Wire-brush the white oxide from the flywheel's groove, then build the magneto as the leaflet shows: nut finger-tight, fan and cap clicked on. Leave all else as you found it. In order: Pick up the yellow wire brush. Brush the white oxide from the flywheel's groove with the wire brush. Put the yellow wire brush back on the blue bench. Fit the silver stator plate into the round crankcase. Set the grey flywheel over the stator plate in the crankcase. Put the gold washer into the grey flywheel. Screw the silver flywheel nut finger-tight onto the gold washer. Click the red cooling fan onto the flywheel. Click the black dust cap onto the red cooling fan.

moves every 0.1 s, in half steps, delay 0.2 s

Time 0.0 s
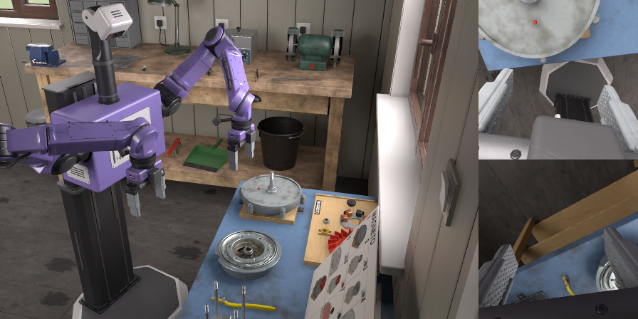C528 R431688527500600500553500585094e354623497 L497697603500600500447500415094e478614680

hold
B505500501
B517500504
B532500507
B545500510
B553501512
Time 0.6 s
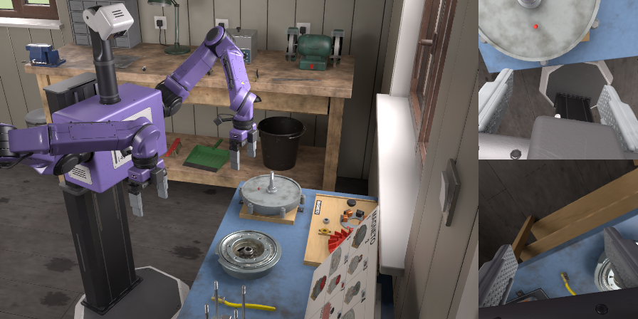C528 R435687526501600500552500585094e357623495 L500696602501600500447500415094e480614679

B555501513
B551501511
B542500508
B528500505
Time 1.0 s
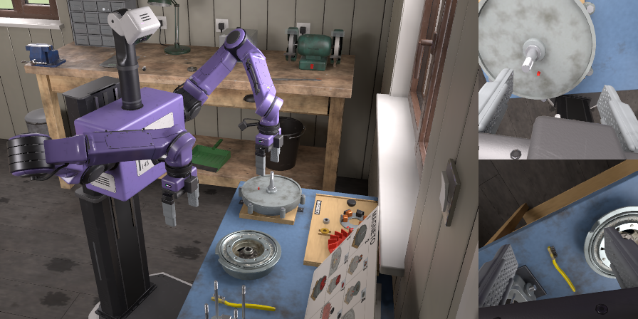C528 R459688515500600500549500587094e379623483 L521697594500600500450500413094e496614671

hold
hold
hold
hold
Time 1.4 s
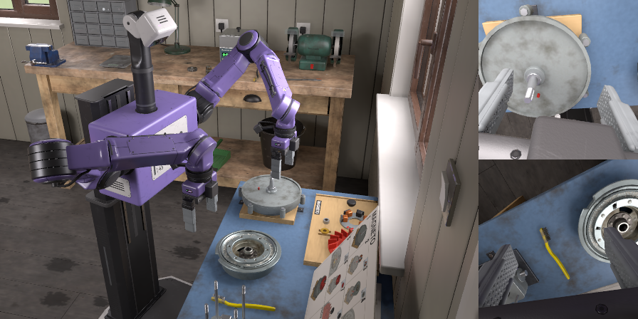C528 R469688511500600500548500588094e393623476 L530697591499600500452500413094e506614666

hold
hold
hold
hold
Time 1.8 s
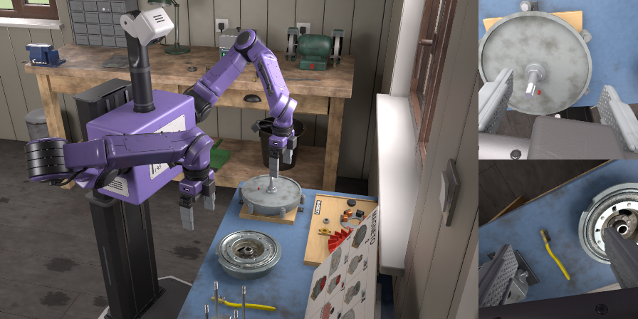C528 R468688511500600500548500588094e392623477 L530697591500600500452500413094e506614667

R505512492500468500497 L498504482489486517493
R515526483500436500494 L500510460482470535485
R522538476500414500500 L502514444475460550500
R526540474500406500500e520544475 L501512440477456556493
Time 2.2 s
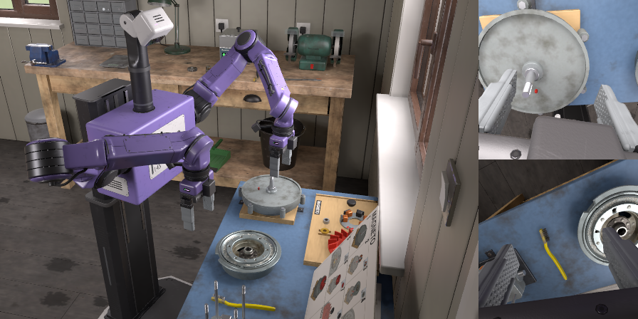C528 R469689510500600500534500594088e393625476 L529697589492600495458493410079e508615666

R521540474500404500500e521546477 L499510441478456557500
R521538477500404500495e519544478 L499508441482458560492
R521538474500404500500e517542482 L502508441483460561500
R523538473500404500497 L502508441487462564493
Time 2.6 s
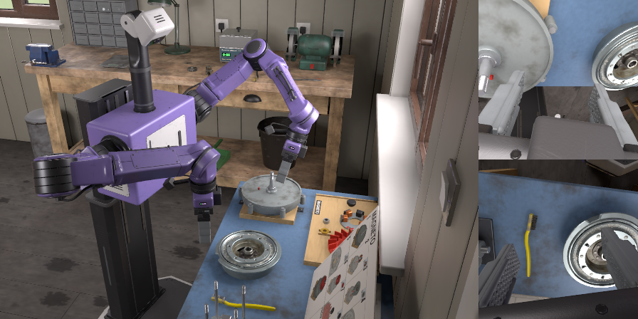C528 R472695507500600500486500599083e396630473 L529699580467592480484474405064e513621664

R521540474499404498500 L502506441491464566500
R522540476499404498497 L502504441492466568493
R521540477499404498500 L503502443494470568500
R521538474500402500497e518534491 L504502445495472570492
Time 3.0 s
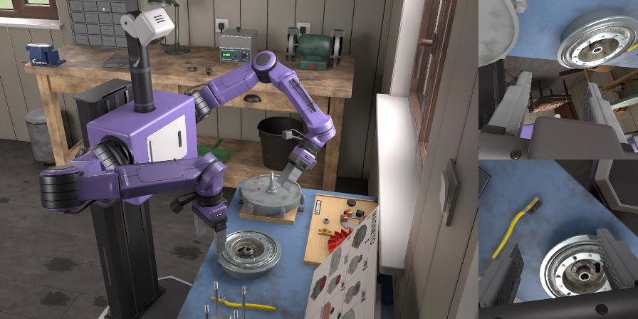C528 R476702502500600500435500576077e399637470 L529700570441573465517468407050e520630658

R522538476500402500500e515536490 L506502443498476570500
R521540474500404500497e516536492 L506502443499480572493
R521540474500404500500e514534493 L507502445502484573500
R521538474499404498500e516534495 L507500448503486570500
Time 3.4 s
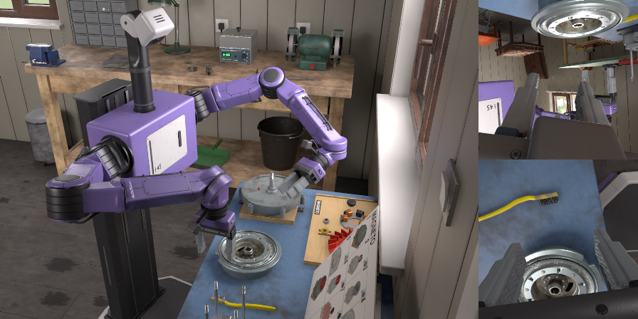C528 R480709497500600500403500522071e403644468 L530700559422540452545482412035e527646647

R522538476499402498500e513536494 L506500465502492551500
R522538476500402500495 L502500482
R521540474500404500500
R520538475500404500497
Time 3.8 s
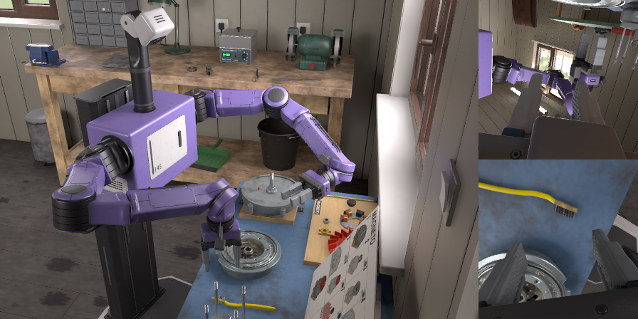C528 R484715493500600500404500473066e404648467 L531701552416516448552499415035e528656640

R520538475499404498500 L500500500
R522538476501402497497
R522540476500402500500e513534498
R521538477500408500500
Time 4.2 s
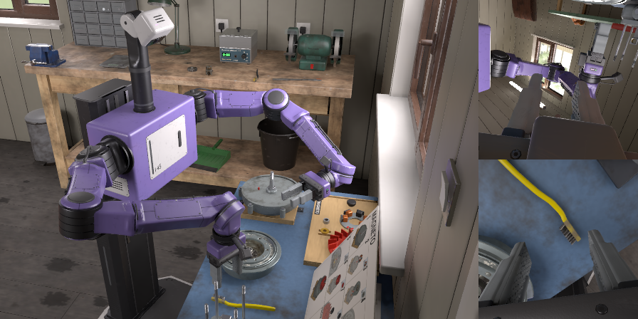C528 R487722489500600500433500426060e407653467 L531701552416514448553500415035e528658639

R515526483500436500500
R508514490499466498500
hold
hold
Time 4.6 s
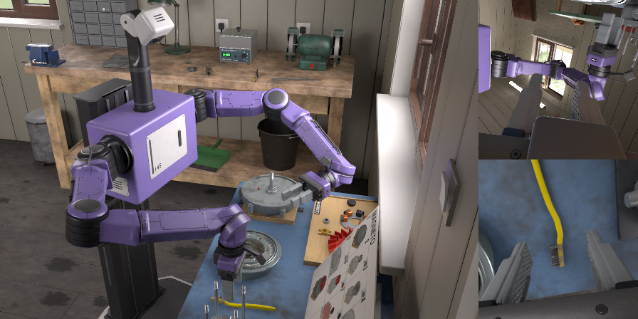C528 R490728486499600500475500403060e410658467 L531701552416514448553500415035e528658639

hold
hold
R500524500500500500484
R500548500501498502476
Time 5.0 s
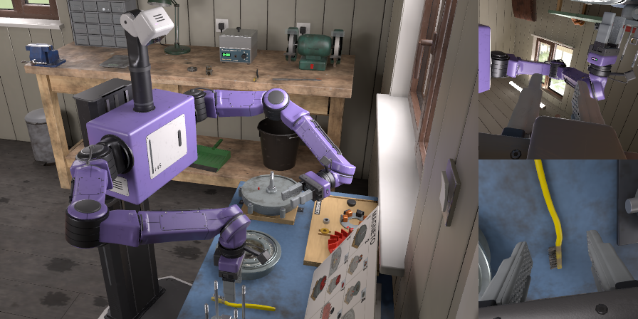C528 R491728485500600500477500403060e410658467 L531701552416514448553500415035e528658639

R501562502
R501560502
R500550500
R498540501
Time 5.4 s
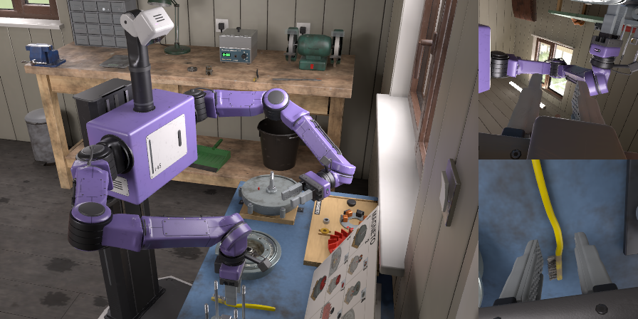C528 R491737486499600500478500402036e412661467 L531701552416514448553500415035e528658639

R498524501
hold
hold
R500500500
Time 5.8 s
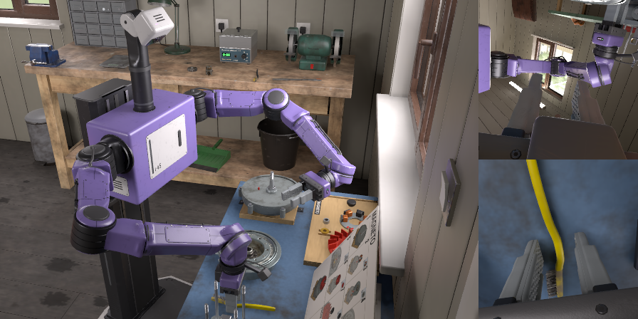C528 R491742486499600500478500402036e413663467 L531701552416514448553500415035e528658639

R500500500500500500464
hold
hold
hold
hold
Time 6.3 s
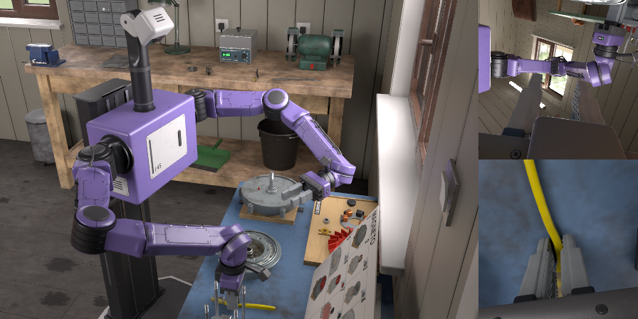C528 R491742486499600500478500402009e413663467 L531701552416514448553500415035e528658639

hold
R500480500
R500462500e491492497
R500446500
R501440504502498499500
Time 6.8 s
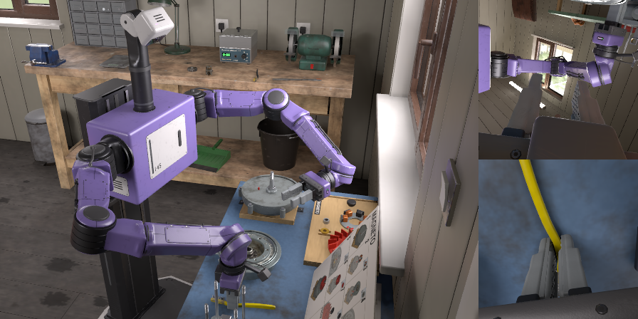C528 R491740485499600500478500402009e412662467 L531701552416514448553500415035e528658639

R505432526502484496500
R510426551503470493500
R513428578503458493500
R515436596505454492500
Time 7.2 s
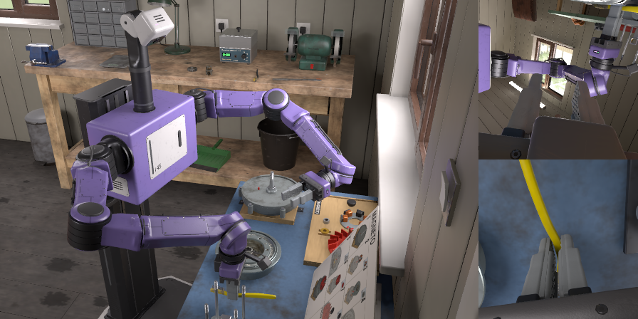C528 R491732487501600501480501402009e411660467 L531701552416514448553500415035e528658639

R517444606503452491500e533488510
R520448611503452491500
R518450612503452491500
R518450612501452490500
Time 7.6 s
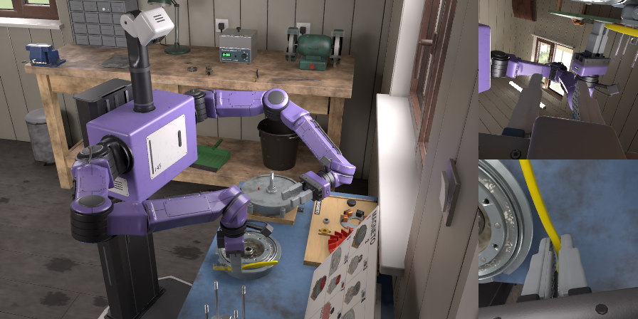C528 R494719503506600503510503400009e415655468 L531701552416514448553500415035e528658639

R517448613501452490500
R518450608501454490500e550484522
R512466576502468492500
R507482541
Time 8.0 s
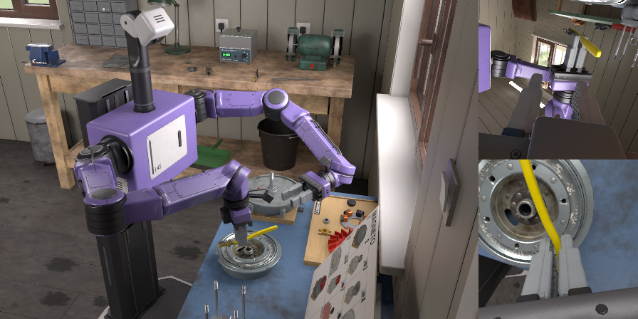C528 R497712520509599505534502406009e422652471 L531701552416514448553500415035e528658639

hold
hold
hold
hold
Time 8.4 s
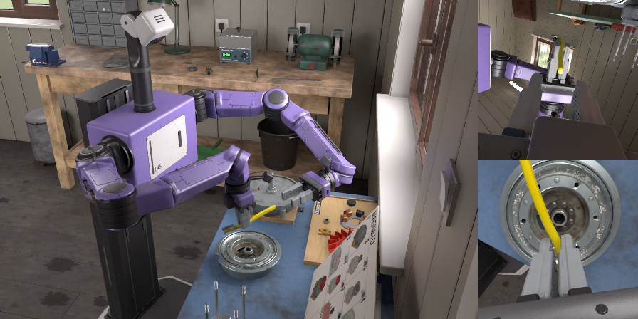C528 R499707530512599507547501412009e427651473 L531701552416514448553500415035e528658639

L471504481500498500500
L443510461
L422512446
L418512444
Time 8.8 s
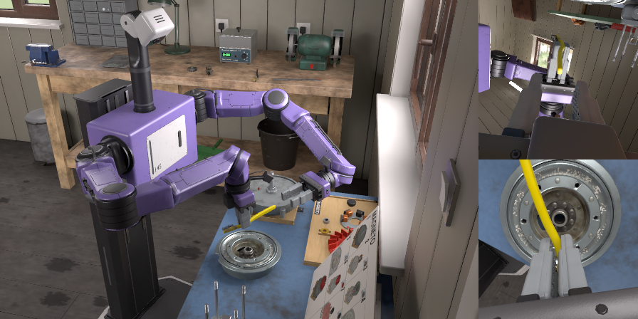C528 R499707530512599508547501412009e427651473 L530701551416514448553500415035e528658639

L429510453
L443510463
L467506479
L483504489
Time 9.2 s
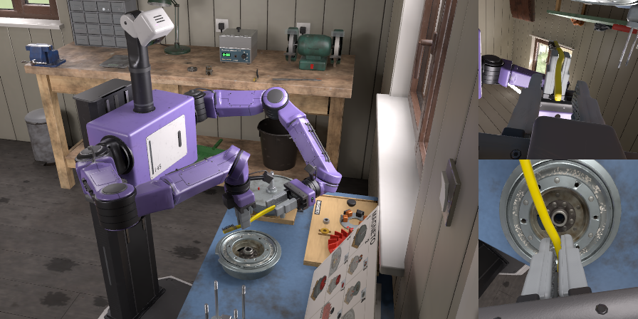C528 R499707530512599508547501412009e427651473 L517703542416514447553500415035e528656637

hold
L500500500500500500465
hold
hold
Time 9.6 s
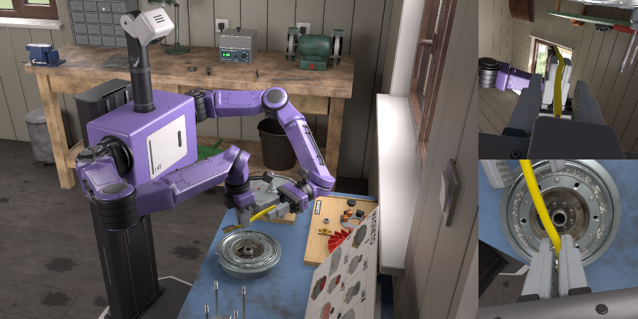C528 R499707530512599508547501412009e427651473 L512704540416514447553500415035e527655635

R498500501500500500500 L500500500
hold
hold
R500500500500500500540
R500500500500500500540
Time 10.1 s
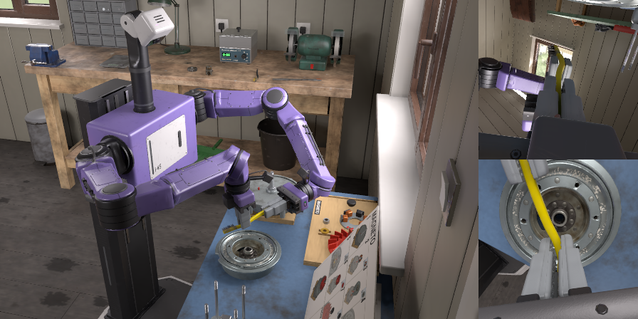C528 R499707530512599507547501412009e427651473 L512704540416514448553500415007e527655635

R500500500500500500532
hold
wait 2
R494500499499498503500 L500498500480504487500
R487502494496498505500 L500498500447510466500e503522512
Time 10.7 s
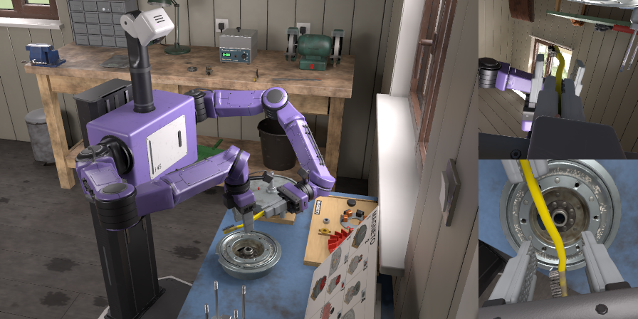C528 R499707530512599507547501412050e427651473 L513704540416514447553500415007e527655635

R479504490495496508500 L500500500415516446500
R476504489494496509500 L498500501395518435500
R473504489494496509500 L500500500389518432500
R473504489492496510500 L498498501387520430500
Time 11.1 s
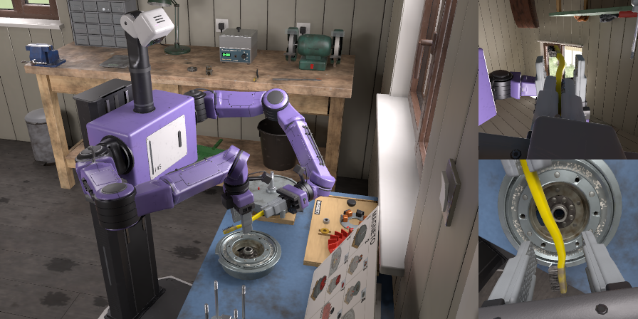C528 R497708529510599506548501412050e426651473 L512704540416514448547471417007e528658637

R473506489492496510500 L500498500387518430500
R473506489493496512500 L500498500387518430500
R478504493494496509485 L500500500408516443500
R487502494 L500500500442510466500
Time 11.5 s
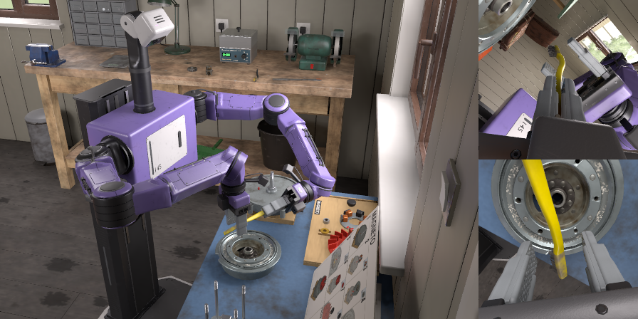C528 R492709527503600502551500414050e425649473 L512703540416513448510408461007e528664640

hold
L501500502492502495500
R498500501500500500465 L501500502499500498500
hold
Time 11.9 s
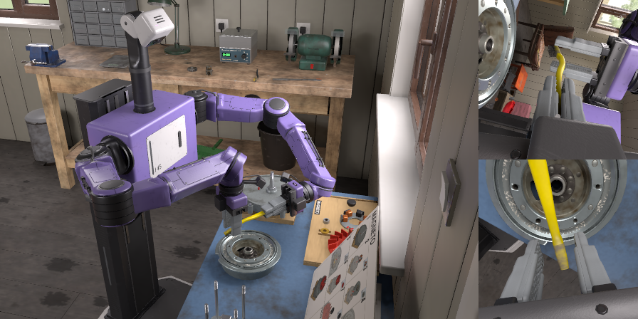C528 R490709526500600500552500414035e425649473 L512703540415512449490401493007e528667640

hold
R500500500
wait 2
L500500500500500500533
hold
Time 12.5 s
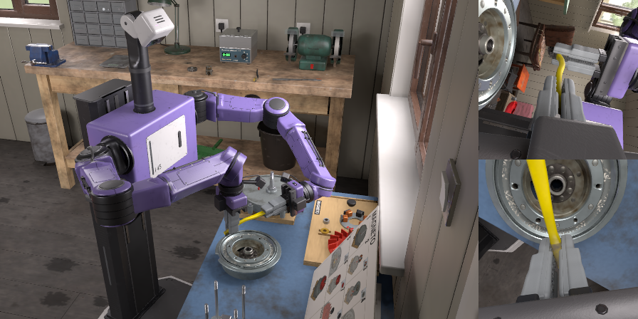C528 R490709526500600500552500415009e425649473 L513703540415513449489401494007e528666640

hold
hold
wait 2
L524496515
L549492530
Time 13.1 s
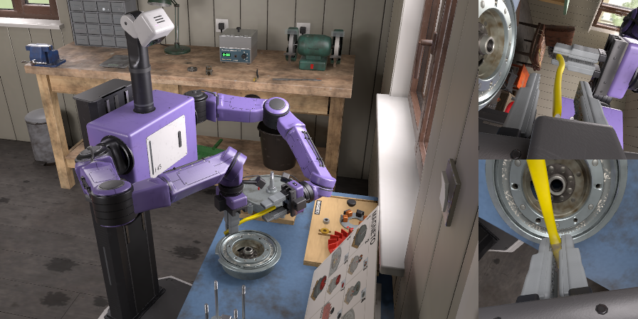C528 R490709526500600500552500414009e425649473 L513704540415513449489401494040e528667640

L568490542
L569488548501500497500
L555482562508500483500
L539476575515500469500
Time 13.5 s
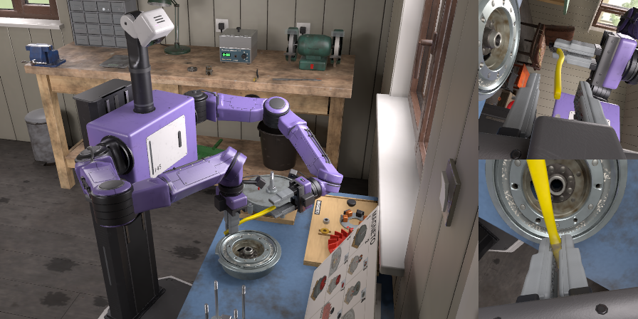C528 R490709526500600500552500414009e425649473 L522702546415513449489401493040e528666642

L525470586520502458500
L521468591524502453500
L522468593525502450500e482428581
L524468592525504450500
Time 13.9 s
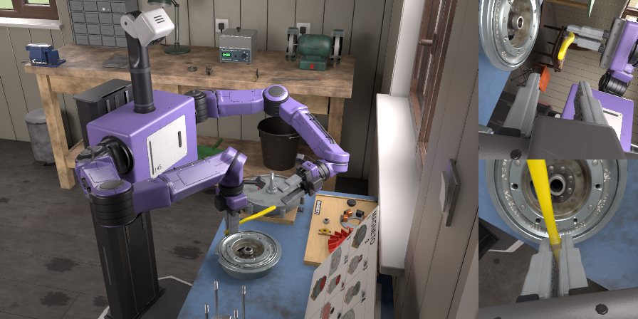C528 R490709526500600500552500414009e425649473 L528698559420535451468406484040e528655653

L525470593525504450500
L525468593526504452500
L525468596526504452500
L526466595526506452500
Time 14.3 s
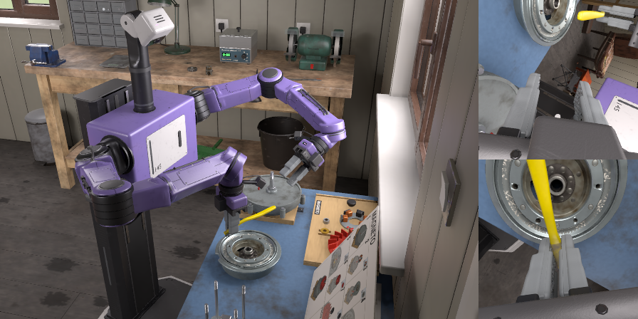C528 R490709526500600500552500414009e425649473 L532693573432560458446420474040e525647663

L526464595528506451500
L529464596528506451500e462472556
L529462596528506451500
L529462596529506453500
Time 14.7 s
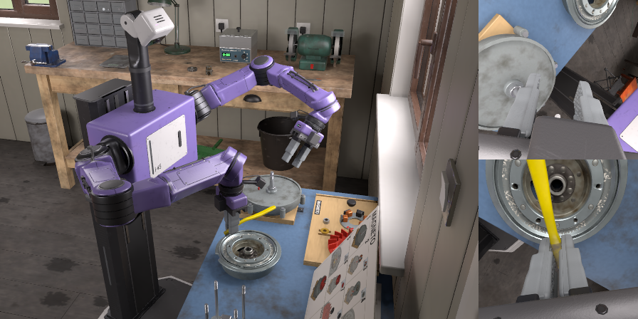C528 R490709526500600500552500414009e425649473 L537687591454584471423446464040e517638677

L529462596529506453500
L529460596529506453500
L530460597529506453500
L529460591528506455500
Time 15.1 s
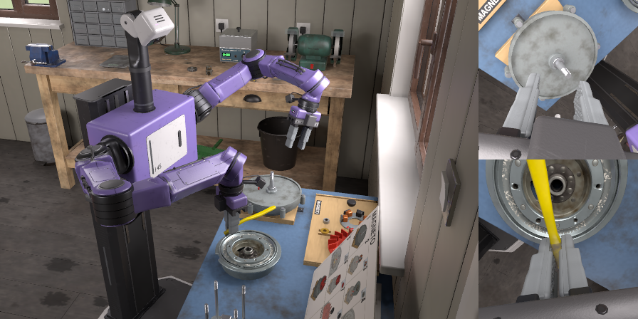C528 R490709526500600500552500414009e425649473 L542681605476596484412472461040e512636684

L519470566522504469500e480506528
hold
L505494511
hold
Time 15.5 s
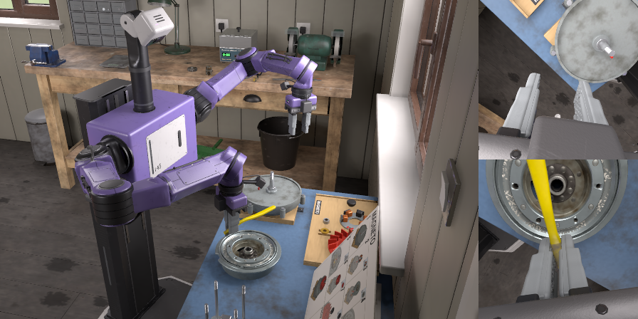C528 R490709526500600500552500414009e425649473 L546675619499600499408499461040e506636691

hold
hold
R498496501 L498496501
R500484500e500490500 L498484501e498486501
R500468500e500474500 L500468500e498468501
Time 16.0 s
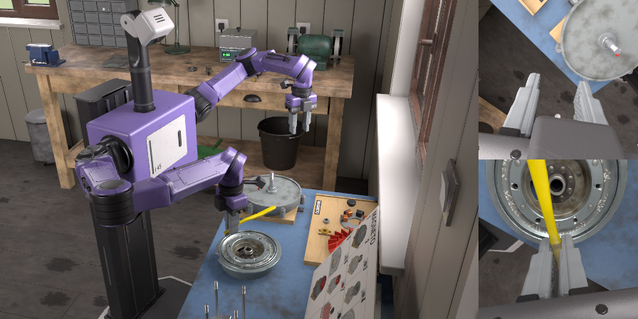C528 R490709526500600500552500414009e425649473 L546675619500600500408500462040e506636691

R500450500e500456500 L500450500e498452501
R500436500e498442501 L500436500e499442498
R500438500e498442501 L500438500e499444498
R500446500e500448500 L500448500e500450500
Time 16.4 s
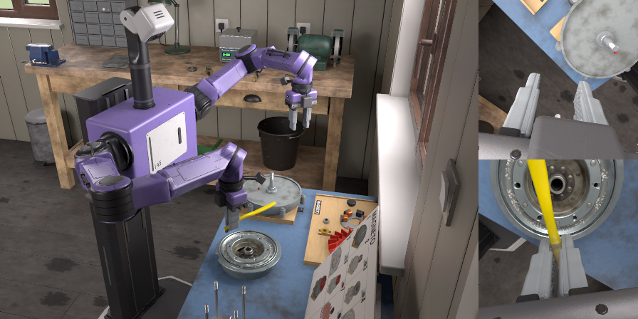C528 R490703526500600500552500414009e425642473 L546669619500600500408500462040e506629691

R500452500e500452500 L500452500e499450503
R500448500e500448500 L500448500e498448501
R500450500e500450500 L500450500e498450501
R498452501e500452500 L498452501e500452500
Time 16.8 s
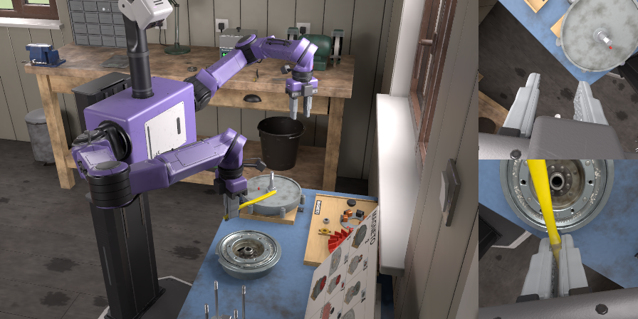C528 R490694526500600500552500414009e425633473 L546660619500600500408500462040e506620691

R498456501e500454500 L500456500e501454502
R500468500e502462499 L500468500e502460503
L500482500
hold
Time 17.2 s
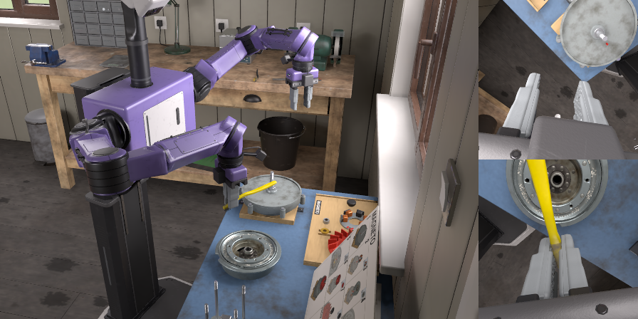C528 R490685526500600500552500414009e425625473 L546651619500600500408500462040e506612691

hold
hold
R499524491500534500500 L500530500
R499550484499566498500 L502562499
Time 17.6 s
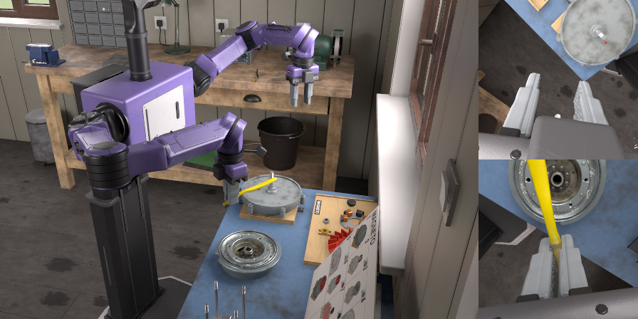C528 R490684526500600500552500414009e425624472 L546650619500600500408500462040e506611691

R500572478498592497500e495512496 L502588499
R502578477497598495500e498516497 L503596498499500498500
R500580478497600495500e501520497 L502596499
R500580478498600494500e501520497 L500590500
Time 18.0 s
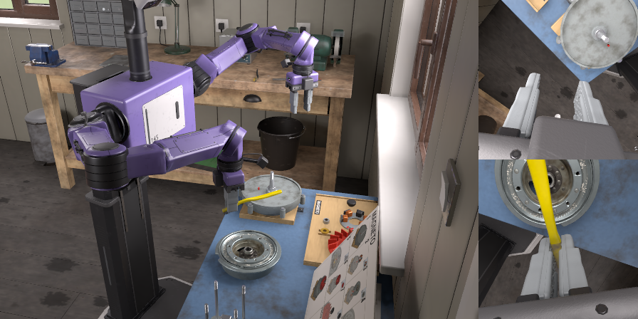C528 R490691524501600499524499403009e425625472 L547658619500600500408500462040e507614692

R499580477498600494500e501520497 L500564500
R499578477500600493500e502520499
R499578477500600493500e506518501
R500574478500596493500e504520499
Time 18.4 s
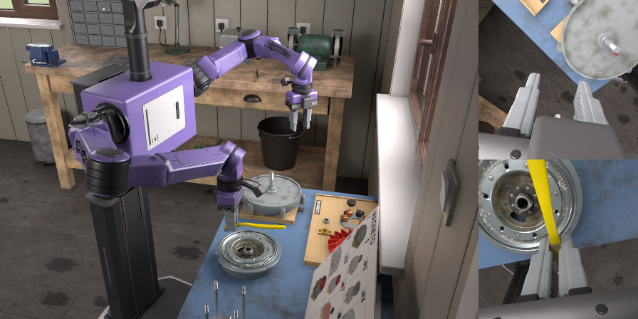C528 R490705520502600497466498406009e425629472 L547673619500600500408500462040e508619694

R499552484499568496500
R500528493
R501508497499512498500
hold
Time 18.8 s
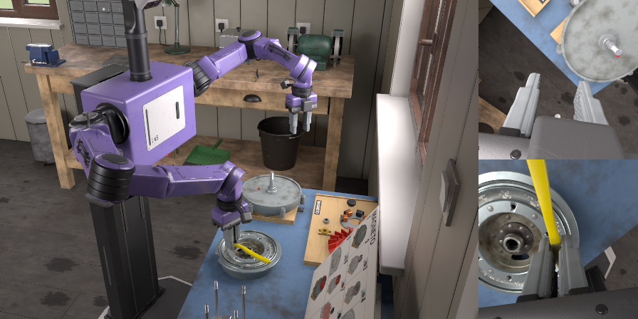C528 R490717517504600495422500437009e426632472 L547675619500600499408500462040e508620694

hold
hold
R500522500
R498542501
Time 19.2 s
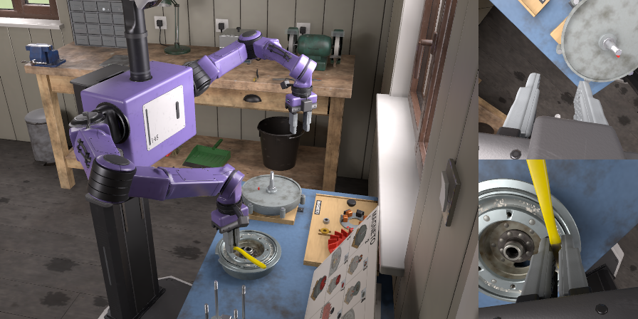C528 R490718517504600495419500441009e426632472 L547675619500600499408500462040e508620694

R498554501
R498550501
R500532500
R500516500499500498500
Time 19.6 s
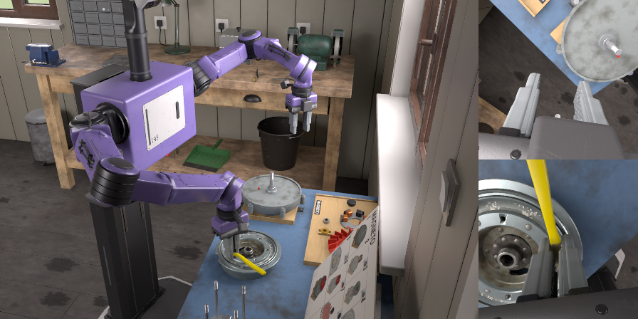C528 R490725517504600495419500441009e427634472 L547675619500600500408500462040e508620694

hold
hold
hold
R491506508500518500500e500508500
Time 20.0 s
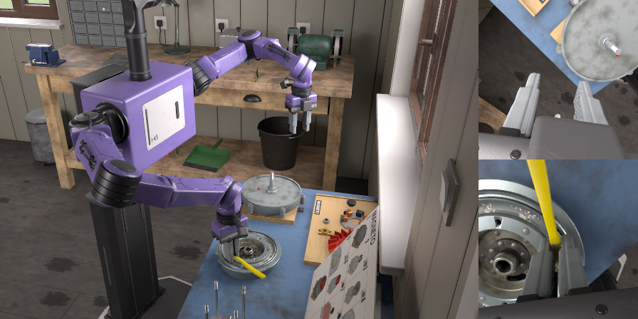C528 R490727517504600494419500441009e428636473 L547675619500600499408500462040e508620694

R484506515500534500500
R478506524500548500500
R475508528501552502500
R476508533501552502500 L501500502
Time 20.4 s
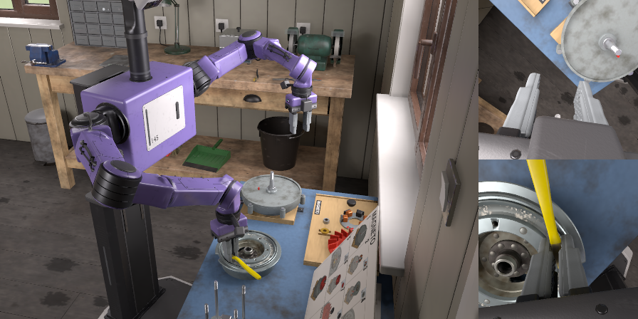C528 R489727518504600493413500451009e428636473 L547675619500600500408500462040e508620694

R479508533501552502500e514502507
R481508536503552501500
R484508537503554501500
R486508538503554501500
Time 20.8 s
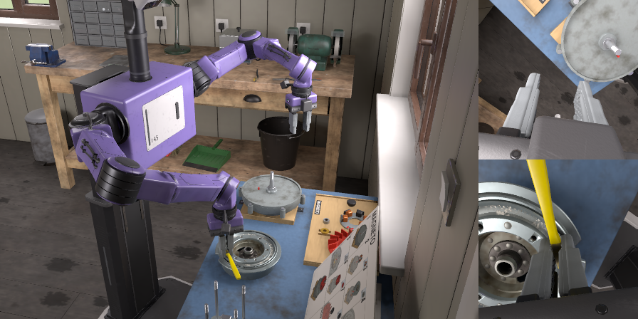C528 R485727522502600492402500479009e430635474 L547675619500600500408500462040e508620694

R489506538501554502500
R494506538500552500500e529498519
R496506538500552500500e529500519
R499506539500554500500e530500521
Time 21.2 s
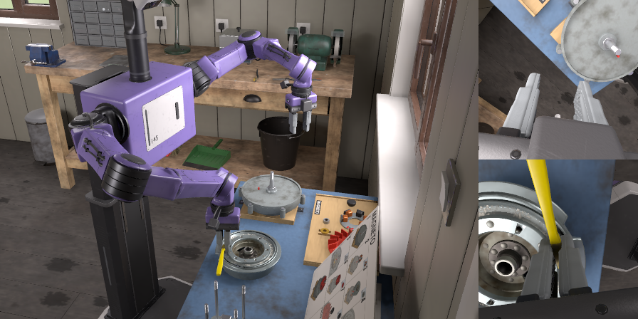C528 R483727528499600493401500514009e435633476 L547675619500600500408500462040e508620694

R501506538503554501500e526498519
R505506537503554501500e529500522
R507506536500552500500e529500522
R511506536500554500500e530498524
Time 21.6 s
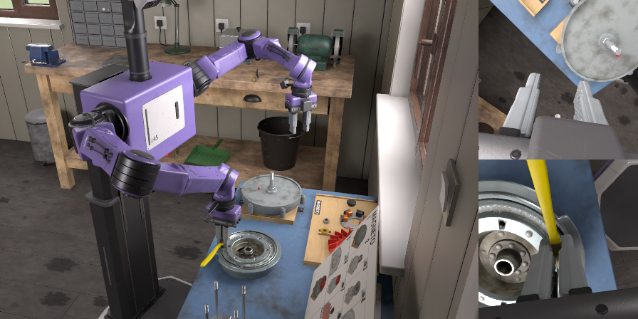C528 R483727533498600493408500540009e438633479 L547675619500600500408500462040e508620694

R513506535500554500500e532498527
R516506532501554502500e528500525
R519506533500552500500e529502526
R522506531502552499500
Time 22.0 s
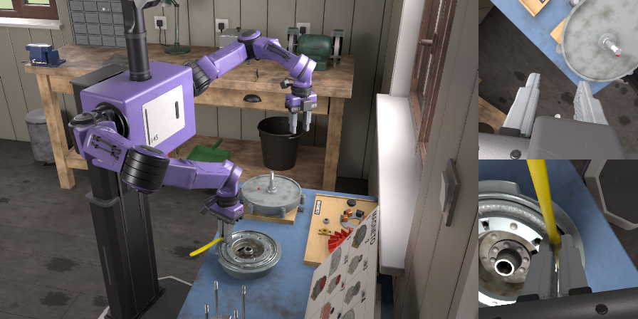C528 R485727539496600494425500566009e443632482 L547674619500600500408500462040e508620694

R524506530502554499500
R525506527502554499500
R527506523500554500500
R529506522500554500500e521502525
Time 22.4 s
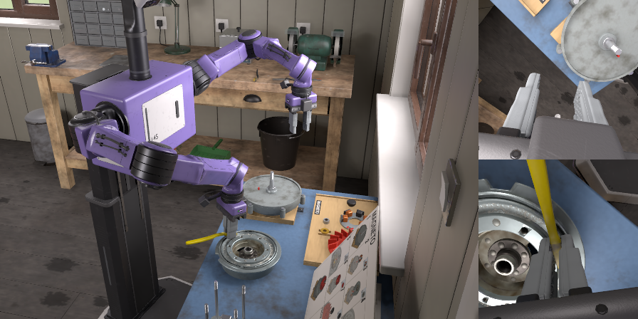C528 R488727544494600496448500586009e447631486 L547675619500600500408500462040e508619694

R531506518500552500500e520508523
R533506517500552500500
R533506514500554500500
R535506513500554500500
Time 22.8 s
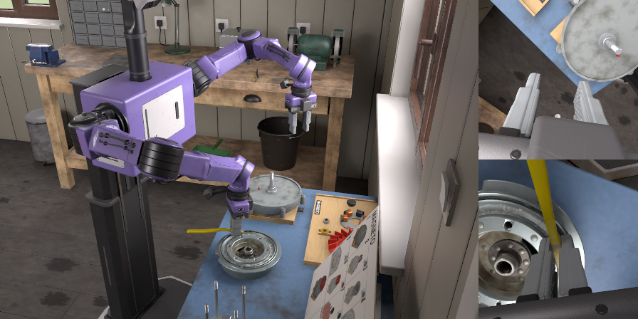C528 R492727547493600498477500597009e451631490 L547675619500600500408500462040e508620694

R537506509502554499500
R538506506502552499500e514506517
R537506502500554500500e513508516
R536506500500554500500
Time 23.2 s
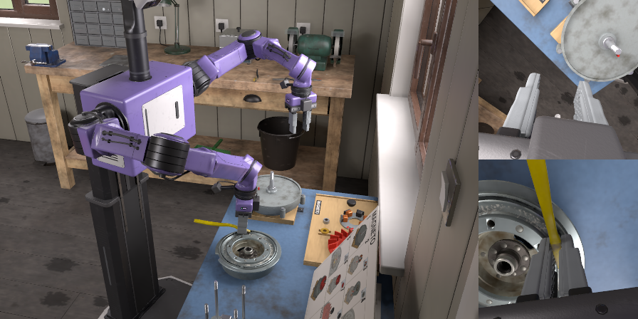C528 R498727550493600501512500599009e454630495 L547675619500600499408500462040e508620694

R537506498500554500500
R536506493500552500500
R537506490500552500500
R537506488500554500500e508504512
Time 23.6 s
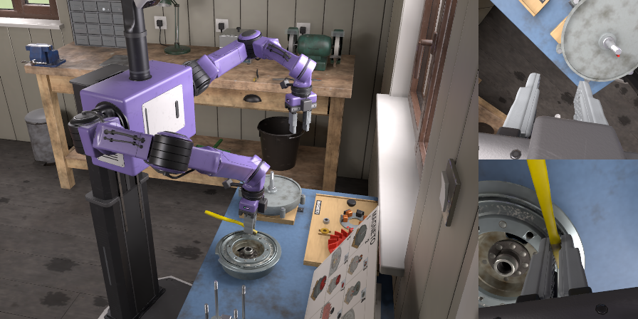C528 R503727550494600503538500593009e456630497 L547675619500600499408500462040e508620694

R536506486500554500500e505506508
R534506483500554500500
R533506481500552500500
R531506478500552500500
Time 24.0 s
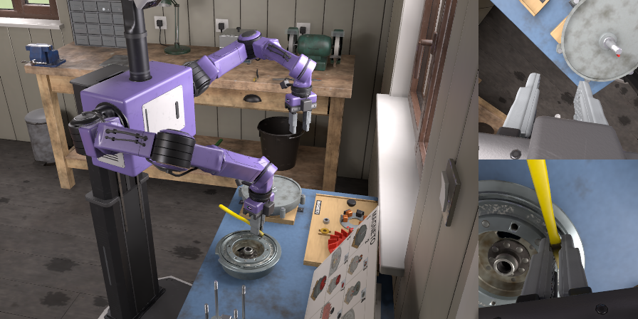C528 R509727548494600504564500577009e457630499 L547675619500600499408500462040e508620694

R529506474500554500500
R527506473500554500500e500500500
R525506472500550500500e499502498
R517506479500536500500
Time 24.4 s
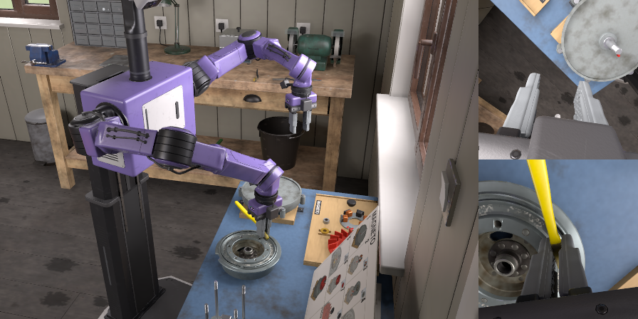C528 R514727545496600506587500550009e458629500 L547675620500600499408500462040e508620694

hold
hold
hold
hold
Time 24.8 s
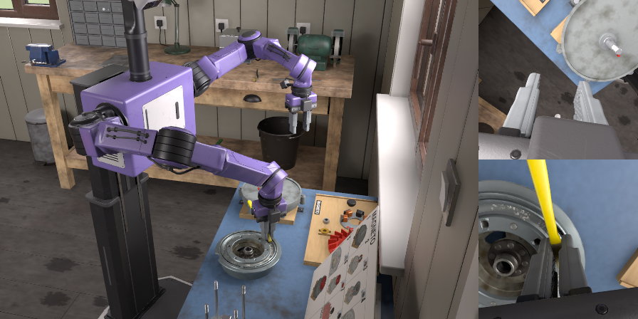C528 R516727543497600507593500536009e458629500 L547675619500600499408500462040e508620694

R499486496
R496466493
R475454488500498500500
R450454478500494500500e464458459
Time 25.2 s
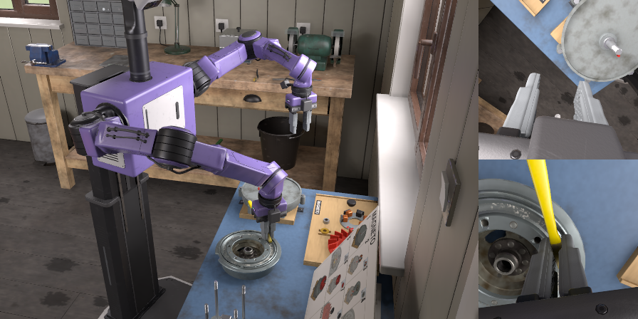C528 R516726542497600507593500536009e457627500 L547675619500600500408500462040e508620694

R423472469500492500500e451460446
R407490460500492500500e443472439
R398506454501494502500
R394512452501494502500
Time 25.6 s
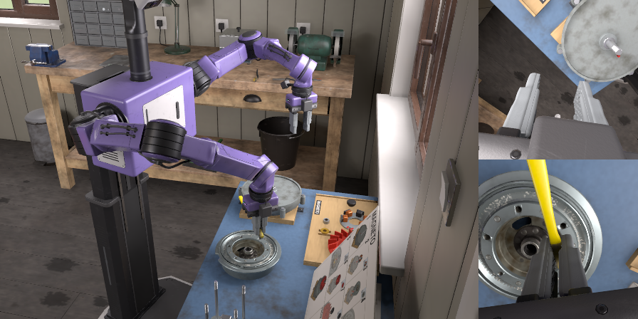C528 R506720537498600506592499539009e450620492 L547675619500600499408500462040e508620694

R393516453501492502500
R398516457501492502500e434490450
R428522470e455504465
R461530485e485516484
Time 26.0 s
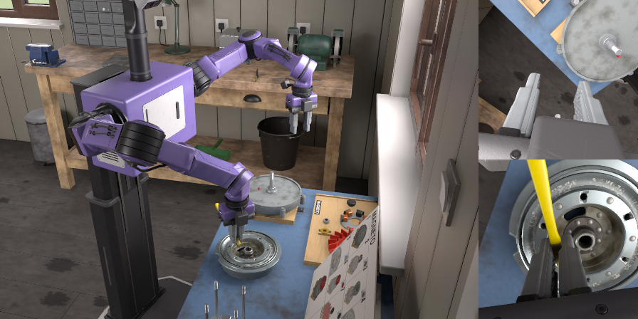C528 R490722530498600507591499542009e441617484 L547675619500600499408500462040e508620694

R487532494e506520498
R499528498498496501500e511516502
R503518491500482500500e502516496
R506508480500466500500e495516492
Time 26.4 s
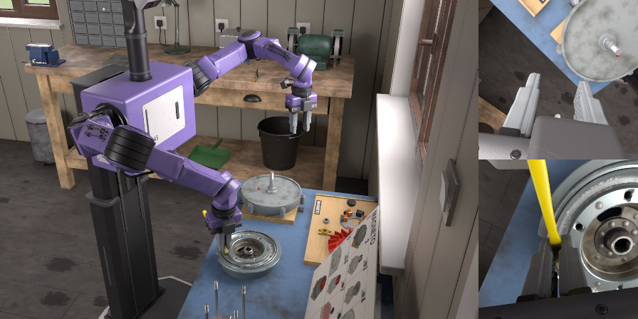C528 R483727528497600507590500544009e436618480 L547675619500600500408500462040e508620694

R509506470500454500500e490518488
R515506464500450500500e490520488
R518506465500448500500
R520506465500448500500
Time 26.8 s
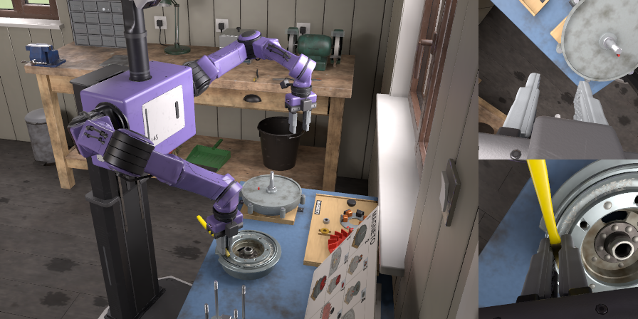C528 R484727525496600506580500560009e436621479 L547675620500600499408500462040e508620694

R521506470499448498500
R524508470499446498500
R526506471500446500500e503522498
R529506471498446501500e507524500
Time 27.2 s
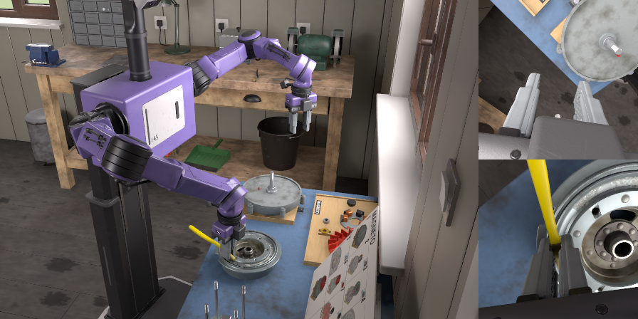C528 R487727520494600505558499581009e435623478 L547675619500600499408500462040e508620694

R530506476498448501500e508522502
R532506479500448500500e513520506
R533508481500448500500e513520506
R535508484500446500500e513522506
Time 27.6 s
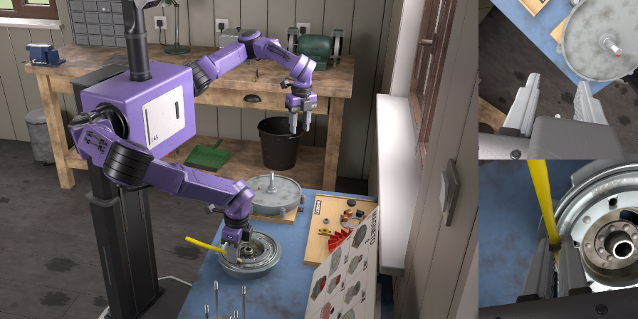C528 R491727516493600502530500595009e435626477 L547675619500600499408500462040e508620694

R535508487500446500500
R536508489499446498500
R538508492499448498500
R537508495500448500500
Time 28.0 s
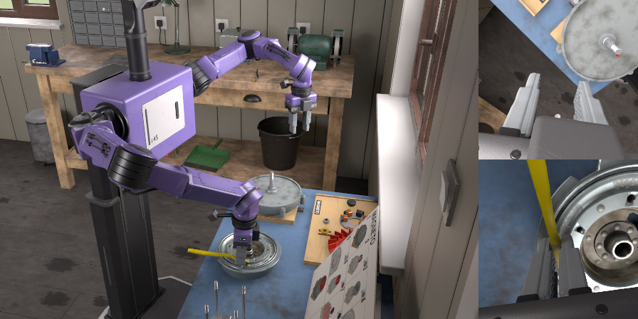C528 R496727513492600500500500600009e437629478 L547675619501600499408500462040e508620694

R538506499500448500500
R537508502500446500500e518522512
R537508505500446500500e519522514
R536508508500446500500e519526514
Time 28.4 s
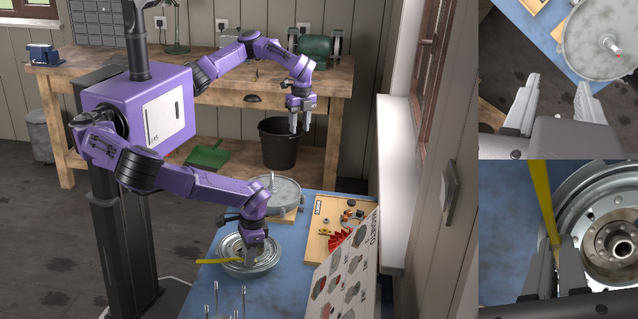C528 R502727513493600498470500595009e440631480 L547675619500600499408500462040e508620694

R535508510500448500500
R535508513500448500500
R534508516500446500500
R532508520500446500500
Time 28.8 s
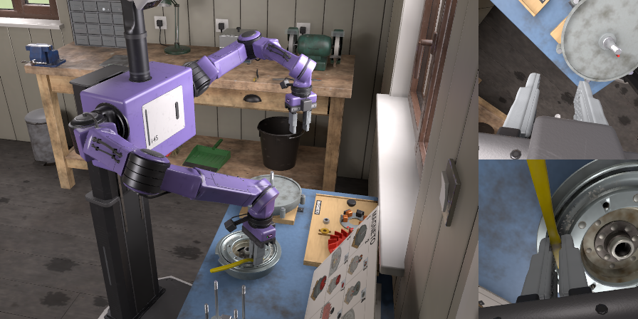C528 R507727513494600496442500582009e443634483 L547674619501600499408500462040e508620694

R530508521500446500500
R530508524500446500500e516520518 Le500498500
R526508526500448500500e515524516
R526508529502448499500
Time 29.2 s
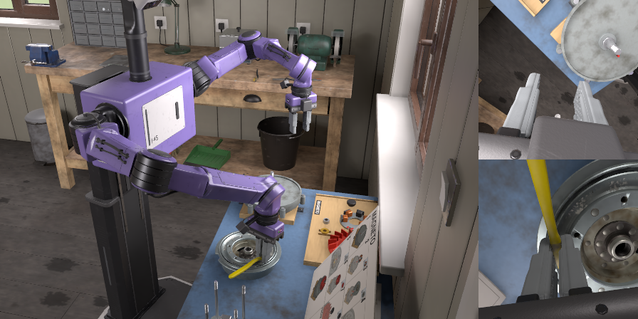C528 R512727516495600494420500560009e447636486 L547675619500600500408500462040e508620694

R522508531502448499500
R521508532500446500500
R517508534500446500500
R516508535500446500500
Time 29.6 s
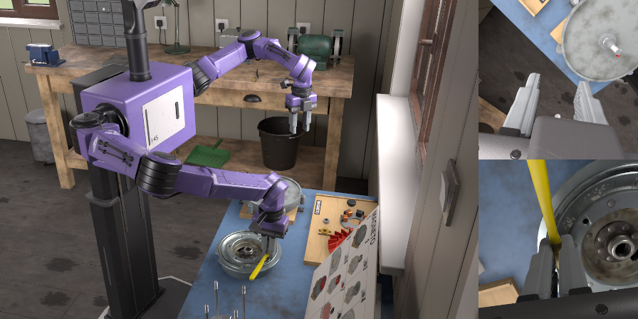C528 R517727521498600493404500529009e450639489 L547675619500600500408500462040e508620694

R512508537501446502500e509516513
R508508538501446502500e508518512
R506508539501446502500e508520512
R504508538502446499500
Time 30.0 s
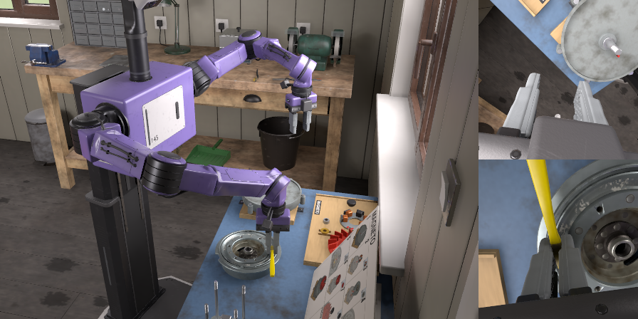C528 R519727526500600492400500499009e452641491 L547675619500600500408500462040e508620694

R502508539502446499500
R497508540500448500500
R495508539501448502500
R492508539501448502500e504514507
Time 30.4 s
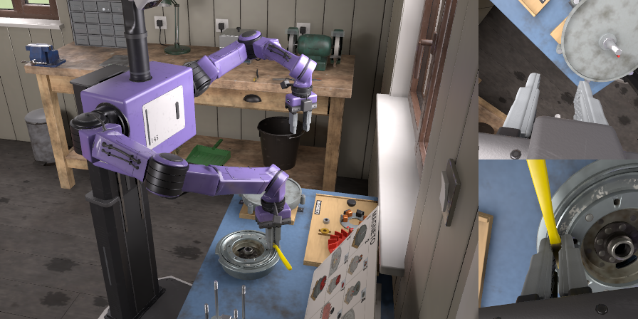C528 R520727532503600492405501468009e453642493 L547675619500600500408500462040e508620694

R489508538501446502500e498514501
R487508535501448502500e498516501
R488508525500462500500
R491508515
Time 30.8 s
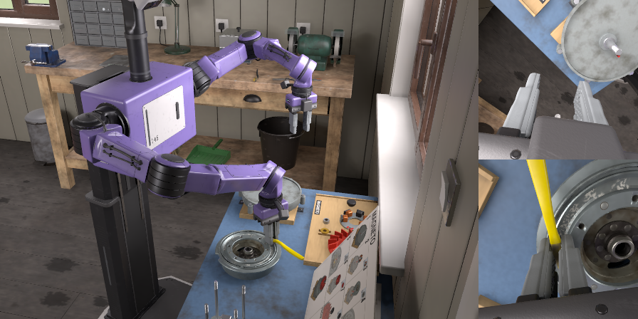C528 R519727537505600493417500444009e453643493 L547675619500600500408500462040e508620694

hold
R496508505501498502500
hold
hold
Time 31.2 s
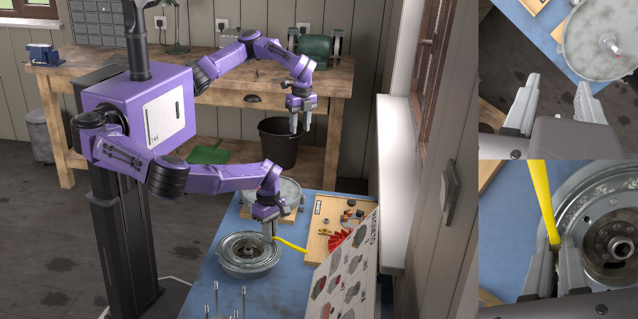C528 R518727539506600494425500434009e453644493 L547675619500600499408500462040e508620694

R497488502
R493468500
R479454483500502500500
R458456465500506500500e463472455
R434474447501508502500
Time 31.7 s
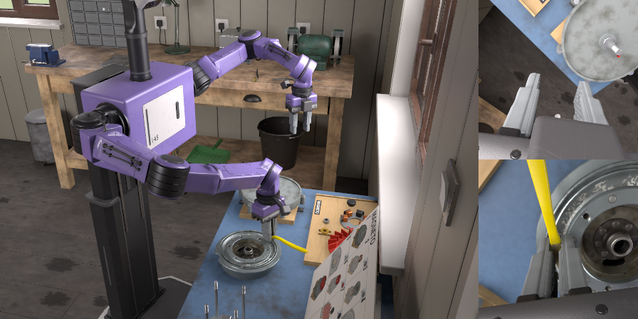C528 R518726539505600494425500434009e453643493 L547675619500600500408500462040e508620694

R422492436501508502500
R414506430501508502500
R411512429e414494434
R410514428500506500500e407504439
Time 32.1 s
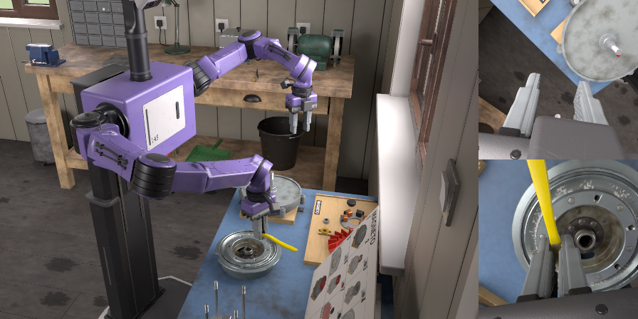C528 R509720532505600494422500437009e445638484 L547675619500600499408500462040e508620694

R412516431500506500500
R437524451499506503500
R466530474
R490532492
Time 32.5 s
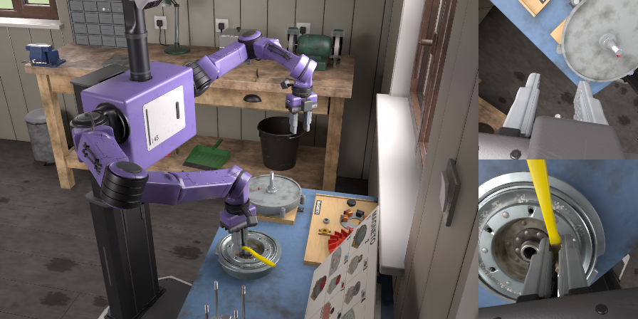C528 R494722520505600495420501440009e430638473 L547675619500600499408500462040e508620694

R498528501500504500500
R493518507499518498500
R484508515499534498500
R476508523500546500500e507500503
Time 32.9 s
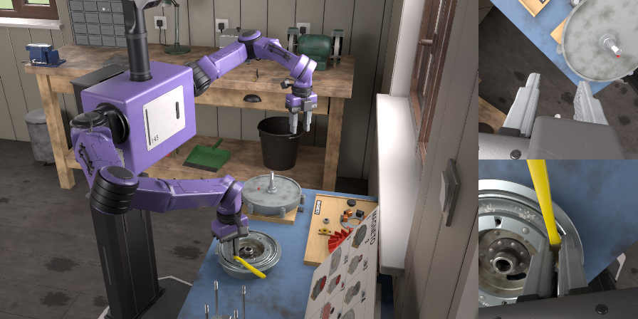C528 R490727517504600494419500442009e427640472 L547675619500600499408500462040e508620694

R475508528501550502500e507504503
R478508531501552502500
R479508533501552502500
R480508535501554502500
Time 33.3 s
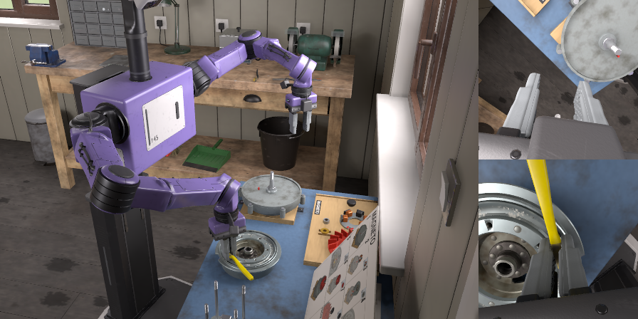C528 R487727519503600493406501465009e428639472 L547675619500600500408500462040e508620694

R484508537503554501500
R486508538503554501500e523502514
R489508538501552502500e522504512
R492508539501552502500
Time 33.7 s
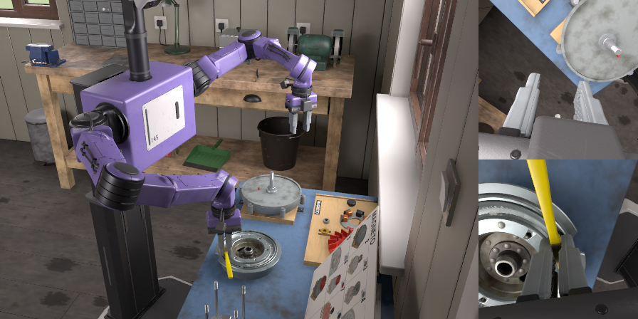C528 R484727524501600492400501491009e430638474 L547675619500600500408500462040e508620694

R495508539501552502500
R499508539501554502500
R501508538500554500500e529502519
R504508538500554500500
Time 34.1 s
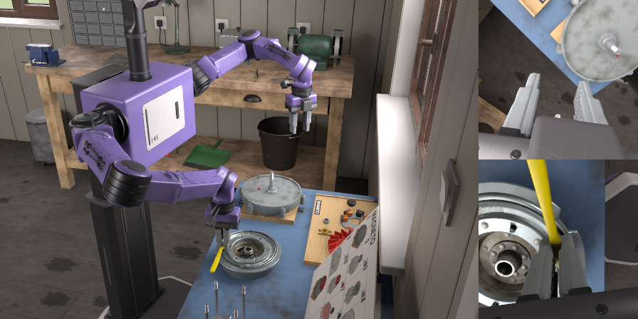C528 R483727530498600493403500525009e435637477 L547675619500600500408500462040e508620694

R508508538502554499500
R511508538503554501500
R514508536503554501500
R516508535500552500500e530504524
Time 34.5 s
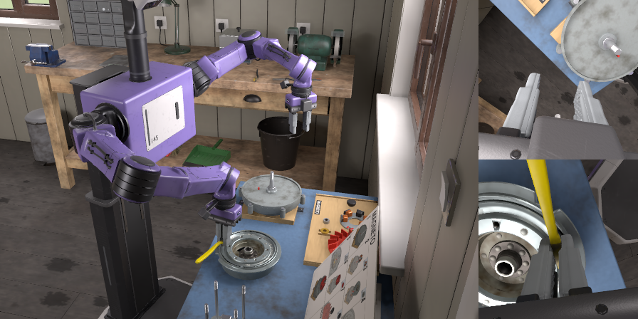C528 R483727536497600494416501554009e440636480 L547675619500600500408500462040e508620694

R519508533500552500500
R522508531500552500500
R524508530500554500500
R526508526500554500500e526502526
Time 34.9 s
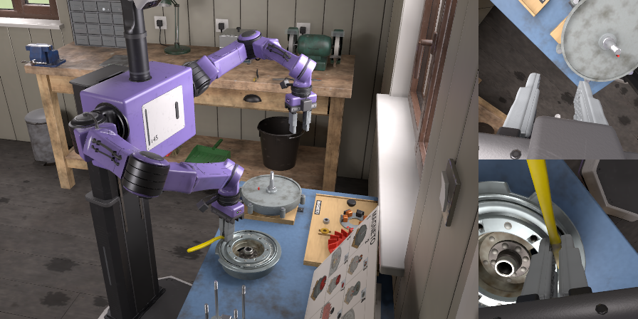C528 R485727541495600495433501574009e444636483 L547674619501600500408500462040e508620694

R528508525502554499500e521502522
R531508522502554499500e521508522
R533508521502554499500
R535508518500554500500
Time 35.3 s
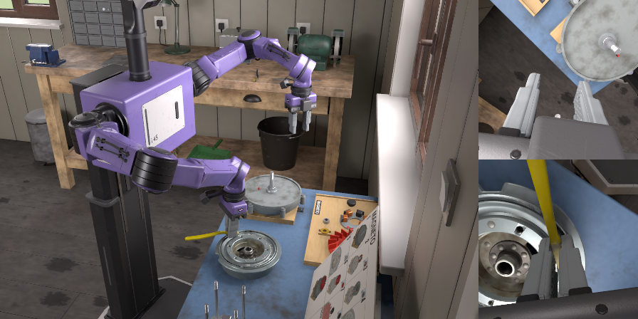C528 R489727545494600496458501591009e448635487 L547675619500600500408500462040e508620694

R535508513500554500500
R535508510500554500500
R537508509500554500500e513506516
R539508505500552500500
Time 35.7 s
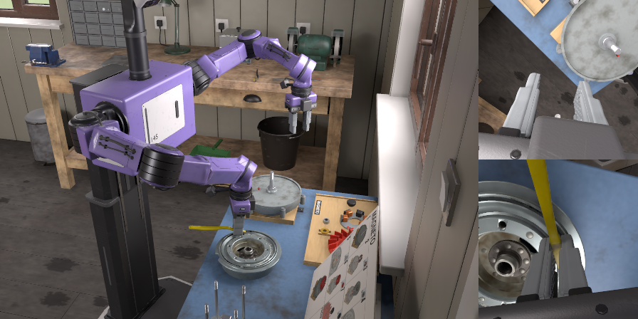C528 R494727548493600499492500600009e452634491 L547675619500600499408500462040e508619694

R540508503500552500500
R540508500500554500500
R538508496500554500500
R539508494500554500500e507500510
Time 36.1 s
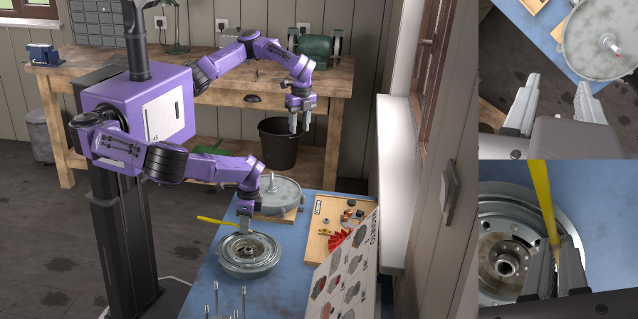C528 R499727550493600501519500598009e454634493 L547675619500600499408500462040e508620694

R537508490500554500500e505502508
R536508489499554498500e504504507
R535508484499554498500
R534508483500552500500
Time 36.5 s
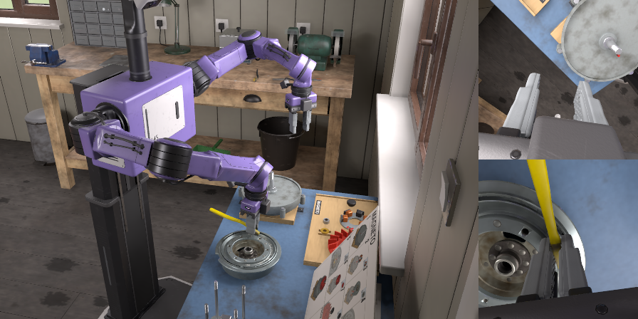C528 R505727549493600504548500588009e455634496 L547675619500600499408500462040e508620694

R533508478500552500500
R532508476500554500500
R529508474500554500500e501500502
R529508471500554500500e500502500
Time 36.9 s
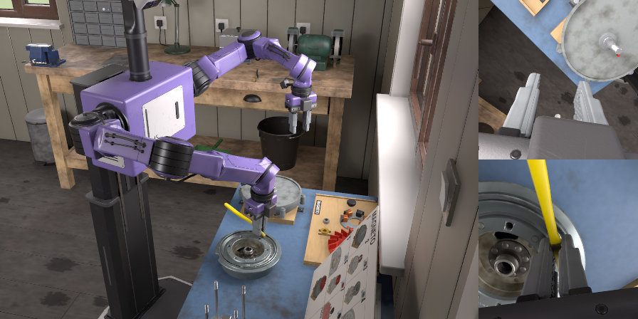C528 R511727547495600505572500569009e456633497 L547675620500600499408500462040e508620694

R525508472500550500500e499502498
R518508476500536500500
hold
R505508490498508501500
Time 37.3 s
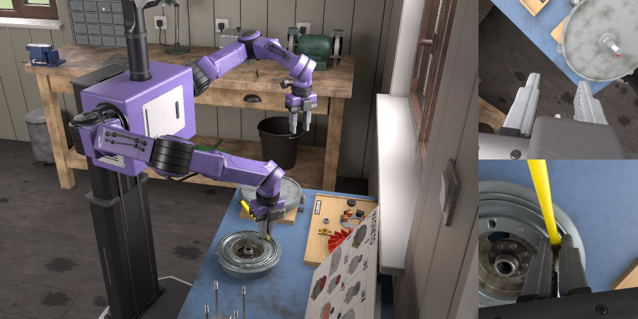C528 R515727544497600507590500544009e456633497 L547675620500600499408500462040e508620694

hold
hold
hold
R499488496
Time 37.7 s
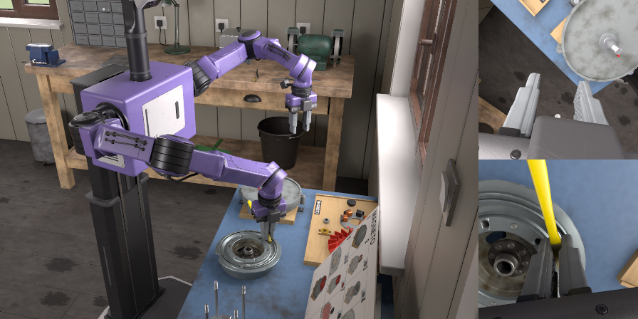C528 R516727543497600507593500536009e456632497 L547675619500600499408500462040e508620694

R496468493
R474454486500498500500
R450454478500496500500e462462456
R423472467500494500500
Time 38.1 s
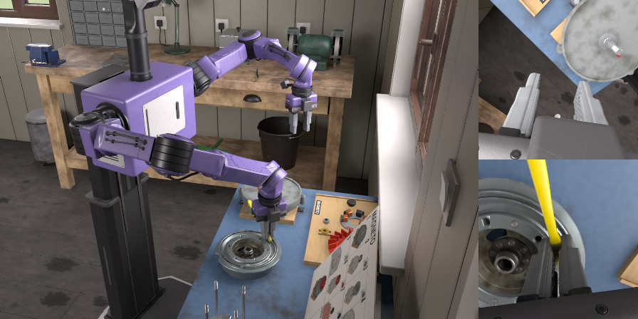C528 R516726542497600506593500536009e456631497 L547675619500600499408500462040e508620694

R407492460500492500500
R398506454501492502500
R396512454501492502500e428488437
R394514455501494502500e426494441
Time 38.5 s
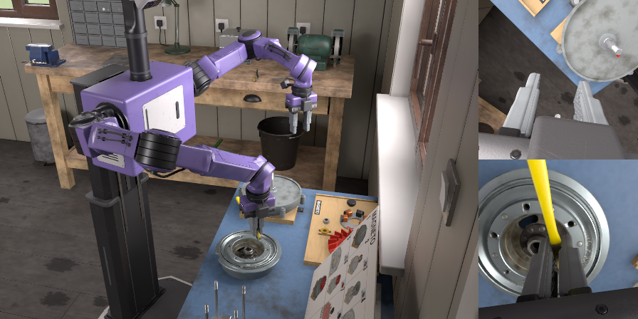C528 R505720537498600506592499539009e448624489 L547675619500600499408500462040e508620694

R398516457501494502500e427498447
R427524469e451504465
R460530483e480514484
R487532494498498501500
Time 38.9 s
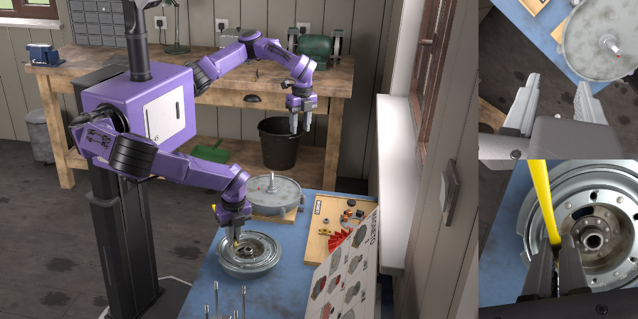C528 R488722529498600507590499543009e436623479 L547675619500600499408500462040e508620694

R499528498498496501500
R503518491500482500500
R506510480500466500500
R508508468500454500500e488518489
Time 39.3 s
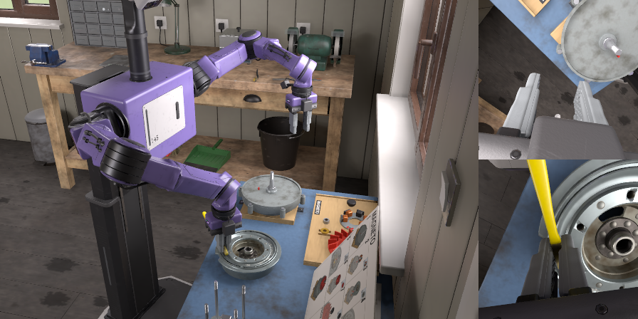C528 R483727527497600506590500544009e434625477 L547675619500600500408500462040e508620694

R514508462500450500500
R516508463498448501500
R519508464498448501500
R521508467498448501500
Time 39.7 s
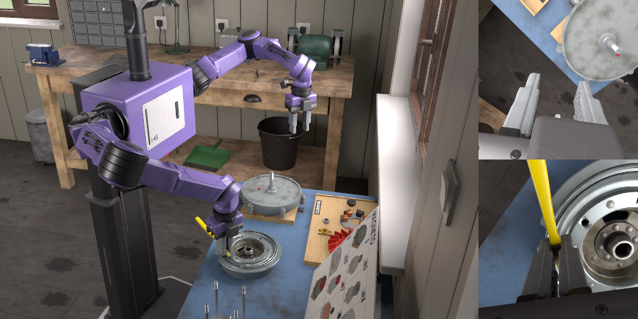C528 R484727524496600506577499563009e432627476 L547675620500600499408500462040e508620694

R524508467500448500500e501520497
R526508471500446500500e504524499
R529508471500446500500
R530508476498446501500
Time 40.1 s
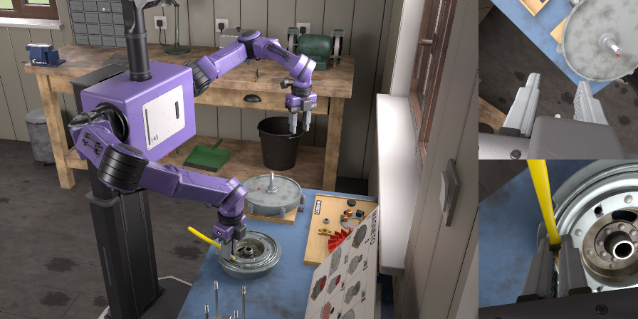C528 R487727519494600504555500584009e432628475 L547675620500600499408500462040e508620694

R531508478497448499500
R535508480499448498500
R534508483500448500500e514522507
R536508486500446500500
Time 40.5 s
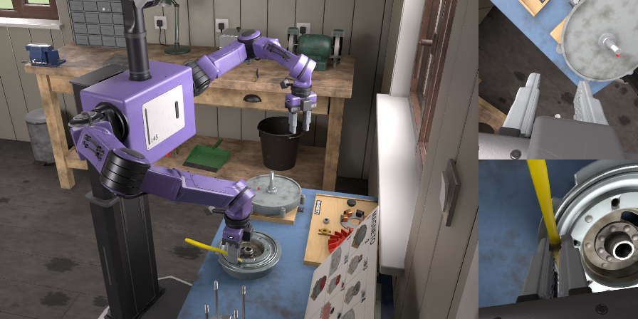C528 R491727515493600502527500596009e434631476 L547675619500600499408500462040e508620694

R536508489500446500500
R537508490500446500500
R537508495500448500500
R539508498500448500500
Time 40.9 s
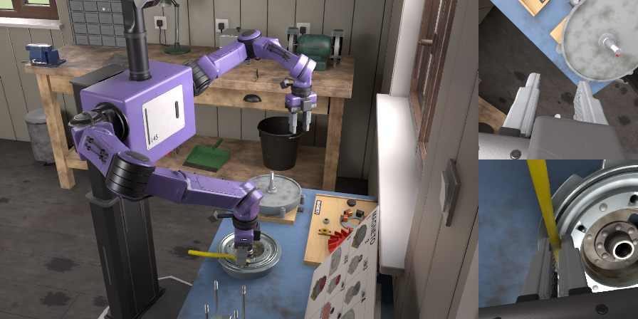C528 R497727513493600500496500600009e436633477 L547674619501600499408500462040e508620694

R537508502500448500500e521522515
R538508504499446498500
R536508508499446498500
R535508510500446500500
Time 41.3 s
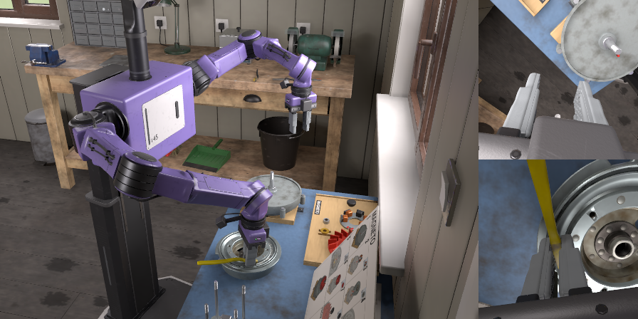C528 R503727513493600497462500593009e440636480 L547675619500600499408500462040e508620694

R535508513500446500500
R534508516500448500500e518522517
R534508519500446500500
R530508521500446500500
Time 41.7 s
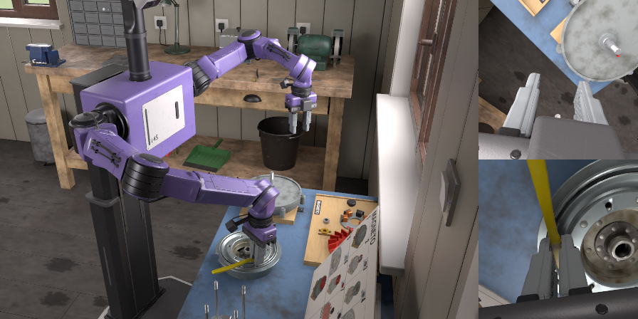C528 R509727514494600495436500577009e444638483 L547675619501600499408500462040e508620694

R530510524500446500500
R526510526500448500500
R526510529500448500500
R522510531500448500500e514520517
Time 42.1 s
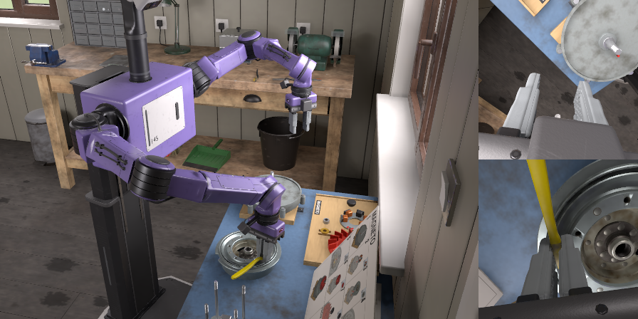C528 R513727517496600493415500553009e447640486 L547675619501600500408500462040e508620694

R519510533500446500500
R517510534500446500500
R514510536501446502500
R512510537501446502500
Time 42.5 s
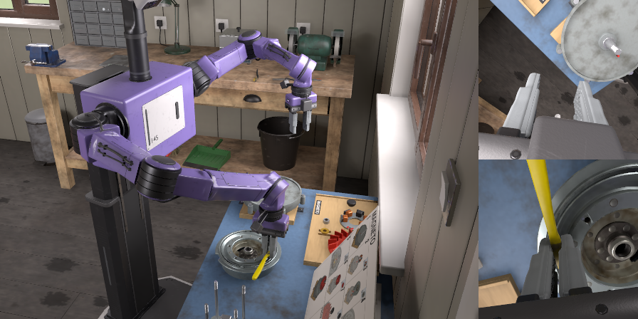C528 R517727520498600492404501529009e449642488 L547674619500600499408500462040e508620694

R508510538503446501500e512518514
R506510539503446501500e507518510
R504510538503446501500e507518510
R500510540501446502500e508514512
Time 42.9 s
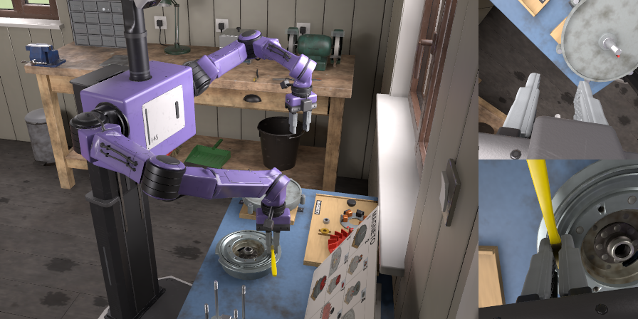C528 R519727526500600492400500498009e451643491 L547675619500600499408500462040e508620694

R497510540500446500500e507516510
R493510540500446500500e505516508
R490510540501446502500e501516504
R487510539501446502500
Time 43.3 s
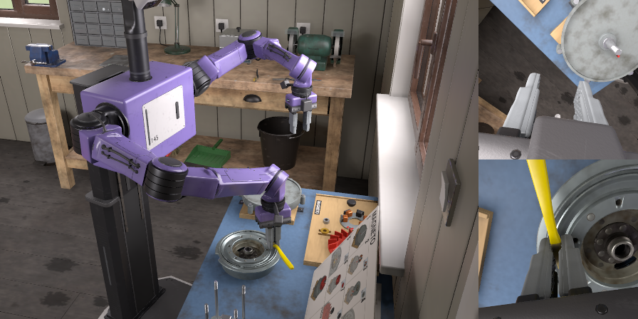C528 R520727531503600492405500468009e452645492 L547675619500600500408500462040e508620694

R485510536501450502500
R486510526501464502500
R489510517
hold
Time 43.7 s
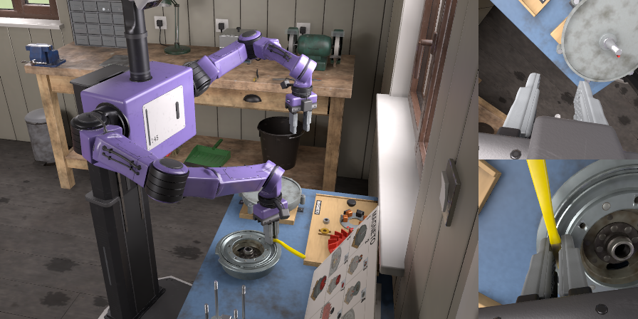C528 R519727537505600493419500441009e452646493 L547675619500600500408500462040e508620694

hold
hold
R495480503
R493452497501498502500e495474489
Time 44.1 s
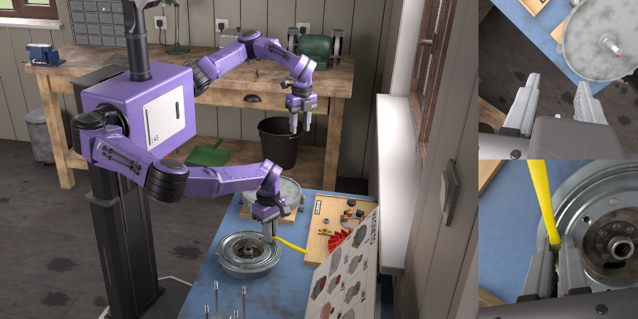C528 R518727539506600494424500435009e452646493 L547675619500600500408500462040e508620694

R484424468501492502500e474462464
R468414437502486503500e450460442
R458414413502482503500e436456432
R454414404502480503500e425456432
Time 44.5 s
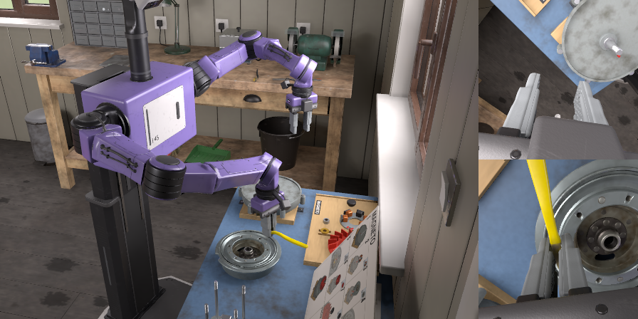C528 R517719536505600495426500433009e451643490 L547675619500600499408500462040e508620694

R453414402502480506500e421464437
R453414402502480506500
R453414402502478506500
R453414402502478503500
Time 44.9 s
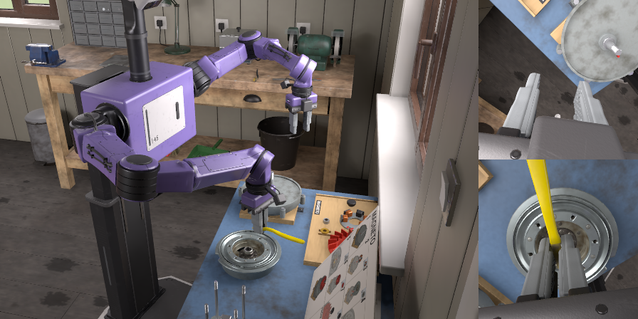C528 R509705521504600497434500425009e439636479 L547675619500600499408500462040e508620694

R453414402503478505500
R453414402503480505500e420478469
R453414402503480505500
R453418406502480503500
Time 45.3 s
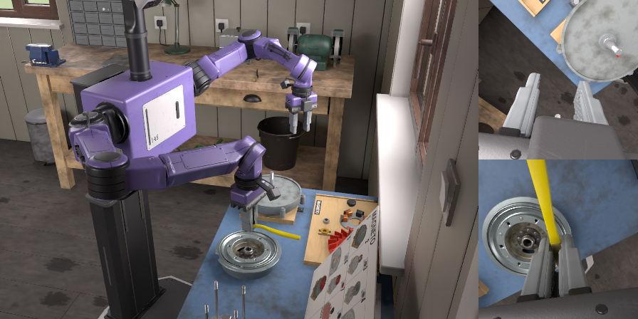C528 R501690504502600499444500417009e425630471 L547675619500600499408500462040e508620694

R466442434
R481470464501492502500
hold
R501498497
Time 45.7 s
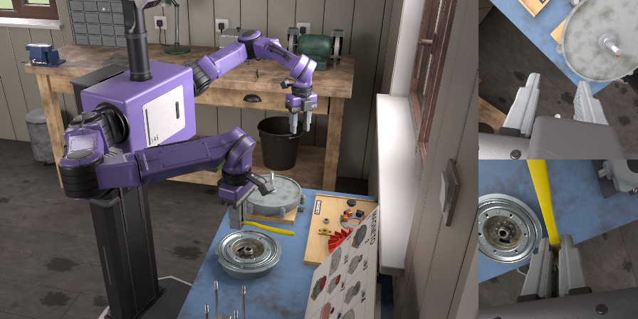C528 R494678491501600500453501412009e413627468 L547675619500600499408500462040e508620694

hold
hold
R490542499501494504500
R480586499501488509500
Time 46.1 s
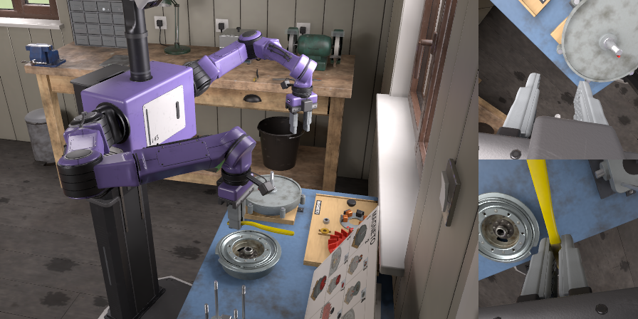C528 R494678490500600500453500412009e412627468 L547675619500600499408500462040e508620694

R474620500503484512500e502550496
R473628499504482514500e502556496
R471630500504482514500e504556499
R469630501504482514500e506554501
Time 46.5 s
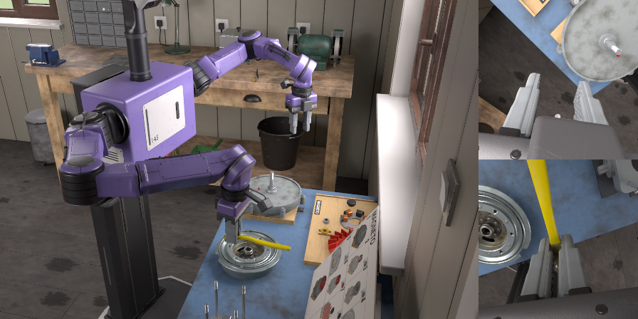C528 R491691490495600501459499409009e412631467 L547675619500600500408500462040e508620694

R469630501504482514500e509552503
R471628500506482513500e512554507
R471628500506482513500e515552509
R474624500506484513500e518554512
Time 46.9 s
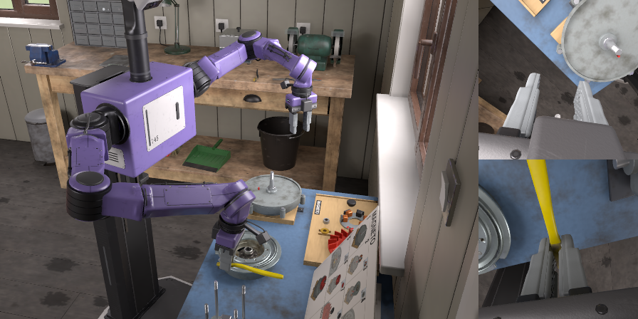C528 R485716490485599503471499404009e414643468 L547675619500600500408500462040e508620694

R481608500
R488584500
R496558501500498500500
R498538501
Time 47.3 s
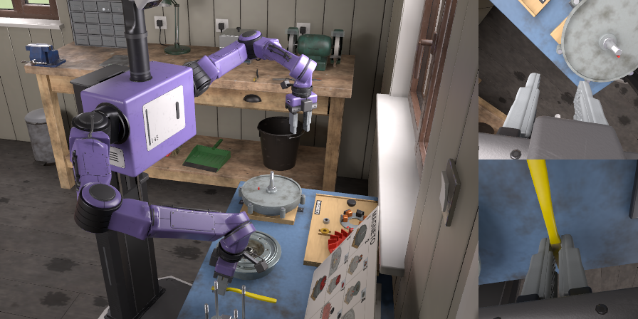C528 R482735490479598505478500403009e417651470 L547675619500600500408500462040e508620694

R500520500
hold
hold
hold
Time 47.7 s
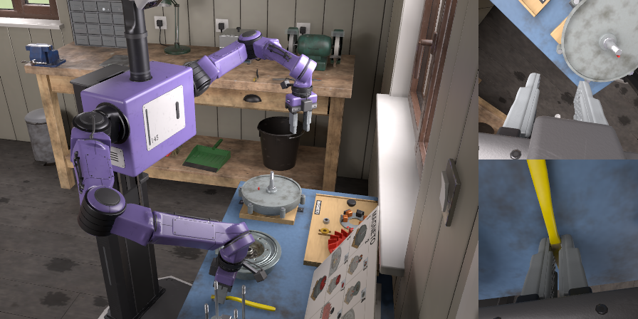C528 R481740490479598505478500402009e418652470 L547675619500600499408500462040e508620694

R499502498500500500520
hold
hold
hold
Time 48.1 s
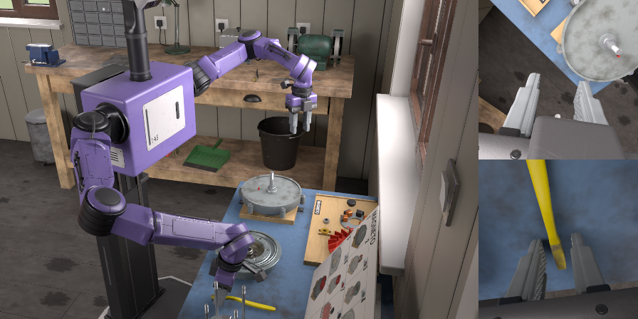C528 R481740490479598505478500402029e418653470 L547675619500600499408500462040e508620694

hold
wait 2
R502466499
R500432500
R501406502e482462488
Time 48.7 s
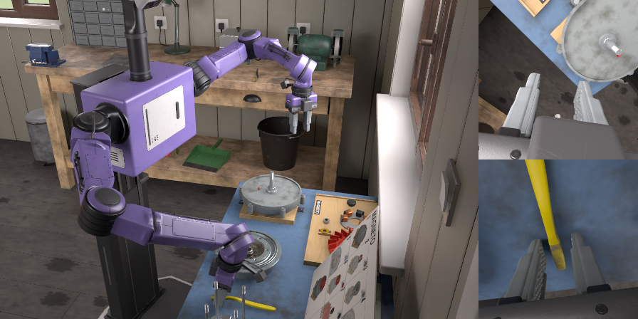C528 R481740490479598505478500402029e418652470 L547675619500600500408500462040e508620694

R498398501e483464489
R500398500
R500404500
R500432500
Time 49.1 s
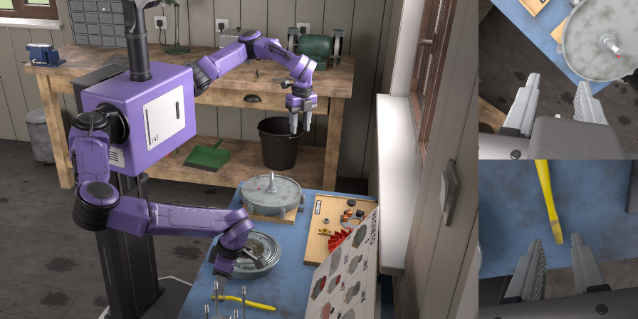C528 R481727490479598505478500402029e415647468 L547675619500600499408500462040e508620694

hold
R500488500
hold
hold
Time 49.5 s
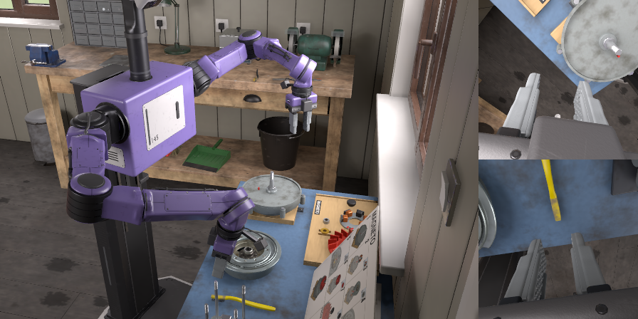C528 R481714490479598505478500402029e414641467 L547675619500600500408500462040e508620694

hold
B500500502
B500500509
B500500520
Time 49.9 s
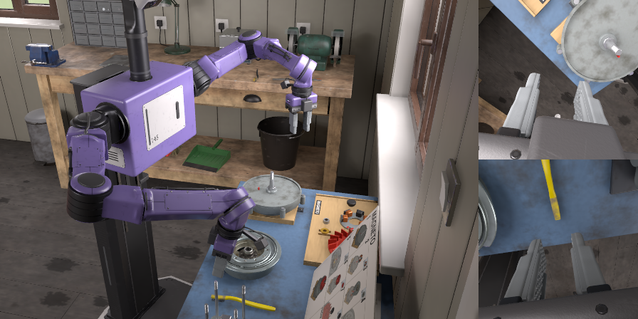C528 R482714490479598505478500402029e414641467 L547675619500600500408500462040e508620694

L499500503 B500500530
B500500539
B500500548
R501500502 B500500556
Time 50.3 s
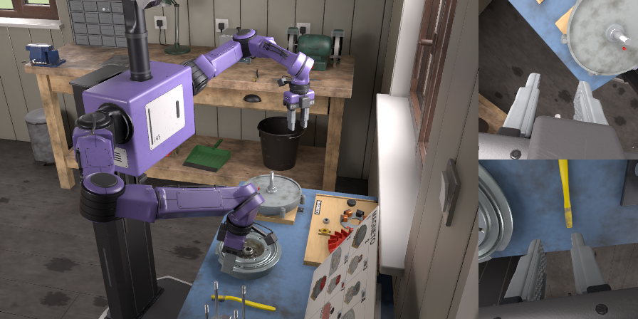C528 R489714494478598503485500401029e421641468 L545675628500600500410500456040e503620699

L498500501 B500500563
L499500503 B500500569
R499498503 B500500574
R499498503 B500500577
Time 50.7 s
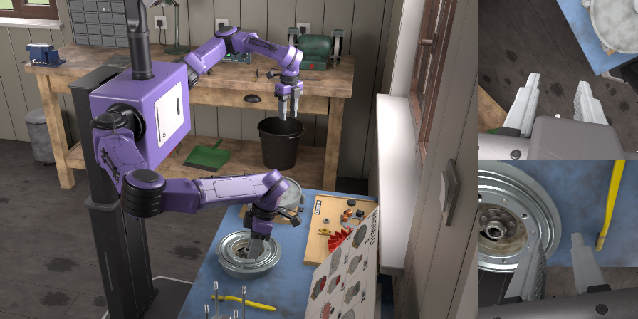C528 R506714510478598500502500400029e442641471 L538675651500600500420500441040e485620713

B500500579
B501500580
R500500500 B501500580
B500500579
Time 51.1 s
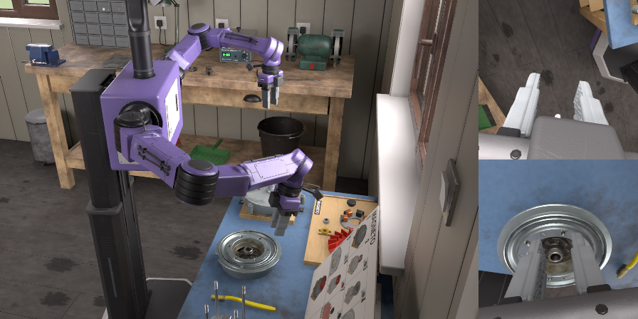C528 R526714538479598494528500404029e478641486 L520675684501600500438500422040e450620729

B500500576
B500500572
B500500566
B500500560
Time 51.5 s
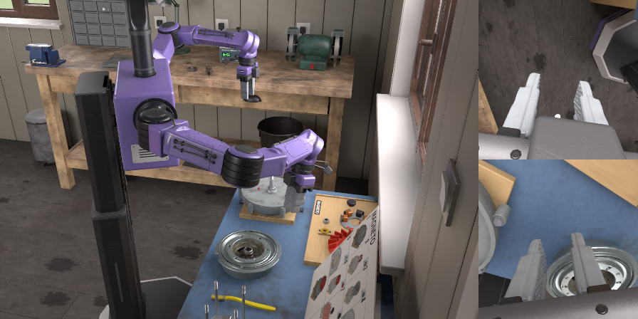C528 R538714567481598489550500413029e503641505 L498675707501600500458500409040e419620735

B500500552
B500500544
R499500498 L501500497 B500500535
B501500525
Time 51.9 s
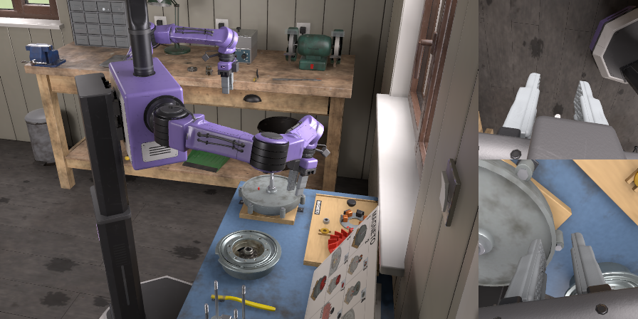C528 R541714586483598486562500421029e514641518 L482675718501600500471500404040e401620735

R501500497 B501500515
R502500496 L503500498
hold
hold
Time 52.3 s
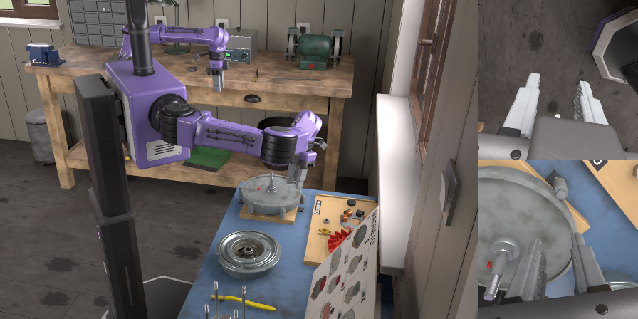C528 R542714595484598485567500426029e521641526 L474675723501600500478500402040e390620734

R499500498
hold
hold
R538500492502506496500
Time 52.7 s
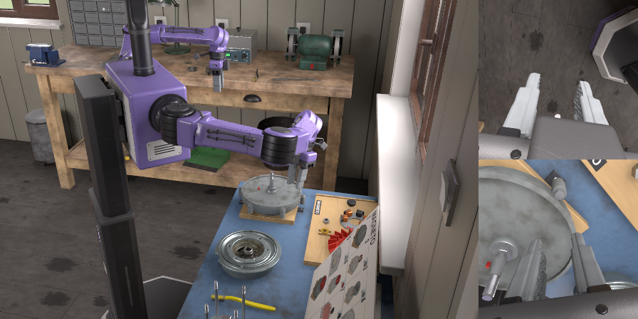C528 R542714594484598485567500426029e521641526 L474675722501600500478500403040e391620734

R576500484505512492503
R604500477507516488500
R612500474507518486500
R613502476507518486500
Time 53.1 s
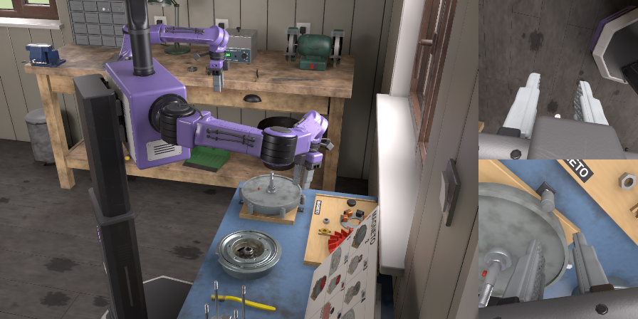C528 R552714592486598488563499422032e521641526 L474675722501600500478500403040e391620734

R613504476509518485500e502516511
R610514478510518486500e505520518
R606526476510520486500
R604540477508520487500
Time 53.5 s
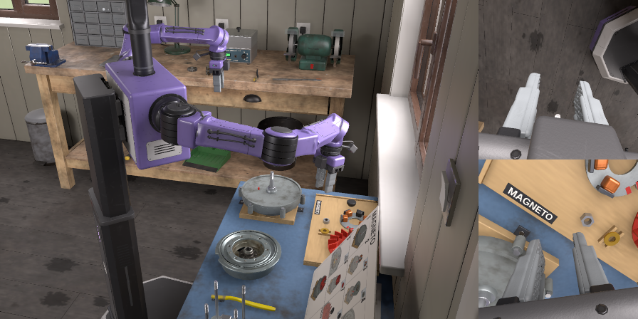C528 R568714588492599493555499417032e521642527 L474675722501600500478500403040e391620734

R597548480508518487500
R567538485
R535522491503506493500
hold
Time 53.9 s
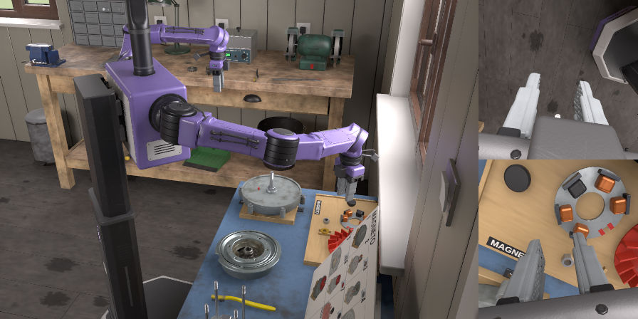C528 R586722584498600499545500411032e523647534 L474675722501600500478500403040e391620734

hold
hold
hold
R501526502
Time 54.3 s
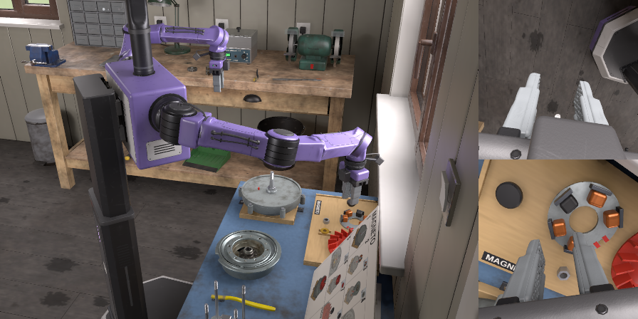C528 R588723584500600500544500410032e523647535 L474675722501600500478500403040e391620734

R501550502502500499500
R499560503
R500554500
R500544500
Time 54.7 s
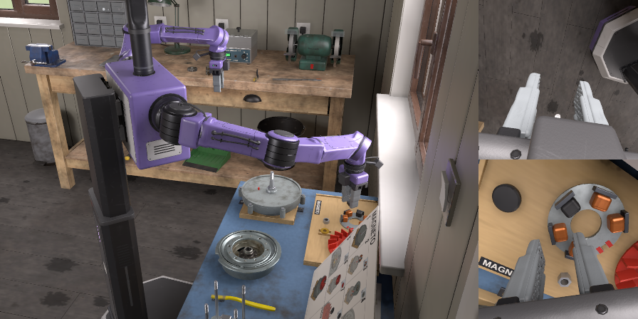C528 R588728584500600500544500410032e523648536 L474675722501600500478500403040e391620734

R500538500e498524511
R500526500
hold
hold
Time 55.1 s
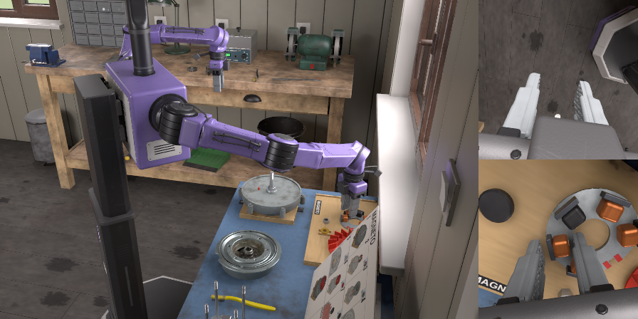C528 R588736584500600500544500410032e523653539 L474675722501600500478500403040e391620734

hold
R500500500500500500467
hold
hold
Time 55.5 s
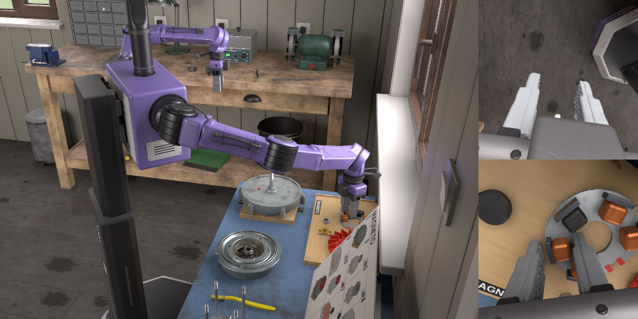C528 R588736584500600500544500410021e523654539 L474675722501600500478500403040e391620734

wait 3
R500476500
R496452501500502500500
R477422508500516500500
R455400515500534500500
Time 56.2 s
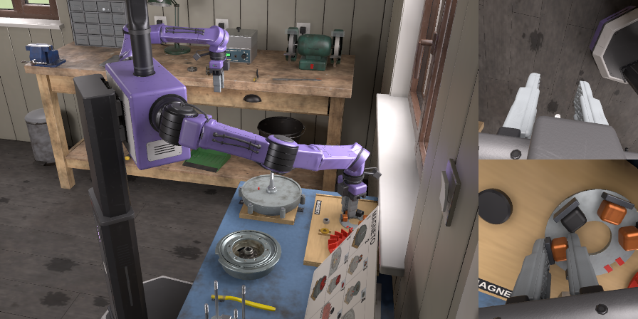C528 R588734584500600501544501410021e523652537 L475675722500600500478500403040e391620734

R442388521500546500500e495448448
R442380524500550500500e491450453
R444382524498550501500
R445384526498550501500
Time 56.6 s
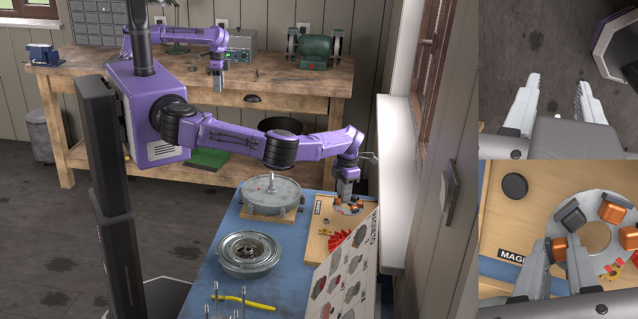C528 R581719587500600501526501404021e522645531 L474675722500600500478500403040e391620734

R440396529500552500500
R431410533500552500500
R417430538498552501500
R405450545498552501500
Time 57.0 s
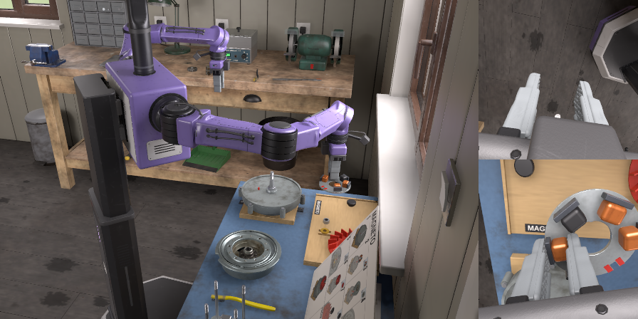C528 R570699592501600501493501400021e520635524 L474675722500600500478500403040e391620734

R395474547498552501500e497482495
R388492552500552500500e501490504
R384510552500552500500e503490512
R382520553500552500500e507488522
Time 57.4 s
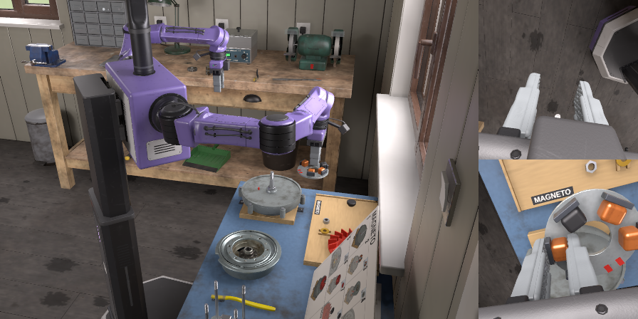C528 R554694600501600501463501407021e519631523 L474675722500600500478500403040e391620734

R384532552499552503500
R390536551499548503500
R422528534499534503500
R457514518
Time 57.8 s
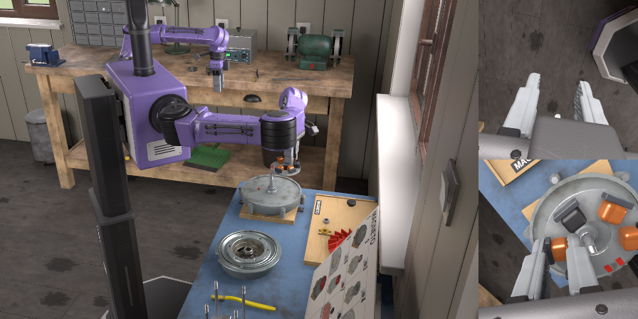C528 R535699609501600501437501422021e521630527 L474675722501600500478500403040e391620734

hold
R494498499500502500500
hold
hold
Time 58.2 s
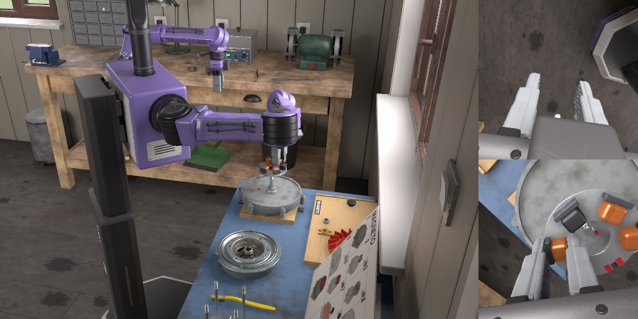C528 R529701611500600501431501427021e522629529 L474675722501600500478500403040e391620734

R500498500498500501500
hold
R500498500
hold
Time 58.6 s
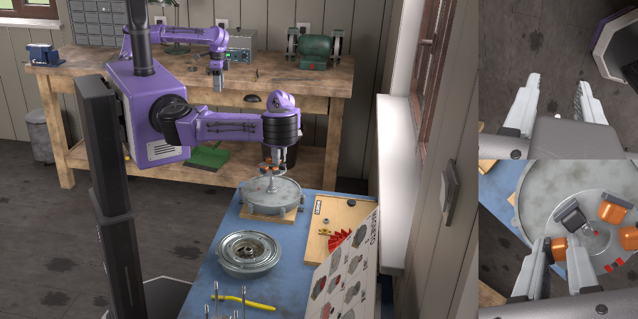C528 R529701611500600501431501428021e522629529 L474675722501600500478500403040e391620734

R500508500
R498526501497500499500
R498546501e506524513
R500554500497500499500
R500558500
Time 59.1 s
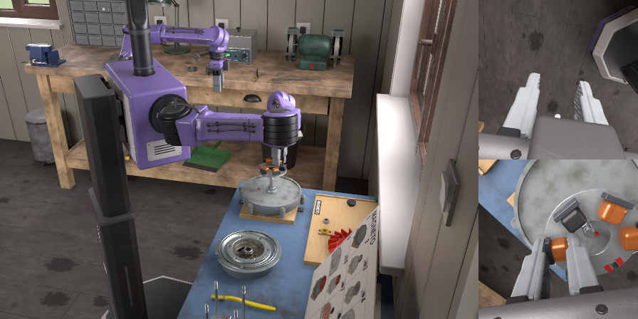C528 R529704611500600500431500427021e522631530 L474675722501600500478500403040e391620734

R500558500
R498552501
R499540498
R499530498
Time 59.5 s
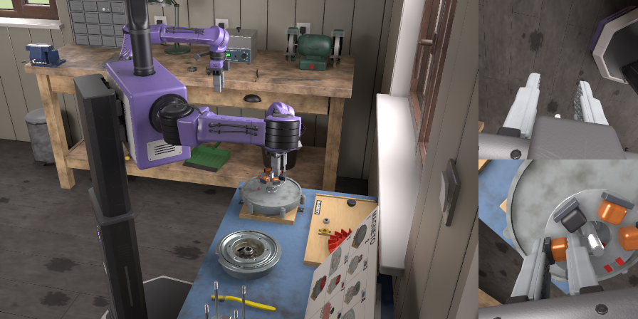C528 R530714612501600499431500428021e523635532 L474675722501600500478500403040e391620734

R499526498
R500524500
R500524500e501518504
R497520499
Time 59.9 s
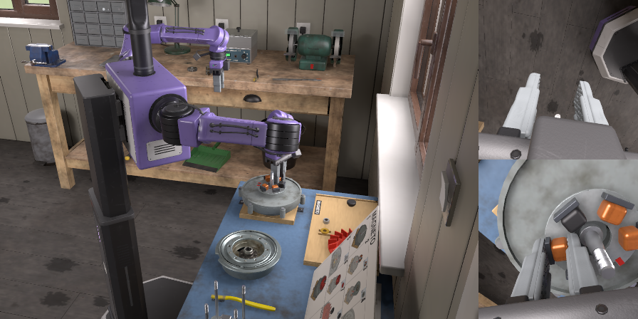C528 R530719612501600499431500428021e523637533 L474675722501600500478500403040e391620734

hold
hold
R500500500
R500500500
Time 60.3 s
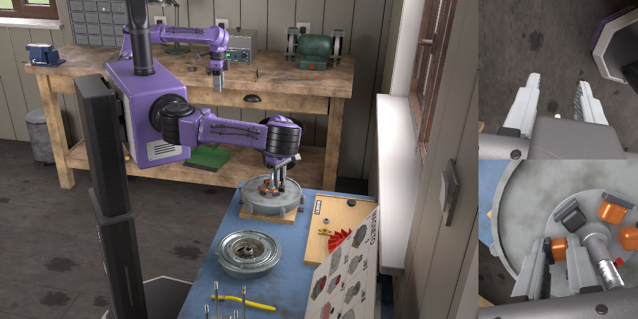C528 R530723612501600500431500427021e523639533 L474675722501600500478500403040e391620734

hold
R500502500500500500510
R500502500500500500505
R500500500
hold
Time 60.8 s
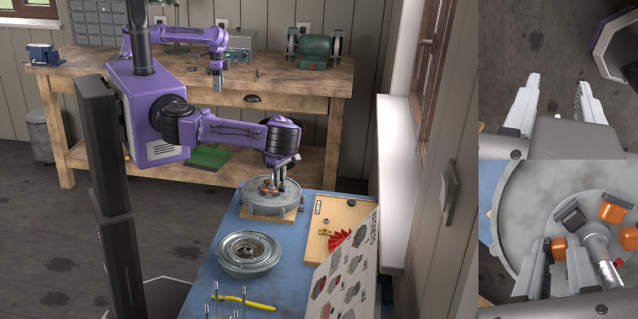C528 R530723612501600500431500428030e523640533 L474675722501600500478500403040e391620734

hold
hold
hold
hold
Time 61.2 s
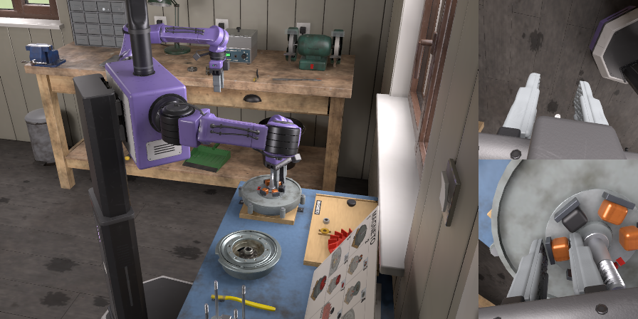C528 R530723612501600500431500427026e523640533 L474675722501600500478500403040e391620734

hold
R499462498
R500424500
R500394500e495452484
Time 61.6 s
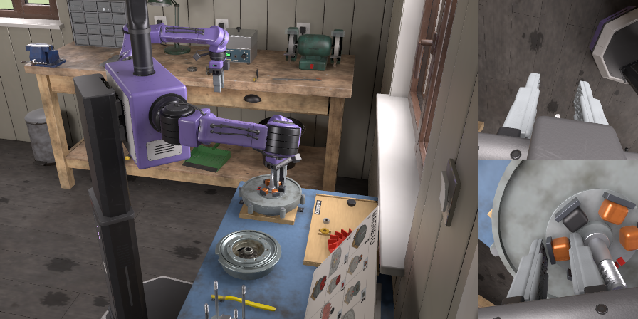C528 R530723612501600500431500427026e523640533 L474675722501600500478500403040e391620734

R498386501e494454487
R498386501
R500392500
R500424500
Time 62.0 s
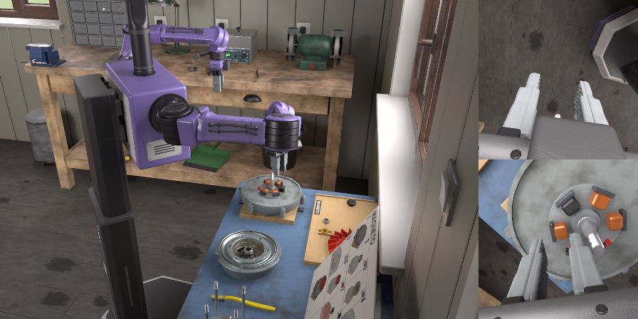C528 R530706612501600500431501427026e522631530 L474675722501600500478500403040e391620734

hold
hold
hold
hold
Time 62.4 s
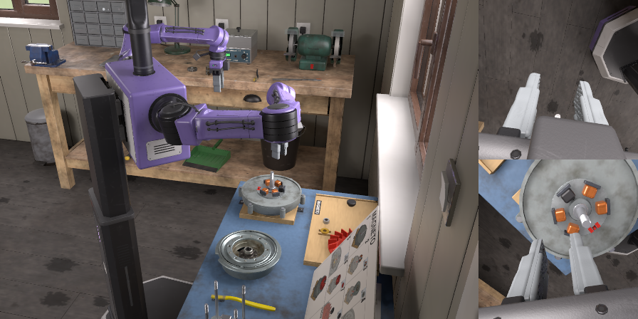C528 R530694612501600500431500427026e521626529 L474675722501600500478500403040e391620734

hold
B500500493
R500498500 B500500481
R501498497 L502500499 B500500466
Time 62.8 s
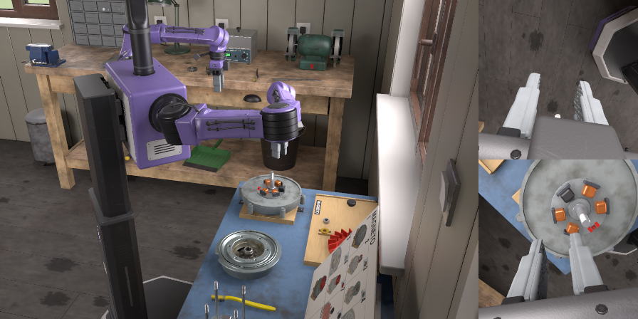C528 R530694612501600500431500428026e521626529 L474675722501600500478500403040e391620734

B500500454
L504498495 B500500443
B500500435
R501500497 B500500429
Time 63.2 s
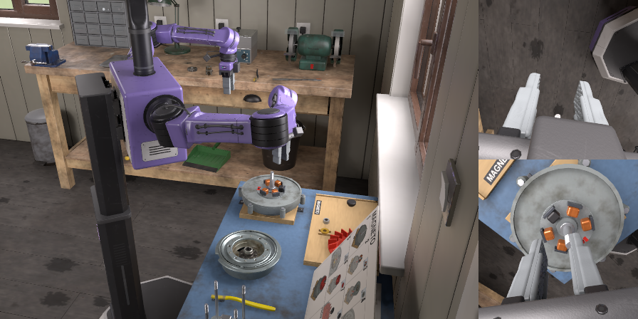C528 R530694596500600499422500437026e511626515 L490675713501600500465500406040e409620735

B500500426
B500500425
R499500498 B500500427
L500500500 B500500431
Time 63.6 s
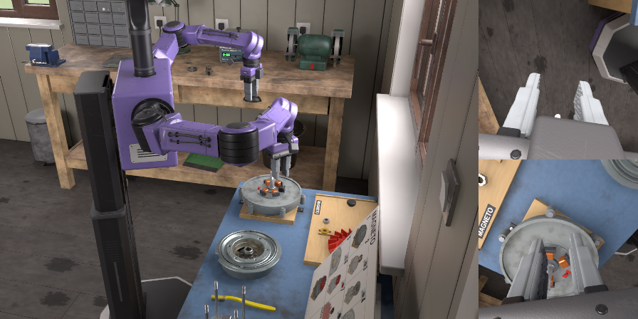C528 R527694573500600499411500453026e495626500 L510675695500600500448500415040e431619734

B500500438
B500500447
R499500503 B500500459
B500500471
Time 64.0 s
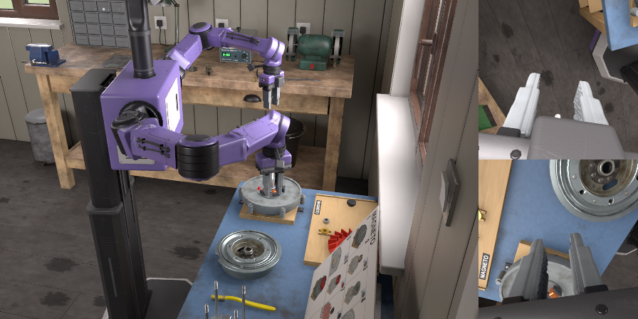C528 R519694550500600500404500472026e472626484 L528675673500600500432500427040e459619726

L498500504 B500500485
R501500504
hold
hold
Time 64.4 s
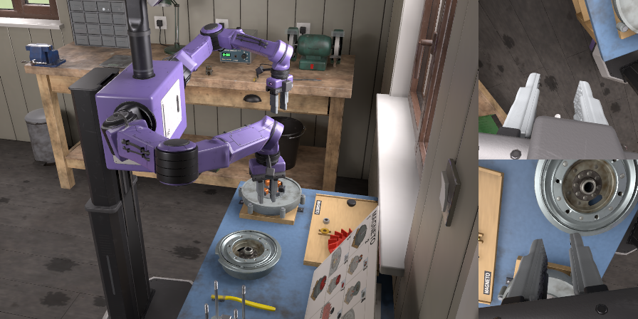C528 R515694542500600500402500479026e461626479 L532675664500600500426500432040e470619721

hold
hold
R507498543500500500505
R513496589500500500510
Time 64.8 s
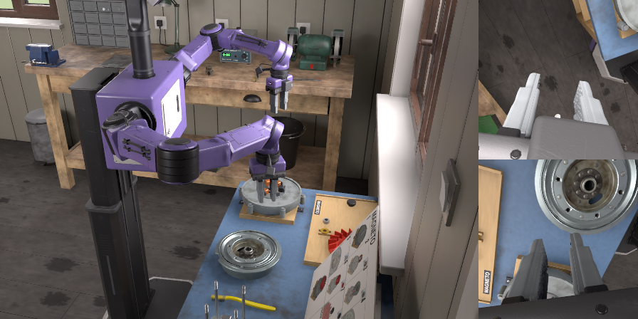C528 R515694543500600499402500479026e462626479 L532675665500600500426500432040e470620722

R518494627e580482582
R520492637500500500504e581486595
R520492637e575492599
R519492636502500499505e568496604
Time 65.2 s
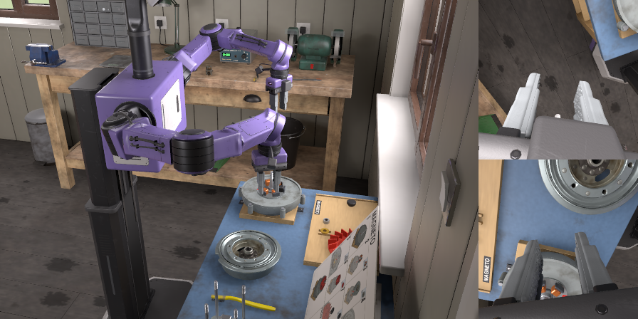C528 R518693557500600499402500479040e470624487 L532675665500600500426500432040e470620722

R518494634
R519492636502500499504
R520494637e543502617
R519492631
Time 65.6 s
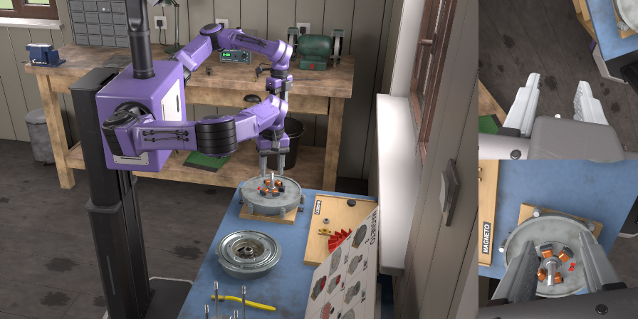C528 R521692580500600499402500479049e482622504 L532675665501600500426500432040e470620722

R511496593
R506496549
hold
hold
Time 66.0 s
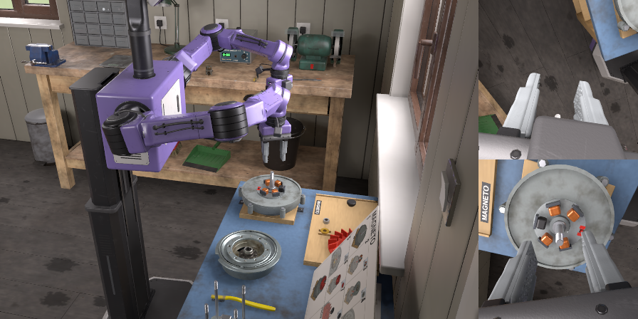C528 R524691599500600499402500479049e489622524 L532675665500600500426500432040e470620722

hold
hold
hold
R488516463
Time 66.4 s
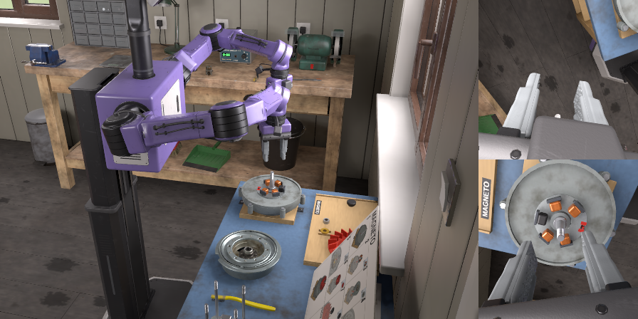C528 R524691600500600500402500479049e489622525 L532675665500600500426500432040e470620722

R476532423e485512422
R465542392e474516395
R461544382e467520390
R461546382501500502500e459520393
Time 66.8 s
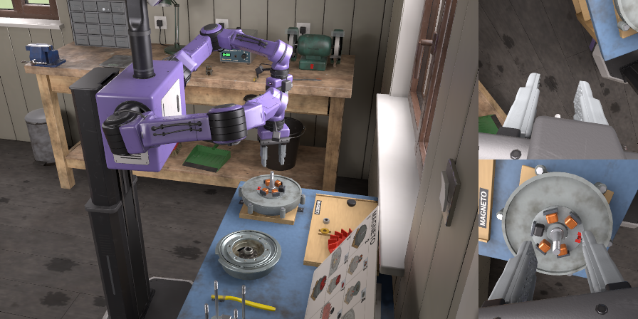C528 R522694593501600500402500479049e488622520 L532675665500600499426500432040e470620722

R461546385e452520397
R461546385e445524402
R462546384e439524406
R462546384e432524411
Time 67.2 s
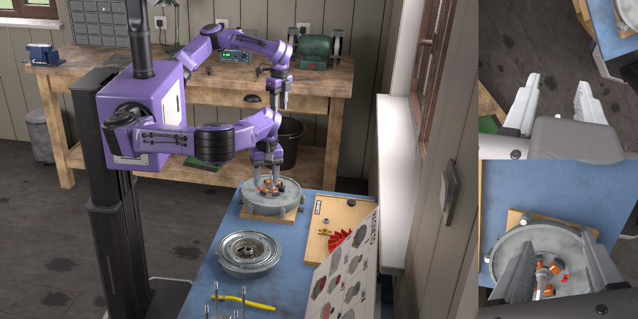C528 R515703571500600500402500479049e479627497 L532675665500600499426500432040e470620722

R462546384e424528413
R461546385e419528419
R461546385e413526425
R462546384e409526433
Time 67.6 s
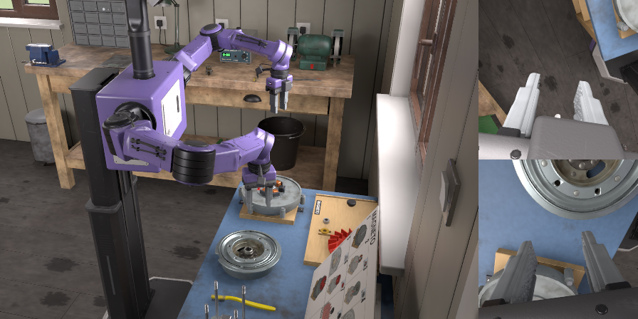C528 R509710553500600501402500479049e470630485 L532675665500600500426500432040e470620722

R464544390e410524442
R475530421
R485516459
hold
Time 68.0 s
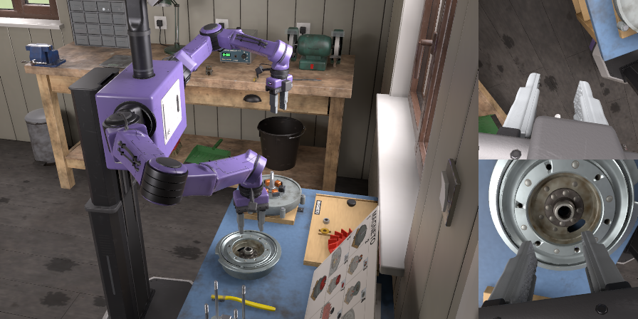C528 R503717534500600501402500479049e454635473 L532675665500600500426500432040e470620722

hold
hold
hold
R499526498
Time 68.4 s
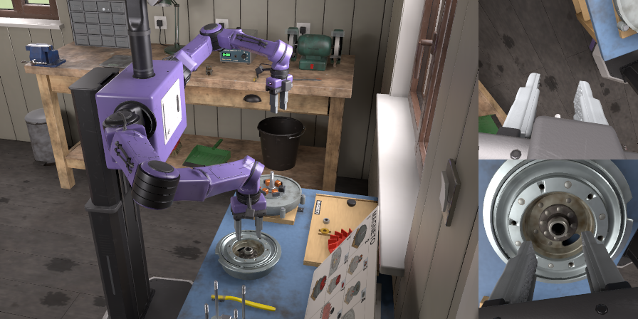C528 R502719531500600500402500479049e450636471 L532675665500600500426500432040e470619722

R499550498
R500560500
R500554500
R500544500499500498500
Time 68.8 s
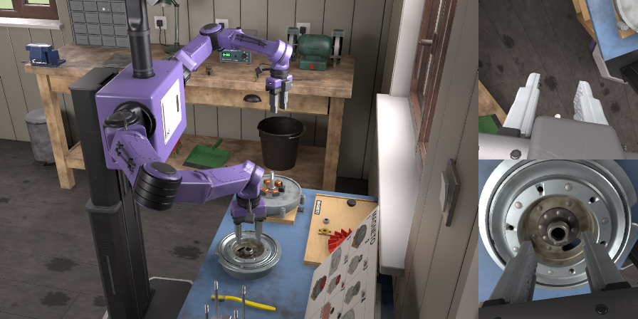C528 R501724531500600500402500479049e451637472 L532675665501600500426500432040e470619722

R499538498
R500524500
R500512500500500500540
R501504502500500500540
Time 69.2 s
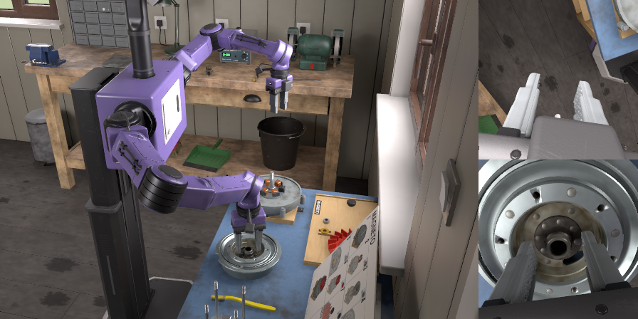C528 R501731531500600500402500479049e453640473 L532675665500600500426500432040e470619722

R500502500500500500526
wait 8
R500494500e496502498
R500484500e492500495
R500468500
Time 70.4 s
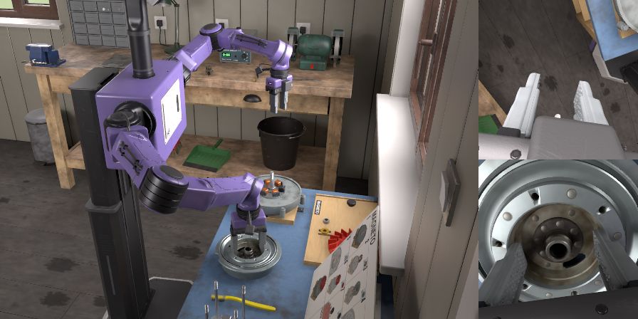C528 R501732531500600500402500479072e453640473 L532675665500600500426500432040e470620722

R501450502
R502428511
R505414523
R508404538
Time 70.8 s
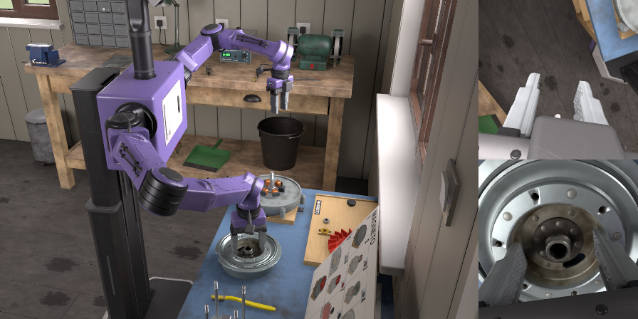C528 R502730531499600500402499479072e452640472 L533675664500600500426500432040e470620722

R513396546e515464509
R515390552
R516388554
R516386557
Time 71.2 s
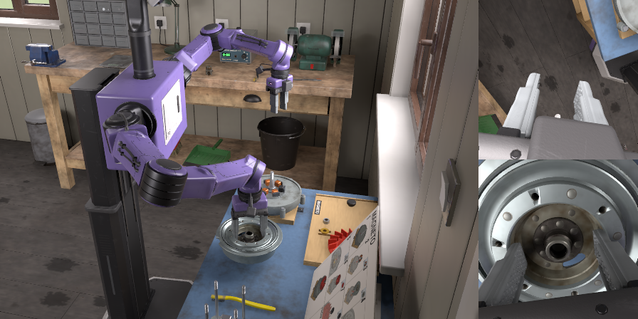C528 R503716536499600500402499480072e455634474 L533675665500600500426500432040e470620722

R517388558
R516394561e532448531
R518400565e536452536
R519412569
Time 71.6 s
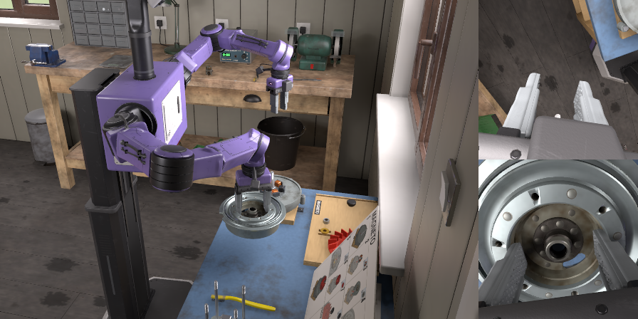C528 R505702544499600499402499479072e459627477 L533675665500600500426500432040e470620722

R520424575
R521440584
R523452590e552466569
R525466596e555480574
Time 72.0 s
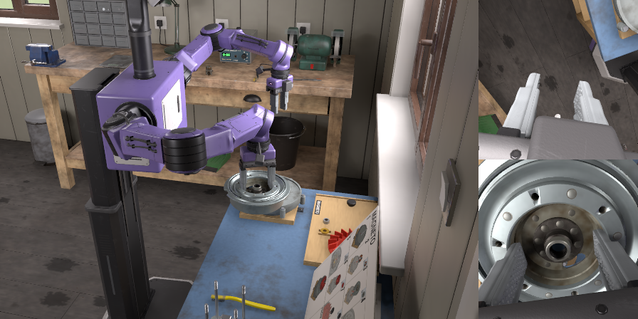C528 R509689555499600499402499479072e466620484 L533675665500600500426500432040e470620722

R525476601
R525486603
R525492603
R525498603e544502593
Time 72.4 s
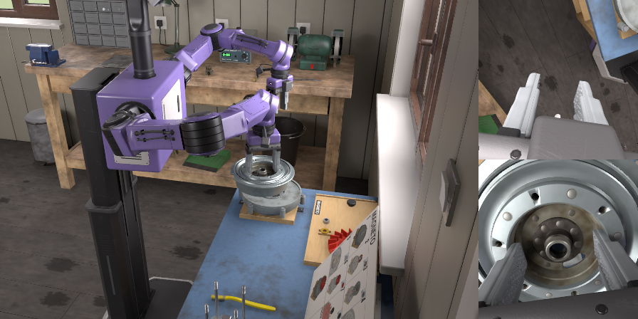C528 R514685572499600499402499479072e478616501 L533675665500600500426500432040e470619722

R526504602e540510594
R526510602e536516596
R526514598e529514596
R521510584e521514584
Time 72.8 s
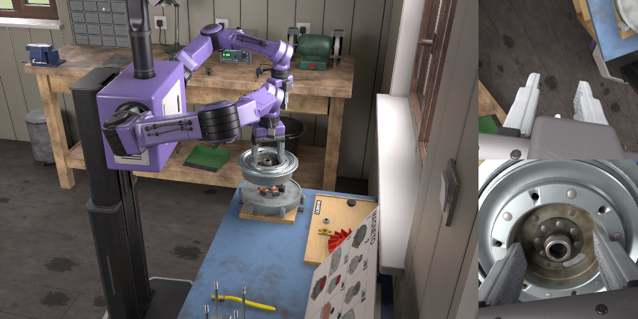C528 R519687590499600499402499479072e486618517 L533675665500600500426500432040e470620722

R514506565e514514565
R508496538
hold
hold
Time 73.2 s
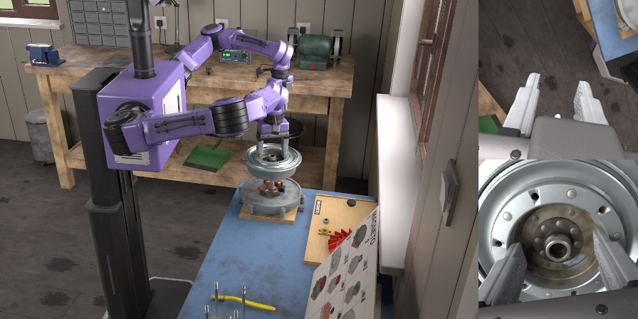C528 R523691603499600499402499479072e489620527 L533675665500600500426500432040e470620722

hold
R497484499
hold
hold
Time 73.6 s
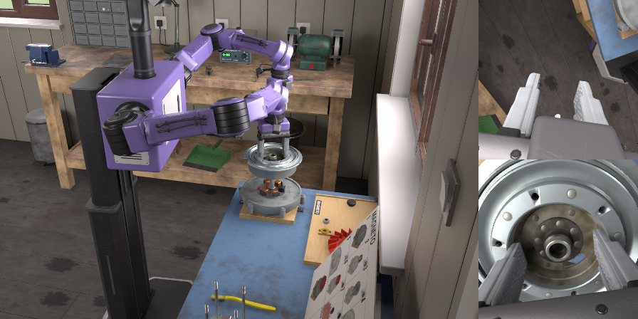C528 R523692605500600500402500479072e489621530 L533675665500600500426500432040e470620722

hold
hold
hold
R496498498
R496512501
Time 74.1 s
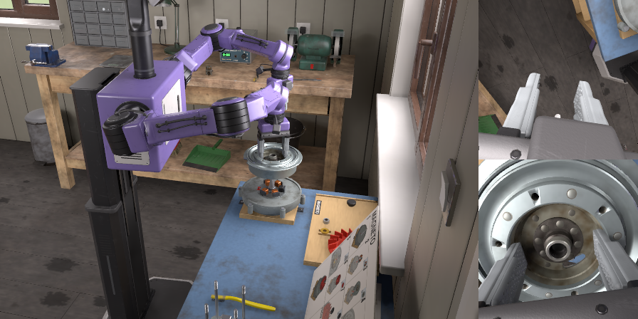C528 R524692605500600500402500479072e489621530 L533675665500600500426500432040e470620722

R494526499
R496528501
R496528498
R497528499e503520501
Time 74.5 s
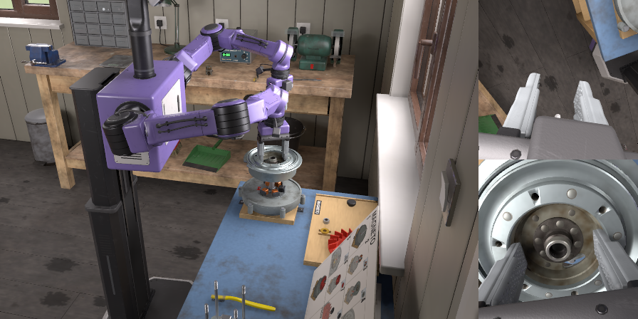C528 R523695605500600500402500479072e490623530 L533675665500600500426500432040e470620722

R494530499
R494532499
R496530501
R496530501
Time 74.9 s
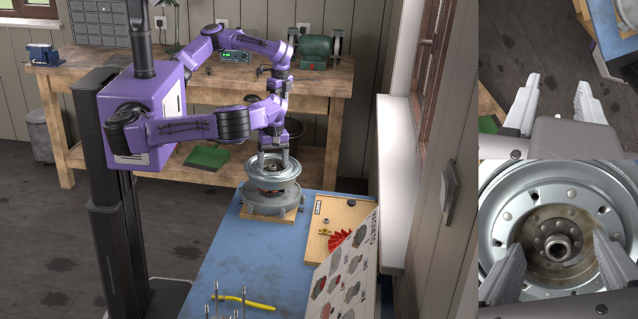C528 R523704605500600500402500479072e491628531 L533675665500600500426500432040e470620722

R497530499
R497528499e502522503
R497514499
R497506499
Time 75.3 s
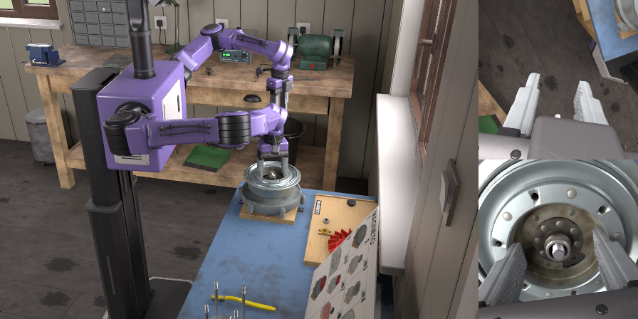C528 R523711605500600500402500479073e491631532 L533675665500600500426500432040e470620722

hold
hold
hold
hold
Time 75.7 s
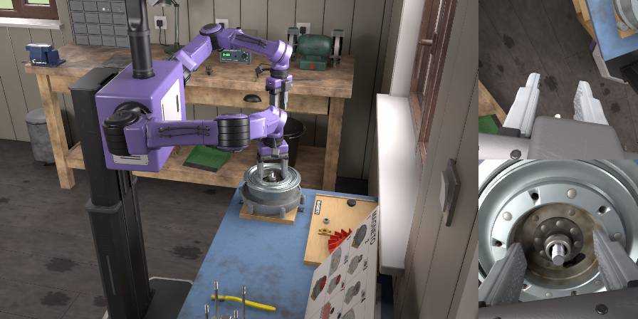C528 R523712605500600500402500479073e491633531 L532675665501600500426500432040e470620722

hold
R497506499498500501490
R497506499498500501490
R497506499500500500490
R497502499499500498489
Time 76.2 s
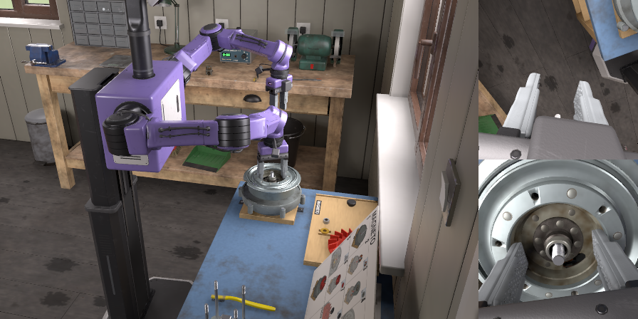C528 R523713605500600500402500479063e491633532 L532675665500600500426500432040e470620722

hold
hold
R500500500
hold
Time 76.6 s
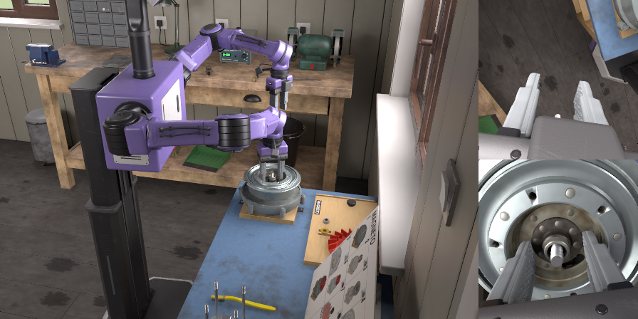C528 R523713605500600499402500479052e491633532 L532675665500600500426500432040e470620722

hold
hold
R499464498
R500428500
R500400500e493448486
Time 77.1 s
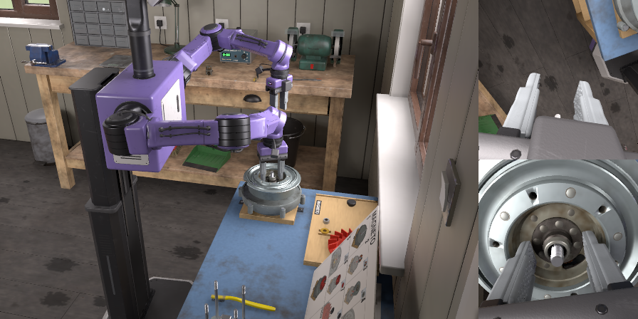C528 R523713605500600499402500479052e491633532 L532675665500600500426500432040e470620722

R500400500
R499428498
R500462500
hold
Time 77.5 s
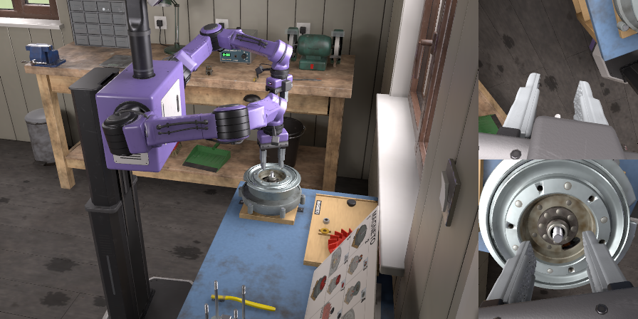C528 R523700605501600499402501479052e490625530 L532675665500600500426500432040e470620722

hold
hold
hold
B500500503
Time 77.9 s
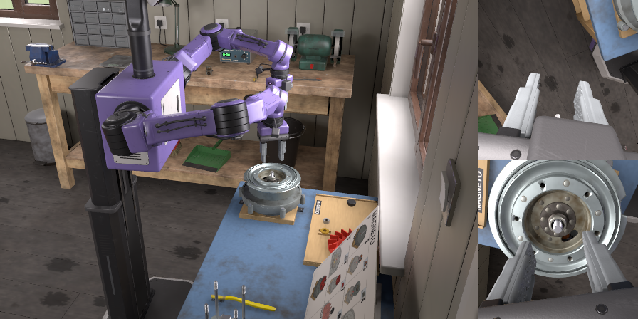C528 R523695605500600499402500479052e490623530 L532675665500600500426500432040e470620722

B500500513
B500500528
L498500504 B500500543
R498498504 B500500555
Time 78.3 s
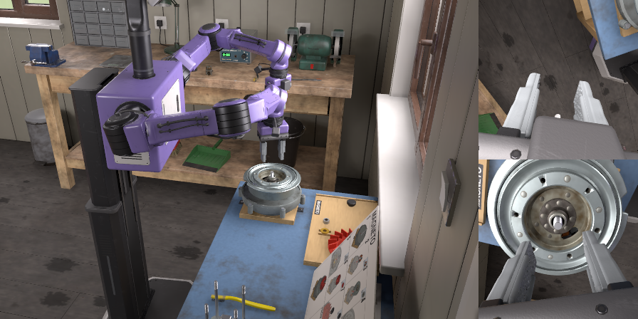C528 R523695609500600500403500475052e492623533 L530675669500600500429500429040e465619724

R498498504 B500500564
B500500570
L498500501 B500500573
B500500573
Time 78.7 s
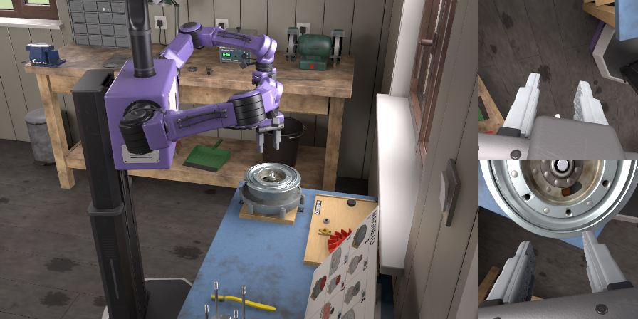C528 R520695627500600499408500460052e500623545 L517675688500600500441500419040e448620730

B500500569
B500500563
B500500554
L501498497 B500500542
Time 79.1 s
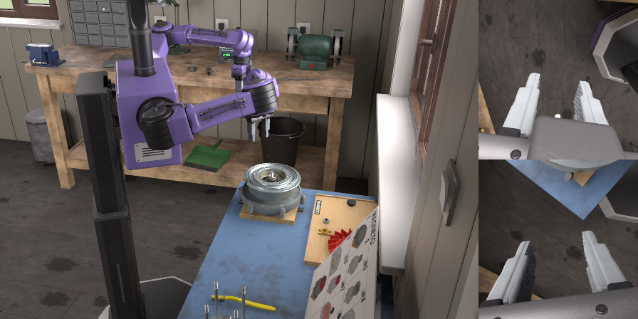C528 R512695650501600499419500442052e510623565 L496675709501600500460500409040e419620735

L502498496 B500500528
B500500514
R502500496 L505498497
hold
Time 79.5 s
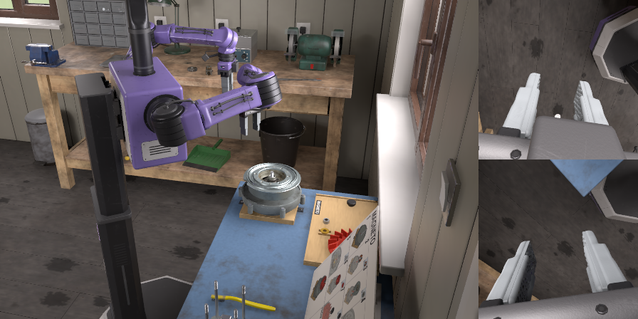C528 R505695661501600499426500433052e514623579 L483675718501600500470500404040e401620735

hold
hold
hold
R521500462500494500500
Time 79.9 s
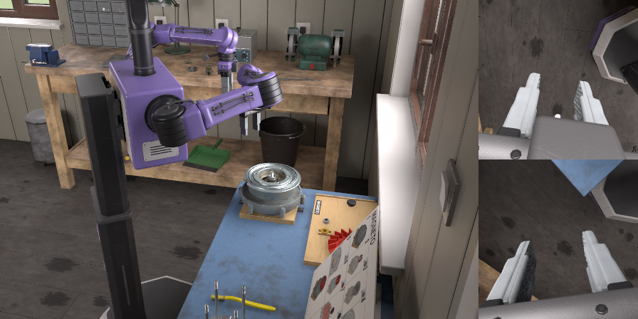C528 R506695661501600500426500433052e514623579 L483675717501600500471500404040e401619735

R543500424500488500497e529496424
R561500393500484500500e536498390
R564500382500482500500e532506384
R564500382498482501500e524508379
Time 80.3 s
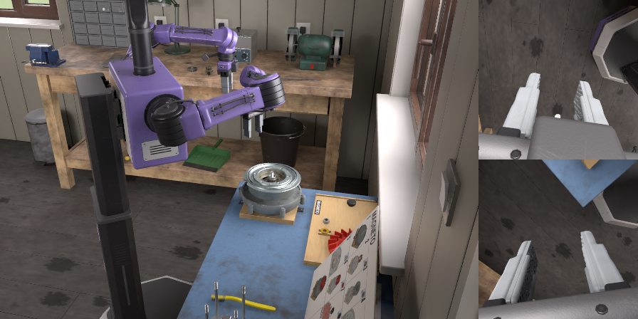C528 R510695654501600500429501430049e516622574 L483675718501600500470500404040e401619735

R562500383498482501500e515508380
R563500385498482501500e507512383
R563500385498482501497e499514386
R564500382498482501500e492516388
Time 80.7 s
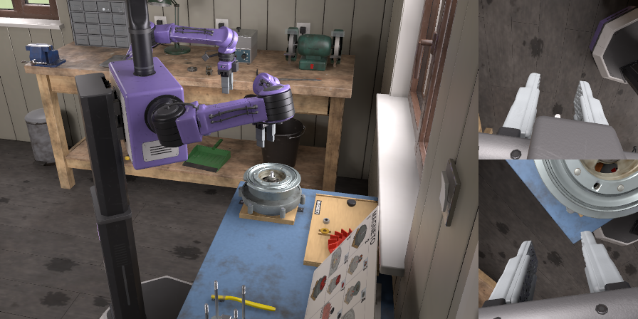C528 R520695634501600500436501423049e521623554 L483675717501600500470500404040e401620735

R564500382498482501500e485518393
R565502384500482500500
R564504386500482500497
R563512387499482498500
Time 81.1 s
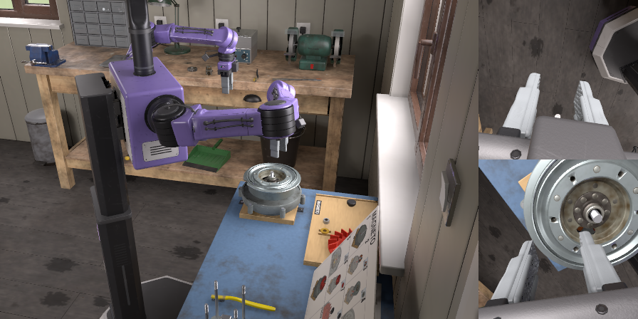C528 R531695614500600500445500416046e520626534 L483675717501600500470500404040e401620735

R559522390497482499500e467524416
R558534395498482501500e470530431
R556548399498482501500e471536440
R555560405500482500500
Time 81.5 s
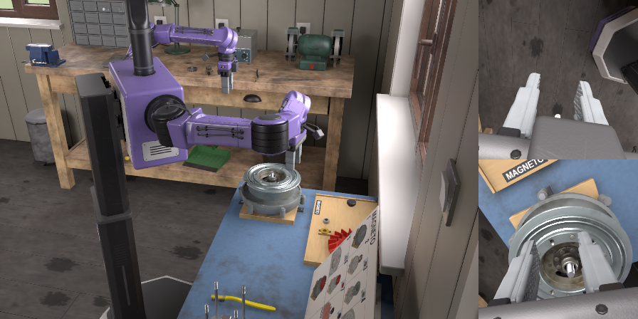C528 R541697595500600500454500411043e515629518 L483675717501600500470500404040e401620735

R551572407499482498497
R549580411499482498500
R547584412500482500500
R547586412500482500500
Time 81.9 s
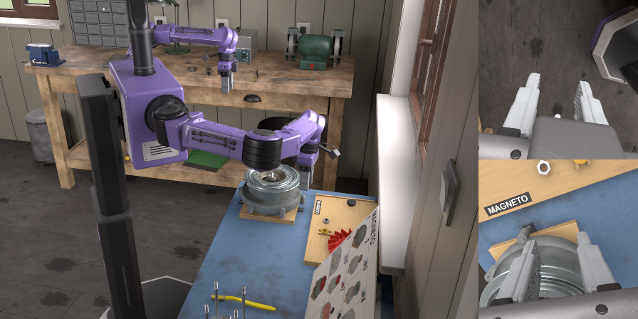C528 R550708579500600500464500407040e510635508 L483675717501600500470500404040e401620735

R545582416500482500500
R533558440
hold
R505508490
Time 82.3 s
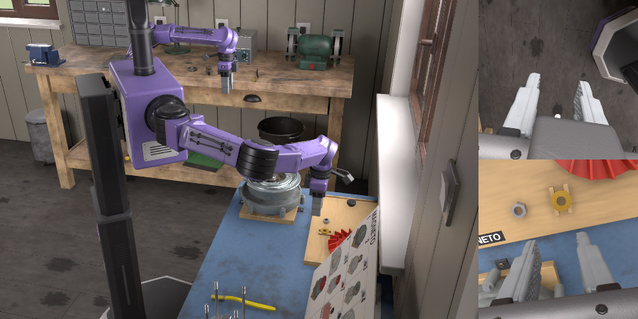C528 R559723563499600500475500403040e506640504 L483675717501600500470500404040e401620735

hold
hold
hold
R519524500499498498500
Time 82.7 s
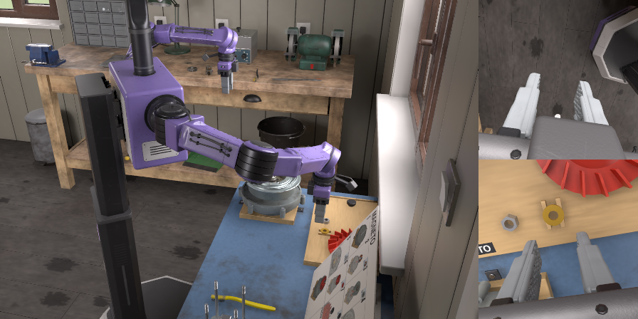C528 R559724562499600500476500403040e506640504 L483675717501600500470500404040e401619735

R534546497e516524525
R532560498
R518558498
R507550500
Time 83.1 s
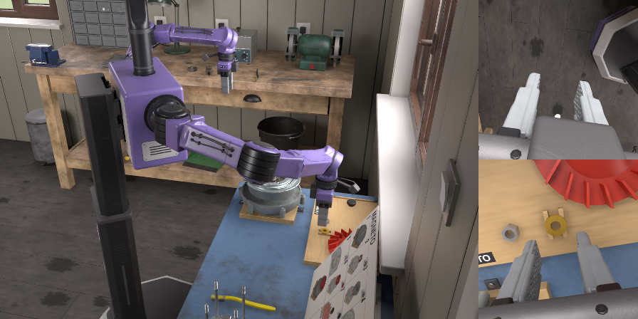C528 R563728561500600500476500403040e507641506 L483675717501600500470500404040e401619735

R502540499
R500526500
hold
hold
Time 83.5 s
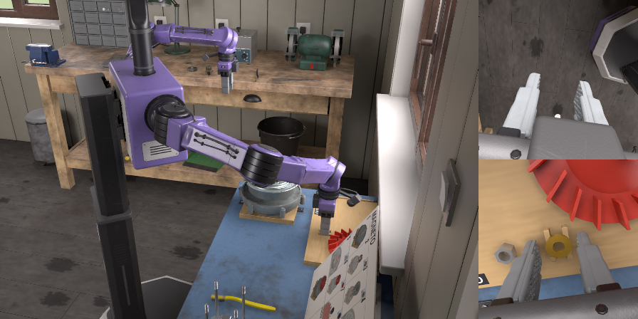C528 R564737561500600500476500403040e510646509 L483675717501600500470500404040e401619735

hold
R497498499502500499460
hold
hold
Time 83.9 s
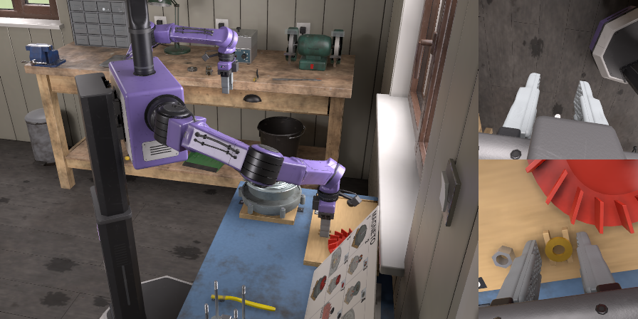C528 R564738561500600500476500403040e510646510 L483675717501600500470500404040e401619735

R500500500
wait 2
R500470500
R498440504500498500500
R487408516500492500500
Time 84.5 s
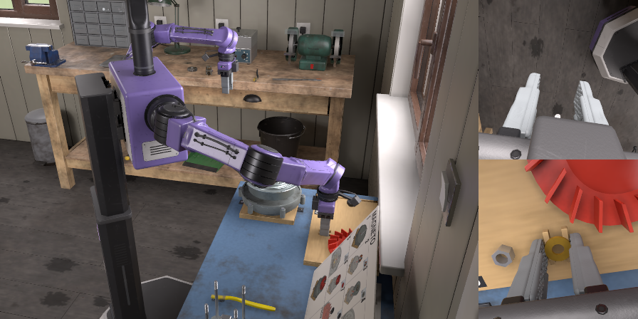C528 R564738561501600500476500403027e509645509 L483675717501600500470500404040e401619735

R469394530498484501500
R460386541498478501500e487470480
R456384546498476501500
R452390548499474503500
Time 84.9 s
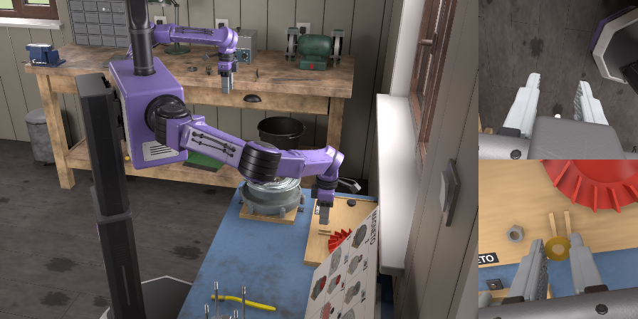C528 R562725563501600500480501402027e508641506 L483675717501600500470500404040e401619735

R448398553499474503500
R441414560501474502500
R435432569500474500500
R424456578500474500500
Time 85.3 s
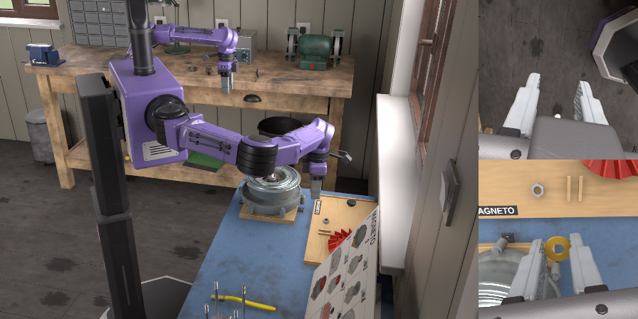C528 R555706572501600500495500400027e506636504 L483675717501600500470500404040e401619735

R417476588498474501500e526490536
R410490592498474501500
R408498596501474502500
R408500596501474502500
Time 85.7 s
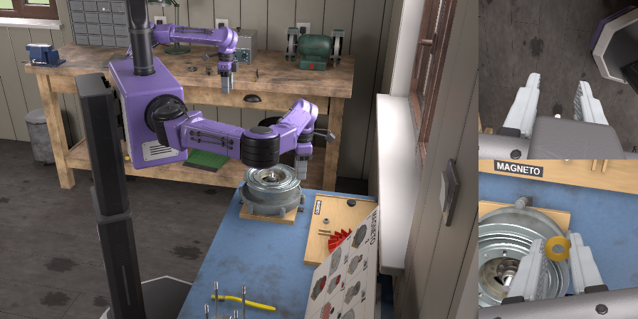C528 R543697584501600500510500400027e509632508 L483675717501600500471500404040e401619735

R412500591501476502500e533494569
R436500566
R465500535500492500500
hold
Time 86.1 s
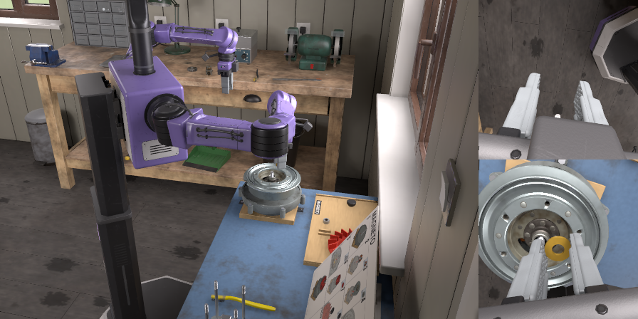C528 R527697601500600500525500403027e515631518 L483675717501600500470500404040e401619735

hold
R501500497
hold
R500508500
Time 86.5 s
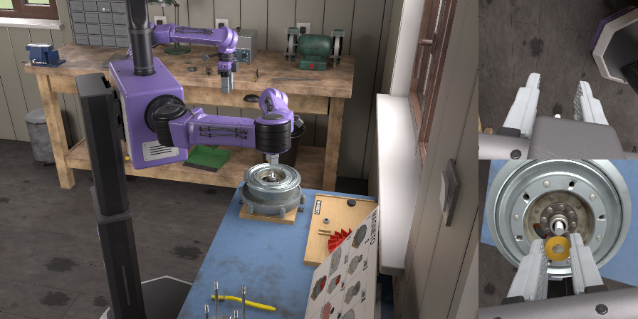C528 R523697605500600500528500404027e517630522 L483675717501600500471500404040e401620735

R500524500
R501536497
R501544497
R501538497
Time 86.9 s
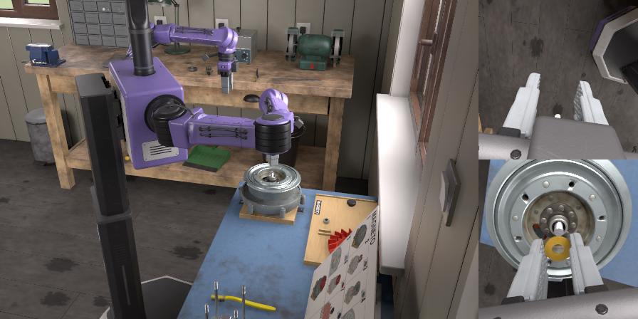C528 R523698605501600500528499404027e517631522 L483675717501600500470500404040e401620735

hold
R500514500
R500514500
R500520500
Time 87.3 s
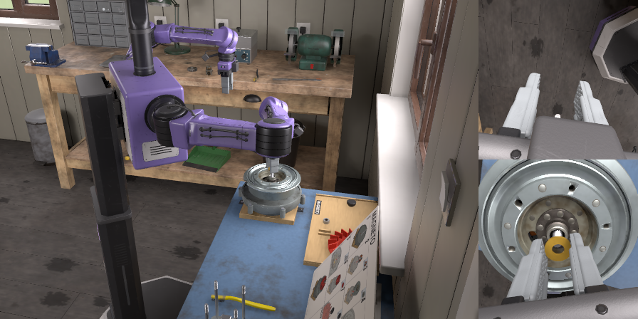C528 R523705605500600500528500404027e517634523 L483675717501600500470500404040e401620735

R500524500
R500524500e502516499
R500524500e500518500
R500518500
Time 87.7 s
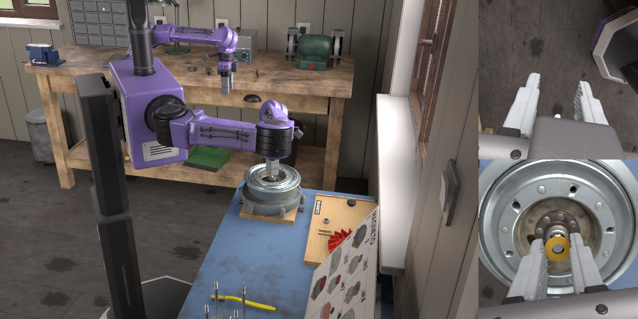C528 R523708605500600500528499404027e517635523 L483675717501600500470500404040e401620735

R500512500
hold
hold
hold
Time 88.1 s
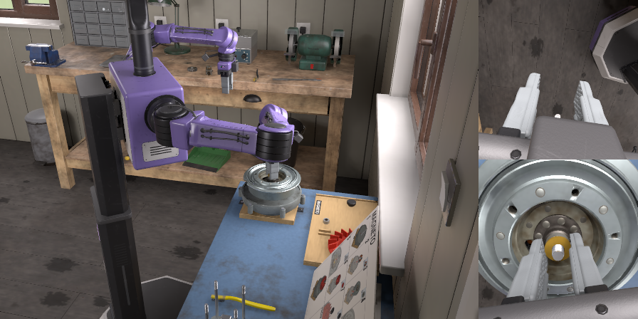C528 R523711605500600500528500404027e517637523 L483675717501600500470500404040e401620735

R499504498500500500510
R499504498500500500508
hold
hold
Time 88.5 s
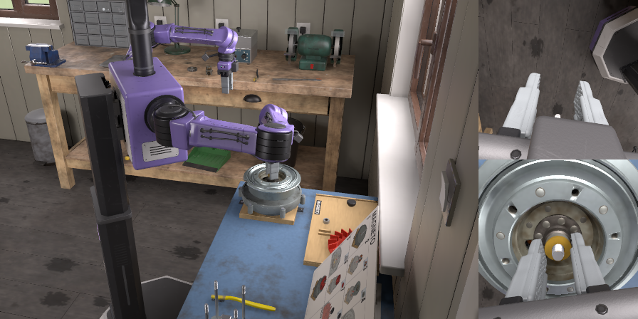C528 R523711605501600500528500404036e517637523 L483675717501600500470500404040e401620735

hold
hold
R500474500
R508450497500498500500
R536436479500490500500
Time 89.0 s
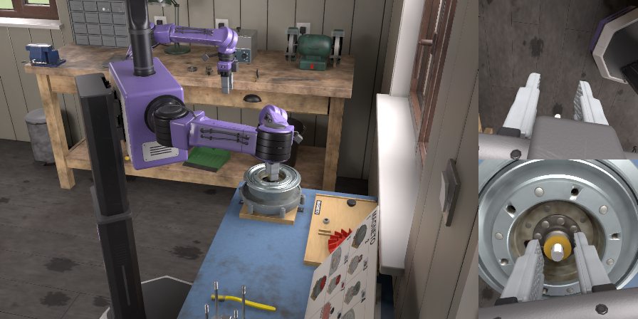C528 R523710605500600500528500404035e517637523 L483675717501600500470500404040e401620735

R570438457500482500500
R595448438500474500500e477492450
R607462430500472500497e479502457
R610484428500470500500e484510468
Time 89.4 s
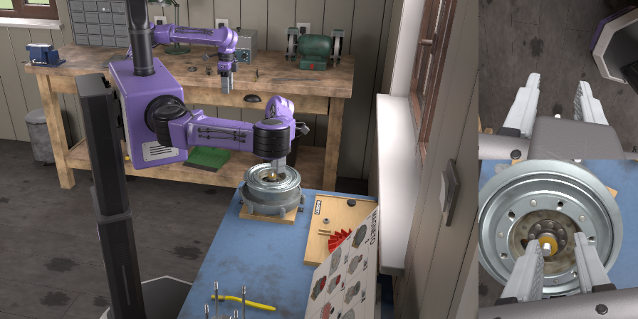C528 R532700599501600500536500407035e515633517 L483675718501600500470500404040e401620735

R610504431500470500500e489518476
R600532437500470500500
R589558442500472500500
R575584451499472498500
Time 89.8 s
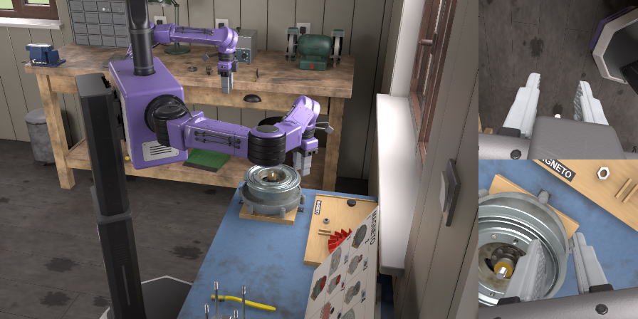C528 R549698588500600501550500414032e513634513 L483675717501600500470500404040e401619735

R569602455499470498500
R561614462499470498500
R556614466499472498500e507550522
R537584476499480498500
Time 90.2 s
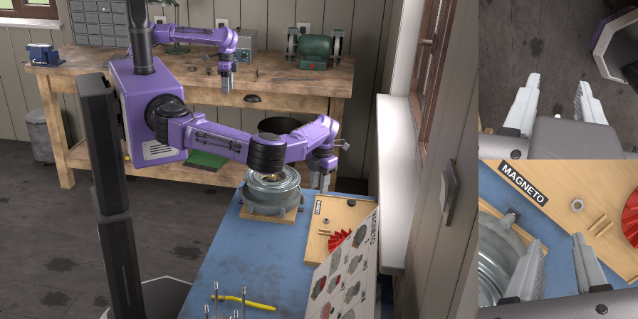C528 R562712580499600500564501423032e513640513 L483675717501600500470500404040e401619735

R518546488
hold
hold
hold
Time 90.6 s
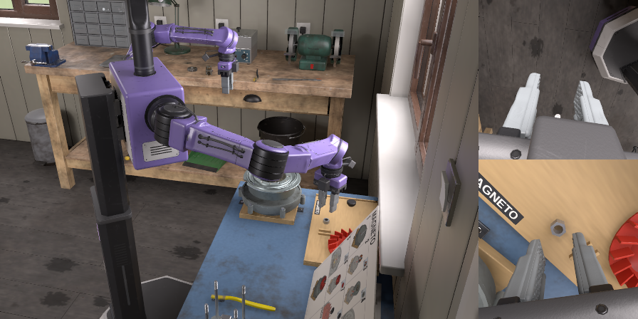C528 R568725576500600500572500431032e514646516 L484675717501600500471500404040e401620735

R500500500
R500514500
R500536500502500499500
R498556501
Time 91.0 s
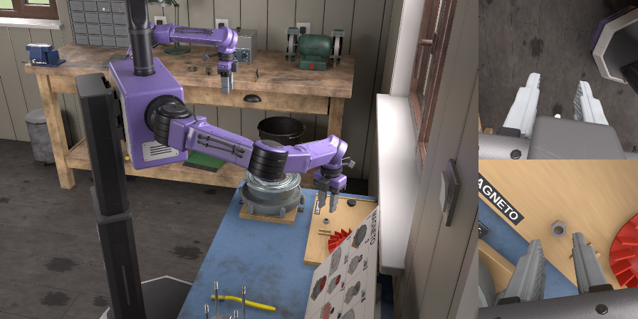C528 R568725576500600500572500431032e514646516 L483675717501600500471500404040e401620735

R500560500
R501554502
R500546500
R498532501
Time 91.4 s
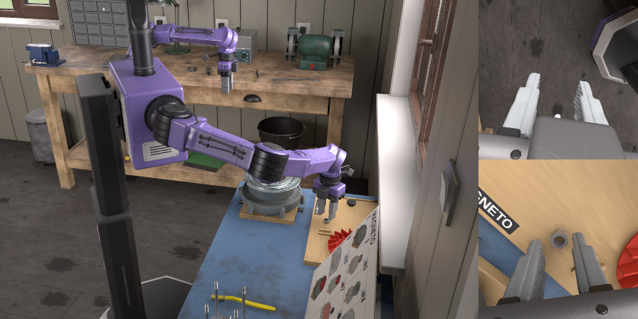C528 R568734576500600500572500431032e514649518 L483675717501600500470500404040e401620735

R499518498
hold
hold
hold
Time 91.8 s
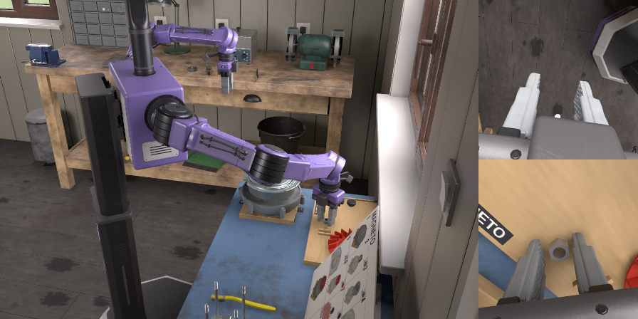C528 R568739576500600500572500431032e514651520 L483675717501600500470500404040e401620735

R500500500500500500468
hold
hold
hold
hold
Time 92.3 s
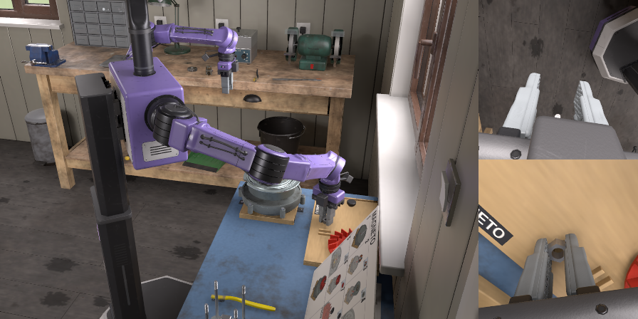C528 R568739576500600500572500431018e514651520 L483675717501600500470500404040e401620735

hold
R500470500
R498440501500498500500e496482483
R487408509500488500500e491472472
R470396517501476502500
R459388525501468502500
R455386527498464501500
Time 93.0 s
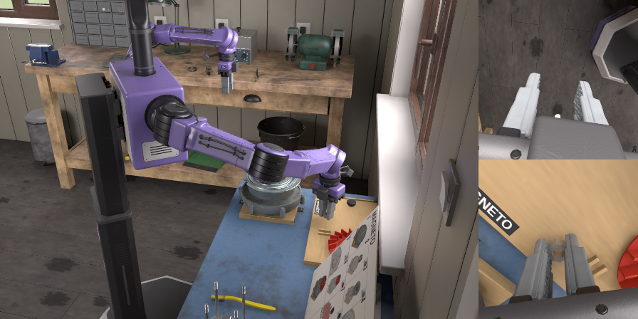C528 R567731576501600500574500432018e514648517 L483675717501600500470500404040e401620735

R452390529498462501500
R449396531498462501500
R440410537498462501500
R432424542500462500500e500478500
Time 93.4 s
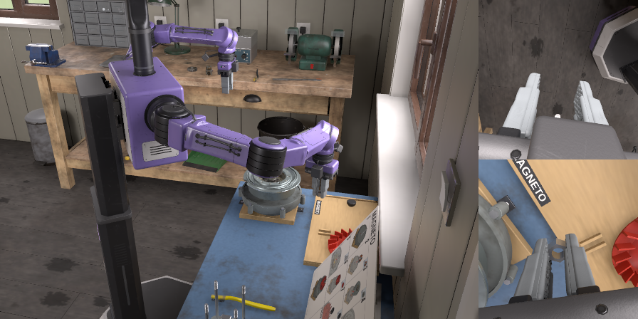C528 R560712581501600501585500448018e512641513 L483675717501600500471500404040e401619735

R420448550501462502500e503488505
R408468557501462502500e508494512
R400486563499462503500e513496523
R396494568498462501500e516498532
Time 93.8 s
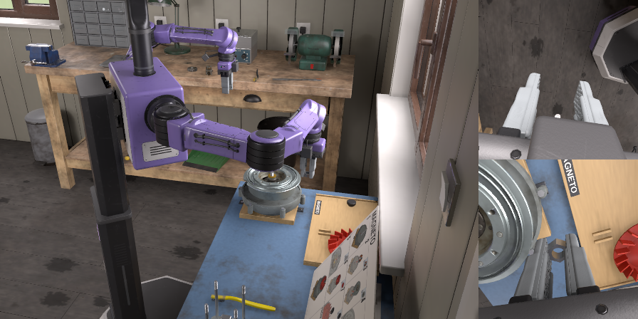C528 R549699588501600501595499468018e512637512 L483675717501600500470500404040e401620735

R393498567500462500500
R398500564500464500500
R429500544500476500500
R462500522
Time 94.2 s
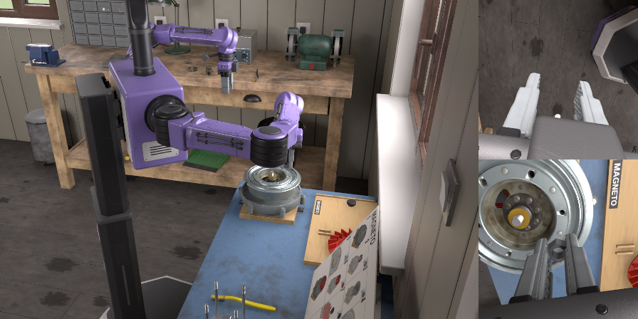C528 R532697599500600500599500490018e515636517 L483675717501600500470500404040e401620735

R487500506501496502500
hold
hold
hold
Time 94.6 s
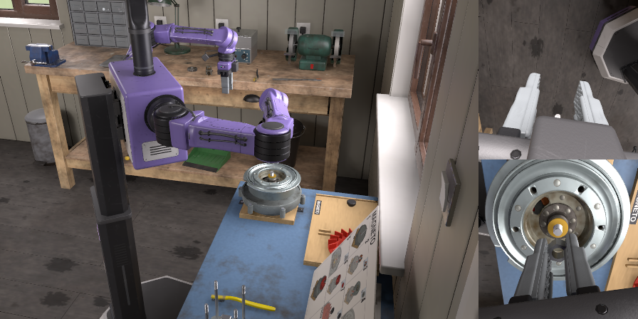C528 R523697605501600500600499500018e516636521 L483675718501600500470500404040e401620735

R501514502
R501528502
R501538502
R500538500
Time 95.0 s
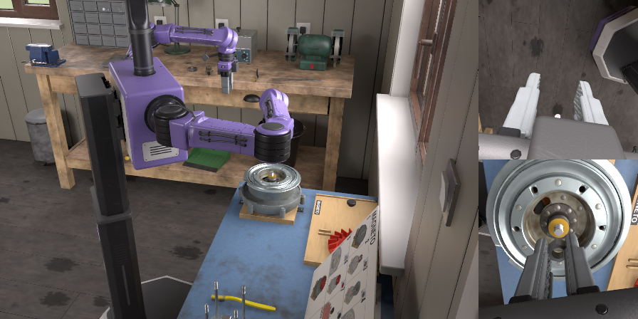C528 R523698605500600501600500501018e516637521 L483675717501600500470500404040e401620735

R498528501
R498516501
R500512500e499514498
R500516500
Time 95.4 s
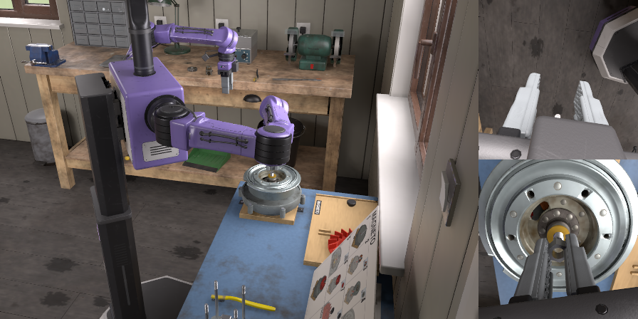C528 R523704605500600501600500501018e517639521 L483675717501600500470500404040e401620735

R502522499
R500524500
hold
R500508500
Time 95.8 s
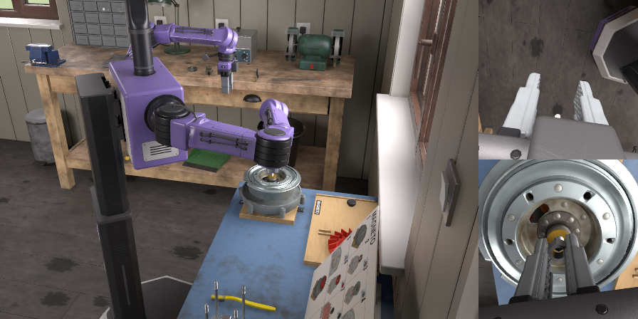C528 R523706605500600501600500501018e517641522 L483675717501600500470500404040e401620735

hold
hold
R498502501500548500500
R500502500500594500500e501490502
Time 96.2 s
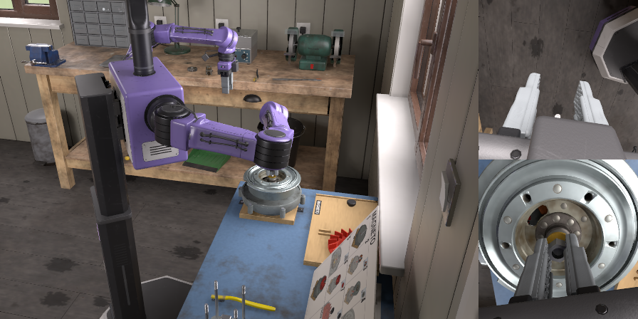C528 R523708605500600501600500501018e517641522 L483675717501600500470500404040e401619735

R500502500500630500500
R500502500500640500500
R500502500500644500500e502480503
R500502500500646500500
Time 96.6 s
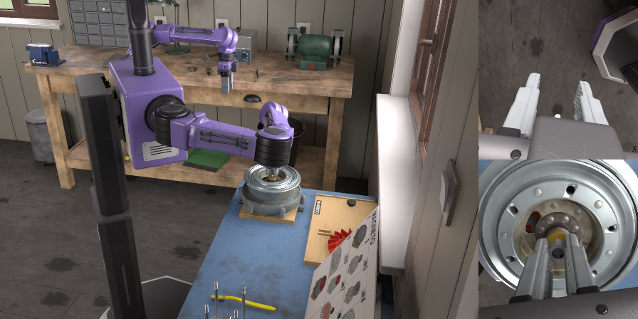C528 R523708605500600500592500460018e517640522 L483675717501600500470500404040e401619735

R498502501500646500500
R498502501500644500500e503480508
R498502501501644502500
R498502501501644502500e501480504
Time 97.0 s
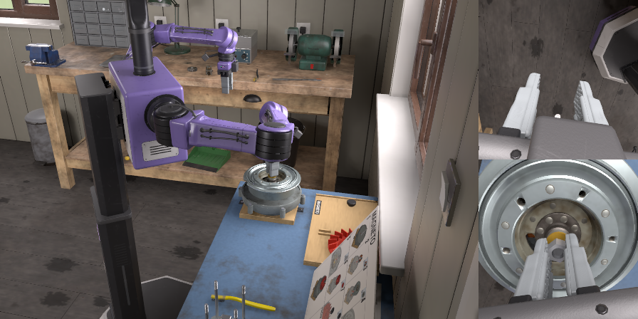C528 R523708605500600500531500405018e517636523 L483675717501600500470500404040e401619735

R498502501501646502500
R500502500501644502500e500478507
R498502501500644500500e501478504
R498502501500644500500
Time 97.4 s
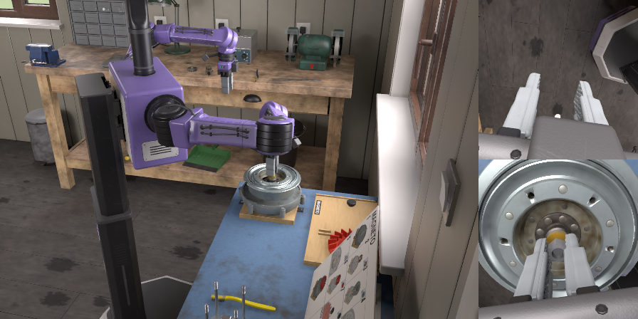C528 R523708605500600500449500414018e517632524 L483675717501600500470500404040e401620735

R498502501501646502500e500480507
R498502501501646502500
R498502501500644500500e500478507
R498502501500644500500
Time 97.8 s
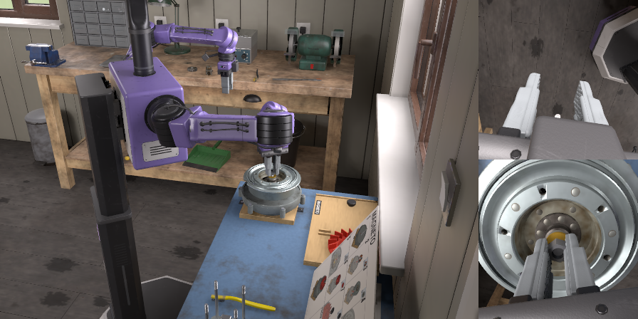C528 R523708605500600500402500481018e518627525 L483675717501600500471500404040e401620735

R498502501500644500500e499476506
R498502501500644500500
R498502501500644500500e498472511
R498502501500646500500
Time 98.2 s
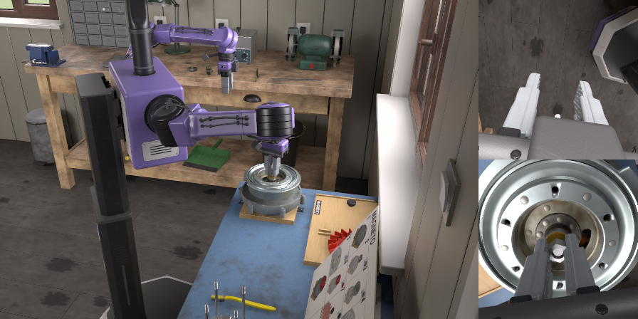C528 R523708605500600500428500569018e517622527 L483675717501600500470500404040e401619735

R498502501500646500500e496468512
R498502501500646500500
R498502501500644500500e495472515
R498502501500636500500
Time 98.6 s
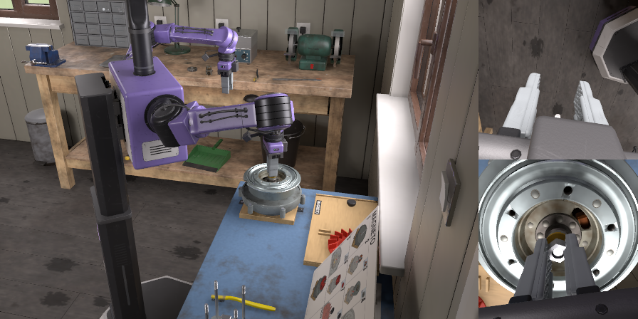C528 R523708605500600500494500600018e517618529 L483675717501600500470500404040e401619735

R498502501500598500500
hold
hold
hold
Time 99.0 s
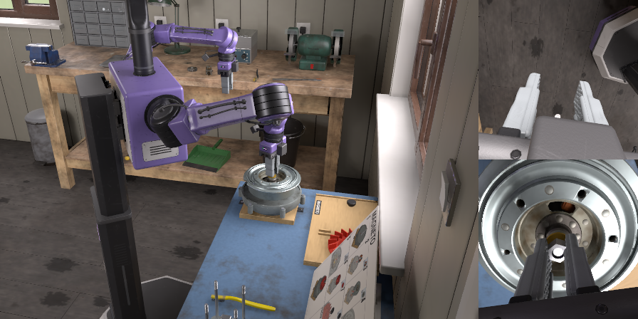C528 R523708605500600500568500573018e516612532 L483675717501600500470500404040e401619735

hold
hold
R498502501500500500511
hold
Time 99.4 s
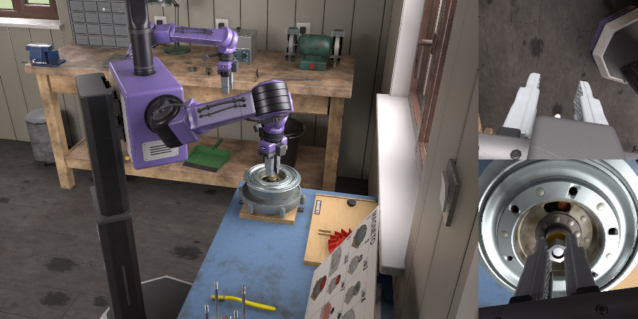C528 R523708605500600500571500570018e516612532 L483675717501600500470500404040e401619735

hold
hold
R500498500500472500500
R500498500500426500500e505522485
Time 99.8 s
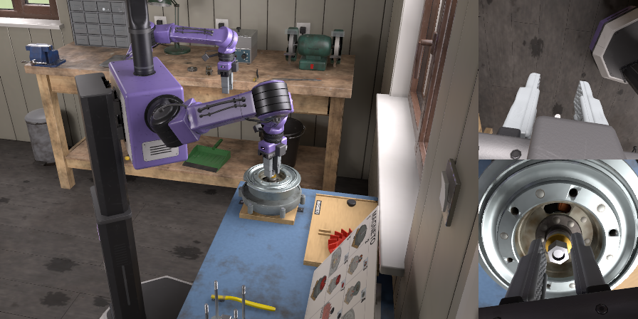C528 R523709605500600500571500570029e516612533 L483675717501600500471500404040e401619735

R502498499500384500500
R502498499500362500500e506538477
R502498499500354500500
R500500500500352500500e505538482
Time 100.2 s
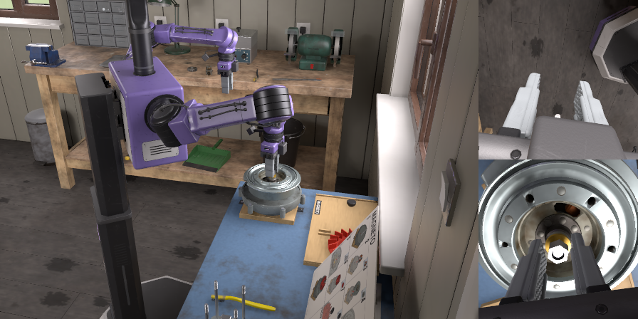C528 R523708605500600500535500594029e516614531 L483675717501600500471500404040e401619735

R500500500500352500500
R500500500500352500500e503536483
R500500500500352500500
R500500500500350500500e502534489
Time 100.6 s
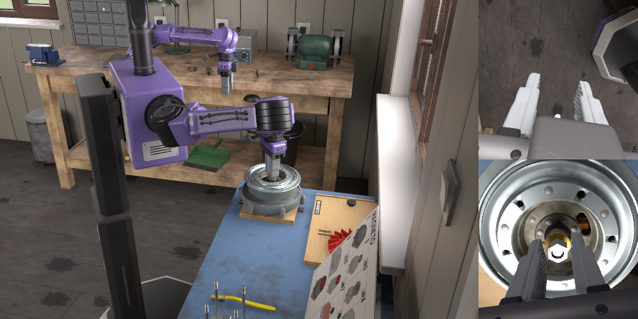C528 R523708605500600500442500582029e517621527 L483675717501600500470500404040e401619735

R500500500500350500500
R500500500500352500500e501528490
R500500500500352500500
R500500500500352500500e501530490
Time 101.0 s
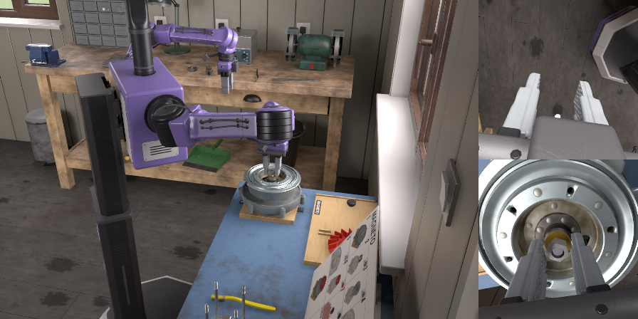C528 R523708605500600500402500519029e518626526 L483675717501600500470500404040e401619735

R499500498500350500500
R499500498500350500500e499528491
R499502498500352500500
R500500500500352500500e499526491
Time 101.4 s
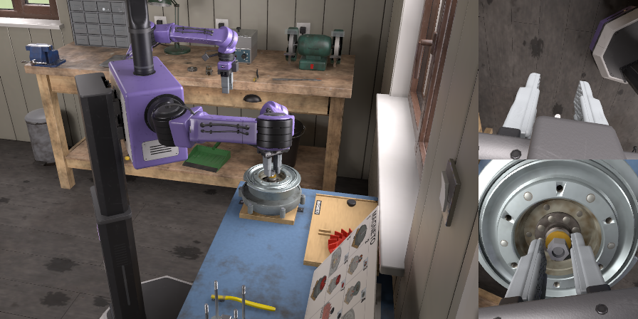C528 R523708605500600500423500437029e518630524 L483675717501600500470500404040e401619735

R500500500500352500500
R502500499500350500500e499526496
R500502500500350500500
R500500500500352500500e497524492
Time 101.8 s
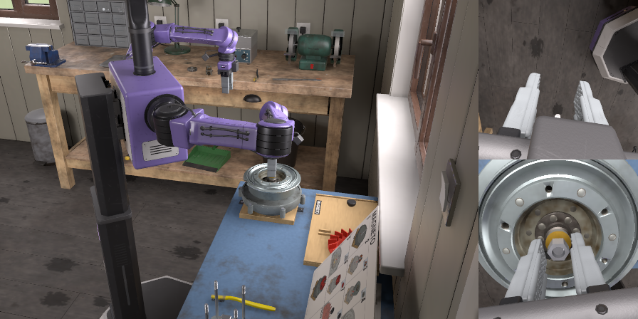C528 R523708605500600500499500400029e517634523 L483675717501600500470500404040e401619735

R500500500501352502500
R500500500500352500500e497528495
R500500500500376500500
R500500500500424500500
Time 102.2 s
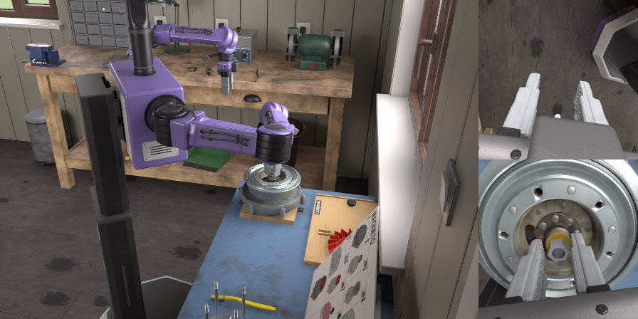C528 R523708605500600500576500435029e517638523 L483675717501600500471500404040e401619735

R500500500500466500471
hold
hold
hold
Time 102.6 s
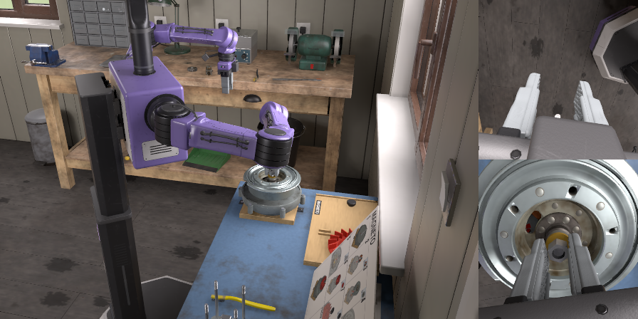C528 R523708605500600500596500473018e517641522 L483675717501600500470500404040e401619735

R500500500500526500500
R500500500500570500500
R500500500500610500500e502484503
R500500500500632500500
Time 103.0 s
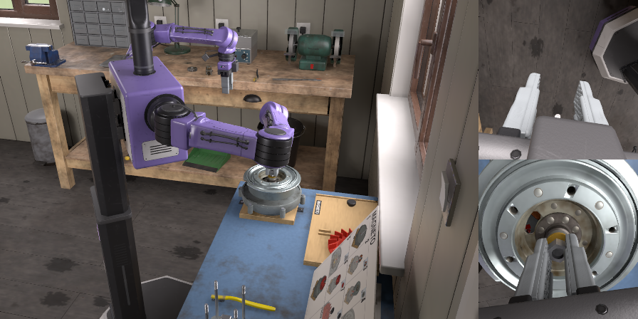C528 R523708605500600500594500466018e517640522 L483675717501600500470500404040e401619735

R500500500500640500500e503480501
R500500500500642500500
R500500500500642500500e502482506
R498500501500642500500
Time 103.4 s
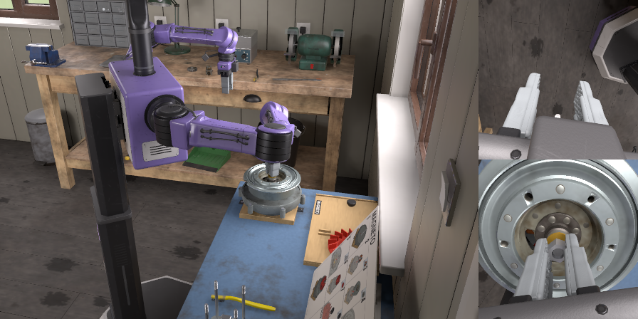C528 R523708605500600500546500411018e517637523 L483675717501600500471500404040e401620735

R498500501500644500500e501480504
R498500501500644500500
R498500501500644500500e501480504
R498500501500642500500
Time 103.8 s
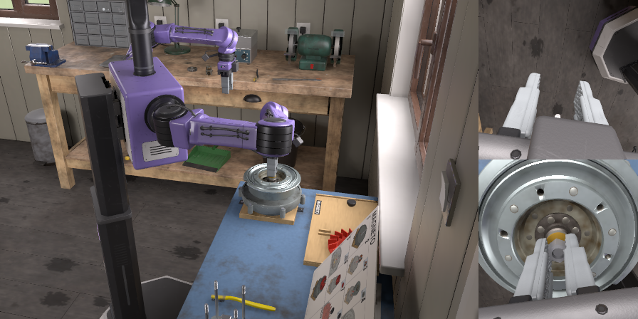C528 R523709605500600500465500406018e517633523 L483675717501600500470500404040e401620735

R498500501500642500500e501480504
R498500501500642500500
R498500501500644500500e500476507
R498500501500644500500
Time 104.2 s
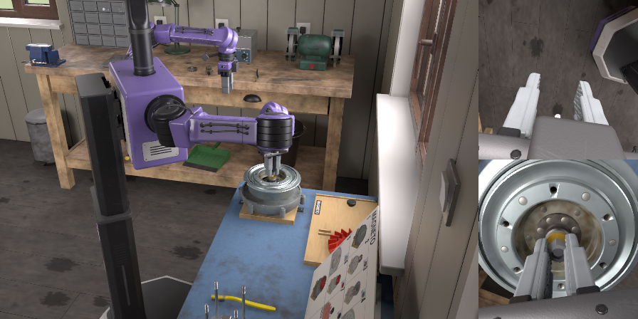C528 R523709605500600500407500464018e517630524 L483675717501600500470500404040e401619735

R498500501500644500500e499476510
R500500500500642500500
R500500500500642500500e499476513
R500500500500642500500
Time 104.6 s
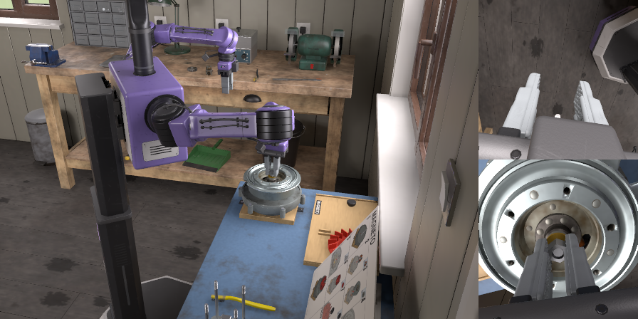C528 R523709605500600500416500554018e517624526 L483675717501600500470500404040e401620735

R500500500500644500500e498474516
R500500500500644500500
R500500500500644500500e497470517
R500500500500642500500
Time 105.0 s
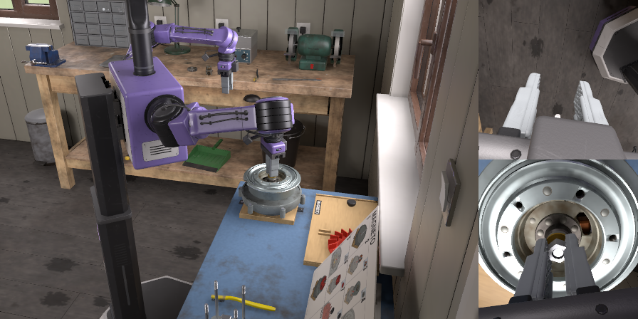C528 R523709605500600500484500599018e517619528 L483675717501600500471500404040e401619735

R500500500500642500500e495468518
R500500500501642502500
R500500500501618502500e494472516
R500500500500574500500
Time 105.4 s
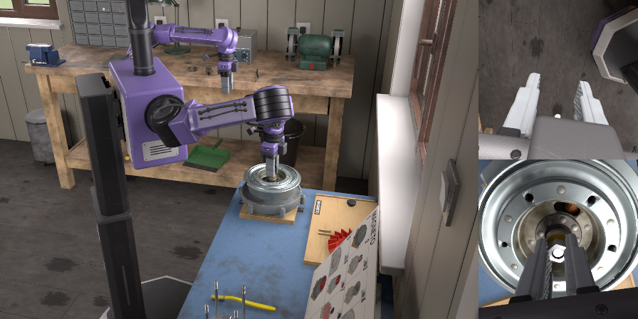C528 R523709605500600500562500578018e516613532 L483675717501600500471500404040e401619735

hold
hold
hold
hold
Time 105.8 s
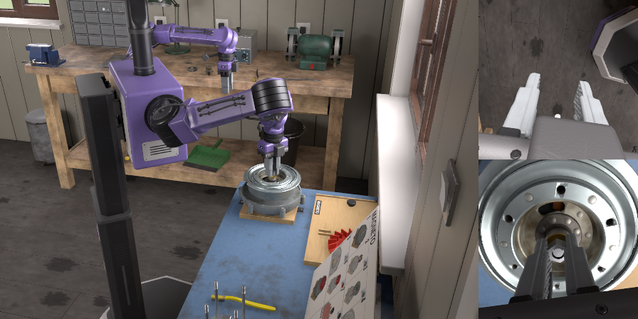C528 R523709605500600500584500555018e516611533 L483675717501600500470500404040e401619735

R500500500500500500511
hold
hold
hold
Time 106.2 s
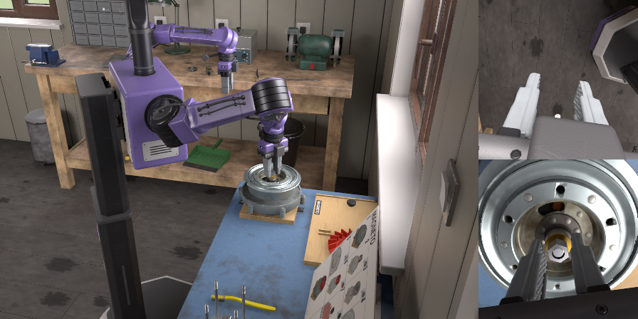C528 R523709605500600500584500554029e516610533 L483675717501600500470500404040e401619735

R500500500500492500500
R500500500500452500500e503516491
R500498500500406500500
R500500500500370500500e507538478
R500500500500356500500
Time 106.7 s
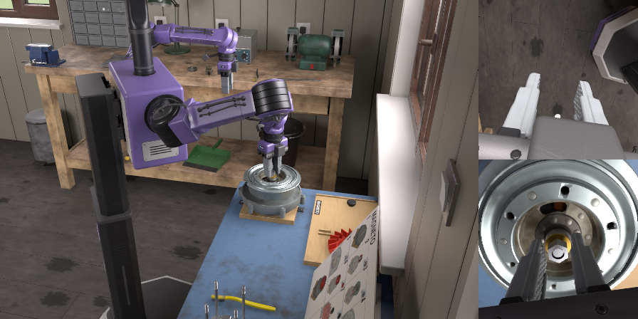C528 R523709605500600500575500566029e516611533 L483675717501600500470500404040e401619735

R499500498500352500500e506540480
R500500500500352500500
R500500500500352500500e505538485
R500500500500352500500
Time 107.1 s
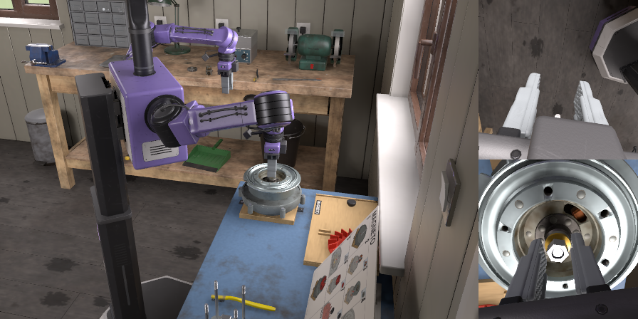C528 R523709605500600500492500600029e517618529 L483675717501600500470500404040e401620735

R499500498500352500500e503534486
R499500498500350500500
R500500500500350500500e501530487
R500500500500352500500
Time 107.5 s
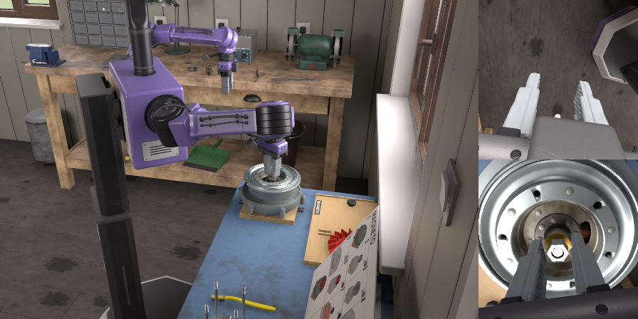C528 R523709605500600500418500558029e517624526 L483675717501600500470500404040e401619735

R500500500500352500500e501530490
R500500500500352500500
R500500500500352500500e501530494
R500500500500350500500
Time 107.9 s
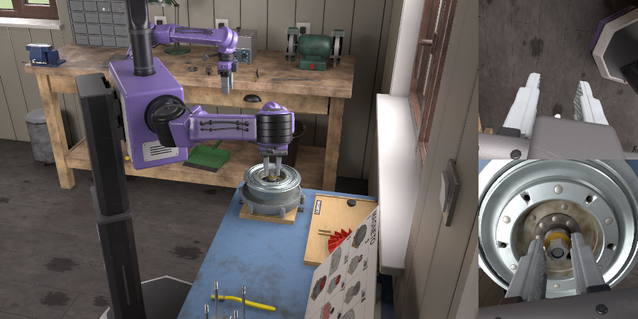C528 R523709605500600500401500485029e517627525 L483675717501600500471500404040e401620735

R500500500500350500500e500528493
R500500500502350499500
R500502500502352499500e498530494
R499502498500352500500
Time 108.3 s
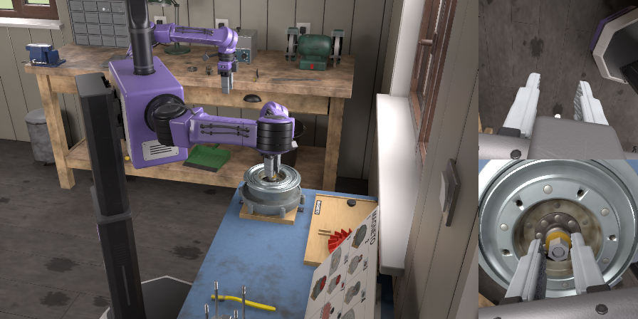C528 R523709605500600500458500409029e518633524 L483675717501600500470500404040e401619735

R500500500500352500500e497526492
R500498500500352500500
R500500500500350500500
R500500500500358500500e497522492
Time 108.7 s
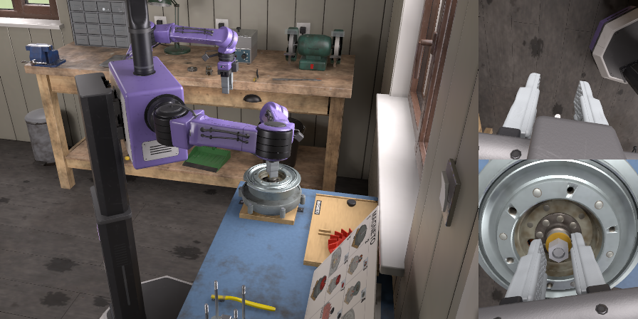C528 R523709605500600500532500405029e517636523 L483675717501600500470500404040e401619735

R500500500500400500500
R500500500500446500471
hold
hold
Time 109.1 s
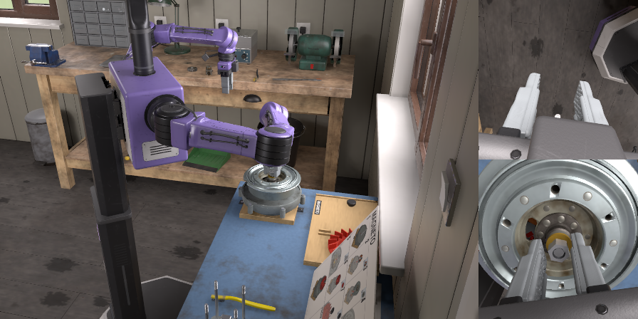C528 R523709605500600500588500452018e517640522 L483675717501600500470500404040e401619735

hold
R500500500500508500500
R500500500500550500500
R500500500500596500500e501488502
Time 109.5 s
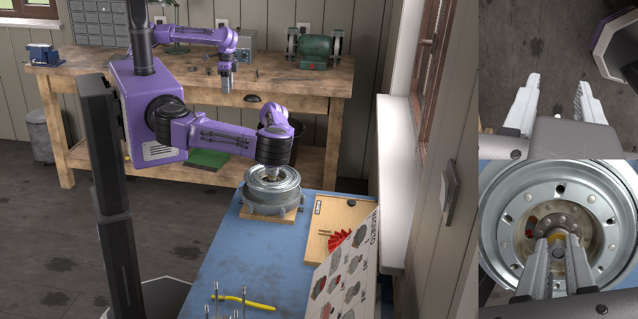C528 R523709605500600500589500454018e517640522 L483675717501600500470500404040e401619735

R500500500500630500500
R500500500500644500500
R500500500500648500500e501478502
R500500500500648500500
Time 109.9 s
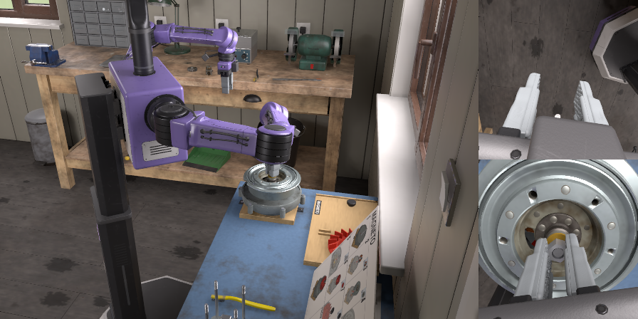C528 R523709605500600500543500410018e517637523 L483675717501600500470500404040e401619735

R498500501500648500500e502482506
R498500501500648500500
R498500501500650500500e501478504
R498500501500650500500
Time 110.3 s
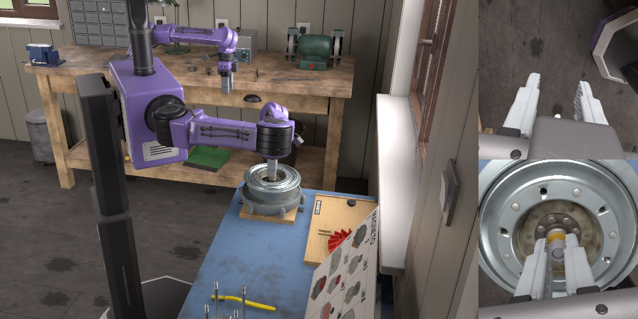C528 R523709605500600500469500405018e517634523 L483675717501600500470500404040e401620735

R498500501500650500500e500478507
R498500501500650500500
R498500501500650500500e500474507
R498500501500648500500
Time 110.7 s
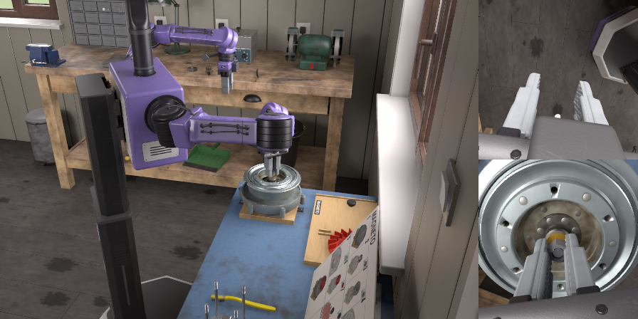C528 R523709605500600500407500463018e517630524 L483675717501600500470500404040e401620735

R498500501500648500500e499474510
R498500501500648500500
R500500500500650500500e499472513
R500500500500650500500e499474513
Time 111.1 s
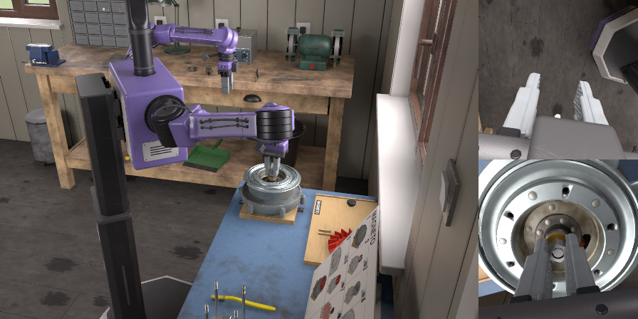C528 R523709605500600500412500547018e517625526 L483675717501600500470500404040e401620735

R500500500500650500500
R500500500500650500500e497470514
R500500500501650502500
R500500500501650502500e495468518
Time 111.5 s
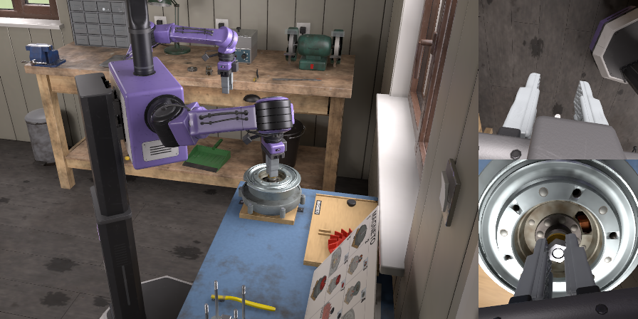C528 R523709605500600500491500600018e517619529 L483675717501600500470500404040e401619735

R500500500500648500500e494466520
R500500500500640500500
R500500500500600500500
R500500500500554500500
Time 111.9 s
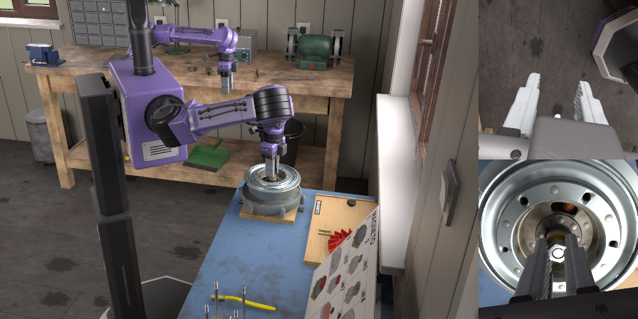C528 R523709605500600500562500578018e516614531 L483675717501600500471500404040e401619735

R500500500500520500500
hold
hold
hold
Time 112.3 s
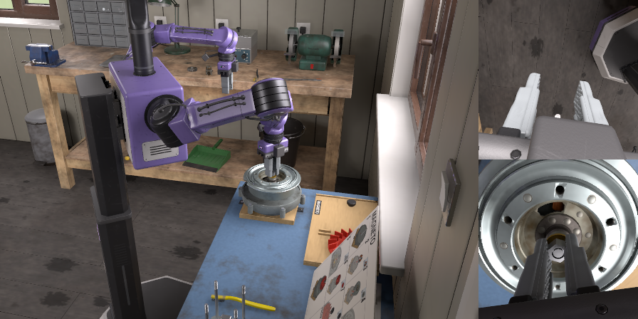C528 R523709605500600500585500553018e516611533 L483675717501600500470500404040e401620735

R500500500500500500511
hold
hold
hold
R500500500500474500500e503514491
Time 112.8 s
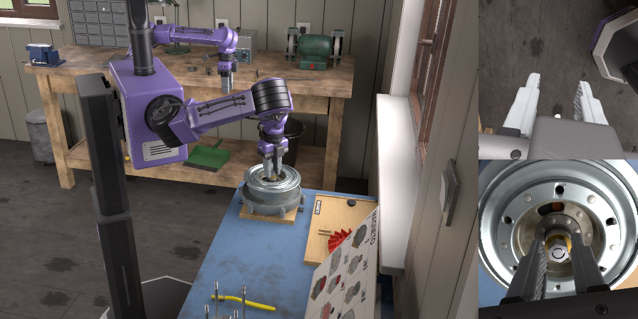C528 R523709605500600500585500553029e516611533 L483675717501600500470500404040e401620735

R500500500500428500500
R500500500500386500500e507536478
R500500500500362500500
R499500498500354500500e506538480
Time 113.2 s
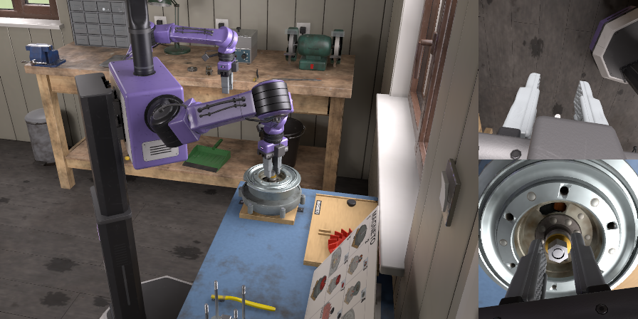C528 R523709605500600500570500571029e516614532 L483675717501600500470500404040e401619735

R500500500500350500500
R500500500500350500500e504536481
R500500500500352500500
R500500500500352500500e503536486
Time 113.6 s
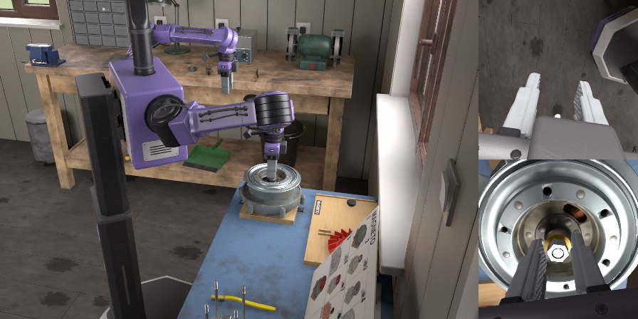C528 R523709605500600500493500600029e517619528 L483675717501600500470500404040e401619735

R500500500500352500500
R500500500500350500500e502534489
R500500500500350500500
R499500498500352500500e501530490
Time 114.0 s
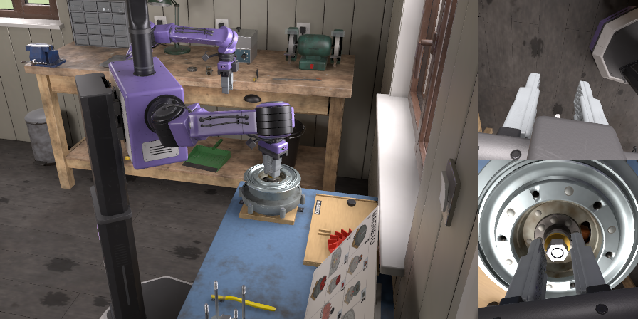C528 R523709605500600500419500559029e517625526 L483675717501600500470500404040e401620735

R499500498500352500500
R500500500500352500500e500528493
R500500500500350500500
R500500500500350500500e500528493
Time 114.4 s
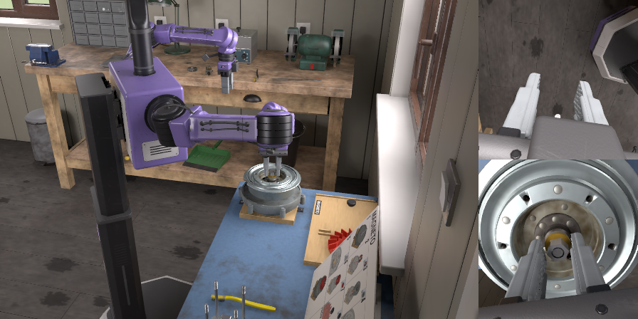C528 R523709605500600500401500486029e518628525 L483675717501600500470500404040e401620735

R500500500500352500500
R500500500502352499500e498526494
R500502500502352499500
R500500500500350500500e499524491
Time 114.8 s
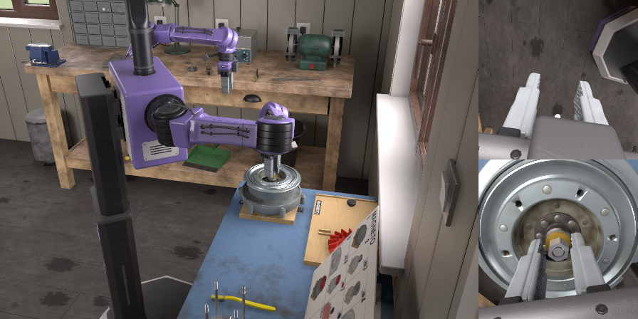C528 R523709605500600500447499415029e518633524 L483675717501600500470500404040e401619735

R500500500500350500500
R500500500500352500500e497524492
R500500500500352500500
R499500498500378500500
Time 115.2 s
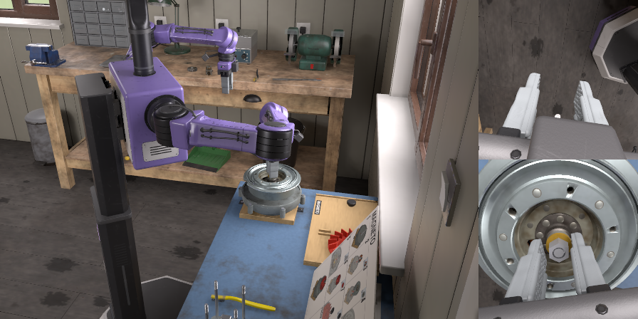C528 R523709605500600500531500405029e517637523 L483675717501600500470500404040e401620735

R500500500500424500500e498516497
R500500500500466500471
hold
hold
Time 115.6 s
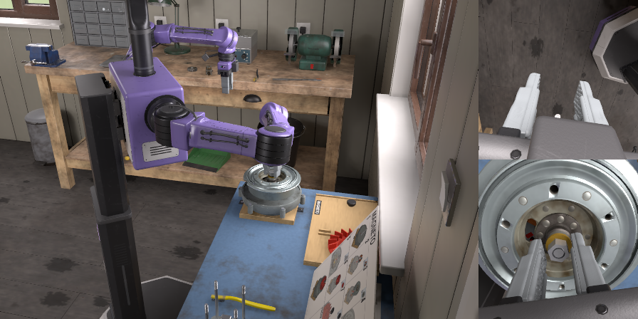C528 R523709605500600500586500449029e517639522 L483675717501600500471500404040e401620735

hold
R500500500500526500500
R500500500500572500500
R500500500500614500500e502484503
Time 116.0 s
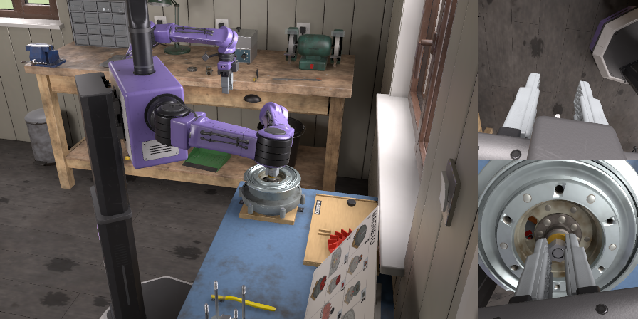C528 R523709605500600500588500453018e517640522 L483675717501600500470500404040e401619735

R500500500500638500500
R500500500500646500500
R500500500500648500500e501478502
R498500501500648500500
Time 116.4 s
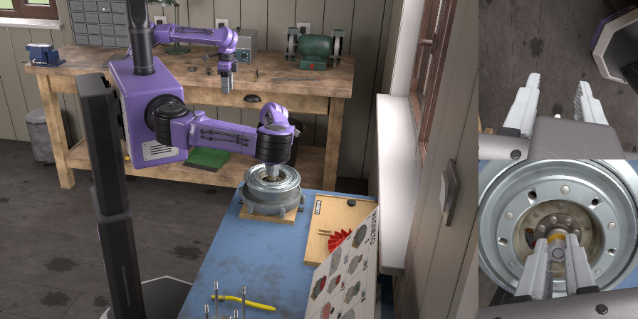C528 R523709605500600500552500415018e517638523 L483675717501600500471500404040e401619735

R498500501500650500500e502482506
R498500501500650500500
R498500501500650500500e501476504
R498500501500648500500
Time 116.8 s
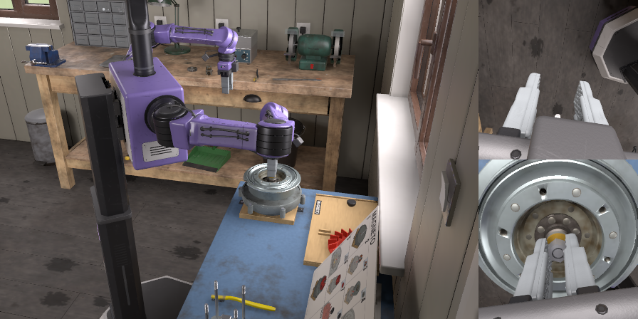C528 R523709605500600500468500405018e517634524 L483675717501600500471500404040e401620735

R498500501500648500500e500478507
R498500501500648500500
R498500501500650500500e500476507
R498500501500650500500
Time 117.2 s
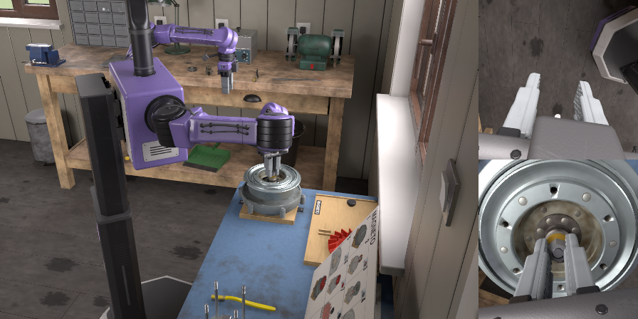C528 R523709605500600500407500463018e518629525 L483675717501600500470500404040e401620735

R498500501500650500500e499476510
R498500501500648500500
R500500500500648500500e499474513
R500500500500648500500
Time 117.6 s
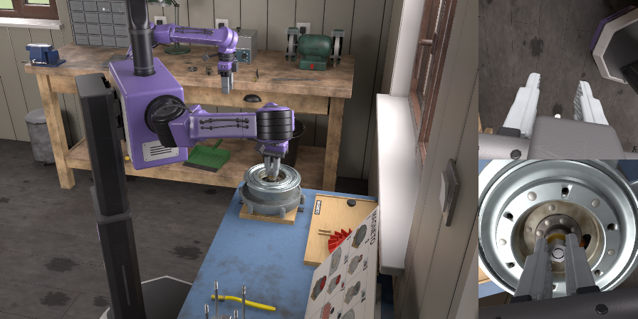C528 R523709605500600500418500557018e517624527 L483675717501600500470500404040e401620735

R500500500500650500500e497472514
R500500500500650500500
R500500500500650500500e497470517
R500500500500648500500
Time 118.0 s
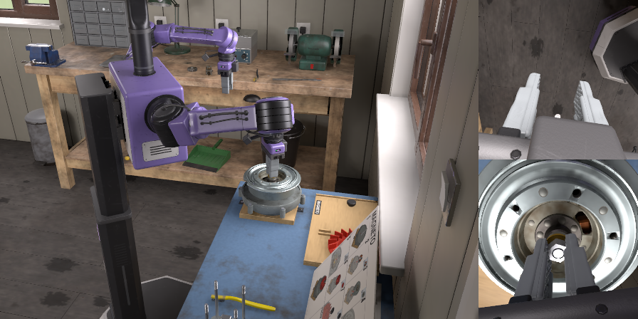C528 R523709605500600500480500598018e517620528 L483675717501600500470500404040e401620735

R500500500500648500500e495466518
R500500500500622500500
R500500500500576500500
R500500500500534500500
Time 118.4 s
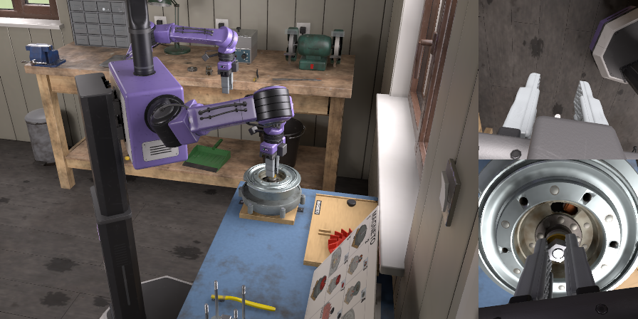C528 R523709605500600500562500578018e516614531 L483675717501600500471500404040e401619735

hold
hold
hold
R500500500500500500511
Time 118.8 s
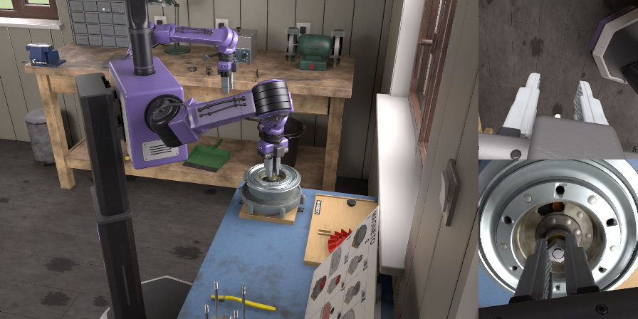C528 R523709605500600500584500553018e516611533 L483675717501600500470500404040e401619735

hold
hold
hold
R500500500500492500500
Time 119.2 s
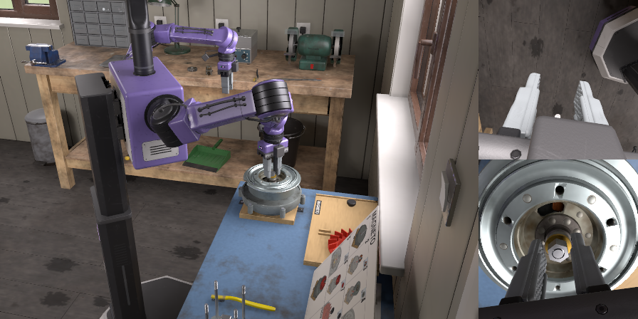C528 R523709605500600500585500553029e516611533 L483675717501600500470500404040e401619735

R500500500500454500500e503516491
R500500500500410500500
R500500500500376500500e506536480
R499500498500362500500
R500500500500358500500e506538480
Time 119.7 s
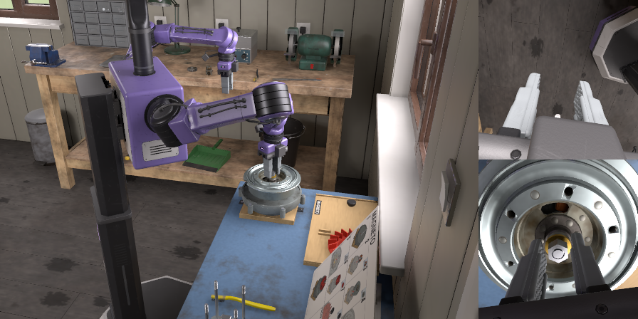C528 R523709605500600500571500571029e516613532 L483675717501600500470500404040e401619735

R500500500500358500500
R500500500500358500500e503532483
R500500500500358500500
R500500500500356500500e502530484
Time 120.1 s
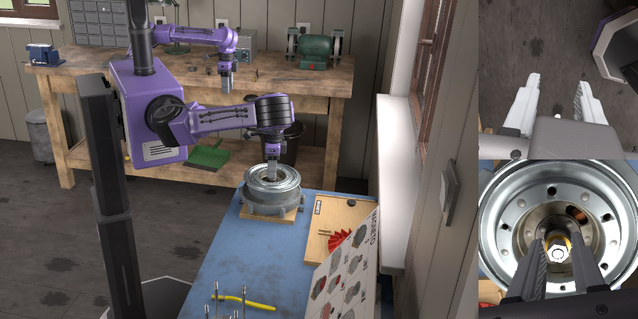C528 R523709605500600500487500599029e517620528 L483675717501600500470500404040e401619735

R500500500500356500500
R500500500500358500500e501530487
R500500500500358500500
R500500500500358500500e501528490
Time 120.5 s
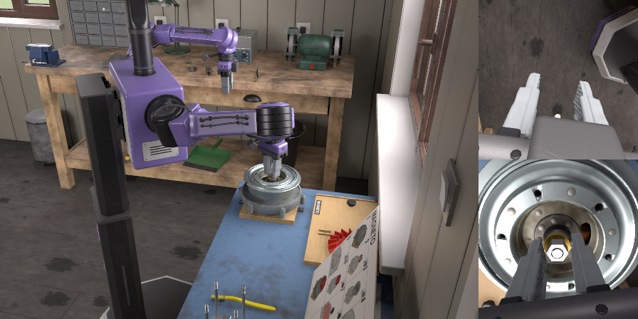C528 R523709605500600500424500565029e517624527 L483675717501600500470500404040e401620735

R500500500500356500500
R500500500500356500500e501530490
R500500500500358500500
R499500498500358500500e499528491
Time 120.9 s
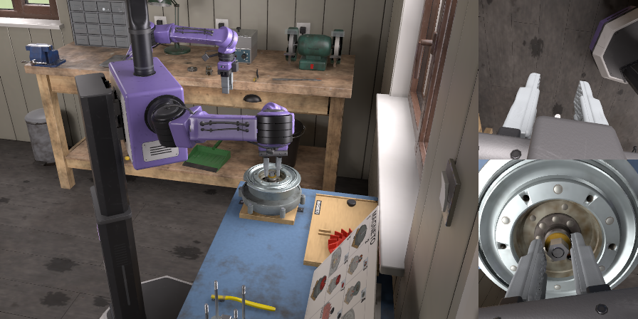C528 R523709605500600500401500487029e518628525 L483675717501600500471500404040e401620735

R499500498500358500500
R499500498500356500500
R500500500502364499500e499524491
R500500500502404499500
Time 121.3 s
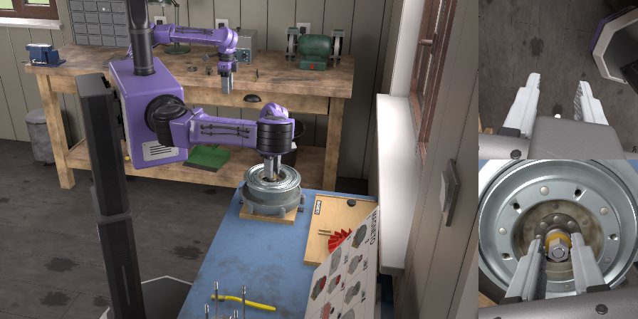C528 R523709605499600500443499418029e518633524 L483675717501600500470500404040e401620735

R500500500500448500471
R500500500500482500500
hold
hold
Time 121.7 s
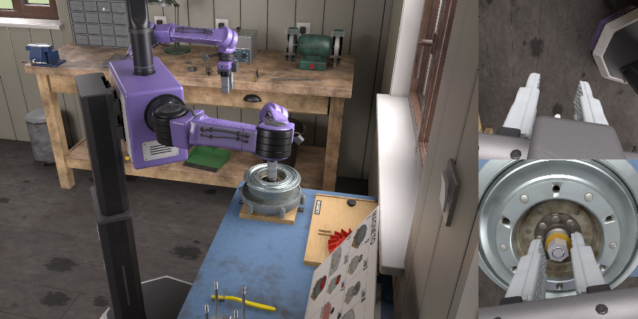C528 R523709605500600500502500400023e517636523 L483675717501600500470500404040e401619735

R500500500500508500500
R500500500500548500500
R500500500500596500500e502486506
R500500500500630500500
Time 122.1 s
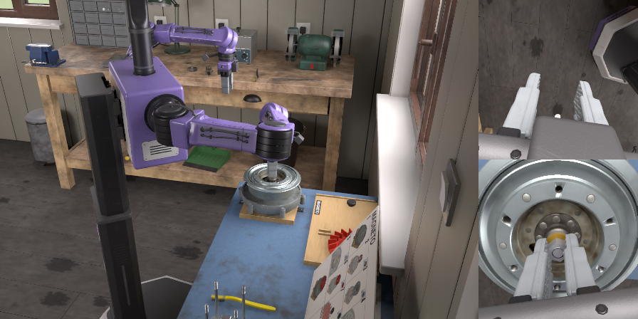C528 R523709605500600500503500400018e517636523 L483675717501600500470500404040e401619735

R500500500500644500500e501482504
R500500500500648500500
R500500500500648500500
R500500500500648500500e501476509
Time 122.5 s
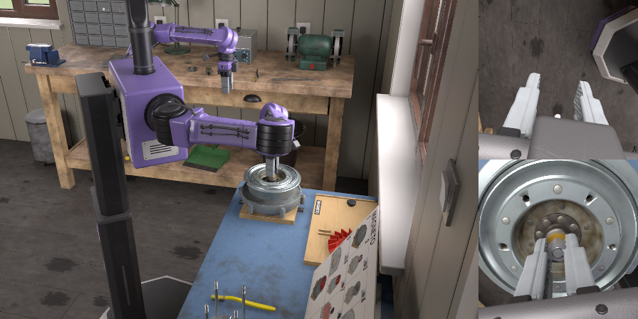C528 R523709605500600500443500418018e518633524 L483675717501600500470500404040e401619735

R500500500500648500500
R500500500500650500500e500478507
R500500500500650500500
R500500500500650500500e499476510
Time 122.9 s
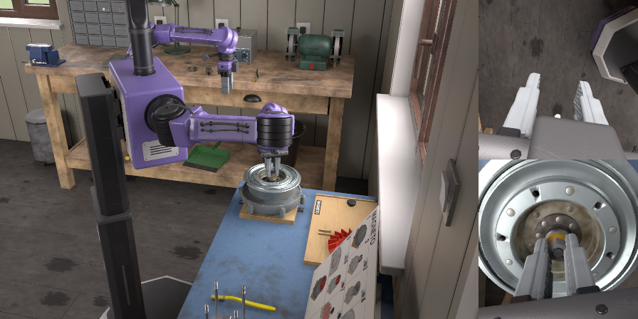C528 R523709605500600500400500491018e518629525 L483675717501600500471500404040e401619735

R500500500500648500500
R500500500500648500500e499472513
R498500501500648500500
R498500501500650500500e497470514
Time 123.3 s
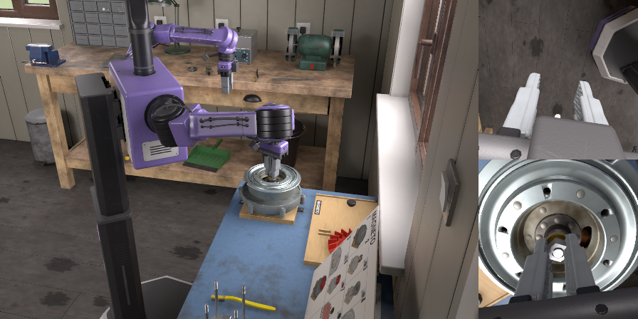C528 R523709605500600500437500578018e518623527 L483675717501600500471500404040e401619735

R498500501500648500500
R498500501501648502500e495470515
R498500501501640502500
R498500501500602500500
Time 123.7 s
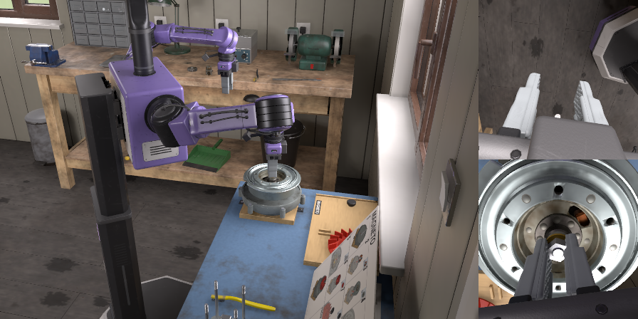C528 R523709605500600500519500598018e517617530 L483675717501600500470500404040e401620735

R498500501500556500500e499490506
hold
hold
hold
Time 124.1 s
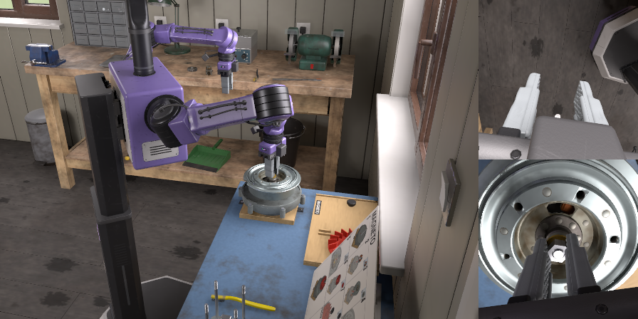C528 R523709605500600500565500576019e516614532 L483675717501600500471500404040e401620735

hold
R502500499500504500512
hold
hold
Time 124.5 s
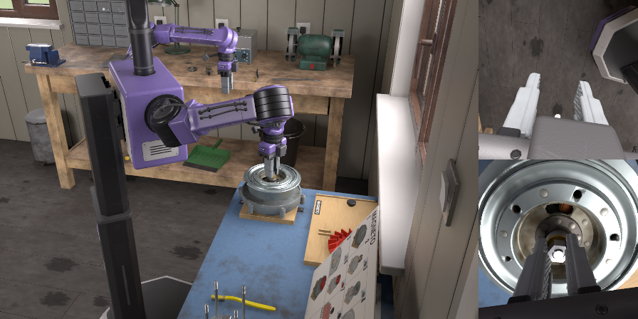C528 R523709605500600500567500574028e517614531 L483675717501600500471500404040e401619735

R500500500
hold
hold
R500476500500480500500
R504456495500464500503
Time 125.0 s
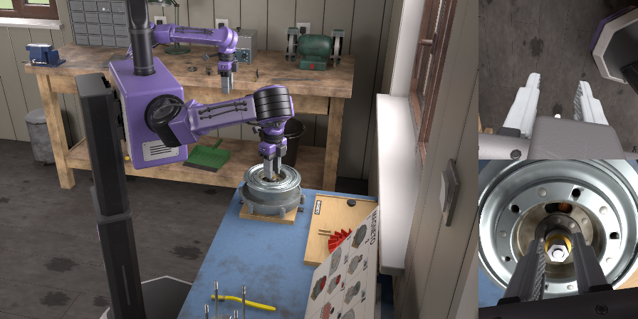C528 R523709605500600500568500573031e517614531 L483675717501600500470500404040e401619735

R522446476500468500500
R544456450500486500500e479500439
R568478425500500500500e477516429
R584502409500506500505e477528424
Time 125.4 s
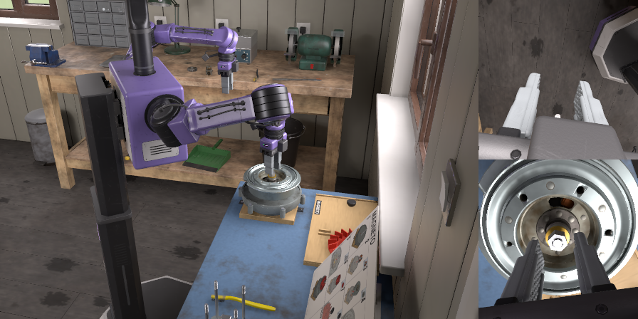C528 R525703603500600500556500583034e514612526 L483675718501600500470500404040e401619735

R593514401500508500500e477532432
R594514398e476532437
R594510398498508501500e477528446
R592508397498508501505e478526455
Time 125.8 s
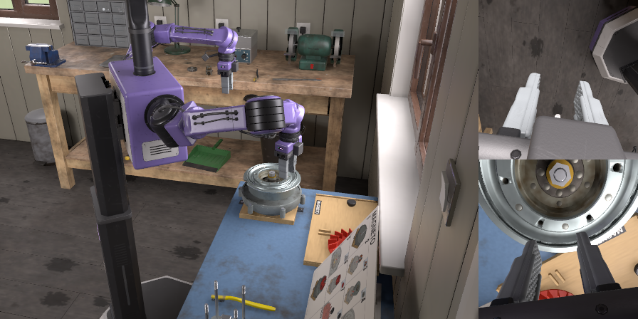C528 R539702588500600501558499581039e510618513 L483675717501600500470500404040e401619735

R594508398500508500500e481524464
R594510398499506498500e488524474
R590518400499506498500
R589528402499508498505
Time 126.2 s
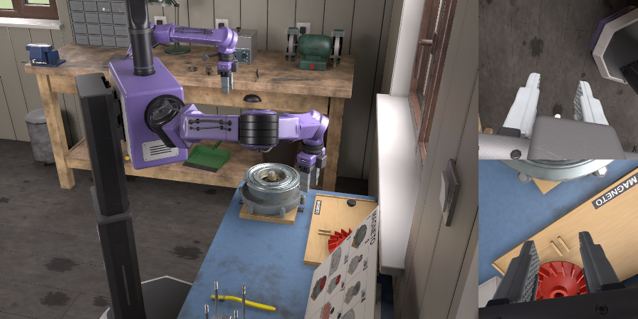C528 R553704573499600501561500579044e507621508 L483675717501600500470500404040e401620735

R586542405499508498500
R586552408499508498500
R584562409499508498500e523532524
R580562417499506498500e526540529
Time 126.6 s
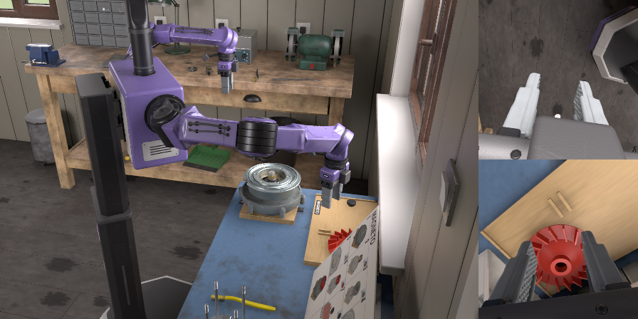C528 R570709554499600501565500576049e507626507 L483675717501600500470500404040e401619735

R557546441499504498500
R531524470499502498503
hold
hold
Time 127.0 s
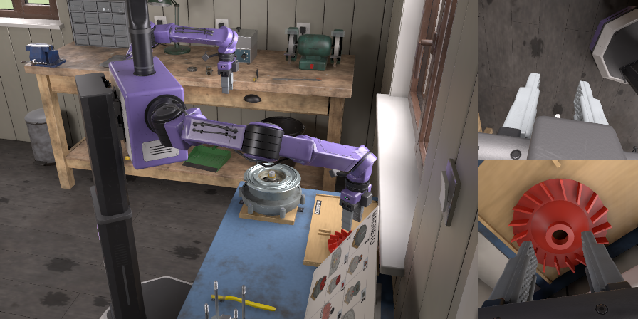C528 R581718541499600500567500574049e510630510 L483675717501600500470500404040e401619735

R499500503
hold
hold
R500500500
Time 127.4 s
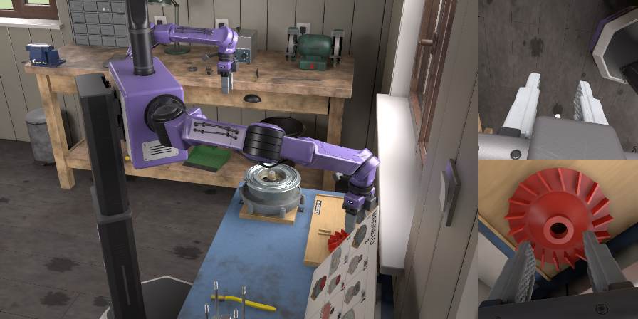C528 R582719540500600500568500574052e511631511 L483675717501600500470500404040e401619735

hold
hold
R500526500
R502550499
R501560497
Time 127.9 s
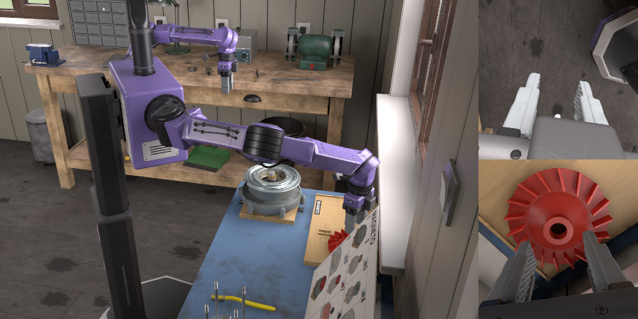C528 R582719540500600500568500574052e511631511 L483675717501600500470500404040e401619735

R500554500
R500544500
R498538501
R500524500
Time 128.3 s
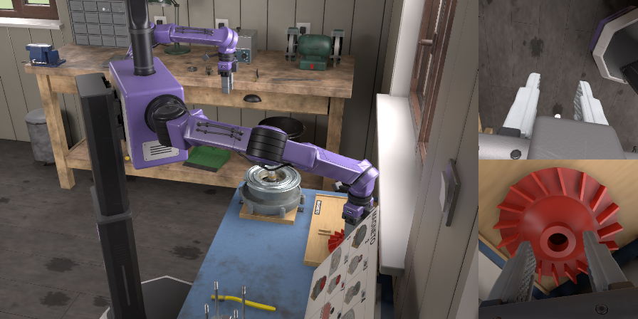C528 R582728540500600500568500574052e513634513 L483675717501600500470500404040e401619735

R499514498
hold
hold
hold
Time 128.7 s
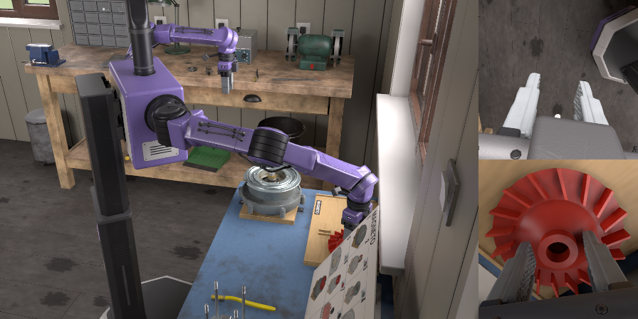C528 R582732540500600500568500574052e514636515 L483675717501600500470500404040e401619735

R500498500500500500460
R500498500500500500460
R500500500500500500460
R500500500500500500490
R500500500500500500490
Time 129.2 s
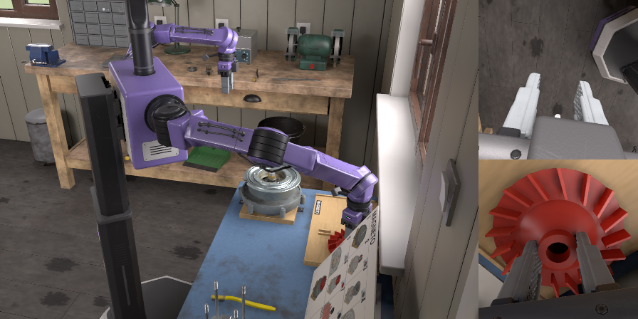C528 R582732540500600500568500574039e514636515 L483675717501600500471500404040e401619735

R500500500500500500490
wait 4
R500476500
R494454502
R470436512e473466458
R440432525e464468445
R434422538
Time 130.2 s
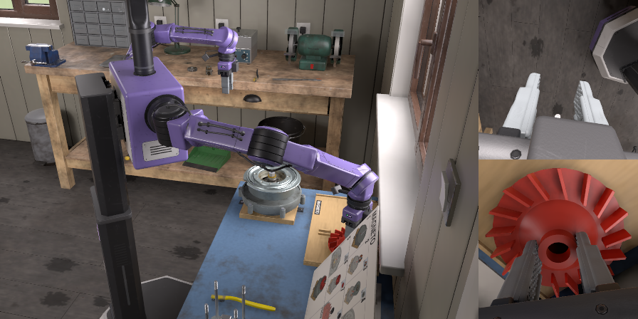C528 R582729540500600500568500574039e513634514 L484675717500600500470500404040e401619735

R441410548
R454400554
R461396557
R461400561
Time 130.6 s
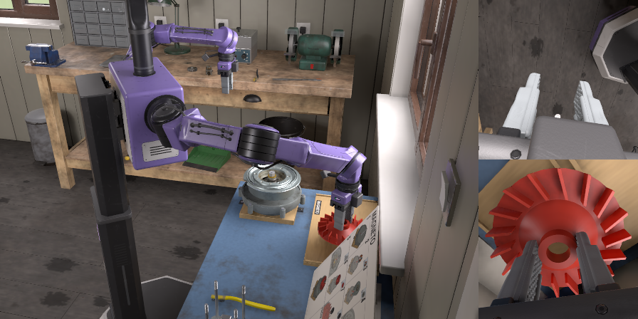C528 R572714547501600500568500574039e506627504 L483675717501600500470500404040e401620735

R456410564e491470497
R448424570
R444440575
R435456580
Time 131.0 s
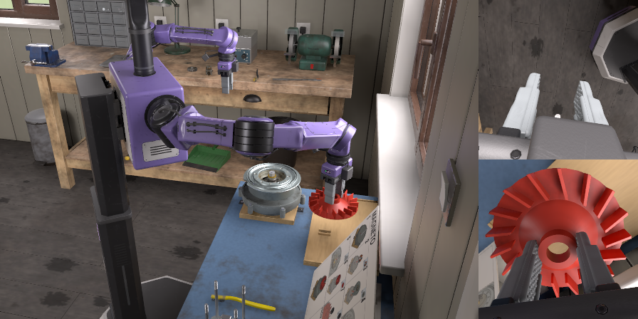C528 R565698557500600500568500574039e504621503 L483675717501600500471500404040e401619735

R427472586
R418484590e510478522
R414492592
R414498592
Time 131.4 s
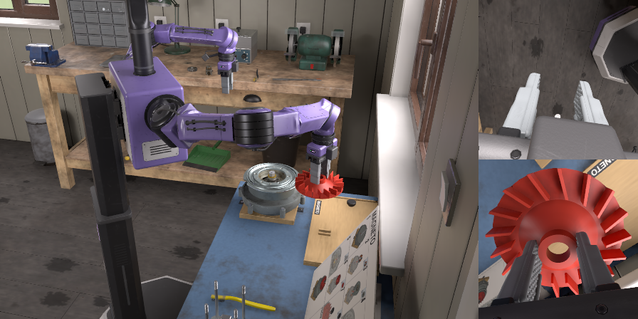C528 R556691569500600500568500574039e504617506 L483675717500600500470500404040e401619735

R413500593
R414500595e521472553
R413498593e522474560
R413498593e522474567
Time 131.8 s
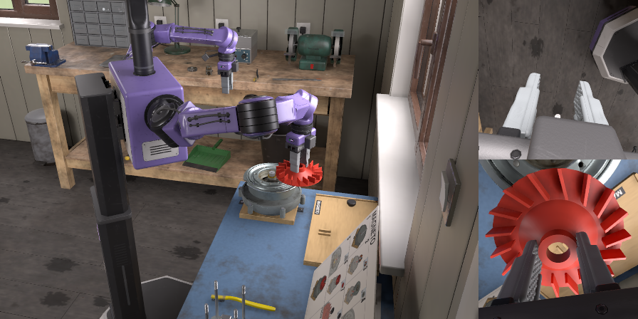C528 R542691585500600499568500574039e507612512 L483675717501600500470500404040e401619735

R417498588e519472573
R441500563
R469500532
R490500511503500501500
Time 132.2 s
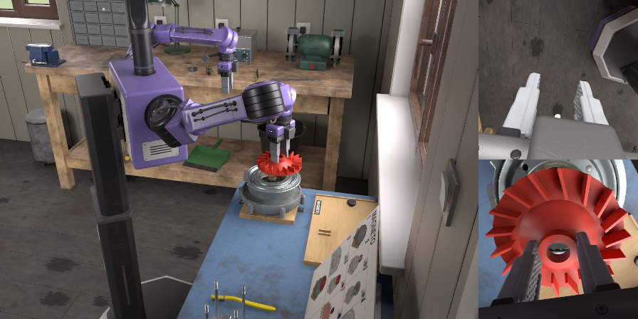C528 R527691601500600499568500573039e511607523 L483675717501600500470500404040e401619735

hold
hold
hold
R500512500
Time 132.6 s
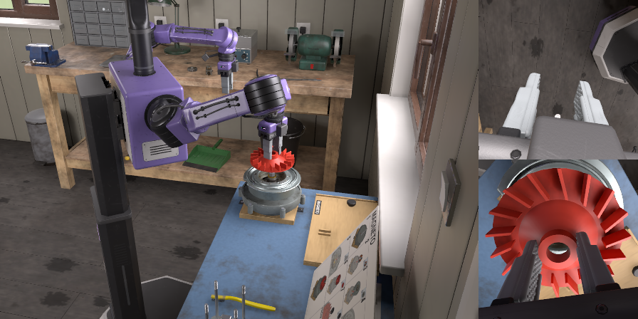C528 R523691605500600500568500574039e512606527 L483675717501600500470500404040e401620735

R500526500
R499536498
R499536498
R499526498
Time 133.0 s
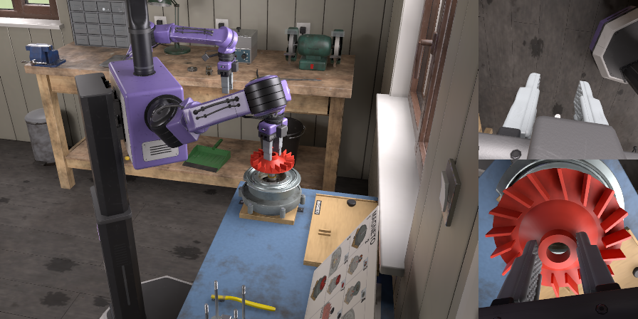C528 R523692605500600500568500574039e512607527 L483675718501600500470500404040e401620735

R500514500
R500512500
R500516500
R500524500e508514505
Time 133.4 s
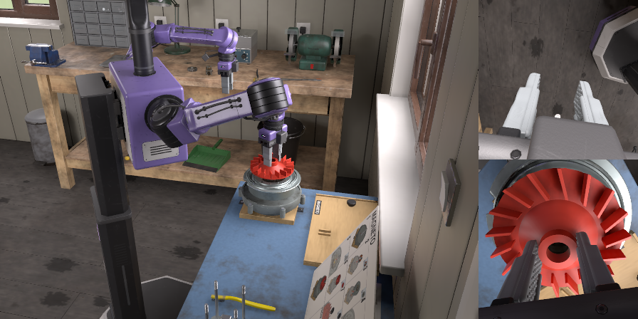C528 R523697605500600500568500574039e513608528 L483675717501600500471500404040e401620735

R500526500e508516505
R500526500e508516505
R500524500
R500516500
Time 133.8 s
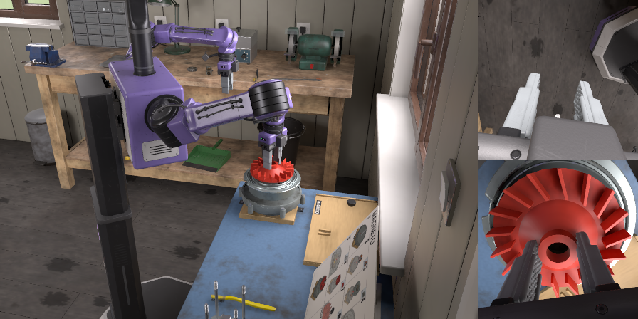C528 R523701605500600500568500574039e514610529 L483675717501600500470500404040e401619735

hold
R499504498
hold
hold
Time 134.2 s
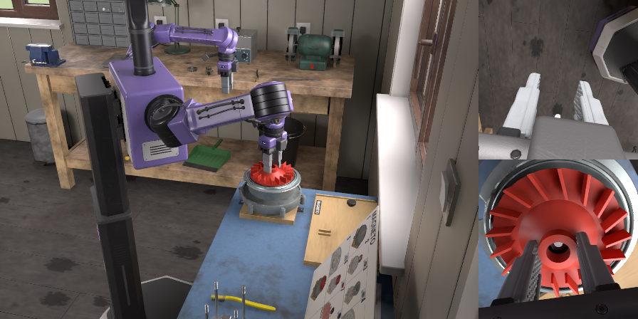C528 R523704605500600500568500574039e515612530 L483675717501600500470500404040e401619735

R499510498
R499518498
R499524498
R499530498
hold
R499528498
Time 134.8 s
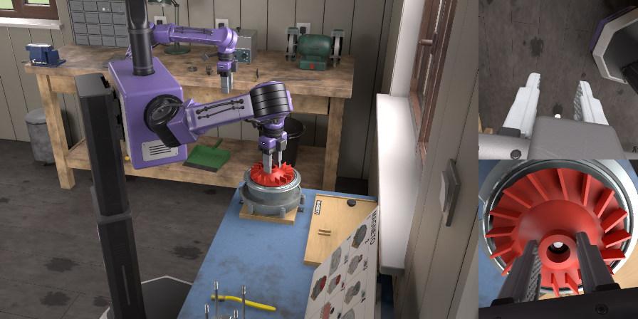C528 R523704605501600501568499574039e515612530 L483675717501600500470500404040e401619735

hold
hold
R499514498
R499504498
R499500498
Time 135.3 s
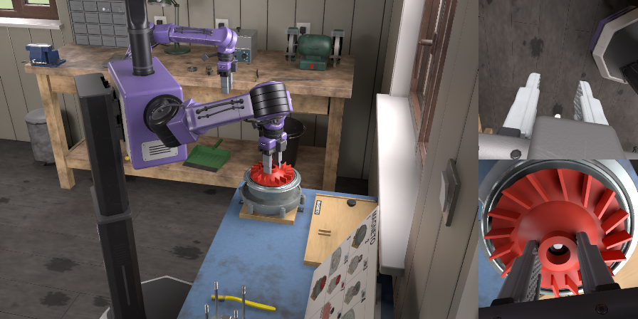C528 R523705605501600500568499574039e515612530 L483675717501600500470500404040e401620735

R499496498
hold
hold
hold
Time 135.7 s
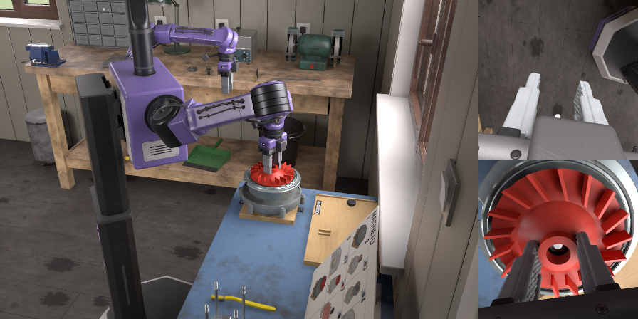C528 R523705605501600501568499574039e515611530 L483675718501600500471500404040e401620735

R499496498498500501511
hold
hold
hold
hold
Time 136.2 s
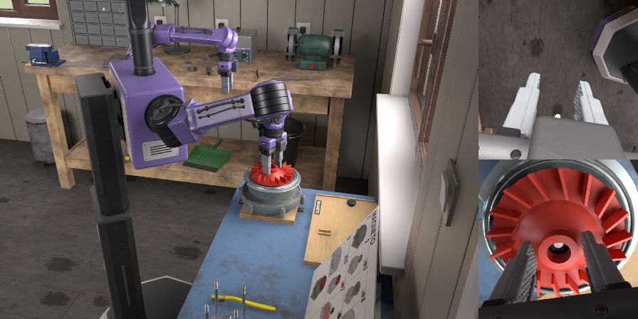C528 R523704605500600500568500574050e515611530 L483675717501600500471500404040e401619735

hold
R500470500e494494487
R500438500e486480483
R500414500e480468477
R497412499e478466481
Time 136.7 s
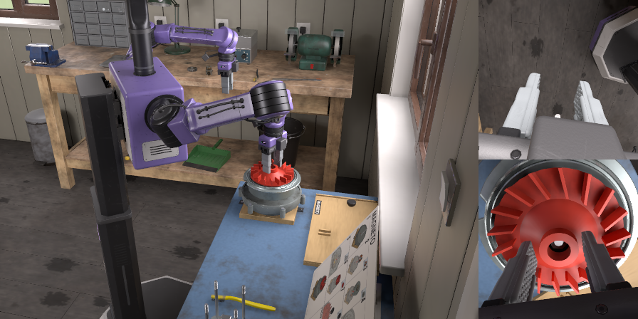C528 R523702605500600500568500574050e515611530 L483675717501600500470500404040e401620735

R497438499e484476487
R499468498e491488494
R500490500
hold
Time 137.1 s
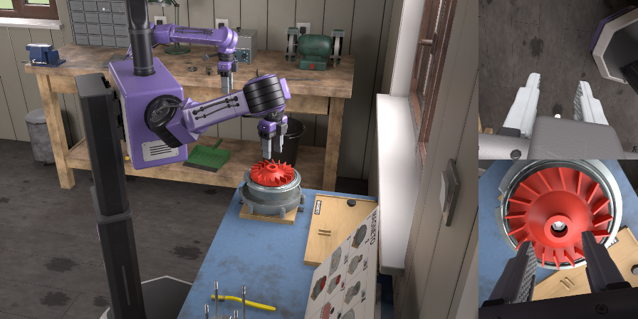C528 R523689605500600500568500574050e511606526 L483675717501600500470500404040e401620735

hold
hold
B500500505
B500500519
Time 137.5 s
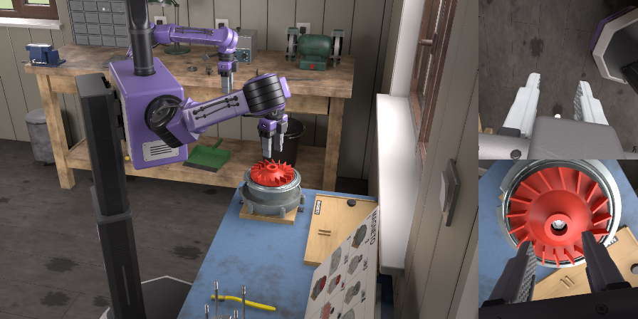C528 R523688605500600500568500574050e511605526 L483675717501600500470500404040e401620735

L498500501 B500500538
B500500550
B500500551
R498498504 B500500541
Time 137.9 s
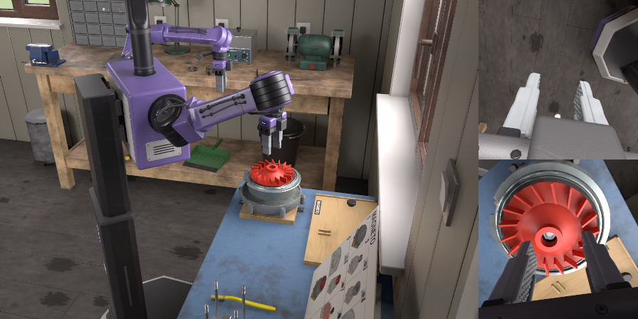C528 R522688615500600500560500580050e518605536 L472675724500600500480500402040e388620733

R500500500 B500500523
R502500496
L504498495
R502500496 L503500498
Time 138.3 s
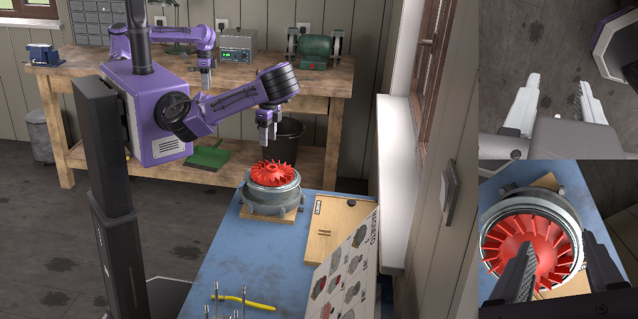C528 R520688625500600500554500584050e523605546 L461675729501600500488500401040e377620731

hold
R498500501
hold
hold
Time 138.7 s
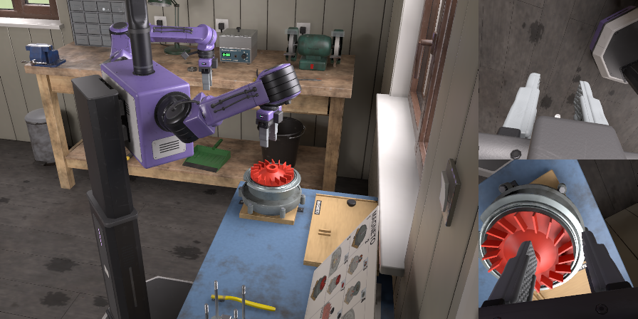C528 R521688624500600500554500584050e522605545 L462675728501600500487500401040e378620731

R508500497500496500500
R540500488500470500500
R578500477500440500500
R605500467500420500500e511550459
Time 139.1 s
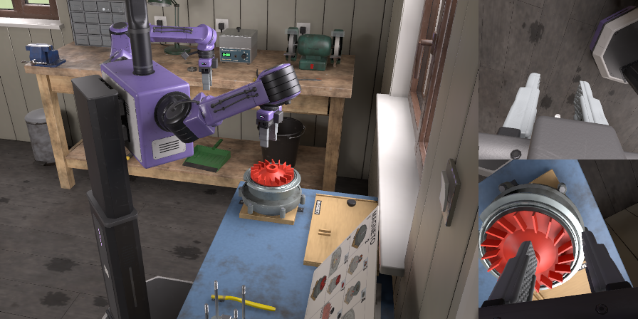C528 R522688624500600500550500587050e523606544 L462675728501600500487500401040e378620731

R619502463500410500497e512554463
R621502462500408500500e510550467
R621500462500408500500e509542480
R619500463499408498500e508540487
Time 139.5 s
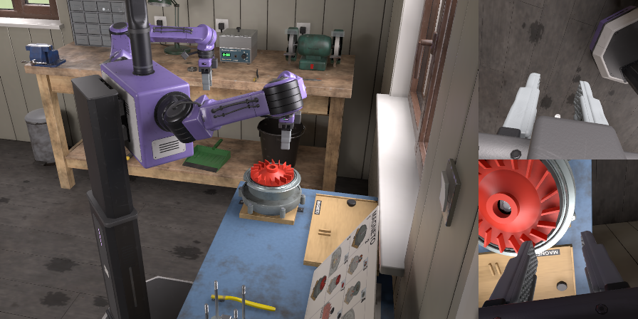C528 R538688619500600500510500600047e524612539 L462675728501600500487500401040e378620731

R617504464499408498500e509540496
R616514465499408498500
R610526467500408500500
R600542470502406499500
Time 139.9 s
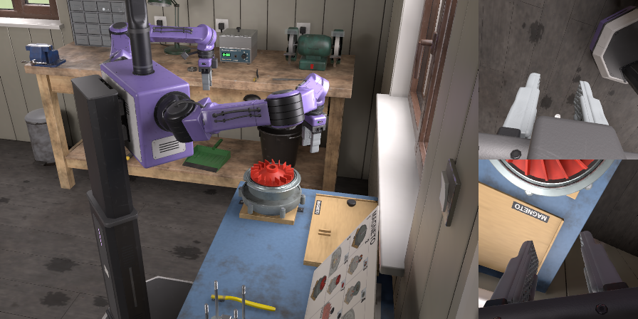C528 R559688612499600500457500590047e525619536 L462675728501600500488500401040e378620731

R591558474501406497500
R580574476501406497500e513556523
R575588480501408497497
R569598481502408499500
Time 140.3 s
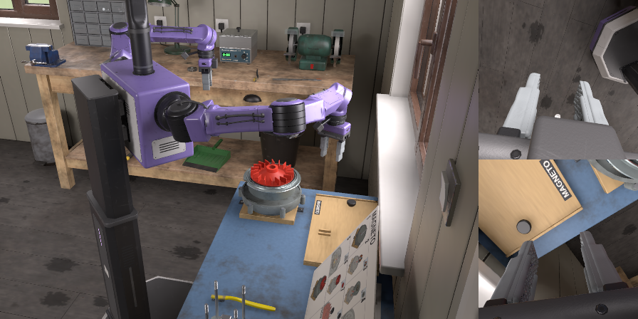C528 R575696607499600500417499555047e528626539 L462675728501600500487500401040e378620731

R567604482501408497500
R566606483501406497500
R561600484501412497500
R543570489501436497500
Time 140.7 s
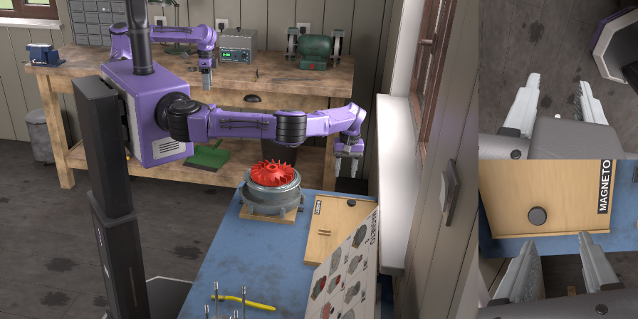C528 R587712603499600500400499504044e530636545 L462675728501600500487500401040e378620731

R523538495
R508512502
hold
hold
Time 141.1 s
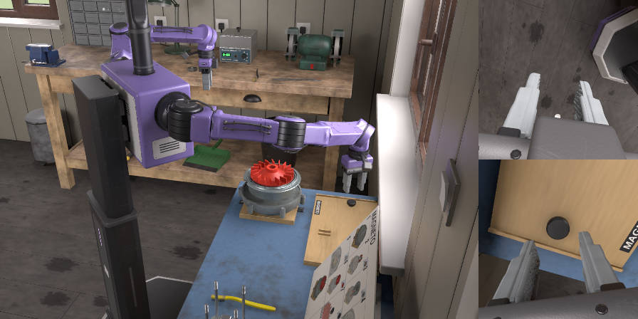C528 R594723601500600500404500470044e530644553 L462675728501600500487500401040e378620731

hold
R498524501
R498546501e496530512
R497560499
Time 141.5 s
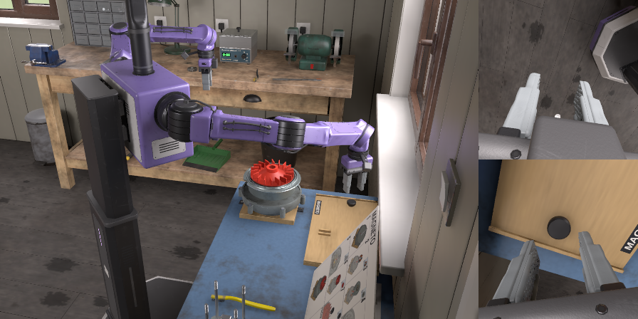C528 R594724602500600500405500470044e530645553 L462675728501600500487500401040e378620731

R498558501
R500550500
R498540501500500500500
R500524500
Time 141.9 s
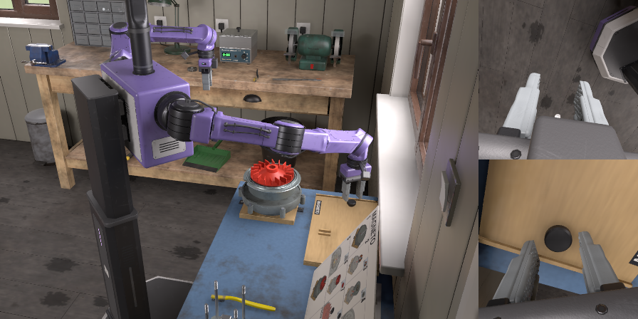C528 R594734602500600500405500470044e529650556 L462675728501600500487500401040e378619731

hold
hold
hold
R500500500500500500460
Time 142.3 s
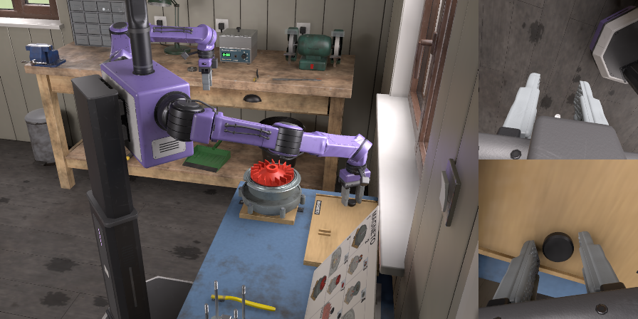C528 R594737602500600500405500470044e529652558 L462675728501600500487500401040e378619731

R500500500500500500460
R500500500500500500460
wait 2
R499498498500500500490
R499498498500500500490
R500500500500500500490
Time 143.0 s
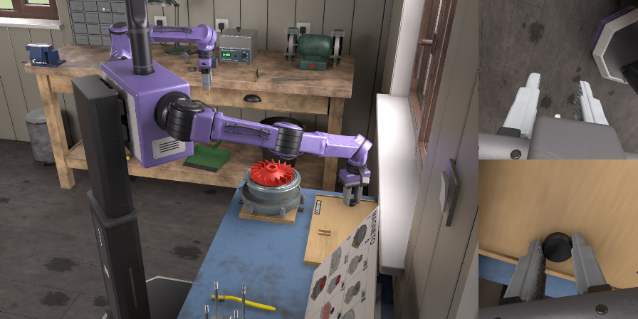C528 R594737602500600500405500470030e529652558 L462675728501600500487500401040e378619731

R500500500
hold
hold
hold
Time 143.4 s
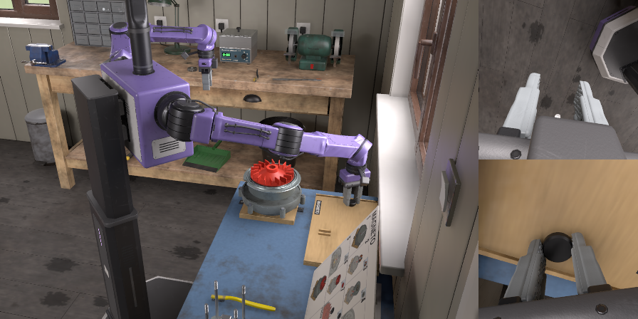C528 R594737602500600500405500470030e529652558 L462675728501600500487500401040e378619731

hold
R500470500
R496440501
R478408503500492500500
R456392502500486500500e504444426
R441382501498480501500
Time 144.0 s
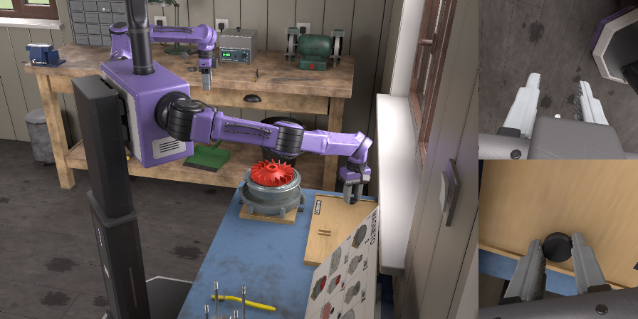C528 R594731602500600500405500470030e530647553 L462675728501600500487500401040e378619731

R433380500499478503500
R430382503499478503500
R426388503499478503500
R418400503499478503500
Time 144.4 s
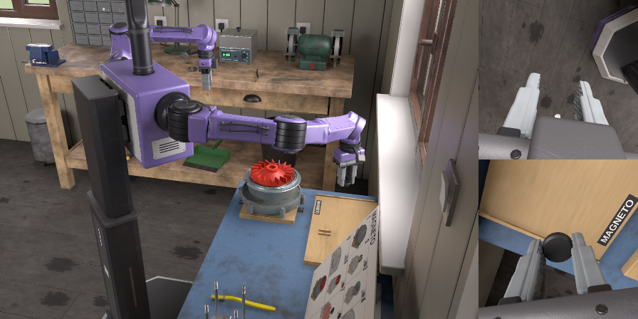C528 R586714602501600500408501461030e529639543 L462675728501600500487500401040e378620731

R411414503499478503500e481474445
R397438503499476503500e481482448
R388458504498476501500e481488453
R375476506500476500500e480492455
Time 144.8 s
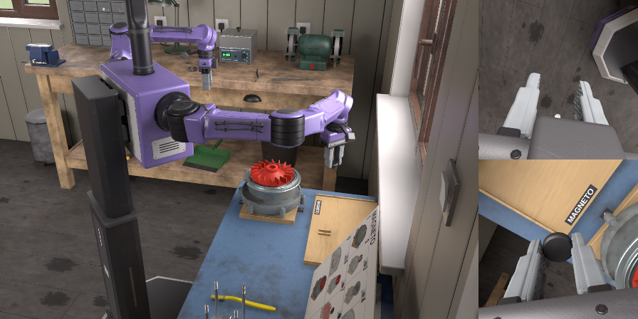C528 R573697603500600500414500450030e526632533 L462675728501600500487500401040e378620731

R367490505498478501500
R363496506499478503500
R360500505499478503500
R360500505499478503500
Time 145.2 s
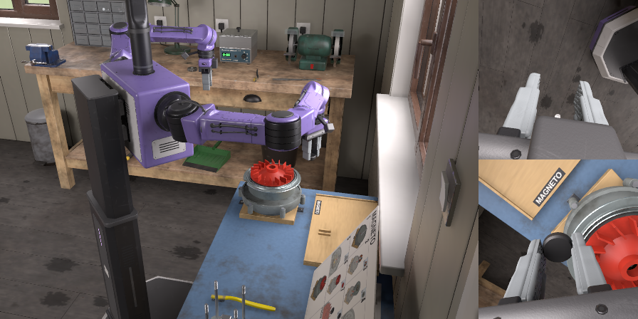C528 R550691604501600500422501437030e522630524 L462675728500600500487500401040e378620731

R367502505499478503500
R407500504
R449500502
hold
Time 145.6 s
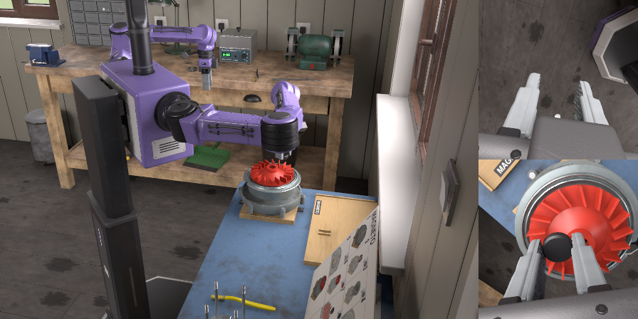C528 R530691605501600500430500429030e521629522 L462675728501600500488500401040e378620731

R496502501500498500500
hold
hold
hold
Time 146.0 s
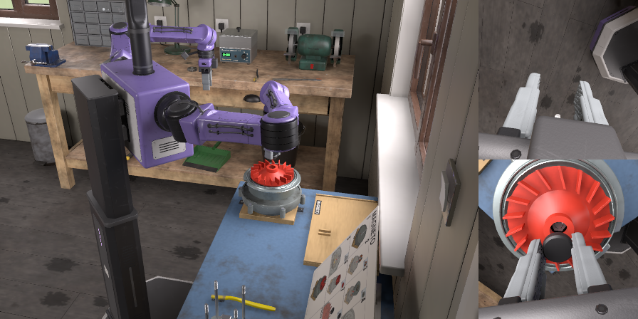C528 R523691605500600500432500426030e521628522 L462675728501600500487500401040e378620731

R499524498e502518499
R499544498
R499544498
hold
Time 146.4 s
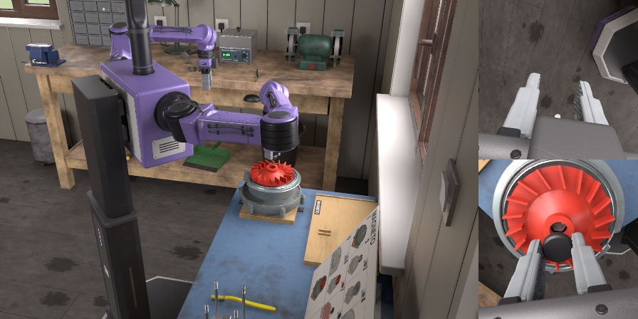C528 R523692605500600500432500426030e521629522 L462675728501600500487500401040e378620731

R498514501
R497514499
R498518501
R500518500
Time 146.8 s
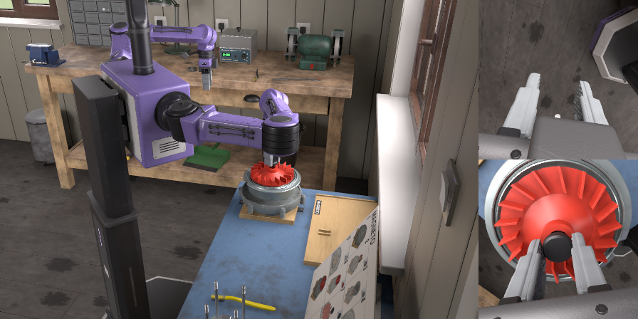C528 R523698605500600500432500426030e521632522 L462675728501600500487500401040e378620731

hold
hold
hold
R500510500
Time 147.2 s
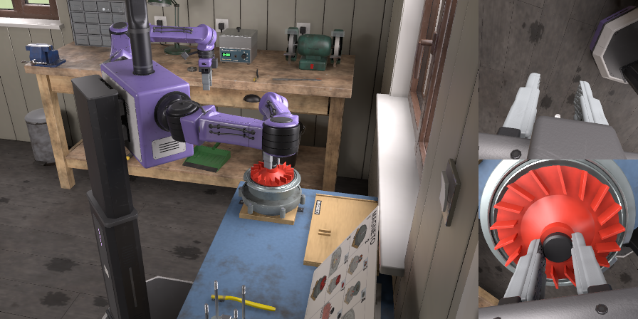C528 R523701605500600500432500426030e522633522 L462675728501600500487500401040e378620731

R500516500
R500524500
R499530498
hold
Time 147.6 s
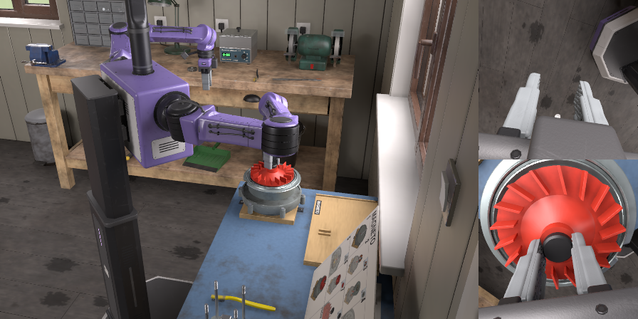C528 R523701605501600500432501426030e522633522 L462675728501600500487500401040e378619731

hold
hold
hold
hold
R499514498
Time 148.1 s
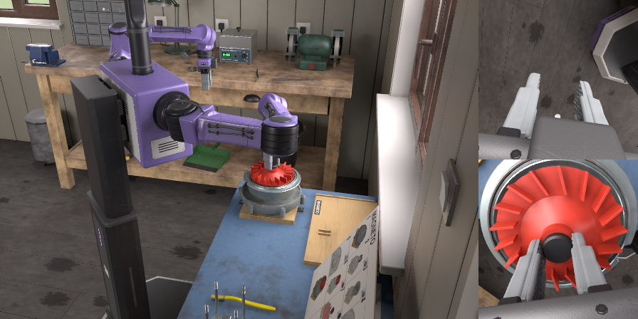C528 R523701605502600500432501426030e522633522 L461675728501600500487500401040e378620731

R499504498
R499498498
R500496500
hold
hold
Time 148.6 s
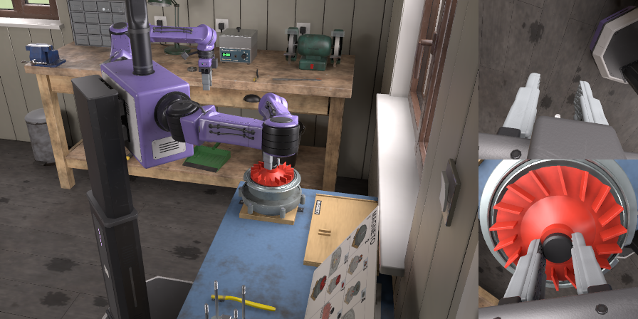C528 R523701605501600500432501426030e522633522 L462675728501600500488500401040e378620731

hold
hold
R499496498501500502516
hold
hold
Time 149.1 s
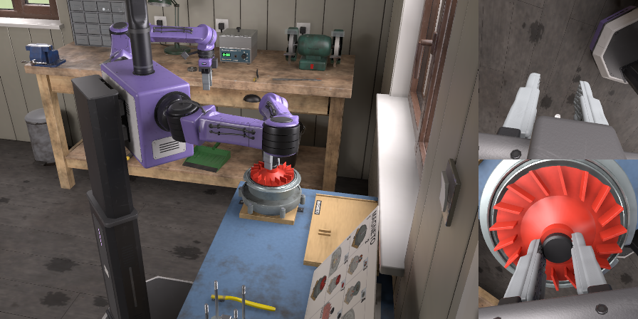C528 R523701605500600500432500426046e522632522 L462675728501600500488500401040e378620731

R500500500
hold
hold
hold
R498464501
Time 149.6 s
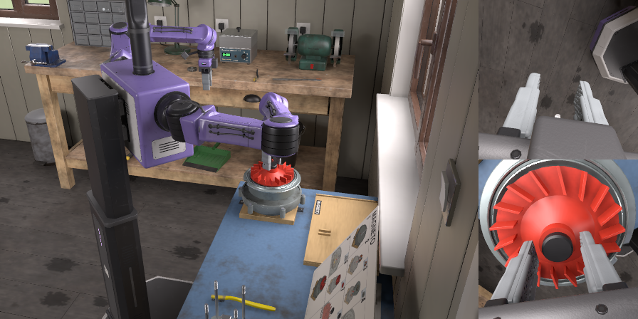C528 R523701605500600500432500426046e521632522 L462675728501600500487500401040e378620731

R496428501500500500518
R484400501
R467394497498500501540e493466497
R450394497498500501530
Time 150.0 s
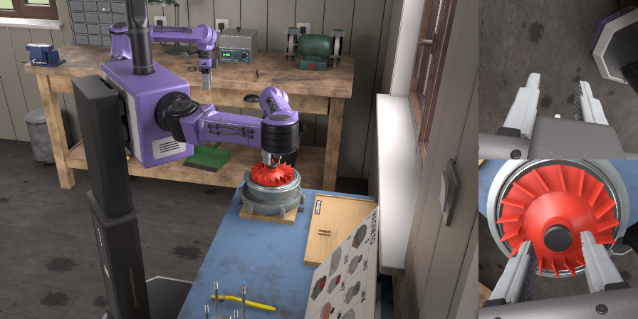C528 R522691605500600501432500426064e521629521 L462675728501600500487500401040e378620731

R443400497
R456428498
hold
R490488499
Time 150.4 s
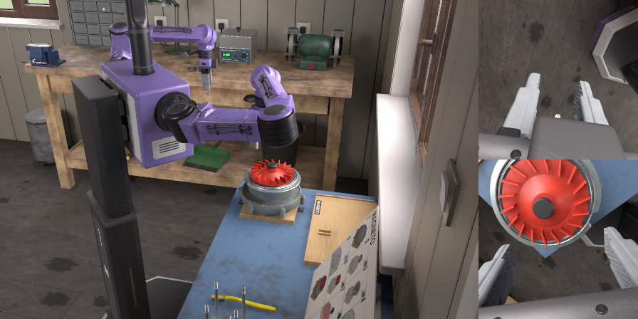C528 R515676605500600500432500426094e520624521 L462675728501600500487500401040e378620731

hold
hold
hold
hold
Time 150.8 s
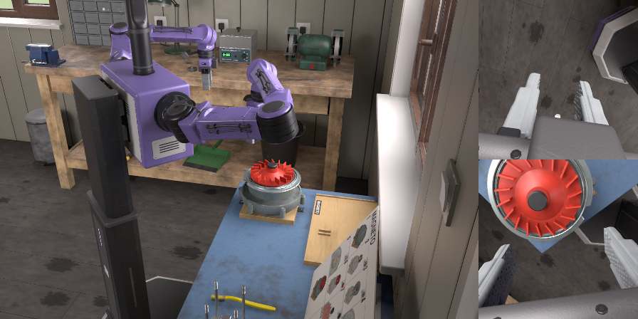C528 R513673605500600500432500426094e519622521 L462675728501600500487500401040e378620731

hold
hold
hold
hold
hold
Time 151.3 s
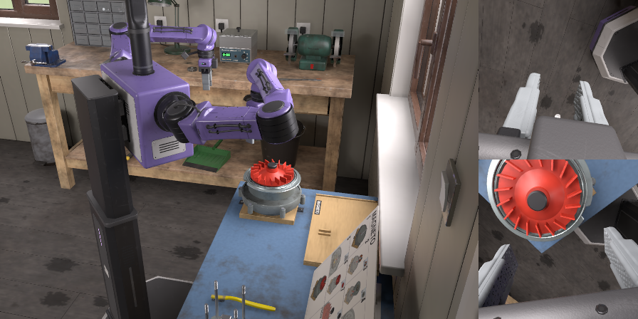C528 R513673605500600500432500426094e519622521 L462675728501600500487500401040e378620731

hold
hold
hold
hold
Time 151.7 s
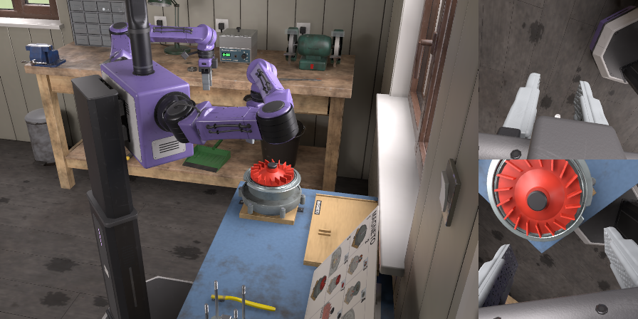C528 R513673605500600500432500426094e519622521 L462675728501600500487500401040e378620731

done
